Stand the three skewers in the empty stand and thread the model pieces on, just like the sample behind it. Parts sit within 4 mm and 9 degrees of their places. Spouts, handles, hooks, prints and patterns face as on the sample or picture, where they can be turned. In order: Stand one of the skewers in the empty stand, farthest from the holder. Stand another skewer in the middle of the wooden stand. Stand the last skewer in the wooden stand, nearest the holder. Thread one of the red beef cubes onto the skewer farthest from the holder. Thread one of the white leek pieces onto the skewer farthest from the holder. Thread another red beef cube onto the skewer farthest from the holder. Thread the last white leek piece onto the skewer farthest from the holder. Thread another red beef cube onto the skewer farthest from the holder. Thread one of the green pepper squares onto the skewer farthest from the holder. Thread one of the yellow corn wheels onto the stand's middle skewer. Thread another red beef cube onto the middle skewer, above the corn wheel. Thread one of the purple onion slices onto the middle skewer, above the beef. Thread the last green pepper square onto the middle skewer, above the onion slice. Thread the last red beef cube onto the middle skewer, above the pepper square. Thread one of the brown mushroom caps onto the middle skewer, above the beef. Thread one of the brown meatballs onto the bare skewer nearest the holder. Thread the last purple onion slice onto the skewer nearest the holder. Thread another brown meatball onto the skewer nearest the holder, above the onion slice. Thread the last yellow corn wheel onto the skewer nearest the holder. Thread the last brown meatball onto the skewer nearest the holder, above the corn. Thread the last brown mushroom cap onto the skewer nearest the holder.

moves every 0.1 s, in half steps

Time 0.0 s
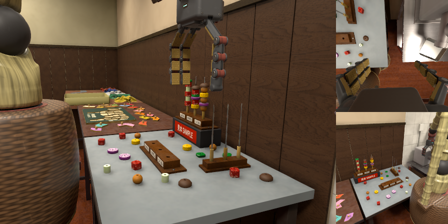C510 R511506373499600500537501407132e430377401

R496496502500500500460
R498498514500500498460
R503500536502500496460
R508504564502500494500
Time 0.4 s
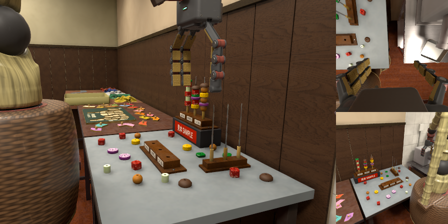C510 R512507378501600501537500407126e429377402

R514504588504500490460
R515508604506500490460
R515508608506500490460
R515508606506500488460
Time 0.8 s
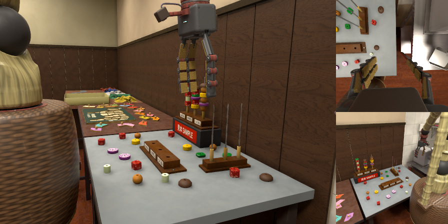C510 R516509399508600503537500407091e428376409

R517508606506500488460
R517508606506500488460
R517508606506500488460
R515508606508500488460
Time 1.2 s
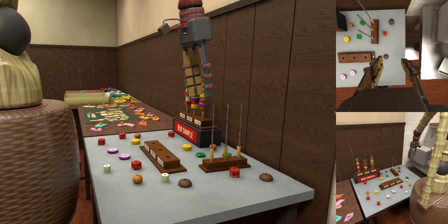C510 R521512421516599505537499407054e427377415

R515508606508500490467
R517508606508500490500
R517508606506500488500
R515506598506500488500
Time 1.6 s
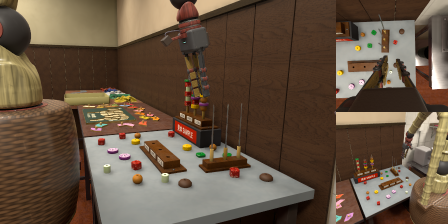C510 R525514444524597508536499407026e429378421

R512506588506500490500
R510504566506500494500
R507502542504500496500
R505498520504500496500
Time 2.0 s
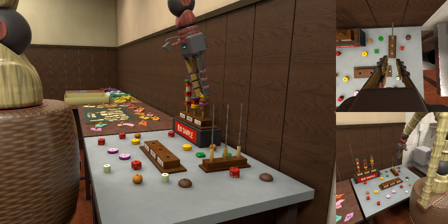C510 R527515456528595510536499407026e431380426

hold
hold
hold
R498498498
hold
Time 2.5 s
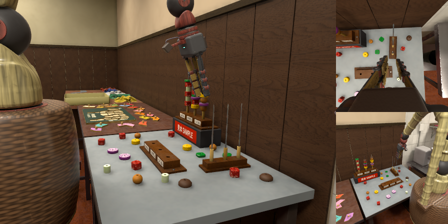C510 R527515457529595511536500407026e431380426

hold
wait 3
R498494496
R498494494
R498494496
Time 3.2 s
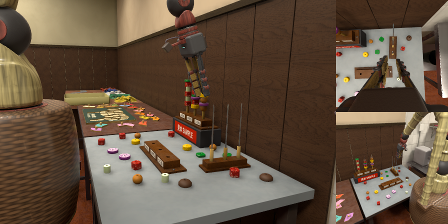C510 R527515456529595511536500407026e431379426

hold
R498496498
hold
R498500498
R498508498e508514504
R498522498e508528502
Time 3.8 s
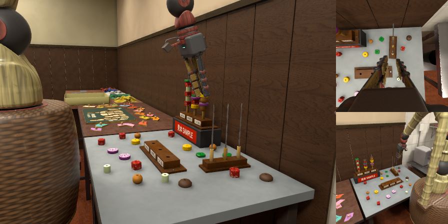C510 R527515456529595511536500407026e431380426

R498536496e508542504
R498546498e510548504
R498548498e512550504
R498542498e510546504
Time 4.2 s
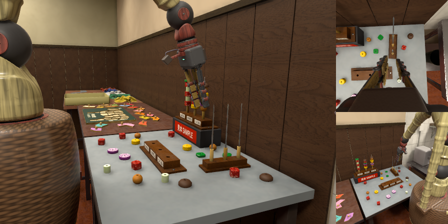C510 R527526456528595511536500407026e432389427

R498536498e508544502
R498536498e508544502
R498536498e506544502
R500538498e508546502
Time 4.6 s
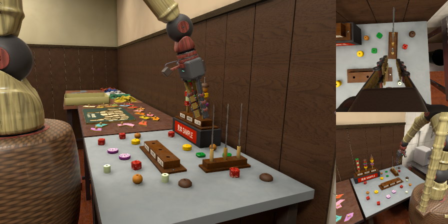C510 R527534456529595511536500407026e432398427

R500538498e508546502
R498540496e508544502
R498534496e506542502
R498534498e506542502
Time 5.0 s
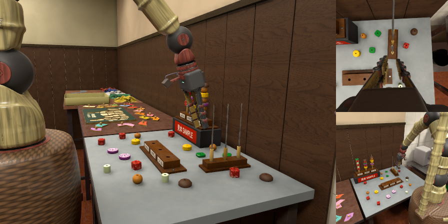C510 R527543456529595511536500407026e432406426

R498534498e506542502
R498532498e504540502
R498520498e500534500
hold
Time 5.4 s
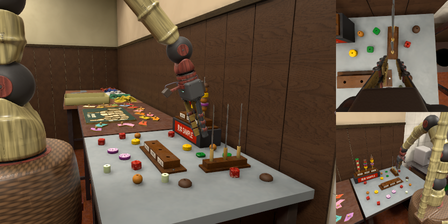C510 R527550456529595511536500407026e431414426

hold
hold
hold
hold
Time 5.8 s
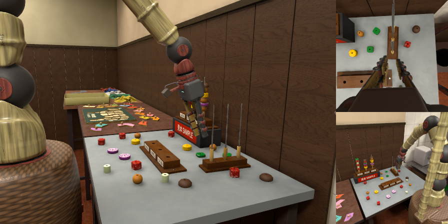C510 R527550456529595511536500407026e431414426

R514502502
R528508507498500500500
R542510511
R544508513500500500474
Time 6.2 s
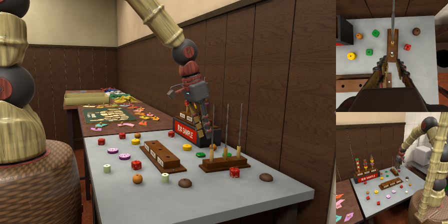C510 R532552458528595510536499407026e436417428

R534502511500500500500
R520498505
R508494502
hold
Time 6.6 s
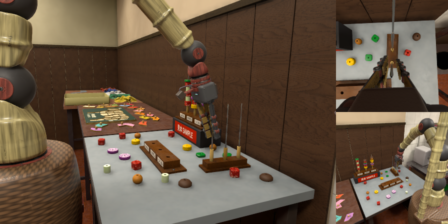C510 R538552460528595510536499407021e440419429

hold
hold
hold
hold
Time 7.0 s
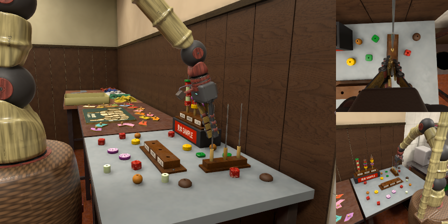C510 R538552460528595510536499407004e440419429

R498498498
hold
R498500498
hold
hold
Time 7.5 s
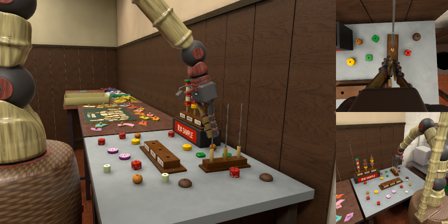C510 R538552460528595510536499407003e440419429

R498482498
R498464500
R494448502
R484446508
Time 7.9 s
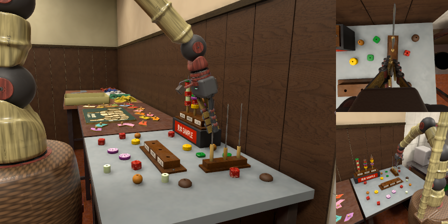C510 R537546460528595510536499407003e437416429

R461452529
R437466550
R420482562
R414494566
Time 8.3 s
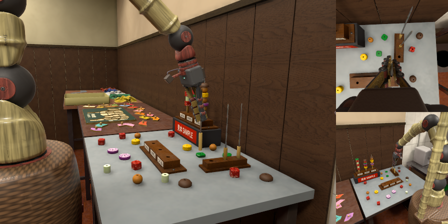C510 R526539469529595510536499407003e427412430

R414500568
R416502566
R414502566
R414502566
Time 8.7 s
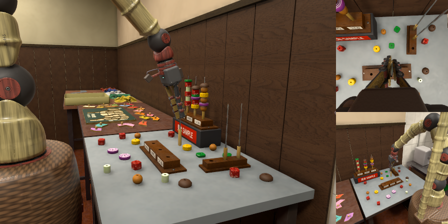C510 R508540484529595509536498407003e418410432

R414502566
R414502566
R422502560
R433500552
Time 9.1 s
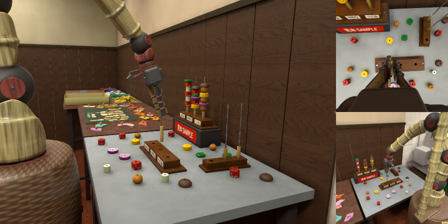C510 R491541498529595509536498407003e411410434

R453500535
R471500521
R486498506
R496498500502500502500
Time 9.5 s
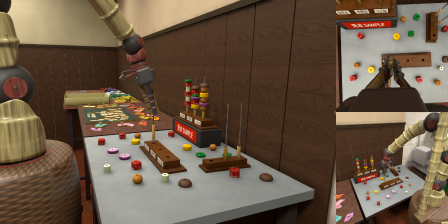C510 R484541504529595509536498407003e409410435

hold
hold
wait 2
R498496496
hold
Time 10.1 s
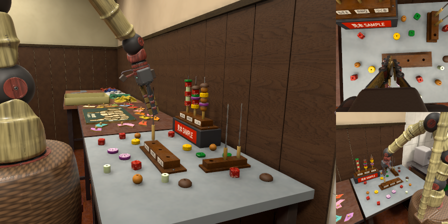C510 R484541504528595510536499407003e409410435

hold
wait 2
R500506496
R502516496
R502520496
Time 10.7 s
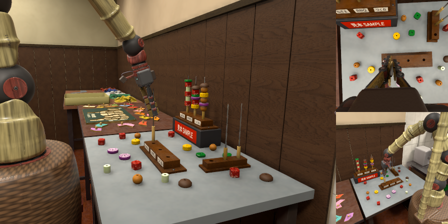C510 R484543504528595510536499407003e410410436

R500516496
R500510496
R498508496
hold
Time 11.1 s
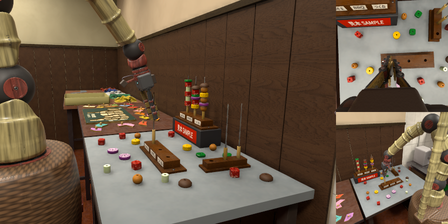C510 R484547504528595510536499407003e412411438

hold
R500496498
hold
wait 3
R500494496
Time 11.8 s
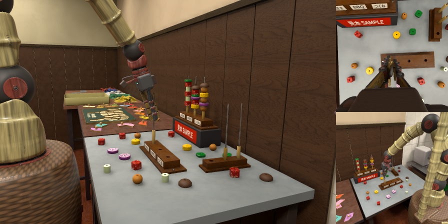C510 R484547504528595510536499407003e412412438

hold
hold
hold
R498510498
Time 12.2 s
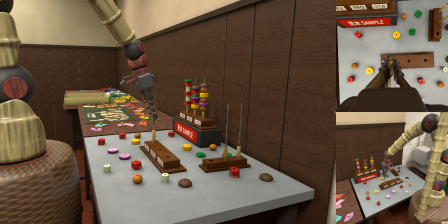C510 R484547504528595510536499407003e412411438

R498520498500500500520
R498524498
R500516498
R498508496
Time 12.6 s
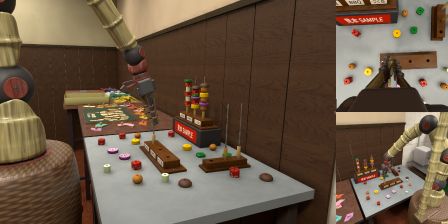C510 R484552504528596510536499407004e414413440

hold
hold
hold
R500496498
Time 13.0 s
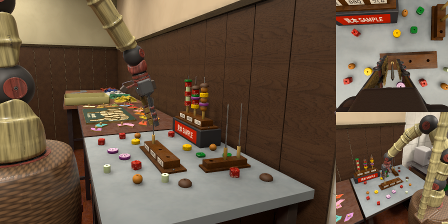C510 R484552504528596510536499407026e414413440

hold
hold
hold
hold
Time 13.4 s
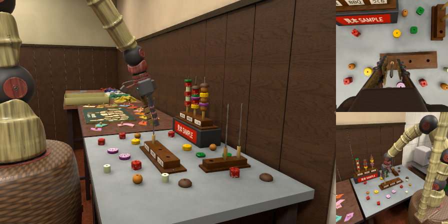C510 R484552504528596510536499407026e414413440

hold
hold
hold
hold
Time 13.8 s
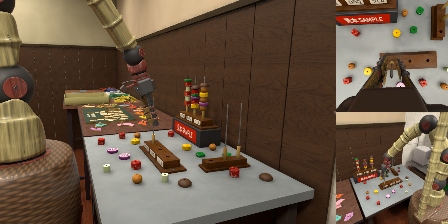C510 R484552504528596510536499407026e414413440

hold
hold
hold
R480490489
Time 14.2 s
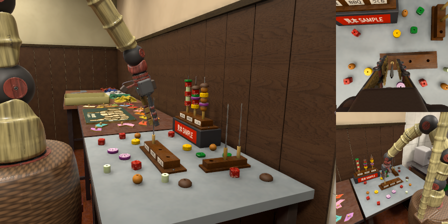C510 R484552504528596510536499407026e414413440

R455480479
R431464470
R419448466
R425430468
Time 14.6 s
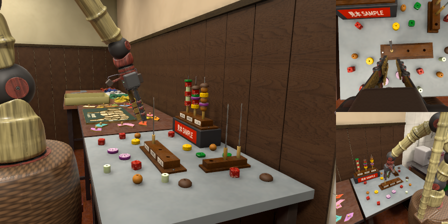C510 R470544498529595510536499407026e403409430

R441414474
R470402483
R498400488
R532422483
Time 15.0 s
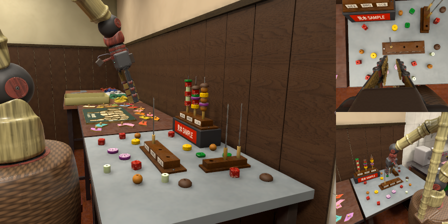C510 R465524495529595511536500407026e392405416

R557452473
R579490462500500500500
R591516456
R593534452
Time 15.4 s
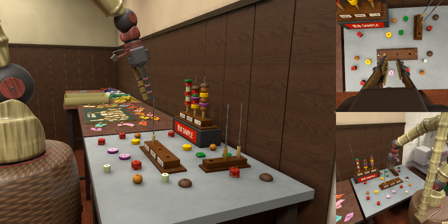C510 R482524487527596511536500407026e395404418

R593536454
R591538454
R591538454
R593538454
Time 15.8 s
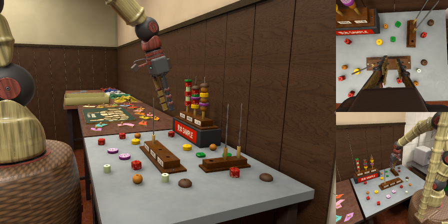C510 R501533478527596511536501407026e407406425

R593538454
R593540454
R593540454
R591538454
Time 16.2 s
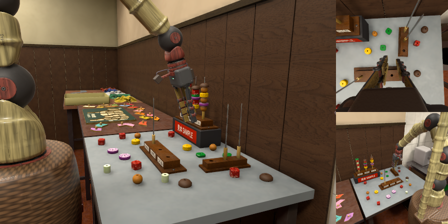C510 R521541469527596511536501407026e423411428

R589538454
R583534458
R571530464
R551520475
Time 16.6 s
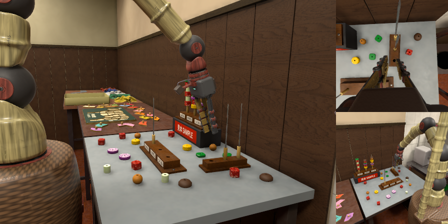C510 R537549461527596511536501407026e437417429

R530512483
R512502492498500498500
hold
hold
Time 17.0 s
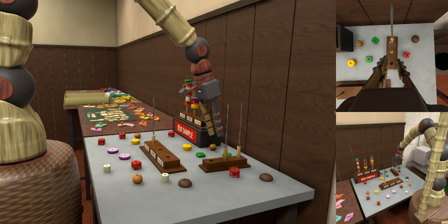C510 R540550460528596510536500407026e441419429

hold
R500498498
hold
hold
hold
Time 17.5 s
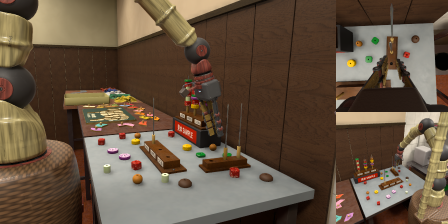C510 R540550460528595510536499407026e441419429

R512502504
R526506509
R540510515
R544506517500500498474
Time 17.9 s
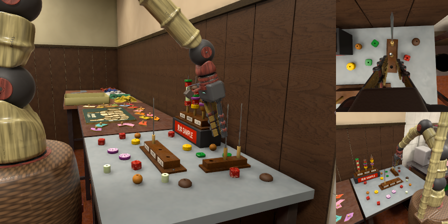C510 R546552462528596510536499407026e446422431

R534502513
R518496508
R506494502
hold
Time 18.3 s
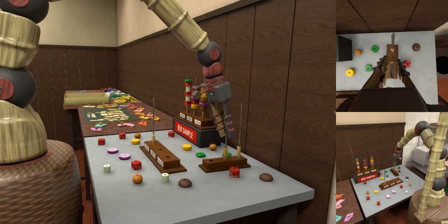C510 R551552464528595510536499407024e449424432

hold
hold
hold
hold
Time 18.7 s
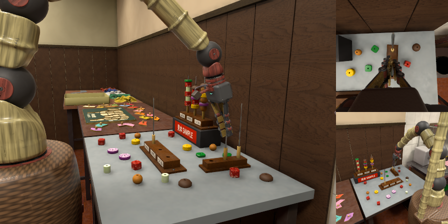C510 R551552464528595510536499407004e449424432

R498480498
R498462498
R496446496
R488442494
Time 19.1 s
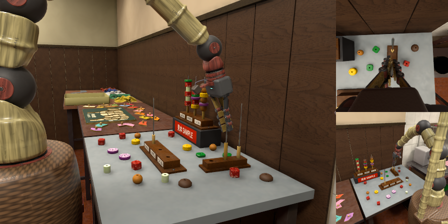C510 R551546464529595510536499407003e446421431

R466448485
R439462480
R416480488
R400492505
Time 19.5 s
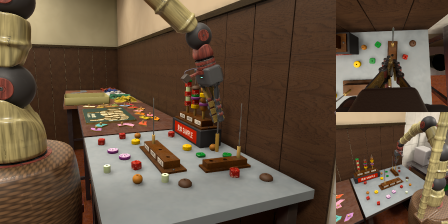C510 R540538461529595510536499407003e435415428

R397502525500500502500
R401504541
R403506549
R405504550
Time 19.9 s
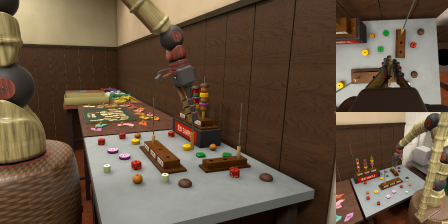C510 R518540469529595510536499407003e421411428

R405502550
R405502548
R415502544
R427500538
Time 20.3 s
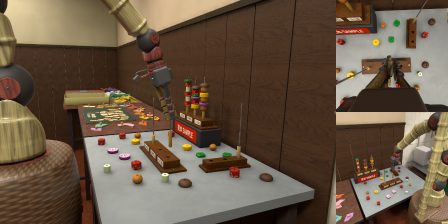C510 R501540478529595510536498407003e411409428

R449500525
R468500515502500502500
R486498506
R496496500
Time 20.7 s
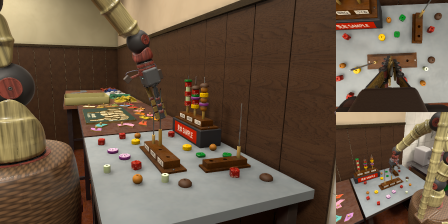C510 R492541484529595510536499407003e407408427

hold
hold
hold
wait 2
R500508498
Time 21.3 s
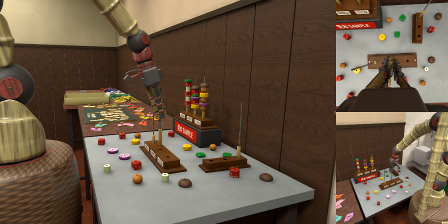C510 R492541484528595510536499407003e407408427

R500518500
R500522498
R500516498
R498512496
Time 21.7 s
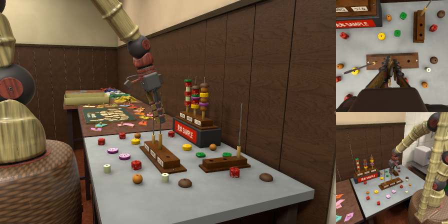C510 R492546484528595510536499407003e410409429

R498508496
R498504496
hold
hold
R500508498
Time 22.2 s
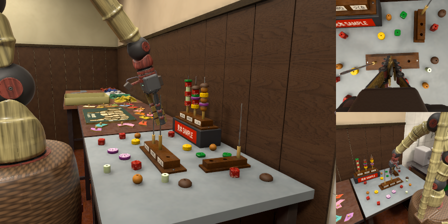C510 R492547484529595510536499407003e411410430

R500520498500500500520
R500524498
R498516498
R498506496
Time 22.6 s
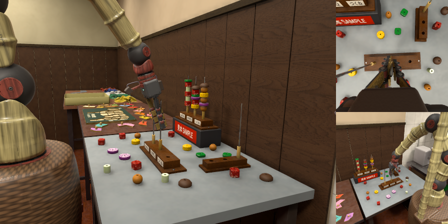C510 R492552484528595510536499407003e413411432

R498500496
hold
hold
hold
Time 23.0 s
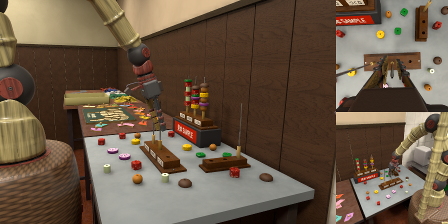C510 R492552484528595510536499407026e413411432

hold
hold
hold
hold
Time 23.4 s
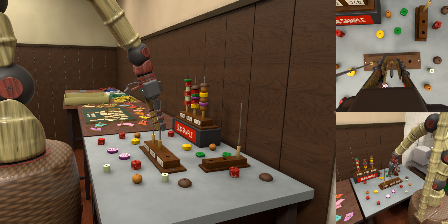C510 R492552484528595510536499407026e413411432

hold
R478490489
R455480479
R429462470
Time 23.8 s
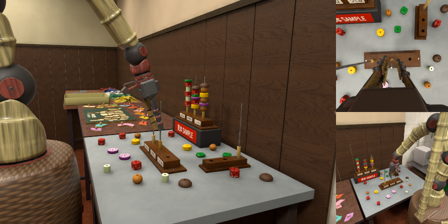C510 R488551483529595510536499407026e409410429

R417446464
R425426468
R443410475
R474400485
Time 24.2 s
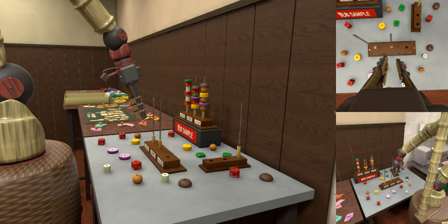C510 R472536476530595511536499407026e390406414

R504396492
R544408493
R576428488
R598458483
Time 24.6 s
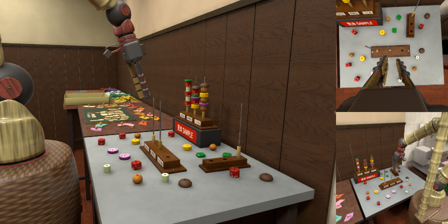C510 R479518475529595511536500407026e386404411

R610480483
R612498481
R610504481
R608516481
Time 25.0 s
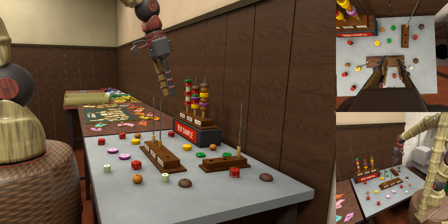C510 R503517472527596511536500407026e401404420

R604528481
R600544481
R596554484
R590564484
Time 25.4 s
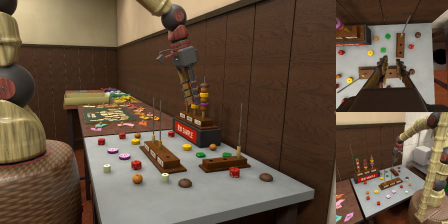C510 R524526468527596511536500407026e420408426

R586568486
R586570486
R584568486
R578564486
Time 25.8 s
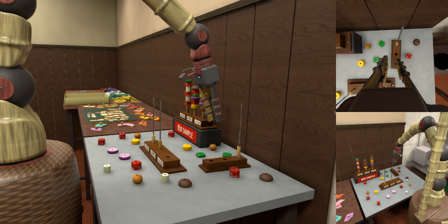C510 R542541466527596510536500407026e439417431

R566554486
R548538489
R528522493
R510508498
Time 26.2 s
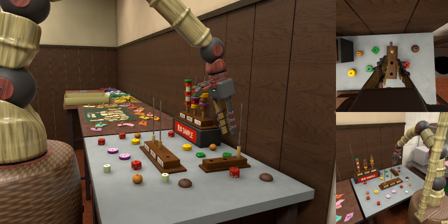C510 R553550464528596511536500407026e450424432

hold
hold
hold
R500498498
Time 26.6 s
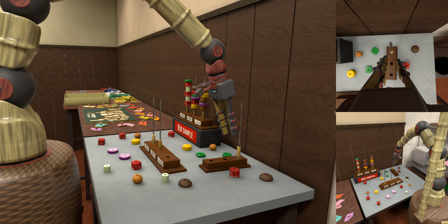C510 R553550464528595511536500407026e450424432

hold
hold
hold
R512502504
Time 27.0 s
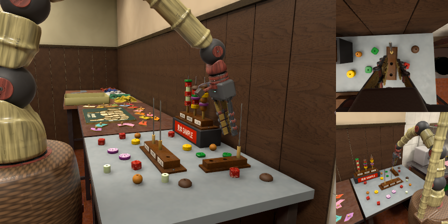C510 R554550464528595511536500407026e450424432

R526506509
R538508515
R542504517500500500474
R532500513
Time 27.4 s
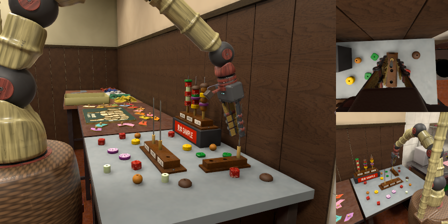C510 R562553467528596510536500407026e457428434

R518498506
R506494500
R500494498
hold
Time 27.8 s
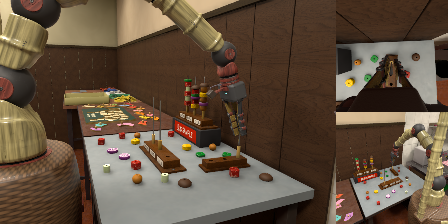C510 R564552468528595510536500407009e458430435

hold
hold
hold
hold
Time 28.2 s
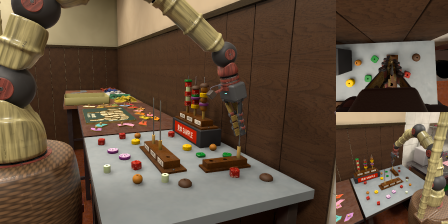C510 R564552468528595510536500407004e458430435

hold
R498480498
R498460498
R494442498
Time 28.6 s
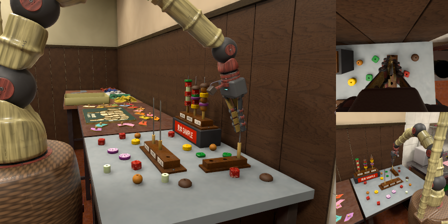C510 R564549468528595511536500407003e457428434

R484440492
R459450481
R431466470
R409484458
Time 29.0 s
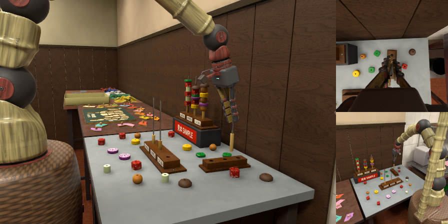C510 R554539464529595511536500407003e447421431

R401494453
R399500449
R399504451
R395504465
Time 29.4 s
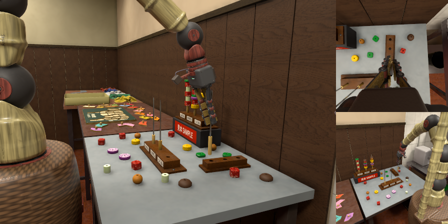C510 R532539454529595511536500407003e431413425

R390504487
R388502513
R395502533
R409502544
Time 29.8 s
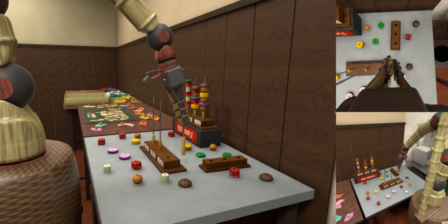C510 R509540457529595510536499407003e414408423

R423504546
R445502533
R466500519
R486496508
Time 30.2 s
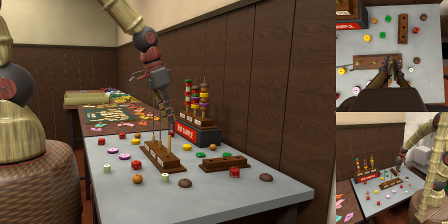C510 R499541464529595510536499407003e407407422

hold
hold
hold
hold
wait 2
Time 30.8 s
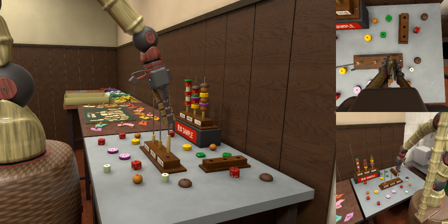C510 R499541464528595510536499407003e407407422

R498508498
R498518498
R498520498
R498516498
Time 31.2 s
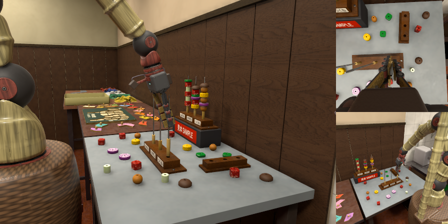C510 R499545465528595510536499407003e409408423

R498512498
R498510498
hold
hold
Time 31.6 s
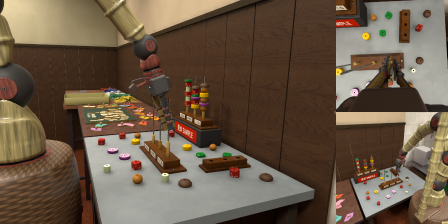C510 R499547465528595510536499407003e411409424

hold
R500508496
R500520496500500500520
R498524496
R498518498
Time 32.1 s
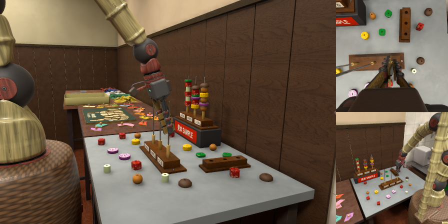C510 R499551464528595510536499407003e413410425

hold
hold
hold
hold
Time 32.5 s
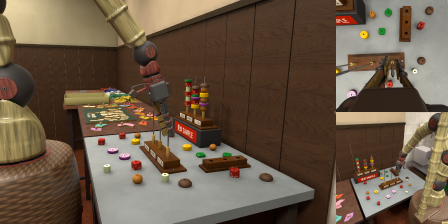C510 R499552464528595510536499407021e414410426

R500498498
hold
hold
hold
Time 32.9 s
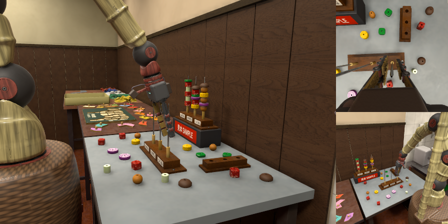C510 R499552465528595510536499407026e414410426

hold
R478496489502500500521
R455500481500498502500
R435506474496494510500
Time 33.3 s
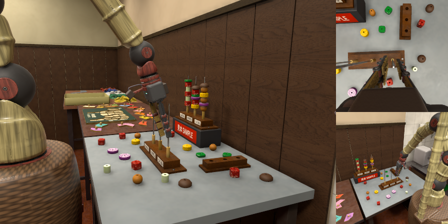C510 R495552463528596510537500407026e411410424

R429516476492490518500
R440524484489486524500
R454530489487482528500
R464532493485480528500
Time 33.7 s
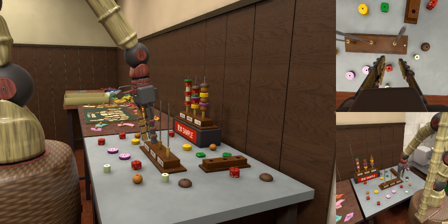C510 R482557460512599505546499411047e412410425

R466530495485480528500
R466528495483482528500
R466528493483482526500
R470526493485484522500
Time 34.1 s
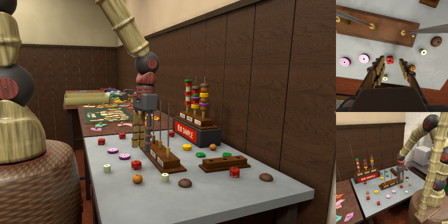C510 R475564459491599493558499418047e423413432

R474522495487486520500
R482514496490490514500
R488508496492494508500
R494502496
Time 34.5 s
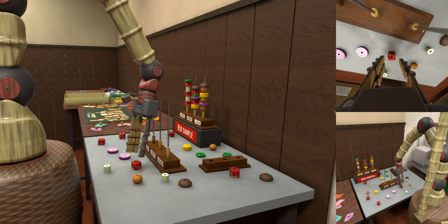C510 R471568459481597484564500423047e429417437

hold
hold
hold
hold
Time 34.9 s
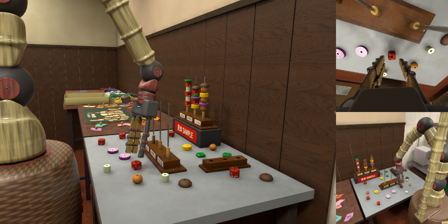C510 R471568458481597484564499423047e430417438

hold
R498512498
R498528496502502500500
R498538496
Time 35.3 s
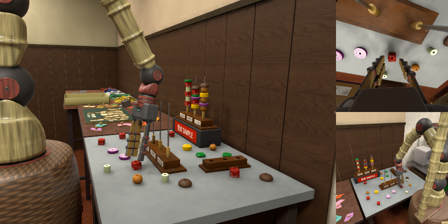C510 R471572458481597484563500423047e432418439

R500538498500502500476
R500530498
R500518498
R498508496
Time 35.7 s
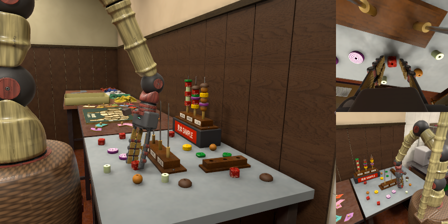C510 R471578458481597484563500422047e436422441

hold
hold
hold
hold
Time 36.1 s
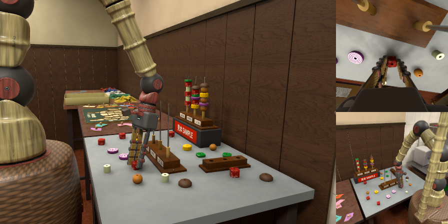C510 R471579458481597484563500422029e436422441

hold
R498474498
R498448498502502500500
R500420498502504500500
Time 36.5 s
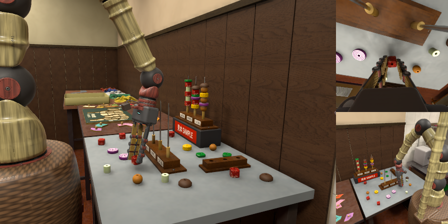C510 R471572458481597485562500422028e433419439

R498402496500506500500
R500390496498510502500
R500388498498512502500
R500390498500512502500
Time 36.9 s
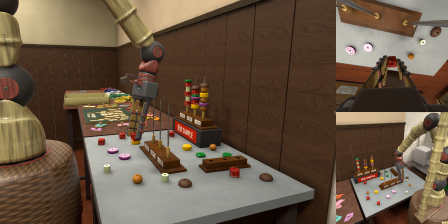C510 R471549458480597486557500418028e420410431

R500390498500512502500
R500388498500512502500
R500388498498512502500
R500388498498512500500
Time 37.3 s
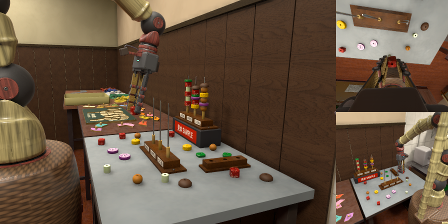C510 R471527458479597488549500413028e408405424

R500390498498514502500
R500390500500514502500
R502392504500512502500
R507408520500512500500
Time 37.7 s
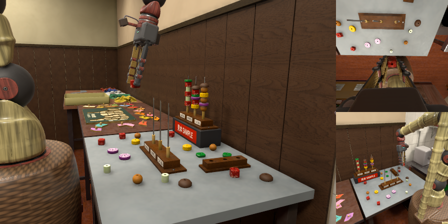C510 R471504460478597490541500409028e400402420

R511432540500510500500
R520472566498506502500
R526508587500504502500
R526534595
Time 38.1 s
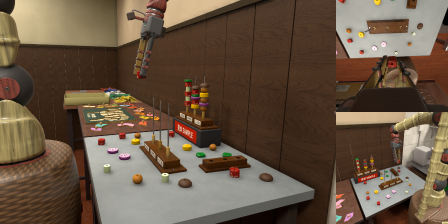C510 R476501475477597490537499407028e407402425

R524544593
R522546587
R522546585
R520542580
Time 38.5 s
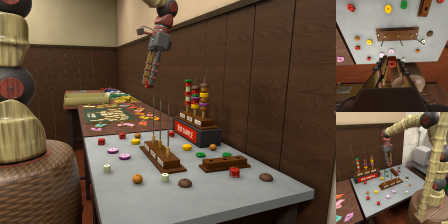C510 R481511494477597490537499407028e419407437

R518538570
R513526550
R509514528
R504504510
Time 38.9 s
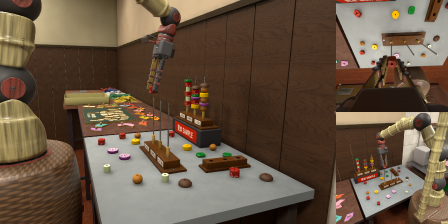C510 R484516504477597491537500407028e425411445

hold
hold
hold
hold
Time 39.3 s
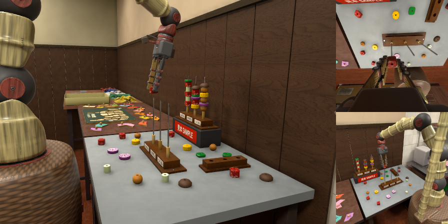C510 R484516504477597491537500407028e426411445

hold
hold
hold
R496510496
R496522496
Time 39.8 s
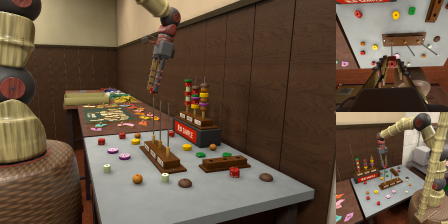C510 R484517504477597491537500407028e426411445

R498526498
R498524498
R498536496
R498552496
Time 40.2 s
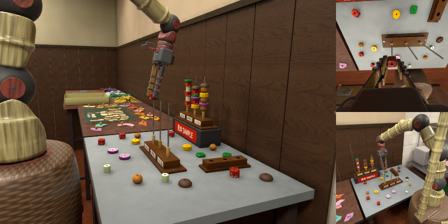C510 R484524504477597491537500407028e428413447

R498574496
R498592498
R498602498
R500600496
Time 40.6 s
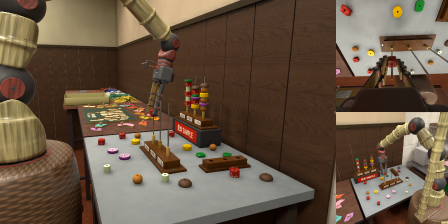C510 R484543504476597490537500407028e434418452

R500584496
R498566496500500498511
R498542496
R496526496
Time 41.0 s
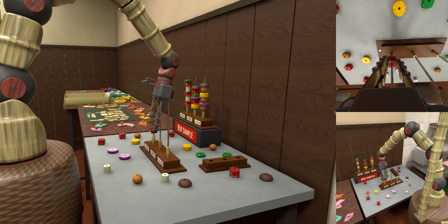C510 R484559504477597490537499407028e439424456

R498508498
hold
R500496498
hold
hold
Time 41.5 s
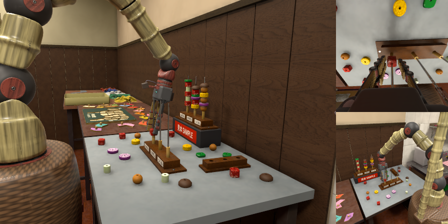C510 R484560504477597490537499407039e439425457

hold
R498476496
R494450494
R478426489
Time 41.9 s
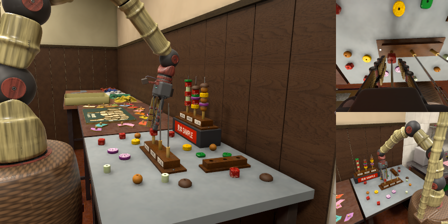C510 R483554503477597490537499407039e437422455

R457422479
R437442464
R427472446502500498500
R432504430502500494500
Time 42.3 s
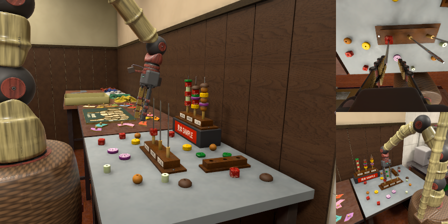C510 R470545495479597492537500407039e425413445

R442524417504500492500
R452536411504500492500
R456542411504500490500
R458544411504500488500
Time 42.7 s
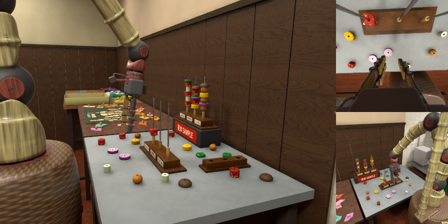C510 R459553477487599495537500407039e414409434

R458544411504500488500
R458542411504500488500
R458542413504500490500
R462540421504500490500
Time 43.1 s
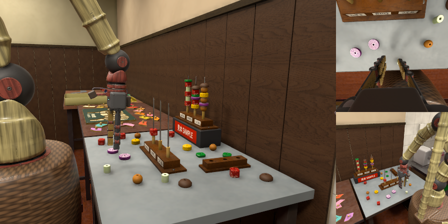C510 R451563459495600499536501407039e406409425

R468534433502500490500
R477522451
R485512468500500496500
R494504486
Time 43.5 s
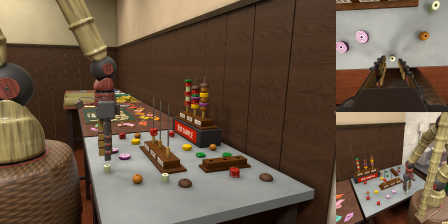C510 R446568450499600500536500407039e401409421

hold
hold
hold
hold
R500512496
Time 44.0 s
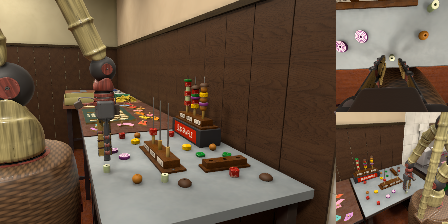C510 R446568450499600499536500407039e401409421

R500528496
R500538498
R500538498500500500478
R498530498
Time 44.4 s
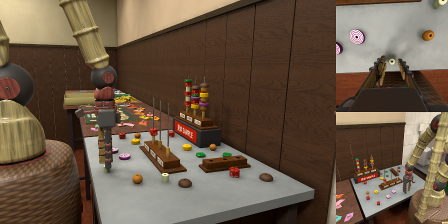C510 R446576450499600499536499407039e409412426

R498518498
R498506496
R498500496
hold
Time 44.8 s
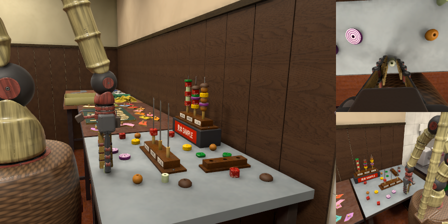C510 R446578450499600499536499407024e411413427

hold
hold
hold
R500476500
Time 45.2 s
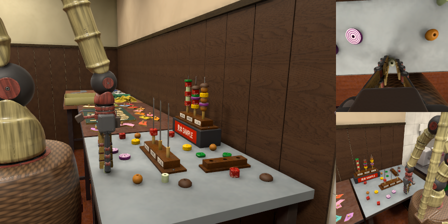C510 R446578450499600499536499407021e411414428

R504450504
R512424516
R519408530
R527402541
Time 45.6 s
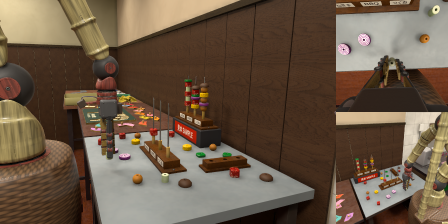C510 R449564454500600499536499407021e401408421

R533406547
R537408549
R537408551
R535408551
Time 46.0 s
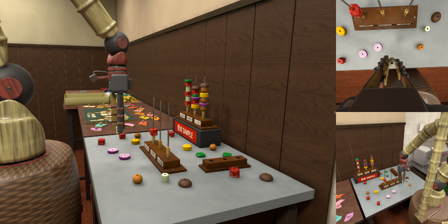C510 R456545464500600499536499407021e395405418

R533408549
R535408551
R537410553
R542420561
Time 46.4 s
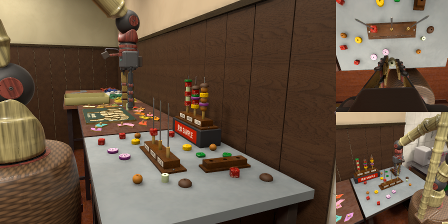C510 R464526475499600499536499407021e395403418

R548432571
R554452579
R558470583
R554488579
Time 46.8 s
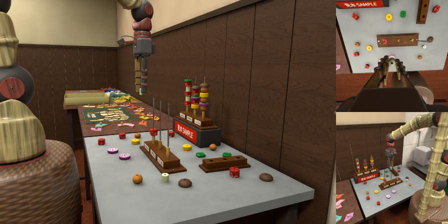C510 R475516492499600498536499407021e405403428

R546498567
R531502545
R519500526
R506498510
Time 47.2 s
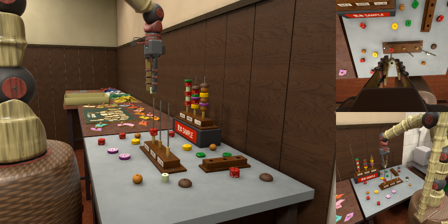C510 R483516503499600498536499407021e413406436

hold
R500496498
hold
hold
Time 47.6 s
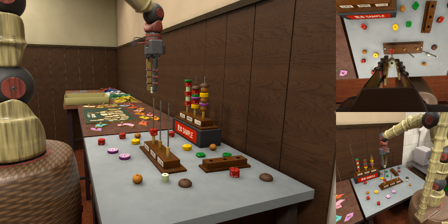C510 R483516504499600499536499407021e414406437

hold
hold
hold
R498510496
R498524496
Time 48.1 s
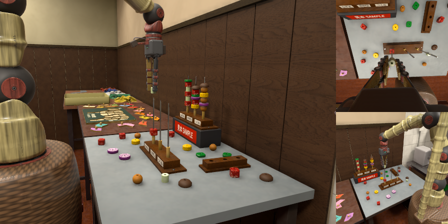C510 R483517504499600499536499407021e414406437

R500530496
R500528496
R498544496
R498566496
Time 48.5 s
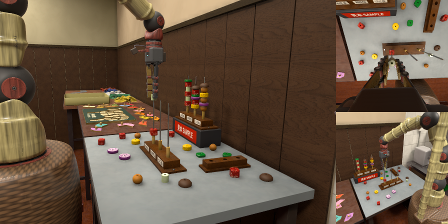C510 R483525504499600499536499407021e416408439

R498590496
R498600498
R498594498
R498576496502500498512
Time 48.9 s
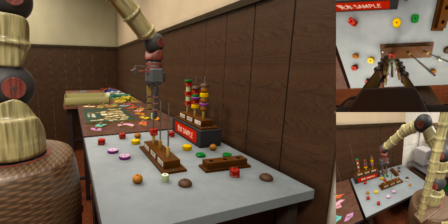C510 R483545504499600499536499407021e423413446

R498552494
R498528496
R498512496
hold
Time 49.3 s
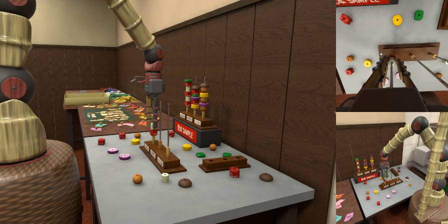C510 R483554503500600499536499407031e426415448

hold
hold
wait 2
R490480494500500500514
R476468491
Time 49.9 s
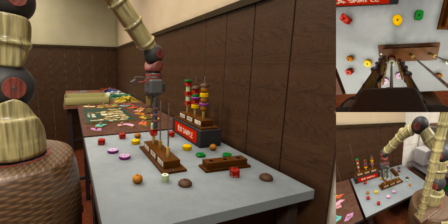C510 R483553503499600499536499407033e425415448

R450472485
R428490486
R418510516500502502500
R423522552
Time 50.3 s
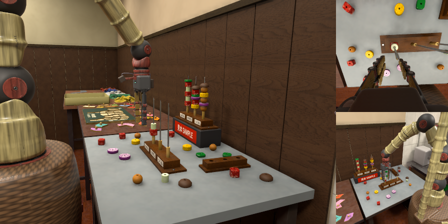C510 R469550503500600499536500407047e417412444

R432532580500502502500
R442534592500504502500
R444532593
R444530591502504500500
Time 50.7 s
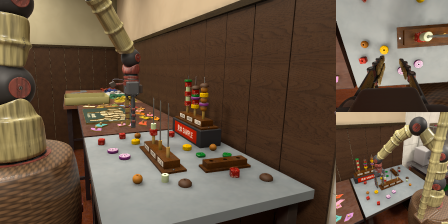C510 R457558522499600498534498406047e417417457

R444530591
R446532591502504500500
R452530585502504502500
R458526575
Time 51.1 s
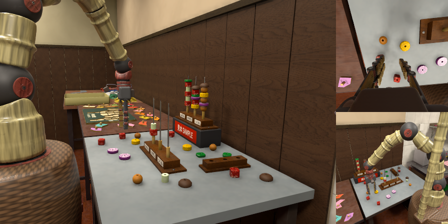C510 R446565541500600498531498405047e415424471

R469516553
R481508533
R492500514
R498498502502502500500
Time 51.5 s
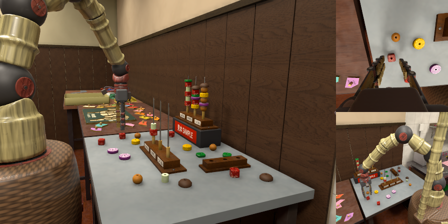C510 R441568549499600498531498405047e414427477

hold
hold
hold
R500510498502494500500
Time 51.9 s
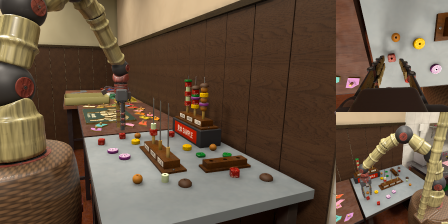C510 R441568549500600499530499405047e414427477

R500526498502490500500
R500538498502490500500
R500540500500492500476
R498532498500494500500
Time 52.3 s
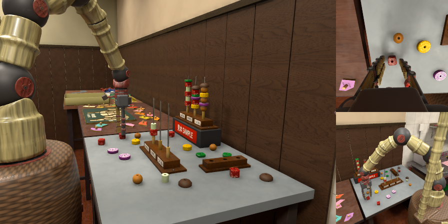C510 R442576550499600499536499407047e416431480

R498518496
hold
R500498496
hold
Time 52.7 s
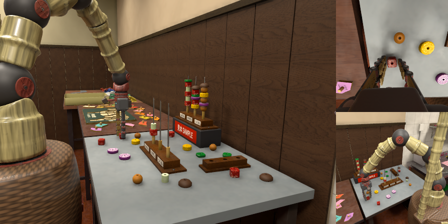C510 R441579550499600500538500407034e416432481

hold
hold
hold
R500474494
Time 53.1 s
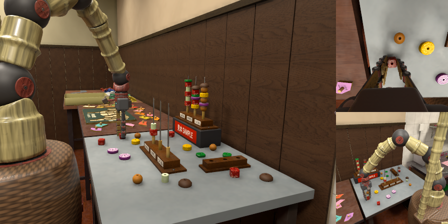C510 R442579550499600499538500407028e416433482

R502450492
R514422482
R523408469
R533402461
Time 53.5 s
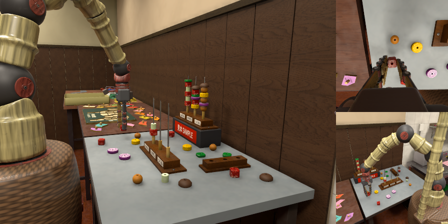C510 R444565547500600500538500407028e415425473

R537404457
R539406455
R541408453
R541408453
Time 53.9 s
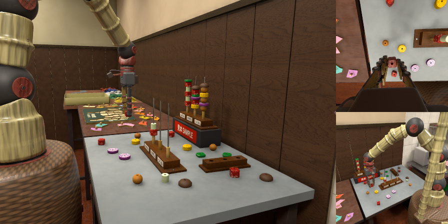C510 R453546538499600500538501407028e414416460

R541408451498502500500
R541408451
R543410449
R549418445
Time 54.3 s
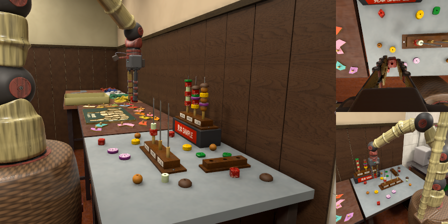C510 R460529529499600500537501407028e412409448

R556430437
R564450428
R568466424
R564484426
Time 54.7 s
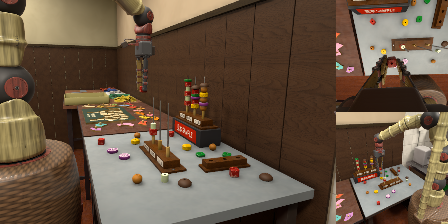C510 R474516514499600500537501407028e412406439

R554496437498502498500
R539502453
R523500471498500498500
R510498486
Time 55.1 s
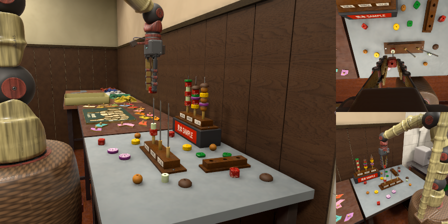C510 R483516504499600500536500407028e414406436

hold
hold
hold
hold
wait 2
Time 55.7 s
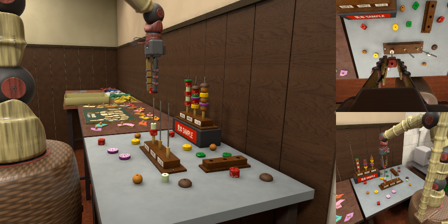C510 R483516504499600499536500407028e414406436

R498510498
R500522498
R500526496
R500524496
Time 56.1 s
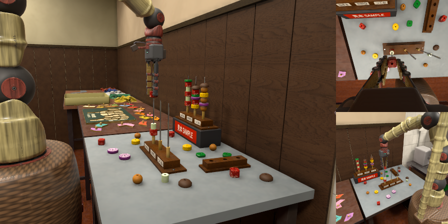C510 R484521504499600499536500407028e415407438

R498532496
R498548498
R498572498
R498588498
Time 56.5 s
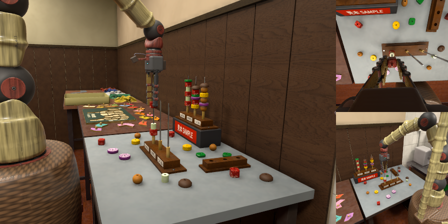C510 R483534504499600499536499407028e418409441

R498582496
R498564496502500500510
R498540496
R498524496500500498500
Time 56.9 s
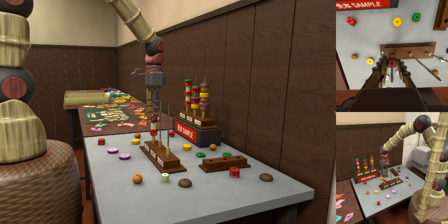C510 R483546504499600499536500407028e423413445

R500510498500500498500
hold
hold
R498496496
hold
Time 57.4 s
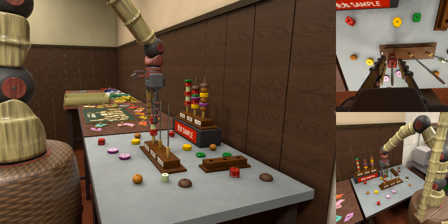C510 R483548504499600499536499407038e424414446

hold
hold
R490478494500500500503
R478458489
R455452475
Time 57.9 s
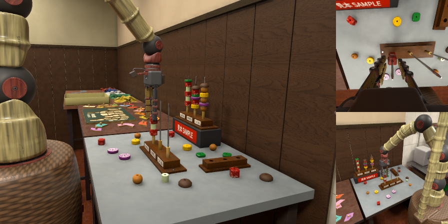C510 R481544503499600499536499407039e421412444

R437462458
R442484431
R460506411
R479526400
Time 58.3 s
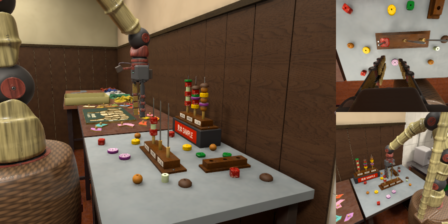C510 R470541490500600500536500407041e410407433

R493534398
R501538398
R507540398
R519540399
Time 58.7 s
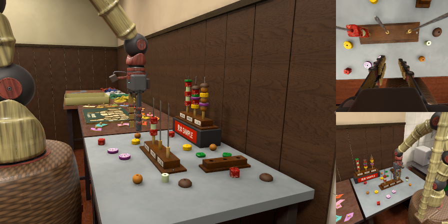C510 R470549469499600500536501407041e408407426

R534542403
R550542411
R560542416
R570540424
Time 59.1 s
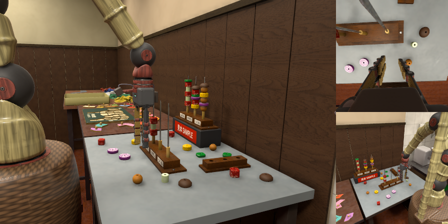C510 R479558451499600501536501407041e416410425

R570538426
R566534434
R557528443
R541520459
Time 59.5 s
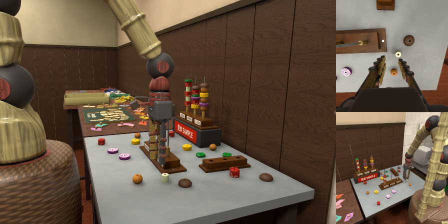C510 R492566437498600500536501407041e430414423

R525512473
R512502488
R504498496
hold
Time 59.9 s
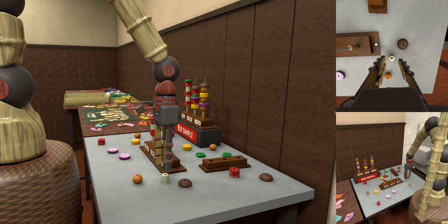C510 R496568433499600500536500407041e433416422

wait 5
R498498500
hold
hold
hold
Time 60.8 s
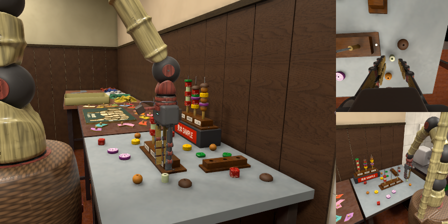C510 R496568434499600500536500407041e433416422

R498512500
R498528500
R498538498
R498538498500500500476
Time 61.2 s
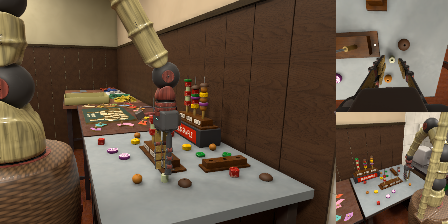C510 R496574434499600499536500407041e437419423

R498530498
R498518498
R498506498
hold
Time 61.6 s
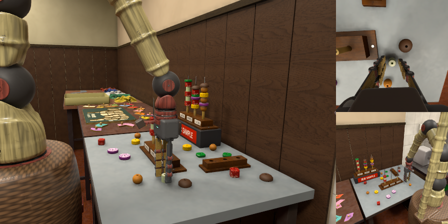C510 R496579434499600499536500407041e440421424

hold
hold
hold
hold
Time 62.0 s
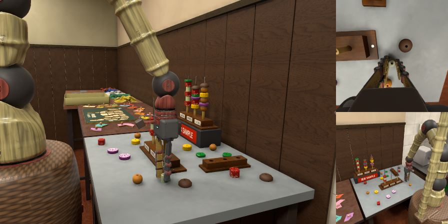C510 R496579434499600499536500407021e440421424

R496476502
R494452506
R486426518
R475414531
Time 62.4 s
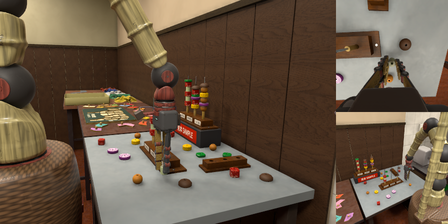C510 R495570436500600500536500407021e433417423

R467408543
R465410549
R463414553
R463414553
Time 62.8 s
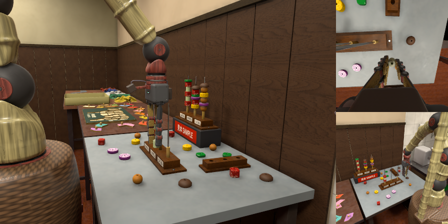C510 R488551446500600499536499407021e417409423

R461414553
R461414553
R465416555
R468418561
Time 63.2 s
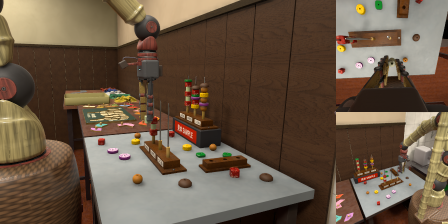C510 R481534457500600499536499407021e403404421

R476426571
R486436580
R496452590
R507464598
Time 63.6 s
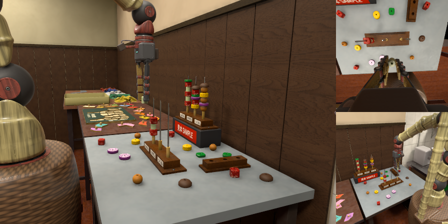C510 R477521474500600498536499407021e401403422

R515476602
R519482602
R518488590
R516490576
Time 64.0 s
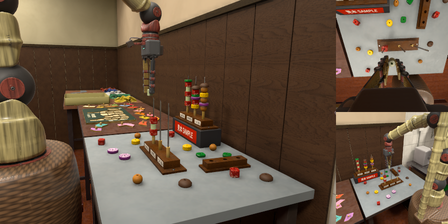C510 R482517495499600498536498407021e410405432

R509490552
R505492530
R500494512
R500496502
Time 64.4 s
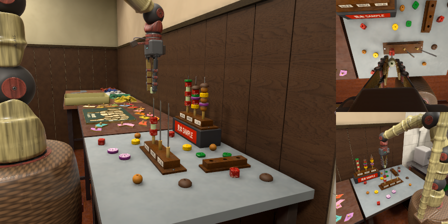C510 R483516504499600499536499407021e414406436

hold
hold
hold
hold
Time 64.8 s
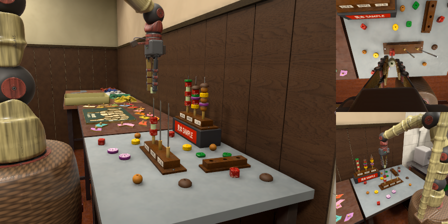C510 R483516504499600499536499407021e414406437

hold
hold
hold
R498496494
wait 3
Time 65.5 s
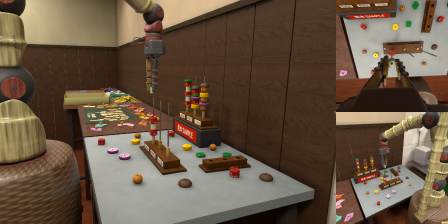C510 R483516503499600499536499407021e414406436

R500510496
R500524496
R500528496
R500528498
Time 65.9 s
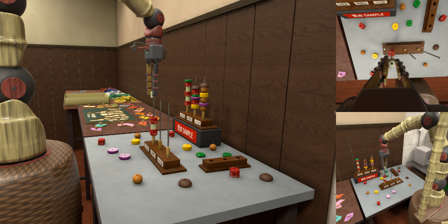C510 R483521503499600499536499407021e415407438

R500542498
R498562496
R498572498
R498568498502500498512
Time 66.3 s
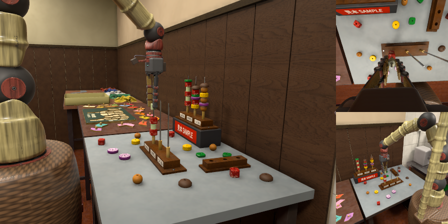C510 R484535504499600499536499407021e419410441

R498550496
R498530496
R498510496500500500500
R498502496
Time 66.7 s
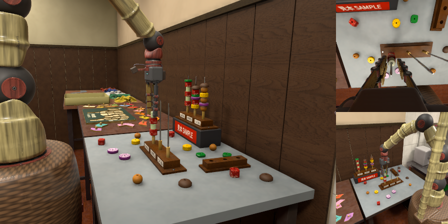C510 R483541503499600499536499407033e421412444

R500496498
hold
hold
hold
R492482494500500500514
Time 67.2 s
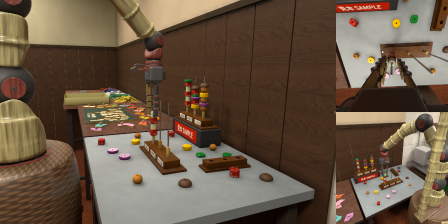C510 R483541503499600499536499407033e421412444

R482470490
R455472481
R427490476500502500500
R412510490502506500500
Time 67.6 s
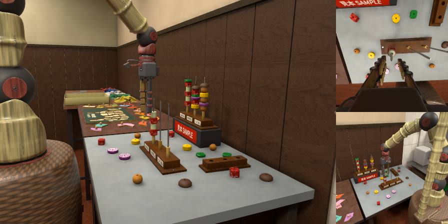C510 R475537501500600499536499407040e414408438

R408528508500512500500
R413540526500516502500
R419546536500516502500
R423548540502518502500
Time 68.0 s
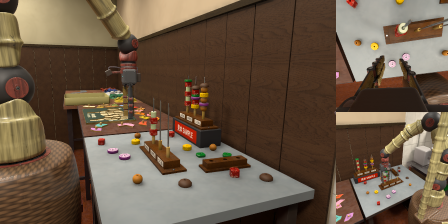C510 R456545506500600499526499403047e409409440

R421548540502518502500
R419548540502518502500
R421546542502518502500
R421548542502518502500
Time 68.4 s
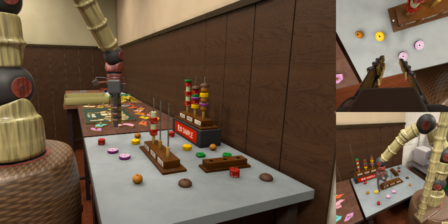C510 R440556515500600499513499401047e408412449

R423546542502518502500
R431542538502516502500
R441536532502514502500
R459524521502510502500
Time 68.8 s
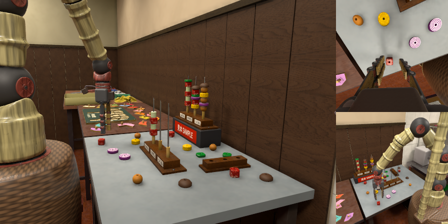C510 R425566523500600499501499400047e405417458

R474512511502506502500
R490502504
hold
hold
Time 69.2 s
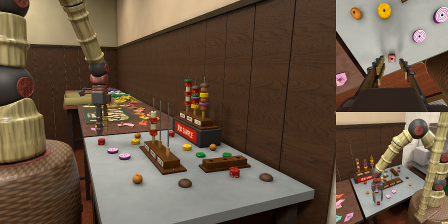C510 R422568525499600499498499400047e404418461

R498498498
hold
hold
hold
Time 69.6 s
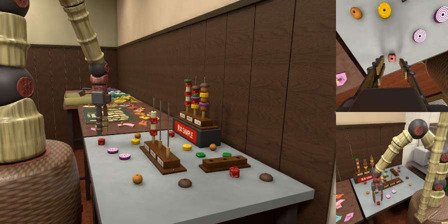C510 R422568525499600499498499400047e404418461

R500510498500496500500
R500526496500494498500
R498540496500492498500
R498540498502494500476
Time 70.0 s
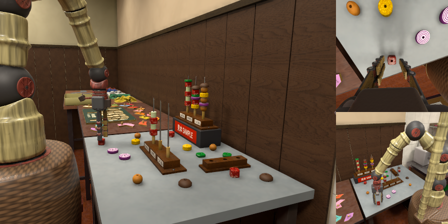C510 R422575525500600499503499400047e405420464

R498530498502496500500
R500518496
hold
hold
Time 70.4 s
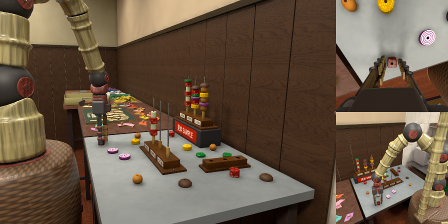C510 R422579525500600500504500400035e406423467

R498496498
hold
hold
hold
hold
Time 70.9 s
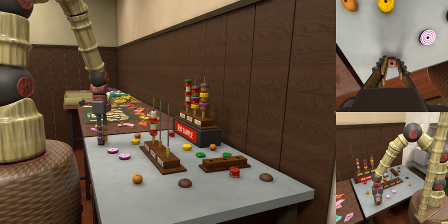C510 R422579525500600500504500400028e406423467

R502474496
R506450494
R520422489500496500500
R536408483498492500500
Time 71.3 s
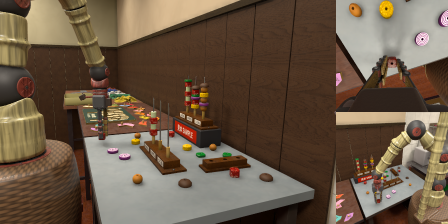C510 R424570524500600500505500400028e405418461

R550402481498490500500
R555406479498490500500
R559406478498490500500
R559406478498490498500
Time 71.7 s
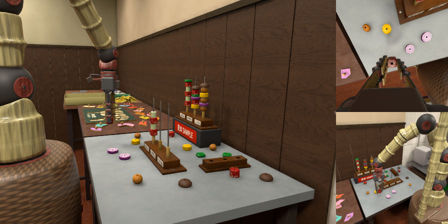C510 R435550520499600500512500401028e405411448

R559406476498488498500
R559406474500488498500
R561408474500488500500
R565410474498488500500
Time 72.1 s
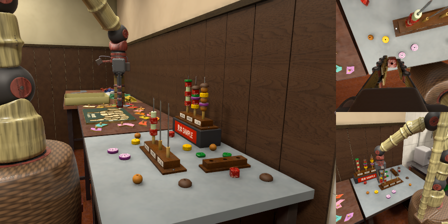C510 R448531516499600500521501402028e404406437

R573420474498488498500
R581432472498488498500
R591452466498488498500
R597468463498488498500
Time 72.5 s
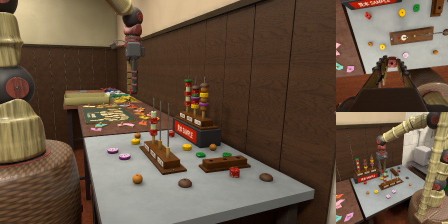C510 R464517510499600500529500404028e406405434

R593486464500490498500
R581496470500490498500
R557502477
R534500485498496498500
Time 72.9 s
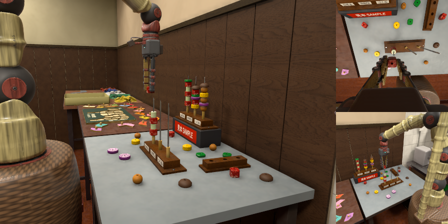C510 R481516504499600500535500406028e413406436

R514498492
hold
hold
hold
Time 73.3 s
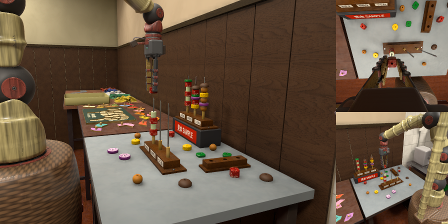C510 R483516503499600499536499407028e414406436

hold
hold
hold
R500508496
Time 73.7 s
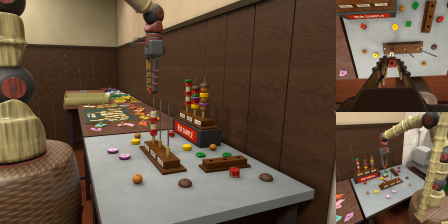C510 R483516503499600499536499407028e414406436

R500520496
R498526496
R498522498
R498528498
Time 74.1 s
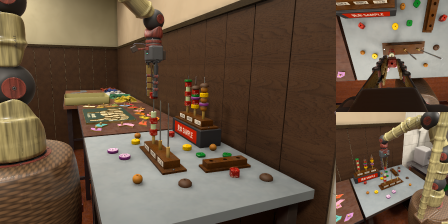C510 R483522504499600499536499407028e415407438

R498540498
R498550496
R500550496502500500511
R500538496
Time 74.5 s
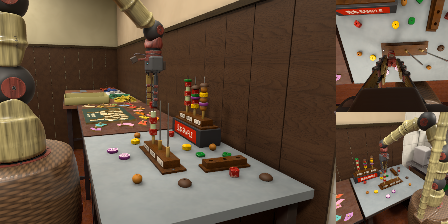C510 R483533503499600499536500407028e418409441

R498524496
hold
R498498498
hold
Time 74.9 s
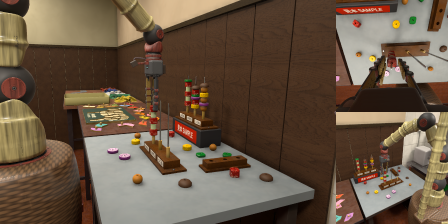C510 R483535503499600499536500407039e419410442

hold
hold
hold
R508478500500500500514
R522460505
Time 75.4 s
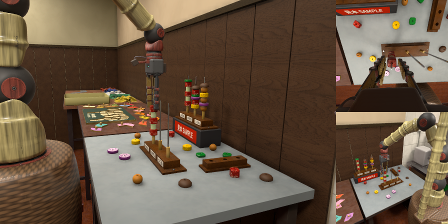C510 R485533504499600499536500407039e419410441

R548456515
R568472516
R584504506500502500500
R586540488
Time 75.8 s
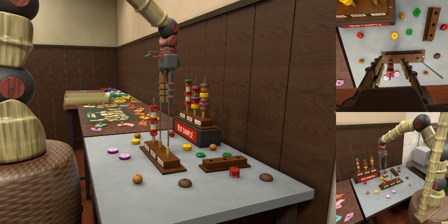C510 R500531506499600499535500407053e427412445

R577566472500504498500
R567576462500504498500
R561580460500504498500
R561580460
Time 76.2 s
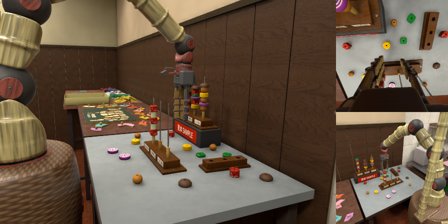C510 R515547499498600499533500406053e440420449

R563582462502504498500
R563582462502504498500
R557576465500504498500
R549564467
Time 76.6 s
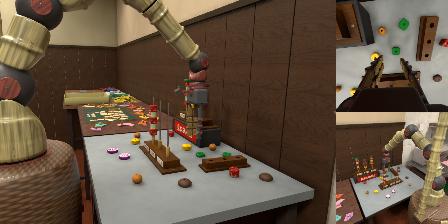C510 R528564492498600499530500405053e453430451

R533544475500502496500
R520526483
R508508492
R500502496
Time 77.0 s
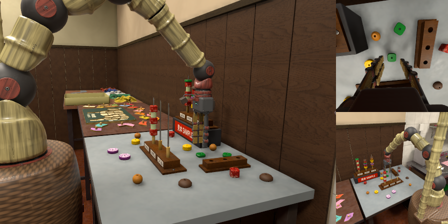C510 R532569490499600499530499405053e458435451

hold
hold
hold
R498512496500504500500
R498528496500506500500
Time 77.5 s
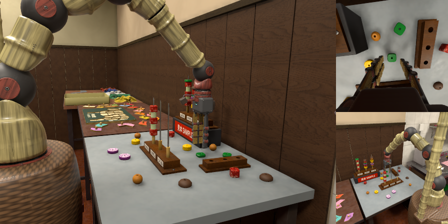C510 R532570490500600499529499404053e459435451

R498538498500506500500
R500538500502506500476
R498530498
R498518496
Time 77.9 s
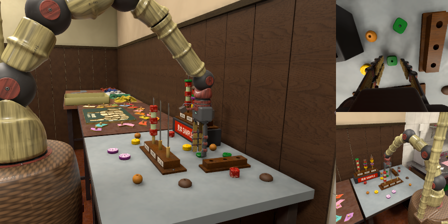C510 R531579490499600499525500403052e462440453

hold
R498498496
hold
hold
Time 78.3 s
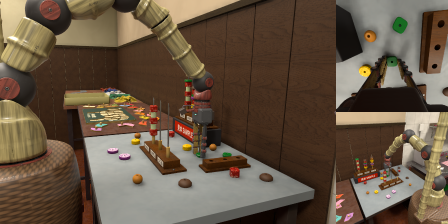C510 R531580490499600500525500403034e462440453

hold
hold
R496474498
R492448500
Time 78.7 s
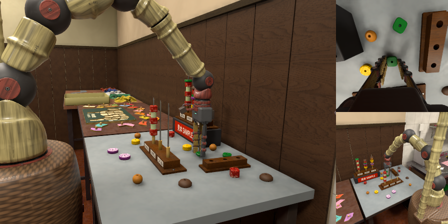C510 R531577490499600500525500403034e461439452

R482418502500498500500
R466404505
R458396509500496500500
R450398511
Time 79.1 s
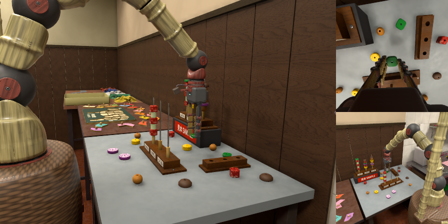C510 R524558492500600500527500404034e451428449

R448400511498496502500
R448400511498494502500
R448400511500494502500
R448400511500496502500
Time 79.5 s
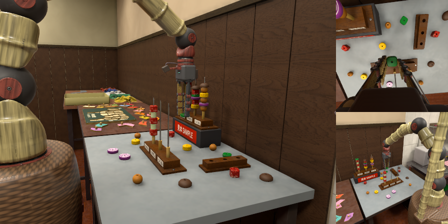C510 R514537495500600499531499405034e438418445

R442402511500496502500
R436408516500496502500
R422424518500494502500
R413442522
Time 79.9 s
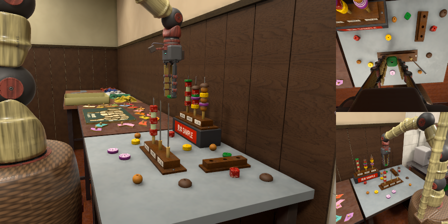C510 R499520499500600499534499406034e424410440

R411466522500496502500
R416484520500496502500
R440496514
R464498507500498502500
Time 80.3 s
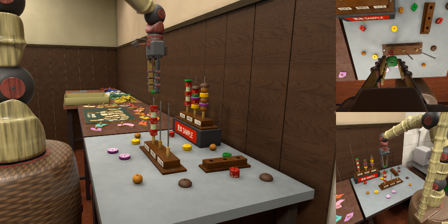C510 R485517503500600499536499407034e415407437

R484500500
R494498498
hold
hold
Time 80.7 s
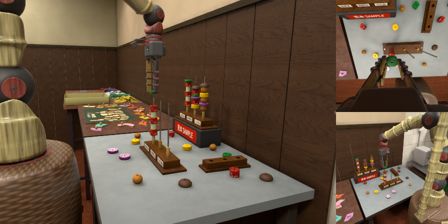C510 R484517503499600499536499407034e414406437

hold
hold
hold
R498510496
R498522494
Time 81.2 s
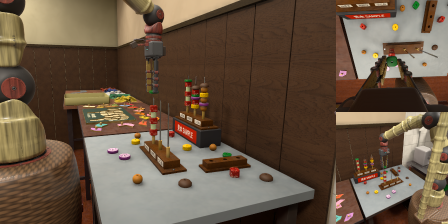C510 R483518503499600499536499407034e414406437

R498526494
R498522496
R498526498
R498532498500500500511
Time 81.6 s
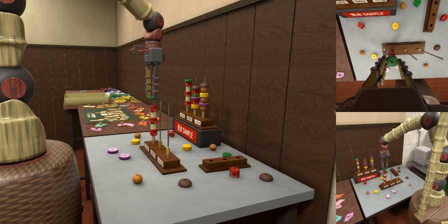C510 R483524503499600499536499407034e416408438

R498530498
R498522496
R498510496
hold
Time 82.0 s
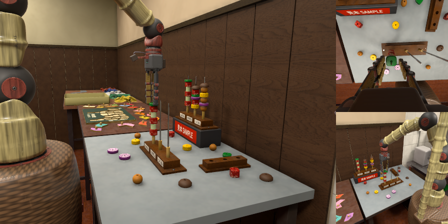C510 R483530503499600499536499407045e417409440

hold
hold
hold
R500498498
hold
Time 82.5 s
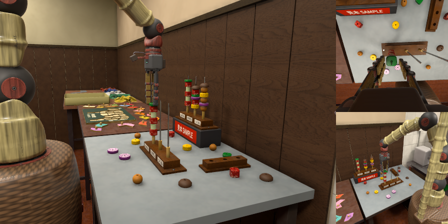C510 R483530503499600499536499407045e417409440

hold
hold
R508480500502500500510
R522470505
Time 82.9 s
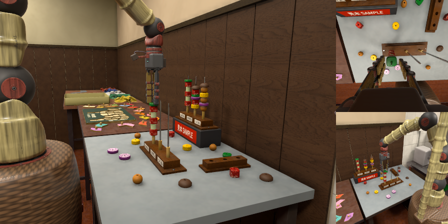C510 R484528504499600500536500407045e417409440

R548478515500502500500
R573504524498504502500
R583540524496508508500
R576570516496512510500
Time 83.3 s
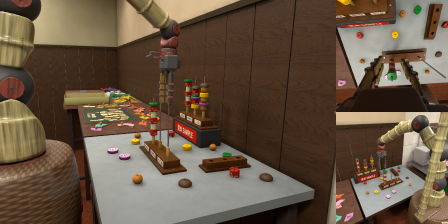C510 R499532509495600497532499405055e429414447

R564588506496516512500
R554592499496516512500
R550594497498518514500
R550594499498518514500
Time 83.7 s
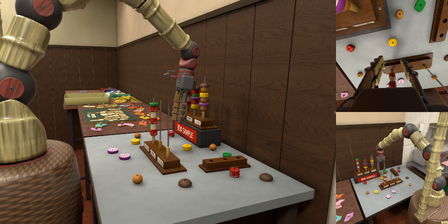C510 R512552509484599496520499402055e447428457

R546588501498516512500
R540578501498514510500
R528554499500510508500
R516530498500506504500
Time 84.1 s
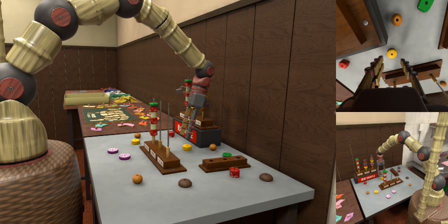C510 R520568510475597496512499401055e461442462

R506510496
hold
hold
hold
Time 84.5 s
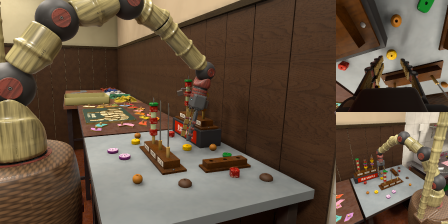C510 R520568510475597496511499401055e463444462

hold
hold
R500510498
R500526498
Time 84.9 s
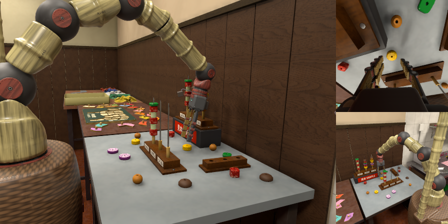C510 R520570510475597496511499401055e463444463

R498538498
R500538498502500500479
R498530498
R498518496
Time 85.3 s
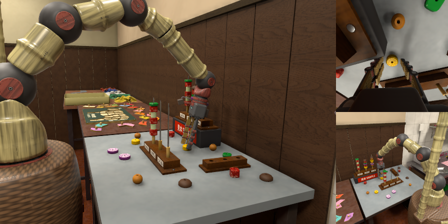C510 R520578510475597497511500401055e465449464

R498506496
hold
hold
hold
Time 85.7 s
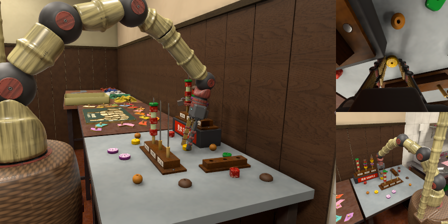C510 R520579510475597497511500401038e466449464

hold
hold
R498472496
R494444494
R488412486500496500500
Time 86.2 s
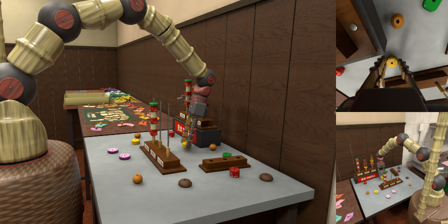C510 R520574510475597497511500401038e464446463

R477394479500492500500
R471386473500490500500
R469386471498490502500
R469388469498488502500
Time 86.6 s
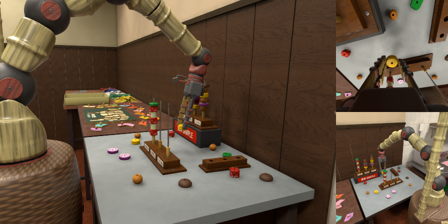C510 R515552505476597496517500401038e454432456

R469390469498488502500
R467390467498488502500
R463390465500488502500
R455398457500488500500
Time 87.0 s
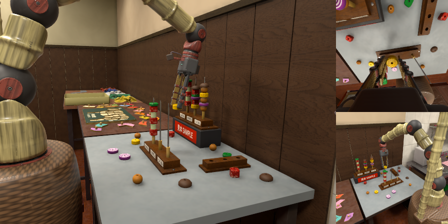C510 R508529499476597494526500403038e443420449

R447410447498486500500
R438438442498486502500
R438466442498488502500
R453488453498492502500
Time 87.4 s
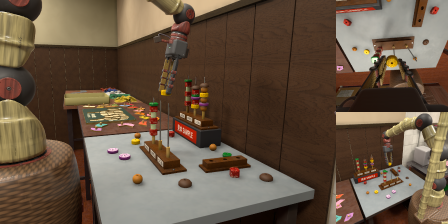C510 R496516488477597491534500406038e429411439

R471496471
R486500486500498502500
R496500494
hold
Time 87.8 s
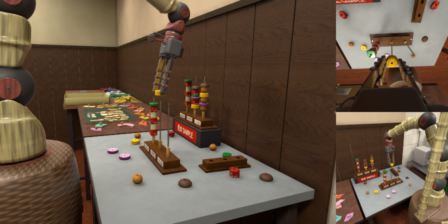C510 R492516484477597491536500407038e426409437

hold
hold
hold
hold
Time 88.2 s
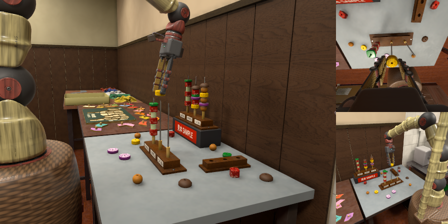C510 R492516484477597491536500407038e426409437

hold
R500510498
R500522498
R498526496
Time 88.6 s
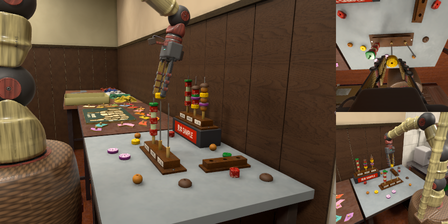C510 R492520484477597491536500407038e427410438

R498524496
R498534496
R498552496
R500576498
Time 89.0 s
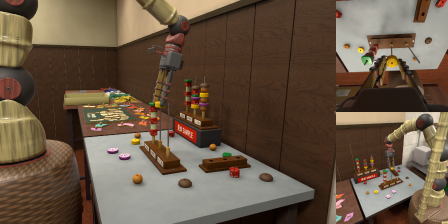C510 R492529484477597491536500407038e429412439

R500594498
R498602498
R498598498
R498584496
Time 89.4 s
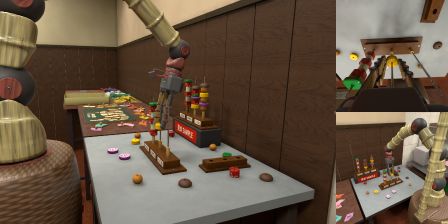C510 R492551484476597490536500407038e437418445

R498566496502500498512
R498544496
R498526496
R500510498500500500500
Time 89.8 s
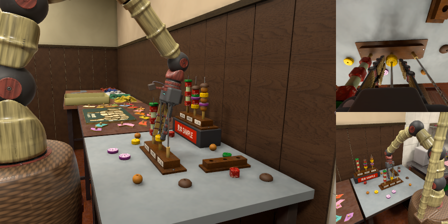C510 R492560484477597491536500407048e441422447

hold
hold
hold
hold
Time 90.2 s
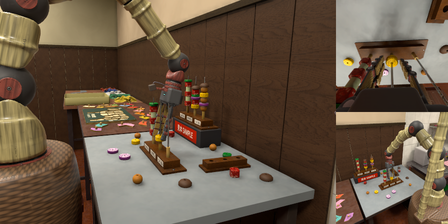C510 R492560484476597490536500407050e442423448

hold
hold
R506482500
R518470504
R546472513500498498500
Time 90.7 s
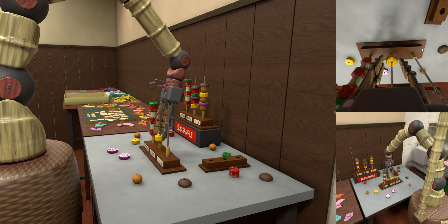C510 R494557485477597491536500407050e442422447

R570486516500494498497
R582500500502484498500
R579508476504472496500
R565510456504466494500
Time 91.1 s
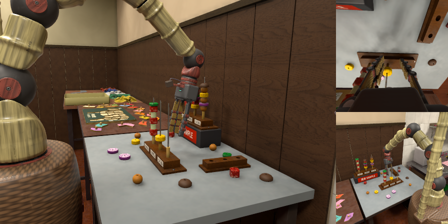C510 R510557485479597489547500412048e450427449

R553508451504466492500
R547508449506466492500
R549508449506464492500
R549510451504464494500
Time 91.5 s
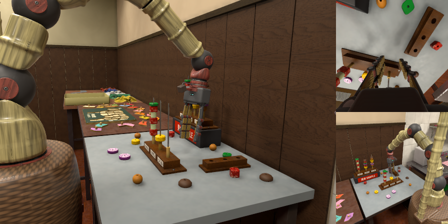C510 R521560475486598489567501426047e454429445

R549512451504464494500
R549510451506466494500
R549508451506466494500
R549508451506466494500
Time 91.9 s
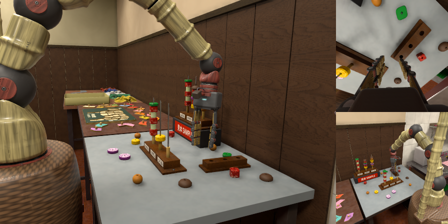C510 R532563465493599490584501446047e458430441

R549510451506464496500
R549510451506464496500
R549510451508466496500
R549510451508466496500
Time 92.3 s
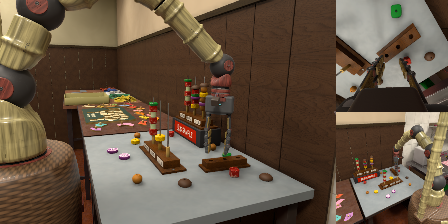C510 R542565455497600494595501469047e463433435

R547510453506466496500
R543508457506468498500
R535506463506474498500
R525502473504482498500
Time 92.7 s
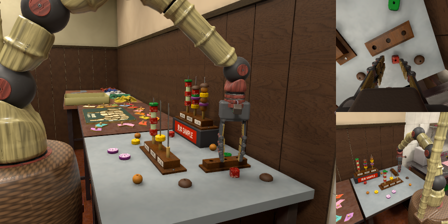C510 R552568446499600499600501492047e468437430

R514500486502488498500
R504498494
R500496498
hold
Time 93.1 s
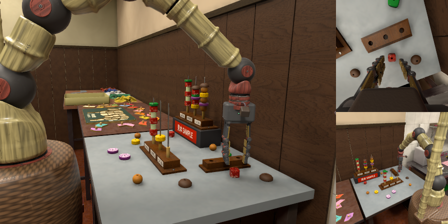C510 R554569444499600500600501497047e469438429

hold
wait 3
R496496502
R496496504
hold
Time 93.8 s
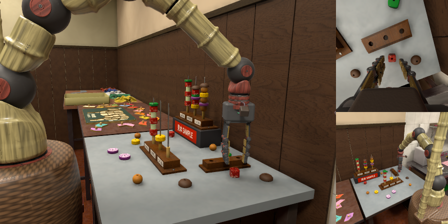C510 R554568444500600500600500497047e469438429

hold
hold
R498512500
R498528502500502500500
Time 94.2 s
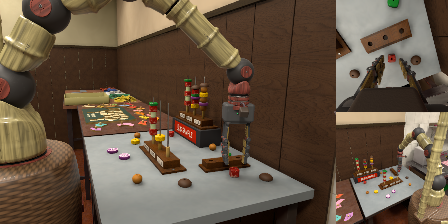C510 R554570445500600500600500497047e469438429

R496540502
R498538502500502500476
R498530500
R496516500
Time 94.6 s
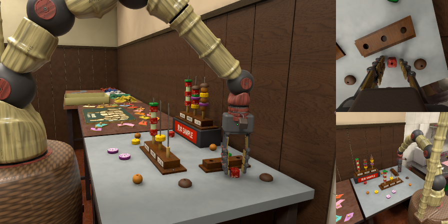C510 R554578445499600500600501496047e473442430

R496506498
hold
hold
hold
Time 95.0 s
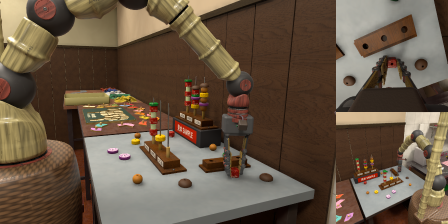C510 R554579445499600500600501496029e473443430

hold
hold
R496476502
R490452504500504500500
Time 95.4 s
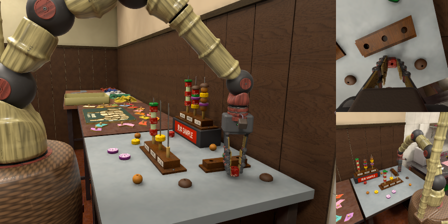C510 R553578445499600500600501496028e472442430

R472428515500514500500
R451420527500522500500
R435420538500528500500
R429426542500534502500
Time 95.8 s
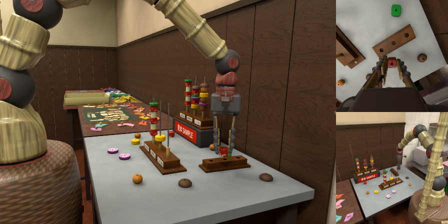C510 R543560451500600500598499478028e461431431

R429430544500536502500
R429432544500536502500
R427432542500536502500
R427430542500536502500
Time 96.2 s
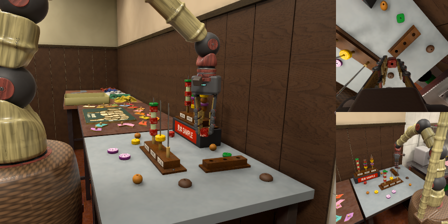C510 R529547461501600499588499453028e446420433

R427430542500536502500
R427432542500534502500
R427432542500534502500
R427430542502536502500
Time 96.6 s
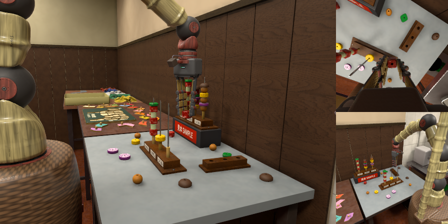C510 R513532470501600499574499433028e431412432

R427430542502536502500
R429432540500536502500
R429436540500536502500
R433442538500536502500
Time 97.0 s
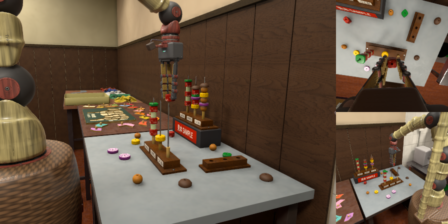C510 R499519479501600499554499416028e418407430

R445456531502532502500
R459476523502528502500
R474496513500520502500
R488504506500512502500
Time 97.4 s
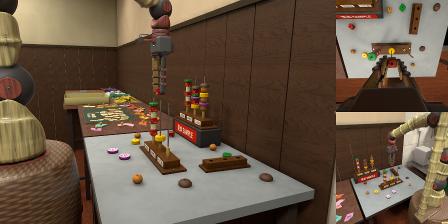C510 R491515484500600499538499407028e412405429

R496504500
R498500498
hold
hold
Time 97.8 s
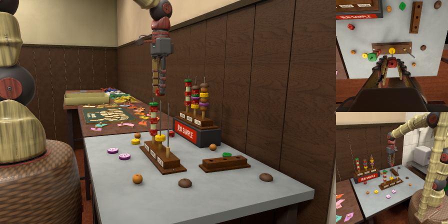C510 R491516484499600499537499407028e412405429

hold
hold
hold
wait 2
R500496494
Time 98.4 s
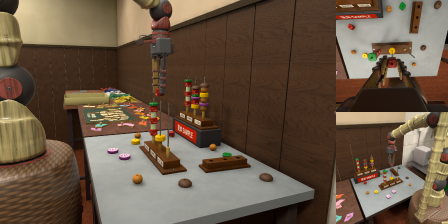C510 R491516484499600499537499407028e412405429

hold
hold
R498498496
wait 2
R500508496
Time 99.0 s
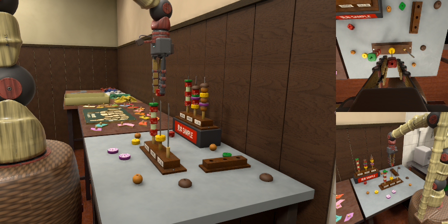C510 R491516484499600499537499407028e412405429

R502520498
R502524498
R500522498
R498528496
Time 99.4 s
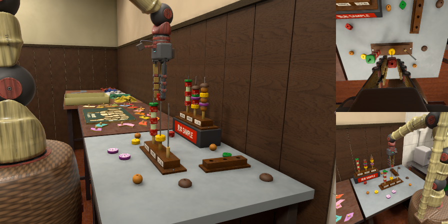C510 R492521484499600499537499407028e414406431

R496540496
R498564496
R500584498
R500594498
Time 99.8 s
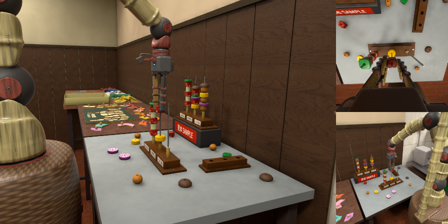C510 R491535484499600499537499407028e419409434

R500590498
R498576496
R498556496502502498511
R496538496
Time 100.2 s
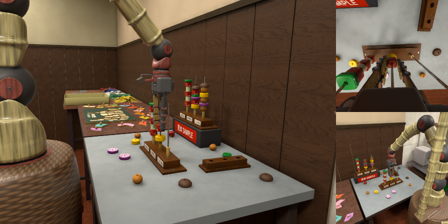C510 R491551484499600499537499407028e426414439

R498522496
hold
R500500498
hold
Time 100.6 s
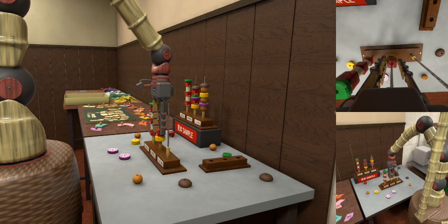C510 R491555484499600499536499407040e428415440

hold
hold
hold
R492482494500500500521
R482470490
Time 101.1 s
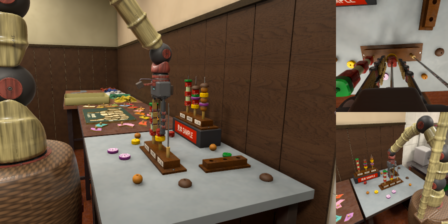C510 R490554484500600499536499407039e427414439

R455474481
R429490474
R415514478
R414534490
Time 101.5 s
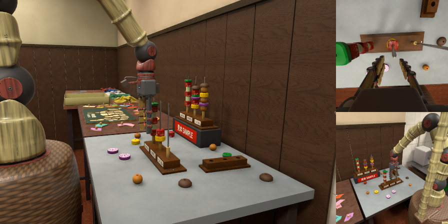C510 R476554480500600499536499407052e417411435

R416550500
R422556506
R432552508
R444544505
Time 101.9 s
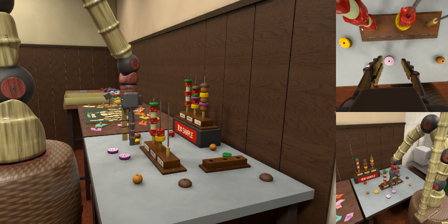C510 R462564482500600498536499407060e415412437

R460530503
R476516501502500502500
R488506500
hold
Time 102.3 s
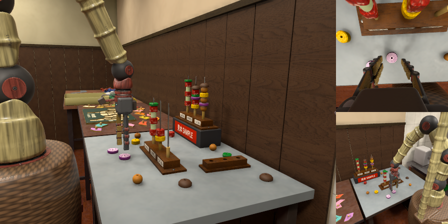C510 R456569482499600499536499407060e415414440

hold
hold
hold
R500510498
R500526498
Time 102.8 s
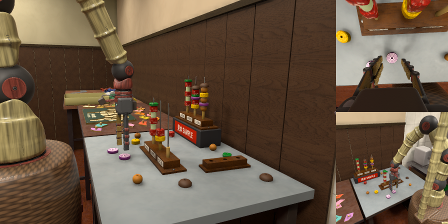C510 R456570483499600499536500407060e416414440

R498540498
R500540498502500500479
R498530496
R498516496
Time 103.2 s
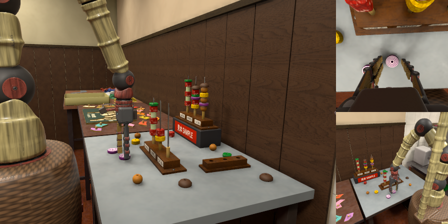C510 R456579483499600499536500407060e420418445

R498506496
hold
hold
hold
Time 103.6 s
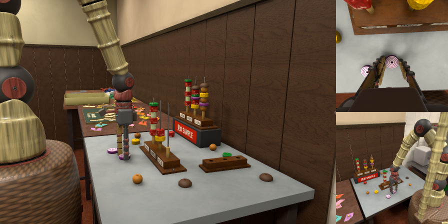C510 R456580483499600500536500407044e421419446

hold
hold
R500474498
R504446498
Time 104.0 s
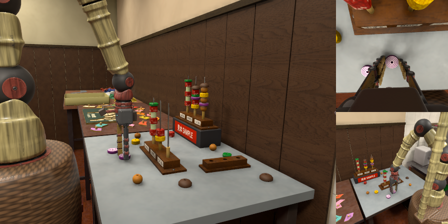C510 R456578483499600500536500407043e420418445

R512418498
R522400497
R532390499498500500500
R538390501
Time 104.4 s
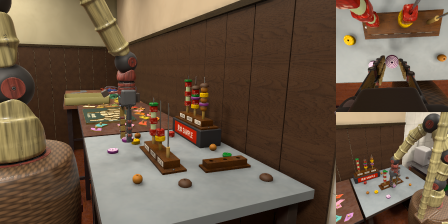C510 R460559482499600500536500407043e411410434

R540392501
R540392501
R540392499
R542394499
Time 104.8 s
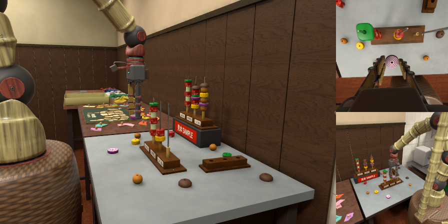C510 R469537483499600500536500407043e405406427

R552400501
R564410500
R574436500
R576462502
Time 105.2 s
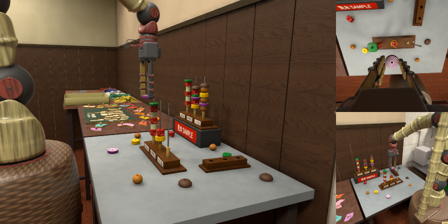C510 R482519483499600500536500407043e407404427

R560484500
R538494499
R516496498
hold
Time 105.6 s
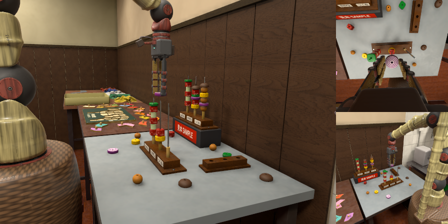C510 R491517484499600499536500407043e412405429

hold
R498498496
hold
hold
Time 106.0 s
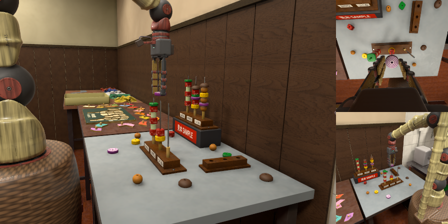C510 R491517484499600499536500407043e412405429

hold
hold
R496510498
R496522498
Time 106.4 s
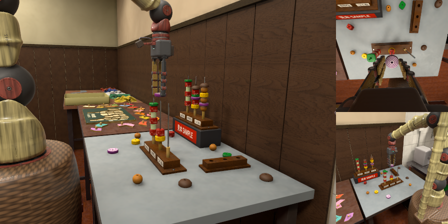C510 R491519484499600499536500407043e413405430

R498526498
R500524496
R500534496
R498552496
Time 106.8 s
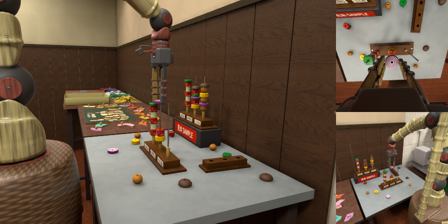C510 R491525484499600499536500407043e415406431

R498574498
R498590498
R498584498
R498568496502500498512
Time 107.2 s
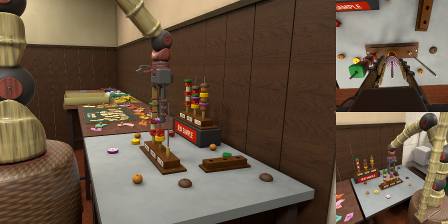C510 R491545484499600499536499407043e422411436

R498542496
R498524496
R498510496
hold
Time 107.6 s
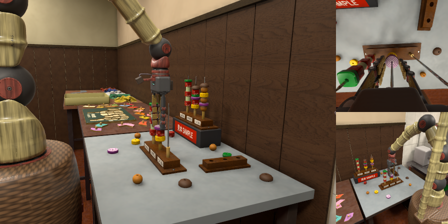C510 R491550484499600499536500407043e425413438

hold
hold
hold
hold
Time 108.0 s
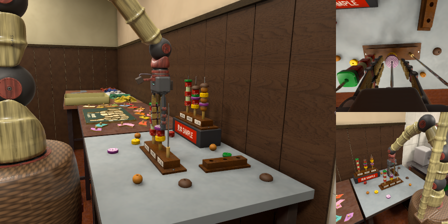C510 R491550484499600500536500407055e425413438

hold
R508482502
R522470507
R552474517500502500500
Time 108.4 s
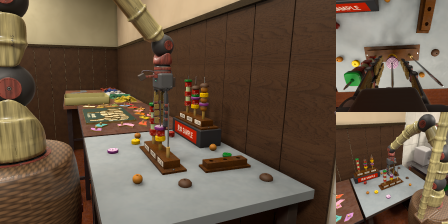C510 R494546485500600500536500407055e425412438

R583492524500506500497
R601514521500514500500
R604530513500522500500
R602536505500528500500
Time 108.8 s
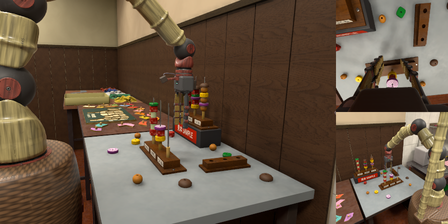C510 R515551490498600499525500403055e440420444

R602538501500530498500
R600540499500532496500
R600542499500534496500
R600542499502534498500
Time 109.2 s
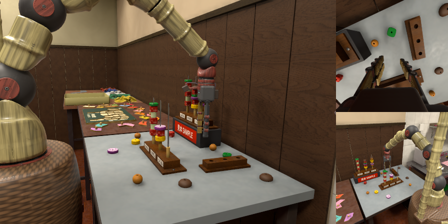C510 R537560490498600499501499400052e457432449

R600544497502532498500
R592538498502530496500
R578532498500526496500
R554520499500520498500
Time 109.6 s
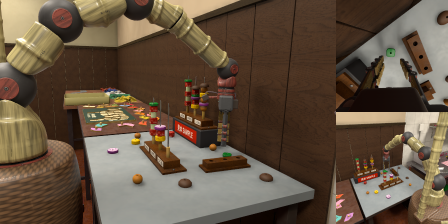C510 R556568490498600499481499402052e471446452

R532512497500512498500
R514502498
R504498498
hold
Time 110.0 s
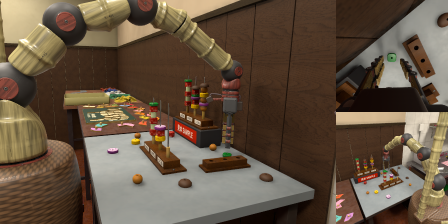C510 R559570490499600499477499403052e474450452

hold
hold
R500510498502506500500
R498526498502510500500
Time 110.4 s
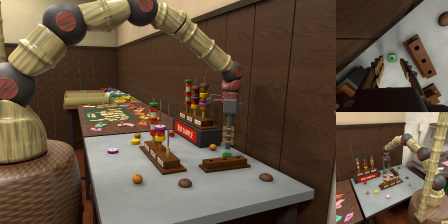C510 R559572490499600500475499403052e474450452

R498538496500510500500
R498536498500508500477
R498528498
R498518498
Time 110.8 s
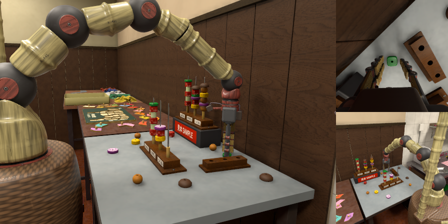C510 R559579490499600499470499404052e476455453

hold
R498498496
hold
hold
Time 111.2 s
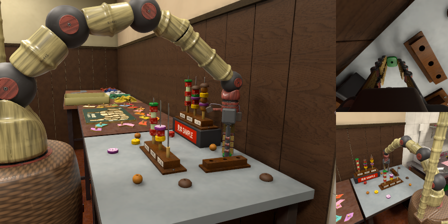C510 R559580490499600500470499404035e477455453

hold
hold
R496476498
R488452496500498500500
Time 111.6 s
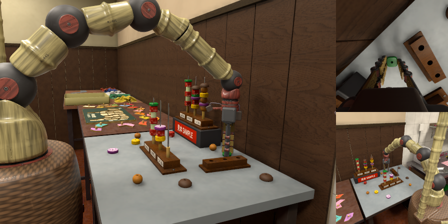C510 R558577490499600500471499404034e476454453

R468426495500492500500
R446416491500486500500
R430414490500482500500
R422420490500480502500
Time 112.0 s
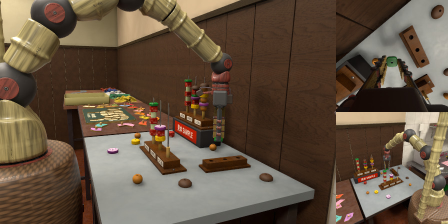C510 R547561489500600500481500402034e466440450

R418426490500478502500
R418428490498478502500
R418428488498478502500
R418426488500476502500
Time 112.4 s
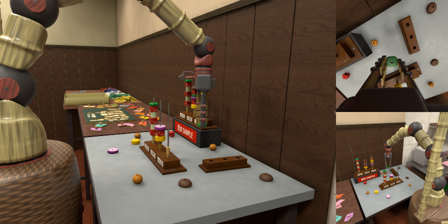C510 R532548488500600499495499400034e450425445

R416424488500476502500
R416424488498478502500
R418426490498478502500
R418428490500478504500
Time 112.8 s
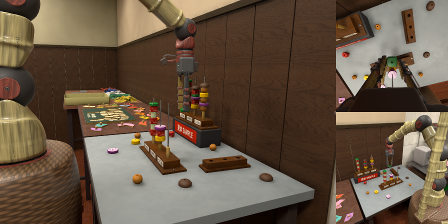C510 R512531486501600499513499401034e433414439

R418428488500478504500
R418428488500478502500
R422438490498476502500
R432454490498478502500
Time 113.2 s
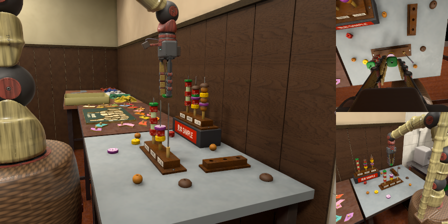C510 R495518484500600499530499404034e417407432

R454480493500484502500
R476500497500488502500
hold
hold
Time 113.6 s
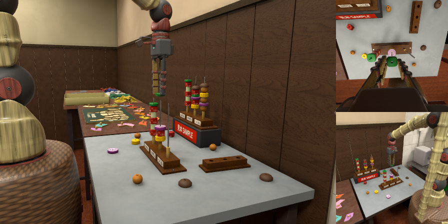C510 R491517484499600499536499407034e413405430

R498496496
hold
hold
hold
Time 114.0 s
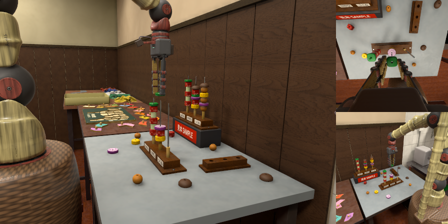C510 R491517484499600499536499407034e412405429

hold
hold
hold
R500508496
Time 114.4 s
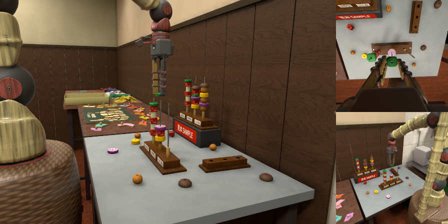C510 R491518484499600499536499407034e412405429

R500520498
R500526498
R498524498
R498532496
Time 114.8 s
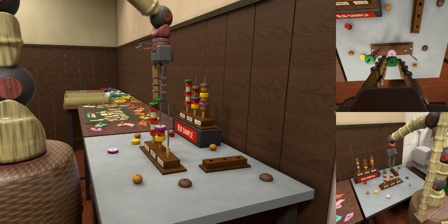C510 R491524484499600499536499407034e414406431

R498544496
R498564496
R500580498
R498578498
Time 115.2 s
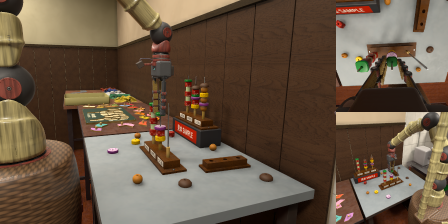C510 R491539484499600499536499407034e419409434

R498560498502500500511
R498538496
R498522494
R498508496
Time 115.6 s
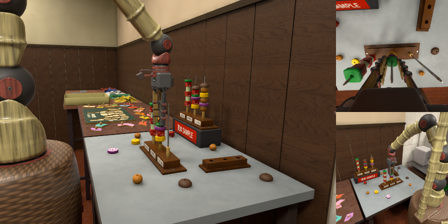C510 R491547484499600499536500407035e424412437

hold
hold
hold
hold
hold
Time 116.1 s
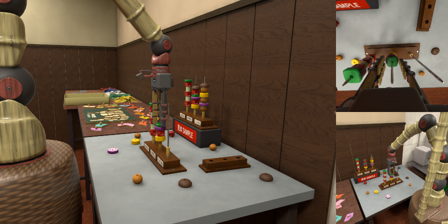C510 R491547484499600499536500407045e424412437

R506484500
R516470506
R540474517500498500500
R559490532500496500500
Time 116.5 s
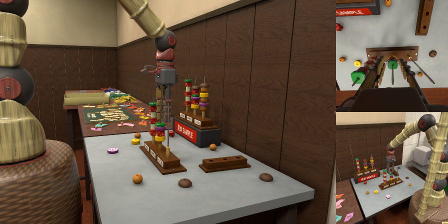C510 R497543487499600499537500407045e425412438

R558508559500486500500
R540520581500476498500
R516528592500468498500
R500528594502466498500
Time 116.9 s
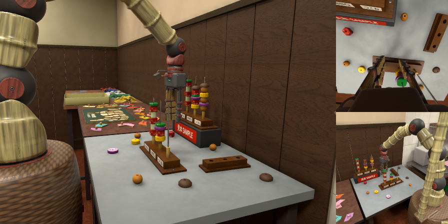C510 R505548504499600498553499415045e436419449

R494530594502464498500
R494530594502464500500
R494532594502464500500
R494534594502464500500
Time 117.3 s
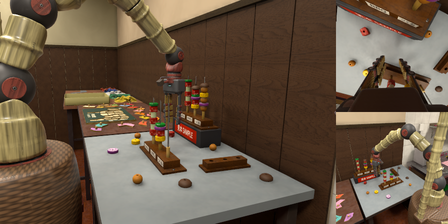C510 R504556525499600498573499432045e441428462

R494532594504464498500
R494530596504464498500
R494530594502464500500
R492532592502464500500
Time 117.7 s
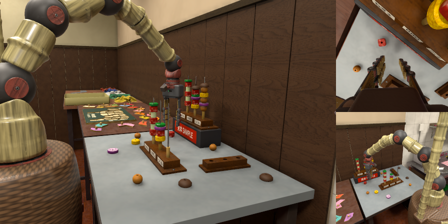C510 R504563545499600498588500453045e444438475

R494528584502468500500
R496522570504472498500
R495514548504480498500
R497506528502488500500
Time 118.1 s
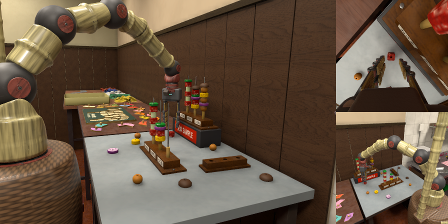C510 R503568559500600499595500470045e446448485

R498500510502494500500
R498496502
hold
hold
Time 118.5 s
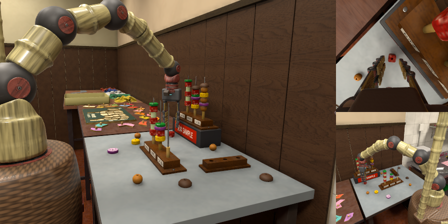C510 R503568560500600499596500471045e446449486

hold
R500502498500508500500
R500506498500516500500
R500508496500522500500
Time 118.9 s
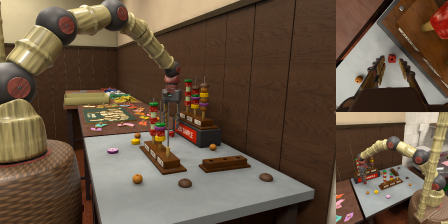C510 R503570560500600499593500464045e446450486

R498512496500524500500
R498522496500518500500
R498534496500510500478
R498534496
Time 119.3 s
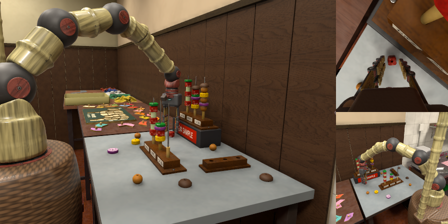C510 R503576560499600499589500454045e447452488

R498526498
R498510498
R498500496
hold
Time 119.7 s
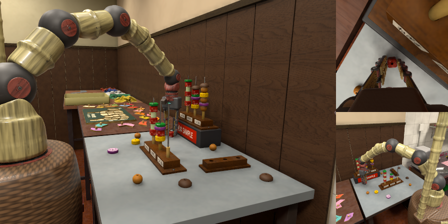C510 R503579560500600499589500454029e448454488

hold
hold
hold
hold
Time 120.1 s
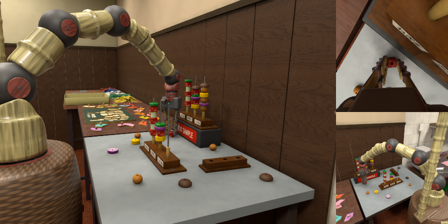C510 R503579560500600499589500454028e448454488

R498474494
R498450490502502500500
R495422472502508500500
R491410452500514500500
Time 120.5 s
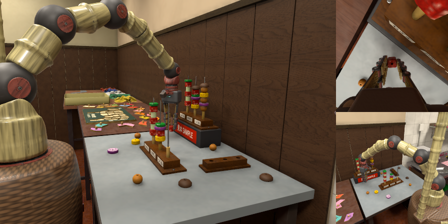C510 R502568557500600500587500450028e446448485

R490404440498518500500
R490410434498520502500
R490414430498522502500
R490414428498522500500
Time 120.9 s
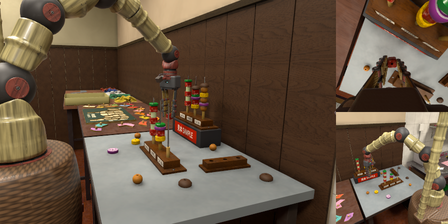C510 R501552545500600500580500440028e440433473

R490412428498522500500
R488412428498522502500
R488414428498522502500
R490416426498522500500
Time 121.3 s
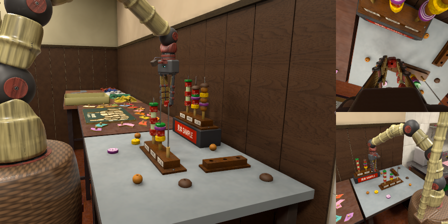C510 R498532529500600500568500426028e433421460

R488418422498522500500
R488424418498524500500
R488438408498524502500
R485452400498524502500
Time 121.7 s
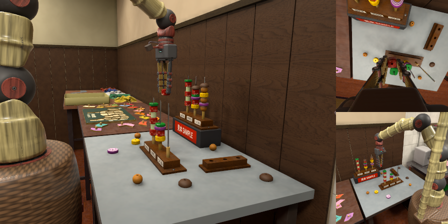C510 R495518511500600500555500416028e424412446

R483470394500524500500
R483486394498522500500
R485496400498520500500
R488500416498518500500
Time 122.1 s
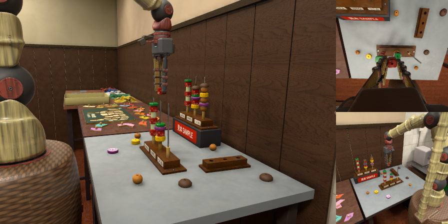C510 R492516491500600500541500409028e415406433

R490502440498512500500
R493500462498508502500
R497498480
hold
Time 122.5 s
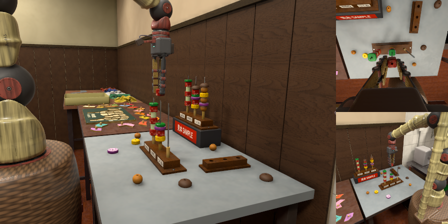C510 R491516484499600499536500407028e412405429

hold
hold
hold
hold
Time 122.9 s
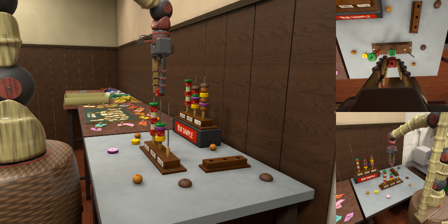C510 R491516484499600499536500407028e412405429

hold
R500508498
R500520498
R500524498
R500522496
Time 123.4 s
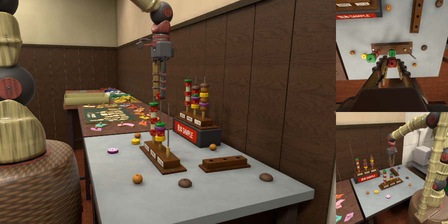C510 R491520484499600499536500407028e414406430

R498526496
R496536496
R498556498
R498572498
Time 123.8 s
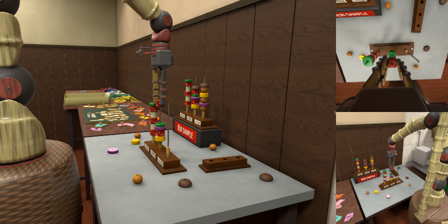C510 R491529484499600499536500407028e416408432

R498572496
R500554496500500498511
R498534496
R498520496
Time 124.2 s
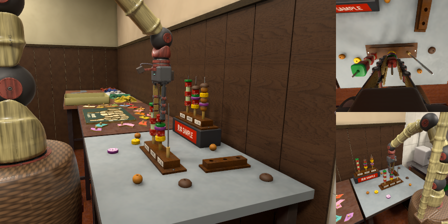C510 R491542484499600499536499407028e421411436

R498508496
hold
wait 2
R498498498
hold
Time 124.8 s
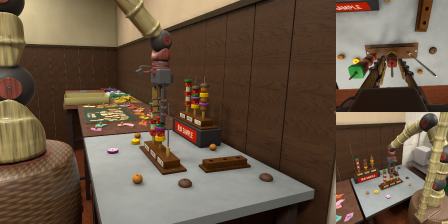C510 R491543484499600499536499407039e422411436

hold
hold
R492478494502500500518
R480460489
R457454477
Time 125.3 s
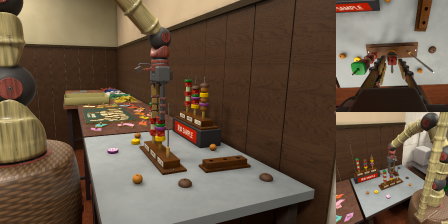C510 R489540483499600499536500407039e419410434

R441462464
R448484441
R468510423
R490532410
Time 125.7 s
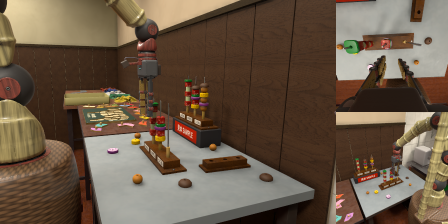C510 R479536472500600500536500407041e408406426

R504542408498500502500
R516546408
R522548409
R532550415
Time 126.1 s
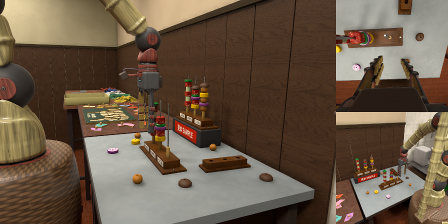C510 R482546453499600500536501407057e410407423

R544550421
R558550430
R568550438
R575550446
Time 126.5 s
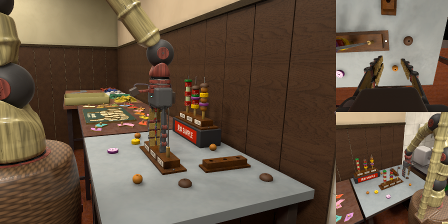C510 R493558439498600500536501407057e424412422

R577548452
R571540458
R561534464
R543522475
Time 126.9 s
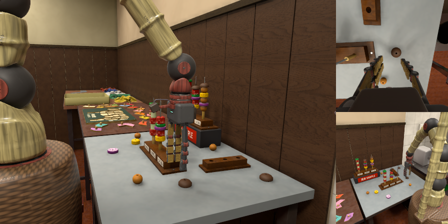C510 R508567430498600500536501407057e440419421

R526512485
R512504494
hold
hold
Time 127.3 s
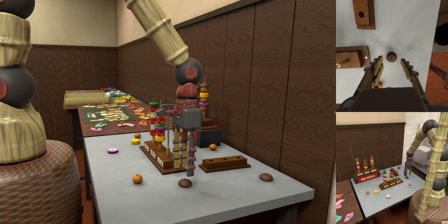C510 R511569428499600500536500407057e443421420

hold
hold
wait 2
R498496500
R498496502
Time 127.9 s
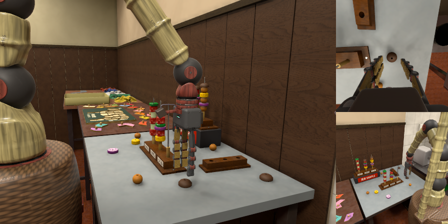C510 R511569428499600499536500407057e443421420

hold
hold
hold
R498512500
R498528500
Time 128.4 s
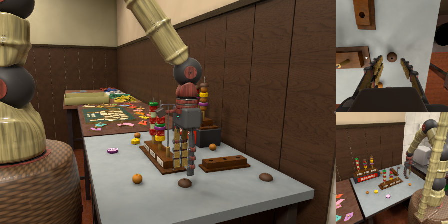C510 R511570428499600499536500407057e444421421

R498540500
R500540498500500498479
R498530498
R498516498
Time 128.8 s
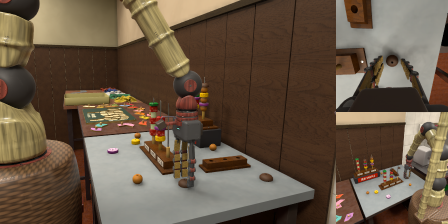C510 R511579428499600499536500407057e449426421

R498506500
hold
hold
hold
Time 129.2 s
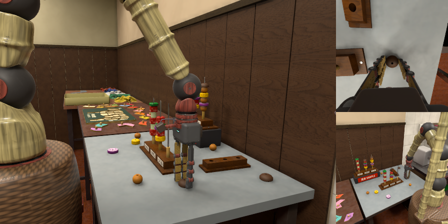C510 R511580428500600499536500407041e449426421

hold
hold
R498472498
R496444500
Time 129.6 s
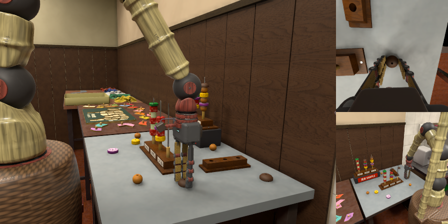C510 R511579428499600499536500407040e448425421

R494412504
R486394508
R478386517500500502500
R469390527
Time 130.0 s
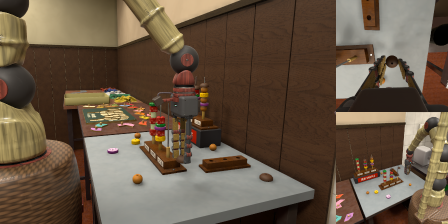C510 R509558430500600499536499407040e434415420

R459398537
R453402543
R449404545
R447406547
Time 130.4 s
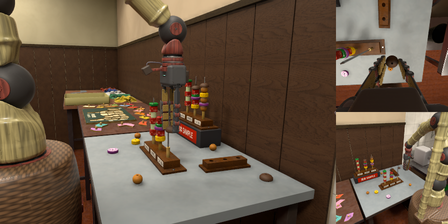C510 R500538439500600499536499407040e416407420

R447410551
R452414559
R462428575
R472444593
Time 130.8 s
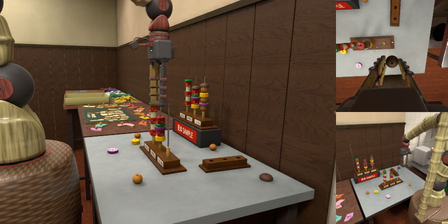C510 R490520452500600499536499407040e403404419

R487468604
R499486610
R507500604
R508504592
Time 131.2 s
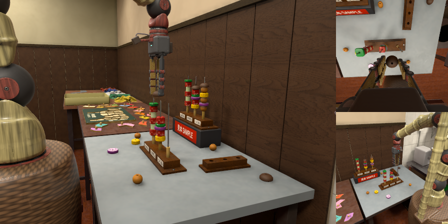C510 R490516471499600498536498407040e408404425

R504504564
R501500538
R498498516
hold
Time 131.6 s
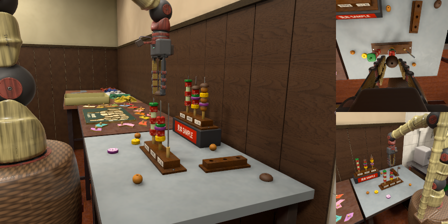C510 R491517484499600499536499407040e412405429

R500498498
hold
hold
hold
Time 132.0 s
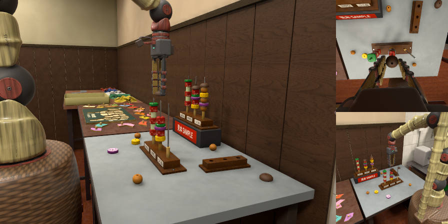C510 R491518484499600499536499407040e412405430

hold
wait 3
R500496494
hold
hold
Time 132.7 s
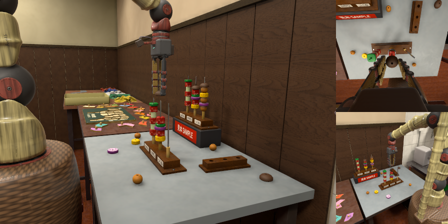C510 R491517484499600499536499407040e412405429

hold
R498510498
R498522498
R498526496
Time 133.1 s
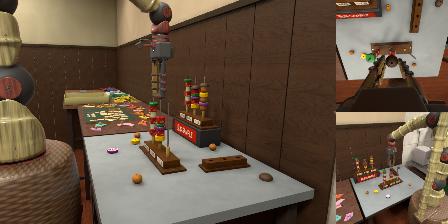C510 R491521484499600499536499407040e413406430

R500524496
R498532496
R498544496
R498554498
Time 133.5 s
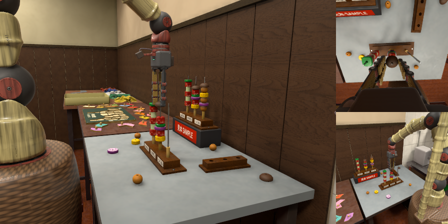C510 R491529484499600499536499407040e416407432

R498554498500500500511
R498542498
R500524496
R498508496
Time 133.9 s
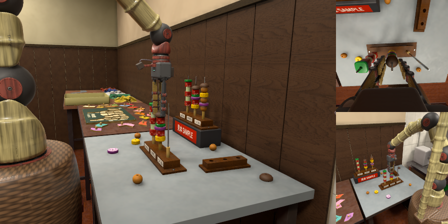C510 R491538484499600499536499407044e420410434

R498500496
hold
hold
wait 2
R490482494
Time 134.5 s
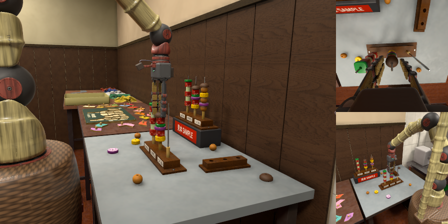C510 R491538484499600499536499407052e420410435

R478468489
R453474475
R435494458500500502497
R440522436498500506500
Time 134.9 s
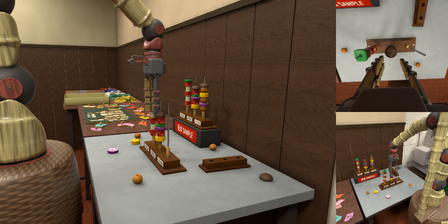C510 R482534479499600499536499407051e411407429

R460542419496500508500
R480558408496500512500
R492562408494500512500
R498562408494500512500
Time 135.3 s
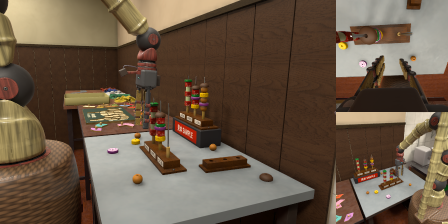C510 R477546462491600497536500407048e412408426

R496562408492500512500
R496562406492500512500
R496562408492498512500
R498556416494500510500
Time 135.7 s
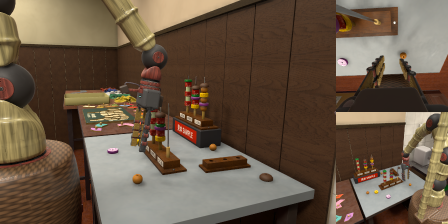C510 R476559443482598493536500407049e423412425

R498548428494500508500
R499534448
R499520468496498502500
R498506484
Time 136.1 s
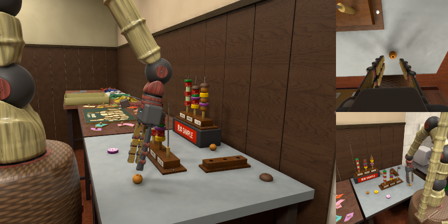C510 R475568431477597491536500407049e431416424

R500500494498500500500
hold
hold
Re510494502
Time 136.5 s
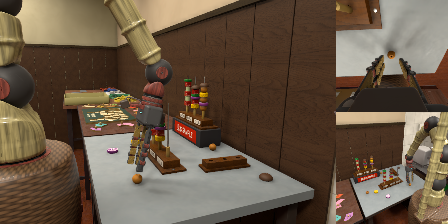C510 R475568431477597490536500407049e431416424

hold
hold
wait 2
R498498500
hold
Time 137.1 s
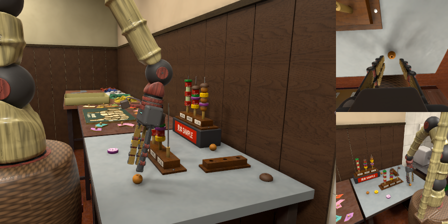C510 R475568431477597490536499407049e432416424

hold
R500496500
hold
hold
R498514498
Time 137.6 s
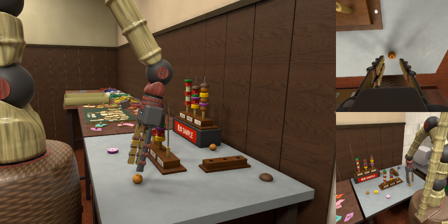C510 R475568431477597490536499407048e432416424

R498528498
R498538498
R500538498502500500477
R498532498
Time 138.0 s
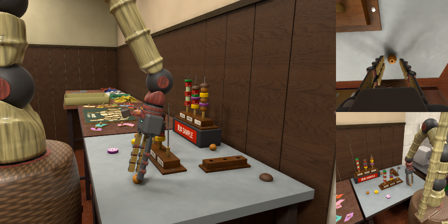C510 R476576431476597491536500407048e438419425

R498520498
hold
hold
hold
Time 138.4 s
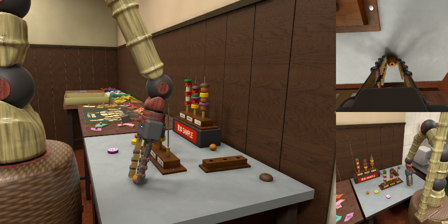C510 R475579431476597491536500407030e440421425

hold
hold
hold
R500476500
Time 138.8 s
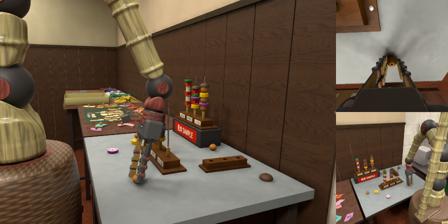C510 R475578431476597491536500407029e440421425

R502450502
R504420510
R508402516
R517392524
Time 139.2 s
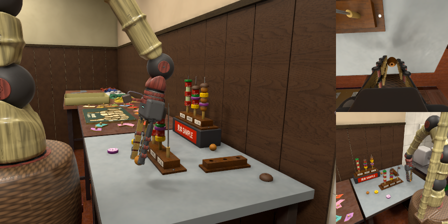C510 R477561434477597491536500407029e429414424

R521394527
R521394529
R521394529
R521394529
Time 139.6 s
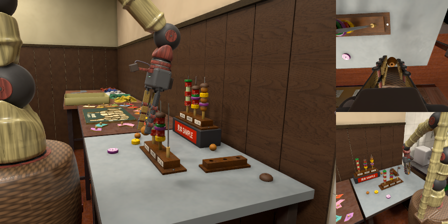C510 R482539440477597491536500407029e419408423

R519396530
R523398533
R529402541
R539420555
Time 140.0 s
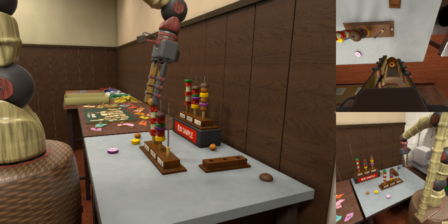C510 R488519448477597491536500407029e414405423

R550442569
R552472573500500500500
R546496567
R531510545
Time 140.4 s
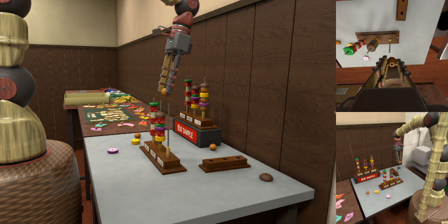C510 R498514463477597490536499407029e424407429

R515514522
R504508504
R498502498
hold
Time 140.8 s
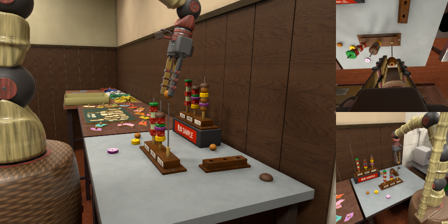C510 R499516465477597491536500407029e426408431

R500498498
hold
hold
hold
hold
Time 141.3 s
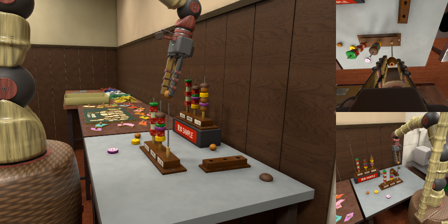C510 R500516465477597491536500407029e427408431

hold
hold
R498498496
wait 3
R500508496
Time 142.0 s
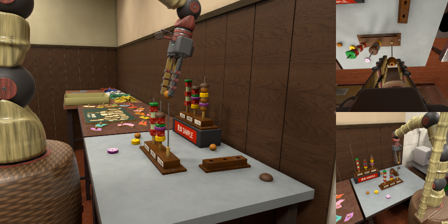C510 R499516465477597491536500407029e426408431

R500520496
R498526496
R500526496
R498536496
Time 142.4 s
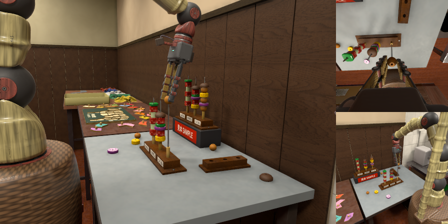C510 R500522464477597491536500407029e428409431

R498552496
R498576498
R500594498
R498604498
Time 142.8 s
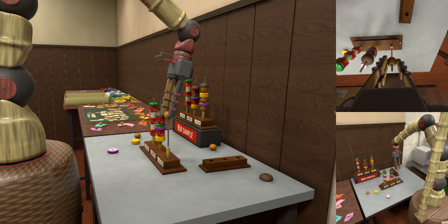C510 R499537464476597490536500407029e435414434

R500600498
R498584496
R498566496500500498512
R498542498
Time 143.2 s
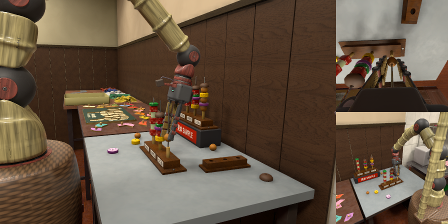C510 R499556464477597490536499407029e443420438

R498526498
R500510498502500500500
hold
hold
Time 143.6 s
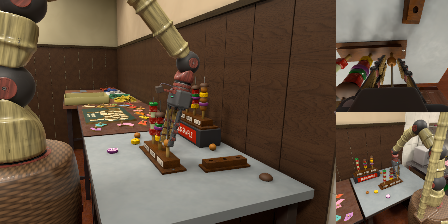C510 R499560464476597491536500407040e445422439

hold
hold
hold
hold
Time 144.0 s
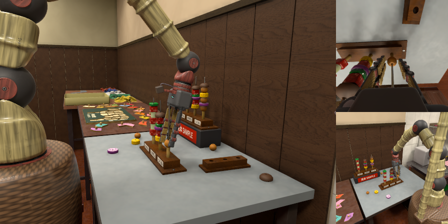C510 R499560464476597491536500407042e445422439

hold
R498476496500500500519
R492454494
R474440487
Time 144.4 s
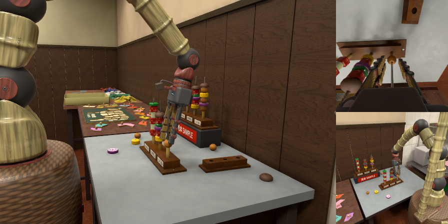C510 R499556464477597491536500407042e442420438

R449442477
R425460470
R409482468500500500500
R402502483500500498500
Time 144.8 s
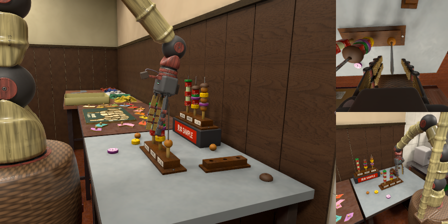C510 R485548459477597491536500407061e428412432

R404512504502500496500
R413524532504500494500
R423530554504500492500
R432532568504500492500
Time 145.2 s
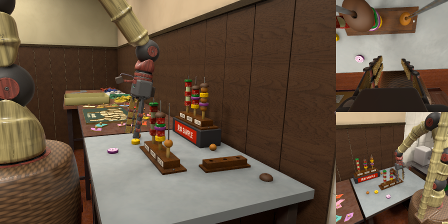C510 R466553465483598492537499407061e417410431

R438534574506500490500
R442534576508502490500
R440534576508500490500
R440534578508500490500
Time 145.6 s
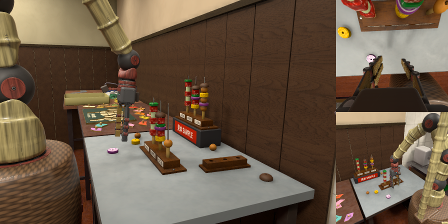C510 R454561481491599495536498407060e413411437

R442534576508500490500
R448530567508500492500
R457524557506500494500
R469516541506500496500
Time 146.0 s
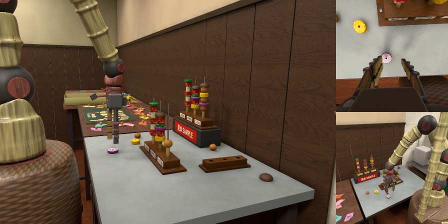C510 R443568496498600497537498407061e411414445

R481508525
R492502510504502500500
R498498502
hold
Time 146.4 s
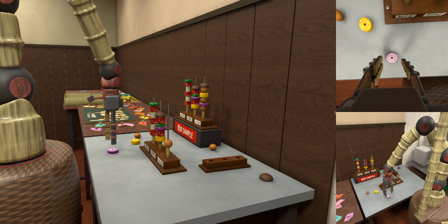C510 R440569499499600499536500407061e410415447

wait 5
R500496498
hold
hold
hold
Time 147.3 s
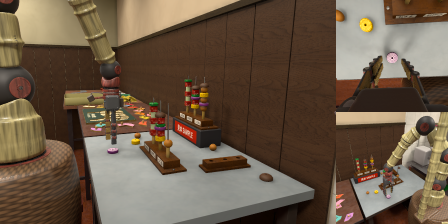C510 R441569500499600500536500407060e410414447

R500512498
R500528498
R500540498
R498540496500500498479
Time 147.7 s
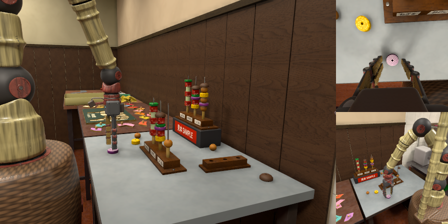C510 R441576500499600499536500407060e413417451

R498530496
R498518496
hold
hold
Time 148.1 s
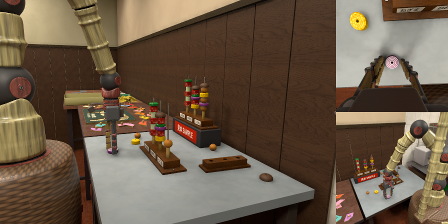C510 R441580500500600499536499407051e414420454

hold
hold
hold
hold
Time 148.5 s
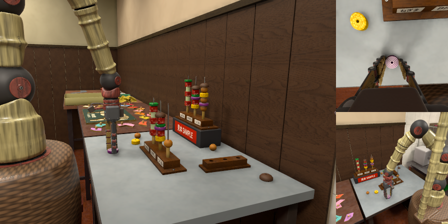C510 R441580500500600499536499407043e414420454

R500474496
R506448494
R520420483
R535408473
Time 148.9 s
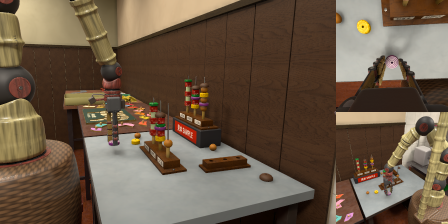C510 R444568498500600500536500407043e411415447

R547402469
R553404465
R557406465
R557406465
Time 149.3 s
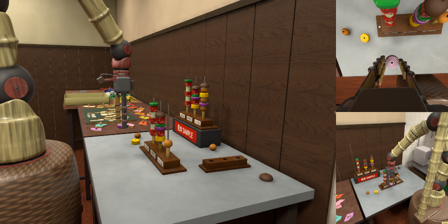C510 R455548491499600501536501407043e406408433

R557408463
R557408461496498500500
R559408462
R561410462
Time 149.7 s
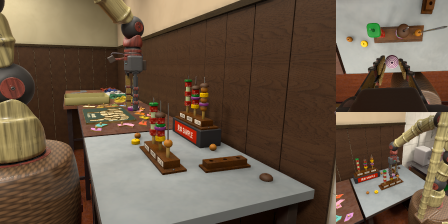C510 R467529484499600500537500407043e402404425

R569420456
R577432450
R587454446
R591472444
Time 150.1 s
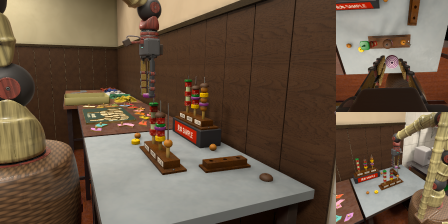C510 R483517474499600500537500407043e403403423

R587488444
R577498450
R553502463
R531500477
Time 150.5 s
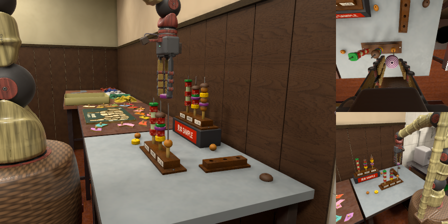C510 R498517465498600499536500407043e411404424

R514498488
hold
hold
hold
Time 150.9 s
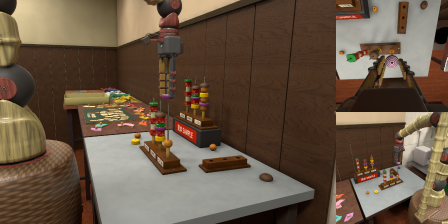C510 R498517464499600499537499407043e412404424

hold
hold
hold
R500510496
R500524496
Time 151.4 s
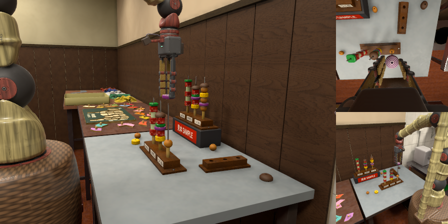C510 R499518464499600499537499407043e412404425

R500528498
R498528498
R498544498
R498566496
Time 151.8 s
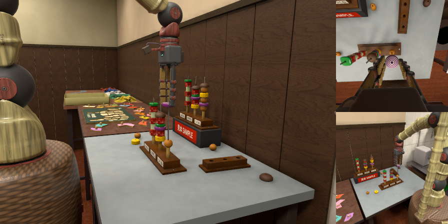C510 R499526464499600499537499407043e416406426

R498588496
R498602496
R498594498
R500576498502500498512
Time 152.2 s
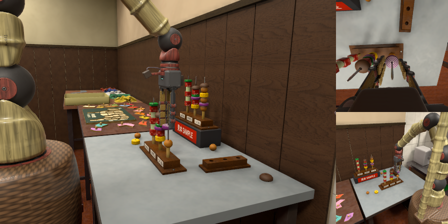C510 R499546464499600499536499407043e425411431

R498550496
R496530496
R498512498
hold
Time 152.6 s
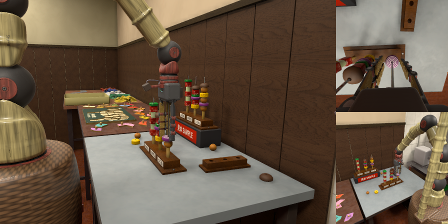C510 R499555464499600499536500407056e429413432

hold
hold
hold
R498496496
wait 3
R492482494
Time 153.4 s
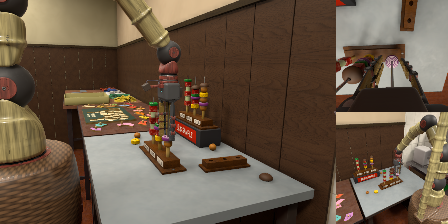C510 R499555464500600499536500407055e429413432

R480470491
R456472483
R432486484500500500494
R420500508
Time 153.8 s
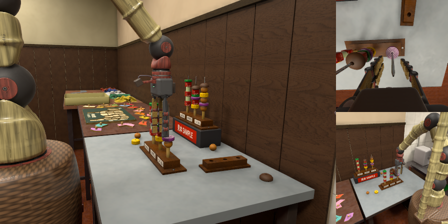C510 R490550462500600500536500407055e420410429

R419510540
R428516568
R436518582
R442518586
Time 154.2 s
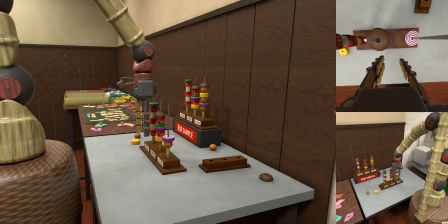C510 R475554475500600498536498407049e415409432

R442516586
R444516587
R450516591
R458518595
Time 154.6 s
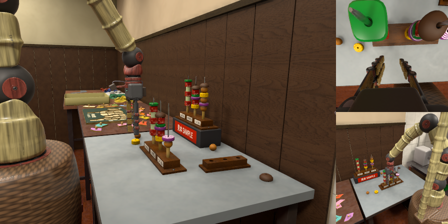C510 R464558493500600498536498407049e415412441

R469516601
R479518603
R489518604504502502500
R499516604
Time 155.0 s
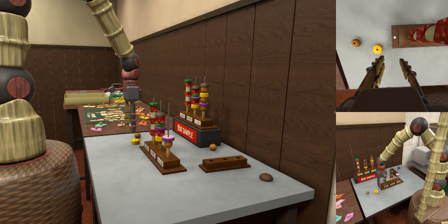C510 R459562515500600498536498407049e418417455

R503514604
R505516604
R505516604
R504514594
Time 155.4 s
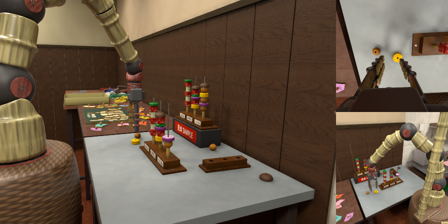C510 R460566537499600498536499407049e422426470

R504512580
R501508554
R501502532
R500498512
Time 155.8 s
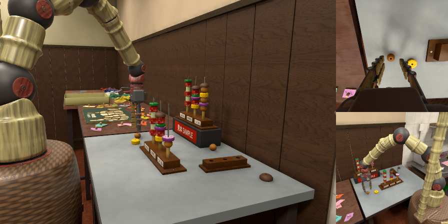C510 R461569551499600499536499407049e424431478

hold
hold
hold
hold
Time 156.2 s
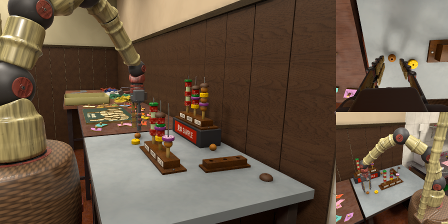C510 R461569551499600500536500407049e424432479

R498512498
R498526498
R498538498
R500538498500500500476
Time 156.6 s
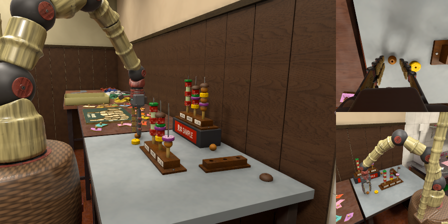C510 R461575551499600499536500407049e425434481

R500530496
R500518498
hold
R498498496
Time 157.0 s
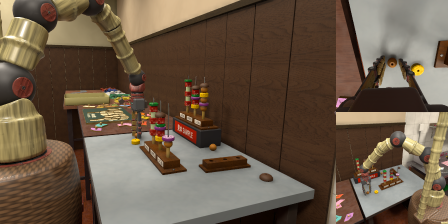C510 R461579551499600499536499407040e426437483

hold
hold
hold
hold
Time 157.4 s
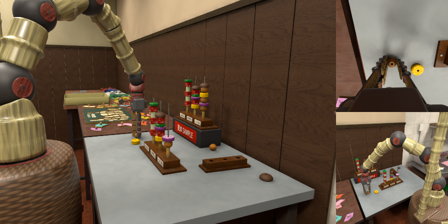C510 R461579551499600499536499407029e426437483

R500474494
R500448488
R501420468
R505410444
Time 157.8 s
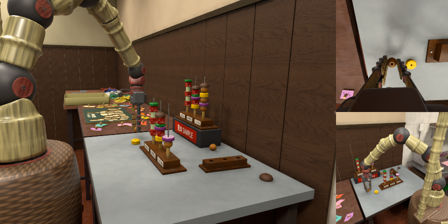C510 R461568547500600500536500407029e424431478

R508408428500500500500
R508414420
R508418420
R508418420
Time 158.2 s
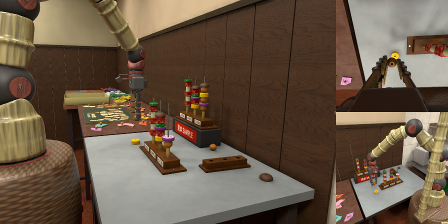C510 R463550531500600501536501407029e419419461

R510418418
R510418416
R510418416
R512418416
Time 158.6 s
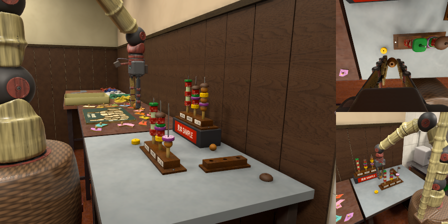C510 R465534514500600501536501407029e412409444

R520426413
R532436411
R546448409
R556460409
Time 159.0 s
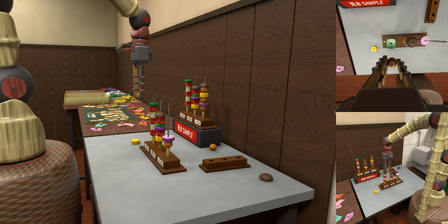C510 R472521496499600501536501407029e406405430

R566474410
R572482410
R576486412
R574486414496498498500
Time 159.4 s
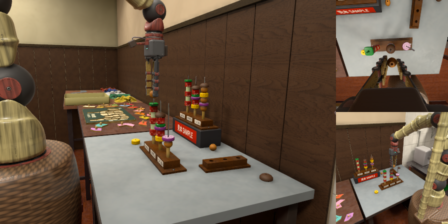C510 R487518478498600501536501407029e407404426

R568488420
R560490428498500498500
R543492449
R527494467
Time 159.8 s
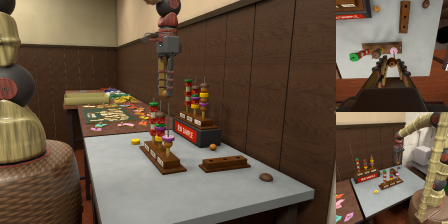C510 R498517465499600500536500407029e411404424

R512496484
hold
hold
hold
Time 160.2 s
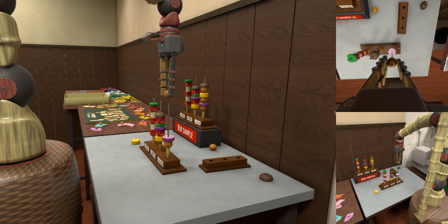C510 R499517464499600499536500407029e412404424

hold
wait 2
R500510496
R500522496
R500528496
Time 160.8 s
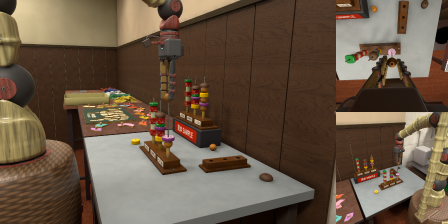C510 R499520464499600499536500407029e413405425

R498526498
R498538496
R498556496
R498580498
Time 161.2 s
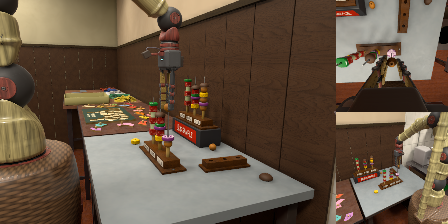C510 R499528464499600499536500407029e417407426

R500594498
R498590498
R498570496500500498512
R498546496
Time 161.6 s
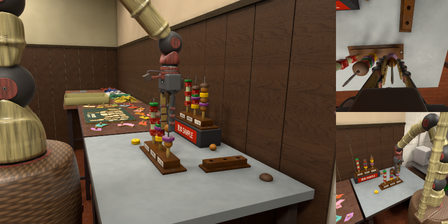C510 R499548464499600499536499407029e425411430

R498526496
R498510498
R500500498502500500500
hold
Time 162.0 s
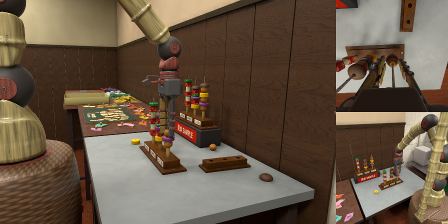C510 R499551464499600499536500407041e427412431

hold
hold
hold
hold
hold
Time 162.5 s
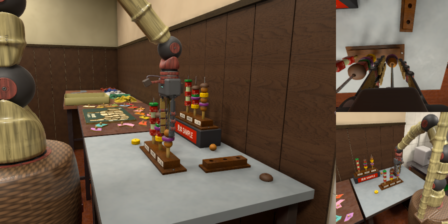C510 R499551464499600499536500407041e427412431

hold
R490482494500500500514
R478470491
R454470483
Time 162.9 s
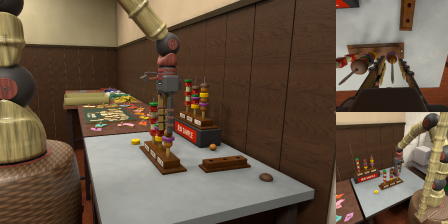C510 R496547463499600499536500407044e424411430

R429482480
R414482504
R413476534
R419472558
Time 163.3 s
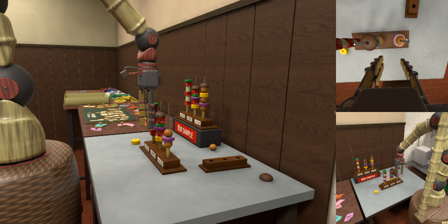C510 R478543467500600499536499407055e411407426

R426472570
R430474578
R434478582
R444494587
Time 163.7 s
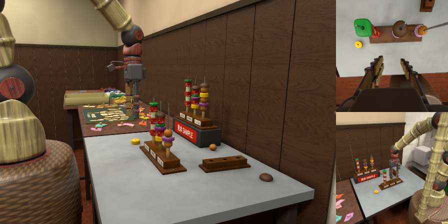C510 R466539481500600498536498407055e404406426

R454512591
R472534593
R486550590
R496562586
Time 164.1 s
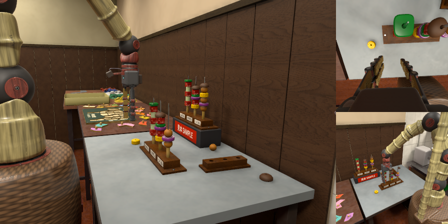C510 R460547503500600498536498407055e410409439

R500564582
R502566580504500500500
R502566580
R502562572
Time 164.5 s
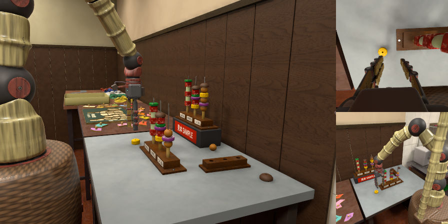C510 R460561520499600498536499407055e419417456

R502552562
R503536544
R501520526
R500506510
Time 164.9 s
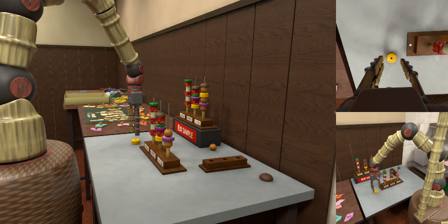C510 R461569529499600499536499407055e422424466

R500500502
hold
hold
hold
R500512498
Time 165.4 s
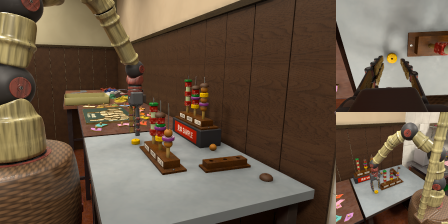C510 R461569529500600499536499407055e423424466

R498526498
R498538498
R498538498500500500479
R500530496
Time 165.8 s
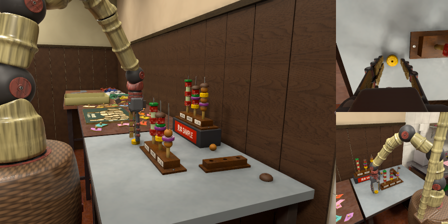C510 R461577529499600499536499407055e425428470

R500518496
hold
R498498498
hold
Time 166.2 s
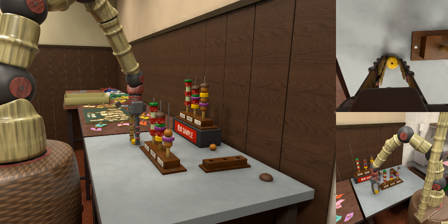C510 R461579529499600499536499407039e426430471

hold
hold
hold
R500476494
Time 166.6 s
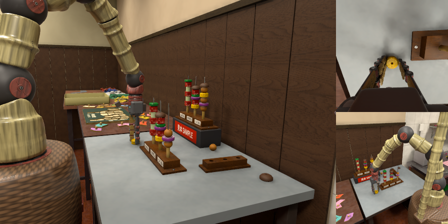C510 R461579529499600499536499407038e426430471

R500450488
R503422472
R505410454
R507406442
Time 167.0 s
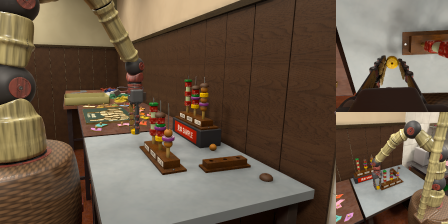C510 R462563523500600500536500407038e421421461

R508410434
R510412432
R510412430
R510414428
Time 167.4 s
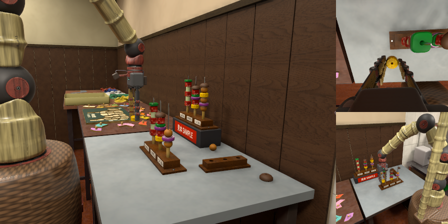C510 R464545509500600500536501407038e414412445

R510414428
R514414426
R520416425
R532426423
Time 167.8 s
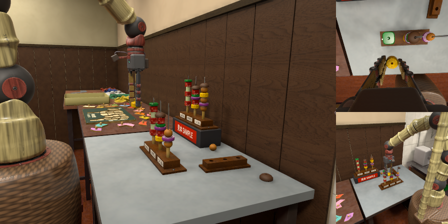C510 R467530495500600501536501407038e406405430

R546438423
R562454424
R574466426
R582476428
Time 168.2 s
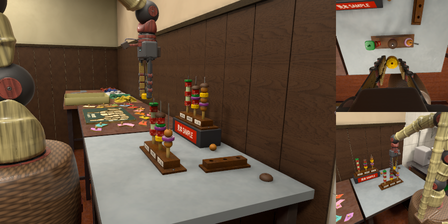C510 R481519478499600501536501407038e404404424

R582484430
R578488436
R567488444
R547490459
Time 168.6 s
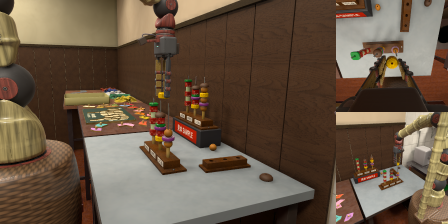C510 R496517466499600500536501407038e410404424

R527494473
R512496488
hold
hold
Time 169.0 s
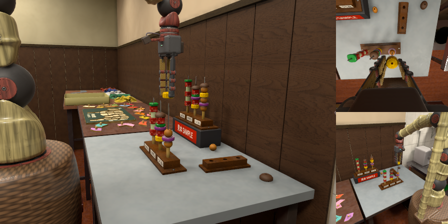C510 R499517464499600499536500407038e412404424

R500498496
R500498496
hold
hold
R500508498
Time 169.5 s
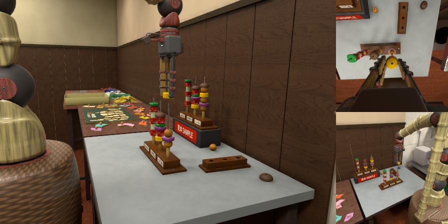C510 R499517464499600500536500407038e412404424

R500520498
R500526498
R500522498
R498528498
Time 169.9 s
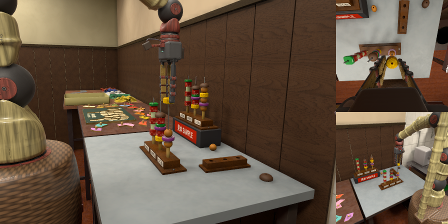C510 R499522464499600499536500407038e414405425

R498538496
R498560496
R500574498
R500572498
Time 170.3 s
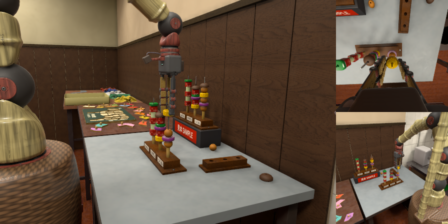C510 R499534464499600499536500407038e419408428

R498556498500500500512
R496536496
R496522496
R498508496
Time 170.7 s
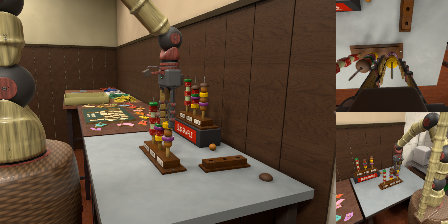C510 R499544464499600499536500407040e424410430

hold
hold
hold
hold
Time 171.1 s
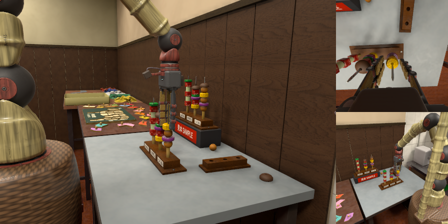C510 R499544464499600499536500407050e424411430

hold
R508482502
R522470507
R550474519500496498500
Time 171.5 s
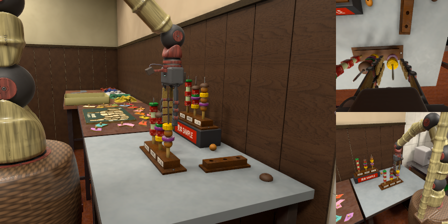C510 R502541466499600499536500407050e424410430

R573490530500490500500
R573508538500480500500
R559518538500470500500
R541518535502464498500
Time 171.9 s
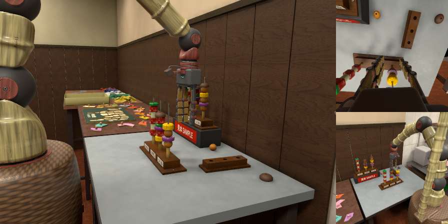C510 R517543474498600499551500414050e437416436

R529518531502462498500
R523518529502462498500
R525520529500462498500
R529522531500462498500
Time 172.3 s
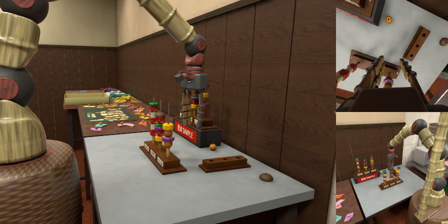C510 R523548481499600499573500432050e443420441

R529522531502462500500
R527520529502462500500
R527520529502462500500
R525520529500462498500
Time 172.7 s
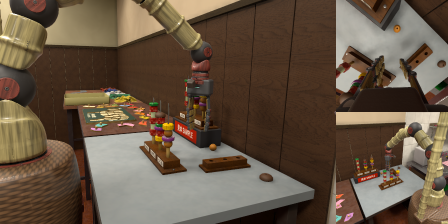C510 R529553488499600499589501455050e450426446

R527520529500464498500
R527520529502464498500
R527520529502462500500
R527520529502462500500
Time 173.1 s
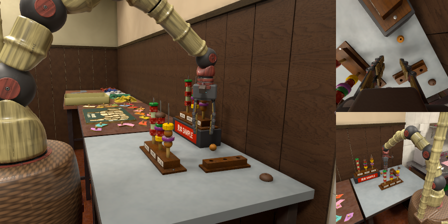C510 R534558494499600499598501478050e456432451

R527520531502462498500
R527520531502462498500
R527520529500462498500
R527520527500464500500
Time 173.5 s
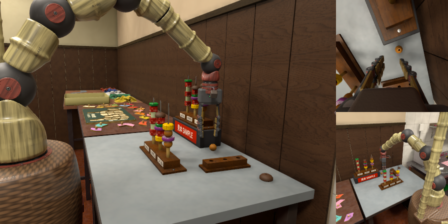C510 R541564502499600499600501509050e462439456

R527520527500464500500
R527518527502466498500
R521514523502470498500
R512508516502478498500
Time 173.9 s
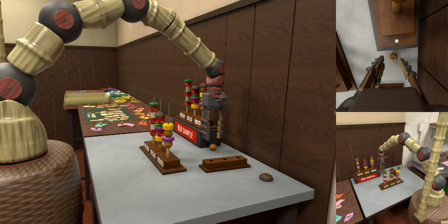C510 R547568508499600499595501532050e467446460

R506504508502488500500
R504500502500494500500
hold
hold
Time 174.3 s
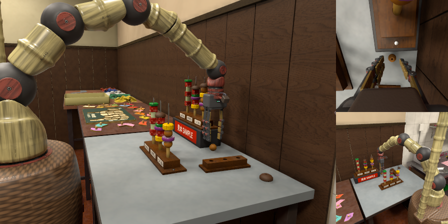C510 R548569509499600499593501536050e468448461

R498494498
hold
hold
hold
R500512498
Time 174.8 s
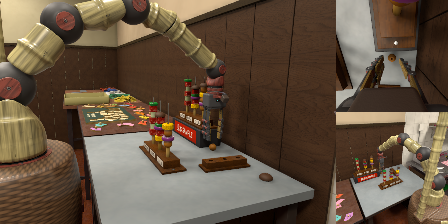C510 R547569509499600499593501536050e468448461

R500528498502500500500
R498540496
R498538496502500498475
R498530496
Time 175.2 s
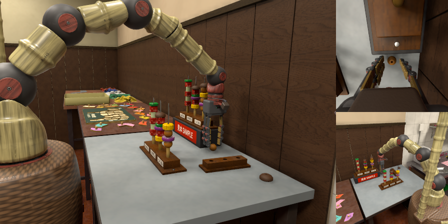C510 R548576509500600500593500536050e470452462

R498518498500500500500
R498506498
hold
hold
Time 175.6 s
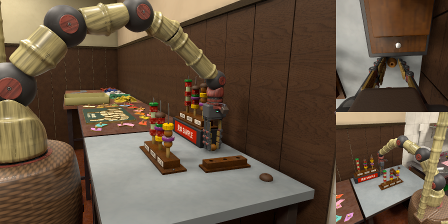C510 R547579509500600500593501536036e470453462

hold
hold
hold
R496472496500502500500
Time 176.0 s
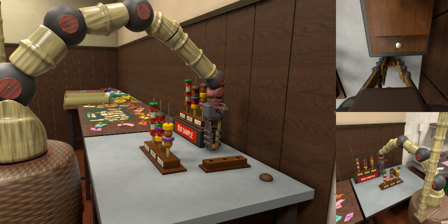C510 R547579509500600500593501536029e470453462

R492446490500506500500
R479424479500518500500
R463422465500530500500
R457426459500536500500
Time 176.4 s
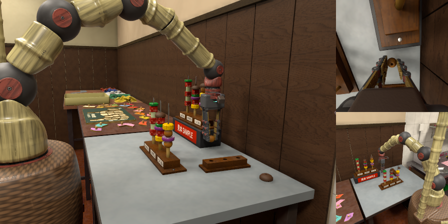C510 R543567505500600500597500525029e464443458

R455438457500538502500
R455446457500538502500
R457448457498538502500
R457444457498540502500
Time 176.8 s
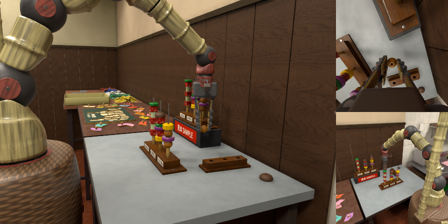C510 R534554497501600500600499497029e454431451

R457444455500540502500
R455444455500538502500
R455444457498538502500
R455444457498538502500
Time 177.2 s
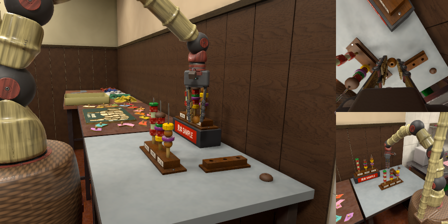C510 R525543488500600500595500469029e444421444

R455446457500538502500
R457446457500538502500
R457444457498538502500
R457444457498538502500
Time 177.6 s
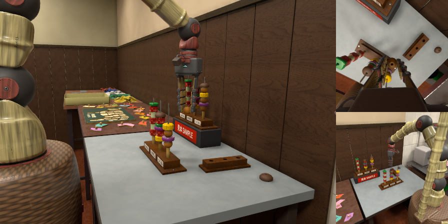C510 R516532480500600500583500444029e433413436

R457446457500538500500
R455446457500538500500
R455444457498538502500
R459448459498538502500
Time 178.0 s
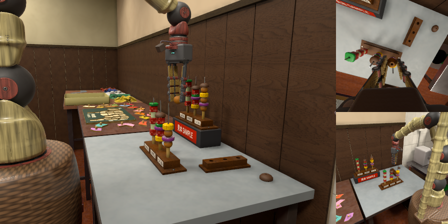C510 R506521471500600499564500423029e420407429

R463456461500538502500
R469472467500536500500
R475488475500530500500
R486502484500522502500
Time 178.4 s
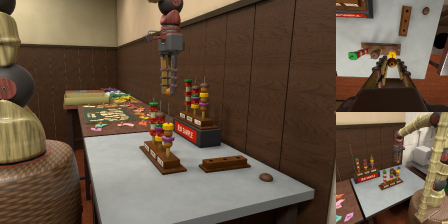C510 R499515465500600500542500409029e412404424

R494508492500514502500
R498506496
hold
hold
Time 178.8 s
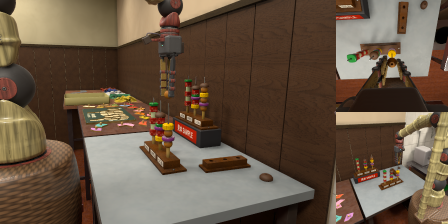C510 R499517464499600499536500407029e412405424

hold
hold
hold
hold
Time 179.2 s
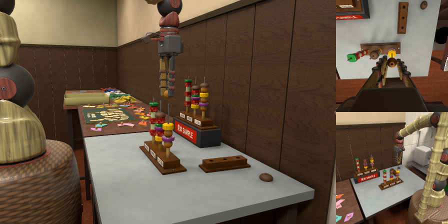C510 R499517464499600499536500407029e412405424

R500510498
R500522496
R500528496
R500526496
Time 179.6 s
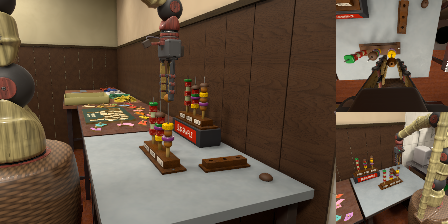C510 R499521464499600499536500407029e413405425

R498538498
R498552498
R498562498
R498562496500500500512
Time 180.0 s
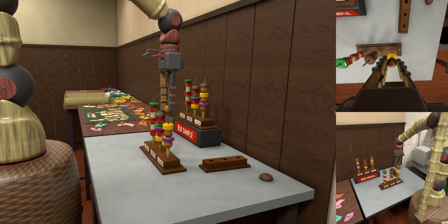C510 R499532464499600499536500407029e418407427

R498546496
R498528496
hold
hold
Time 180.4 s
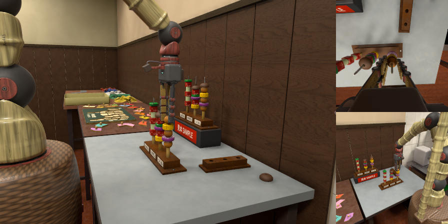C510 R499539464499600499536500407031e421409429

R498496498
hold
R500498498
hold
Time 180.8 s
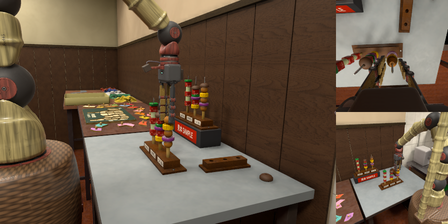C510 R499539464499600499536500407041e421409429

hold
hold
R506482500500500500516
R520470503
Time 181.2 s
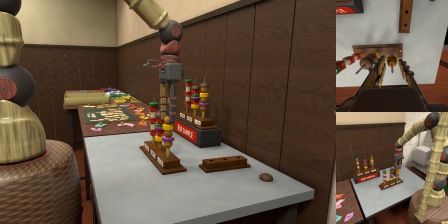C510 R500537465499600499536500407041e421409429

R550474513
R576492518
R594516506
R600530485
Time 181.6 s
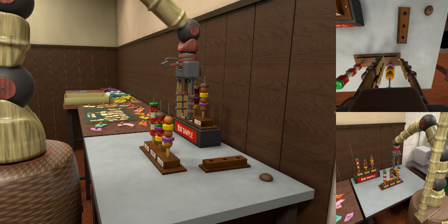C510 R517538467498600499536500407054e432413432

R593538468
R589540460
R587542456
R587544456
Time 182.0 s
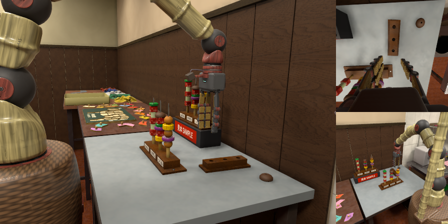C510 R534546460498600499536500407057e449422433

R587544458500500496500
R589544458
R589544456
R587544456
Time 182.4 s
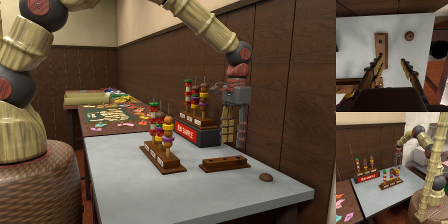C510 R555557450498600499536500407057e465433431

R587544458
R585542458
R577540462
R567532466
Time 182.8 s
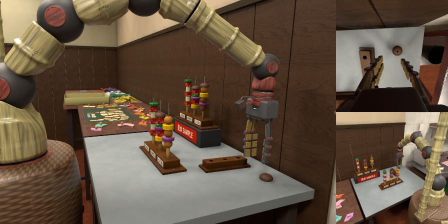C510 R573567442498600499536500407057e479447428

R547522477
R528512485
R510502496
R500496500
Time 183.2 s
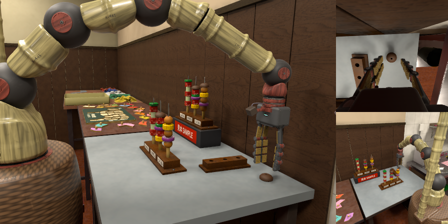C510 R579570439499600499536500407057e484454427

hold
hold
hold
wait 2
R496496502
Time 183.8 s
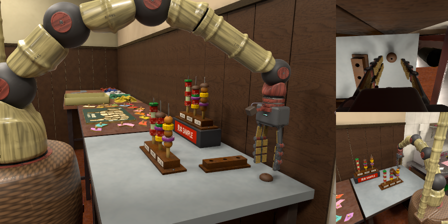C510 R579570439499600499536500407057e484454427

hold
R496496502
hold
hold
hold
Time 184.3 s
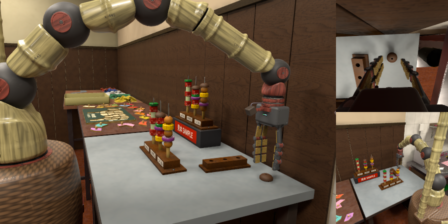C510 R579570439499600499536500407057e484454427

R496510500
R496526500
R496540500
R498538500500500500479
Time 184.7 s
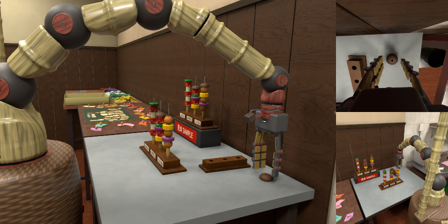C510 R578576439499600499536500407057e485457427

R496528500
R496518500
hold
hold
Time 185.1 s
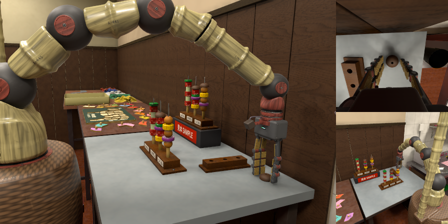C510 R578580439499600499536500407051e487459427

hold
hold
hold
hold
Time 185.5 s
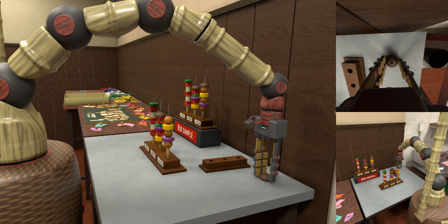C510 R578580439499600499536500407040e487459427

R494474502
R488448502
R470420509
R448408513
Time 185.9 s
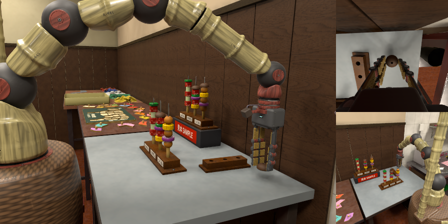C510 R574569441500600499536500407040e482452427

R436404520
R431408522
R427414522
R427414522
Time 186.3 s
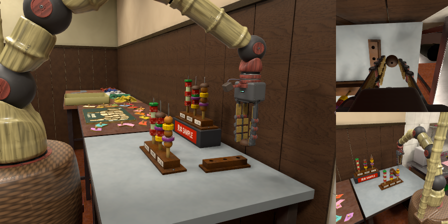C510 R562552445500600499536499407040e468435428

R425414522
R425412522
R425412522
R424414520
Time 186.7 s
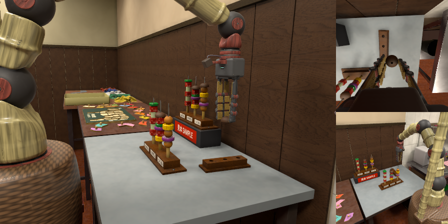C510 R545532450500600499536499407040e452422428

R423418522
R417426524
R407440526
R399456529
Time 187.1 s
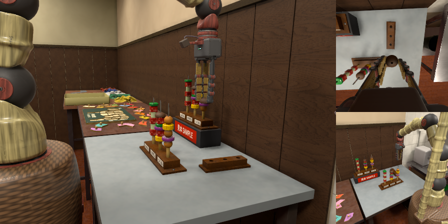C510 R527519456500600499536499407040e435412428

R393474529
R393488531
R401498529
R415502524
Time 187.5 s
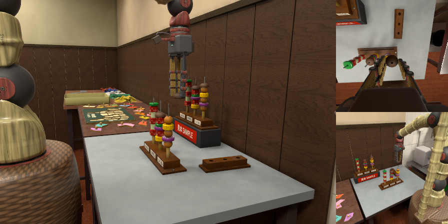C510 R505517462500600499536499407040e418406426

R438502516
R462500507
R482500502
hold
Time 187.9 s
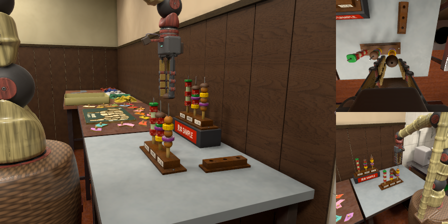C510 R498517465499600499536499407040e412405424

hold
hold
hold
R498496496
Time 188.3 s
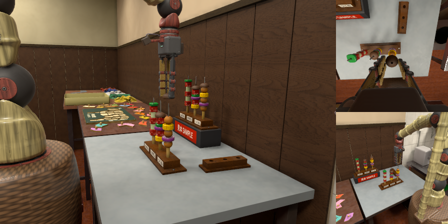C510 R498517465499600499536499407040e412405424

hold
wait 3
R500498494
hold
hold
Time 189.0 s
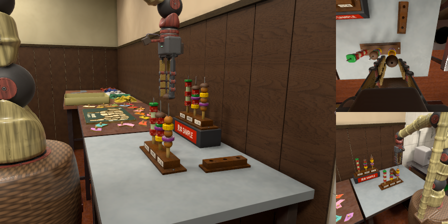C510 R499517464499600499536499407040e412405424

hold
R500508496
R500518496
R498524496
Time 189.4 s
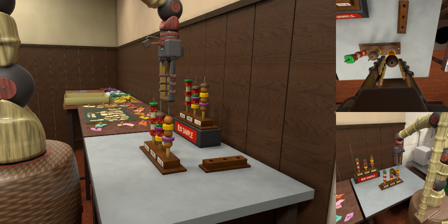C510 R499520464499600499536499407040e413405425

R498520496
R498522496
R498528498
R498536498
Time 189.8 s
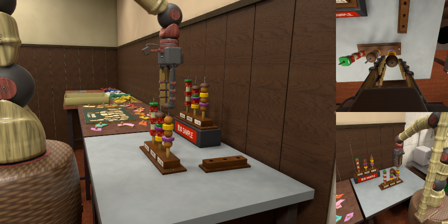C510 R499526464499600499536499407040e415406426

R500540496500500500512
R498532496
R498520498
R498508498
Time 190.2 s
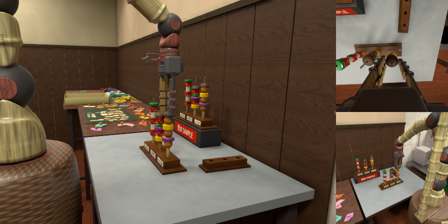C510 R499533464499600499536499407042e418408427

hold
hold
hold
hold
hold
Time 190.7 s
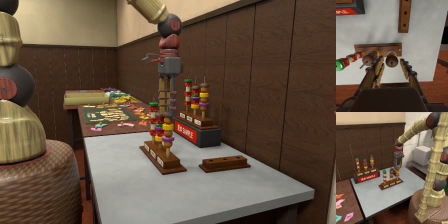C510 R499533464499600499536499407052e418408427

R492480494
R482462490502500500523
R457452479
R435450470500500500500
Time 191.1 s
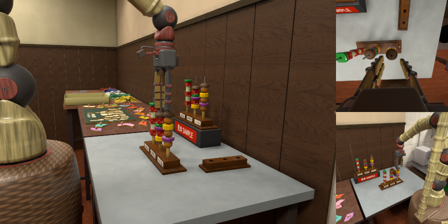C510 R493526462499600500536500407053e412406424

R429440468
R435432472
R449434477
R464442483
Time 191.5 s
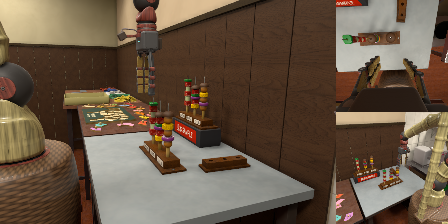C510 R480513457500600500536500407075e395403416

R478456489
R486472492
R492486496
R496494496
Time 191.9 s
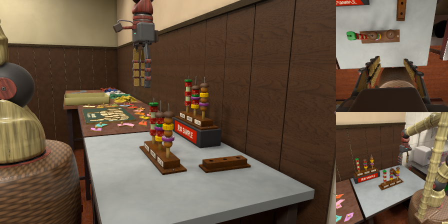C510 R478508456499600499536500407075e389402414

hold
hold
hold
hold
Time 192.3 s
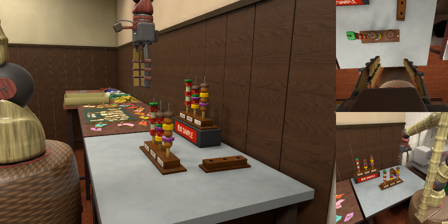C510 R478508456499600499536500407075e390402414

hold
hold
hold
hold
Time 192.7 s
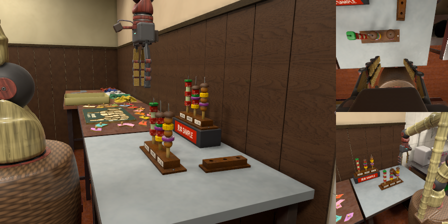C510 R478508456499600499536500407075e390402414

done
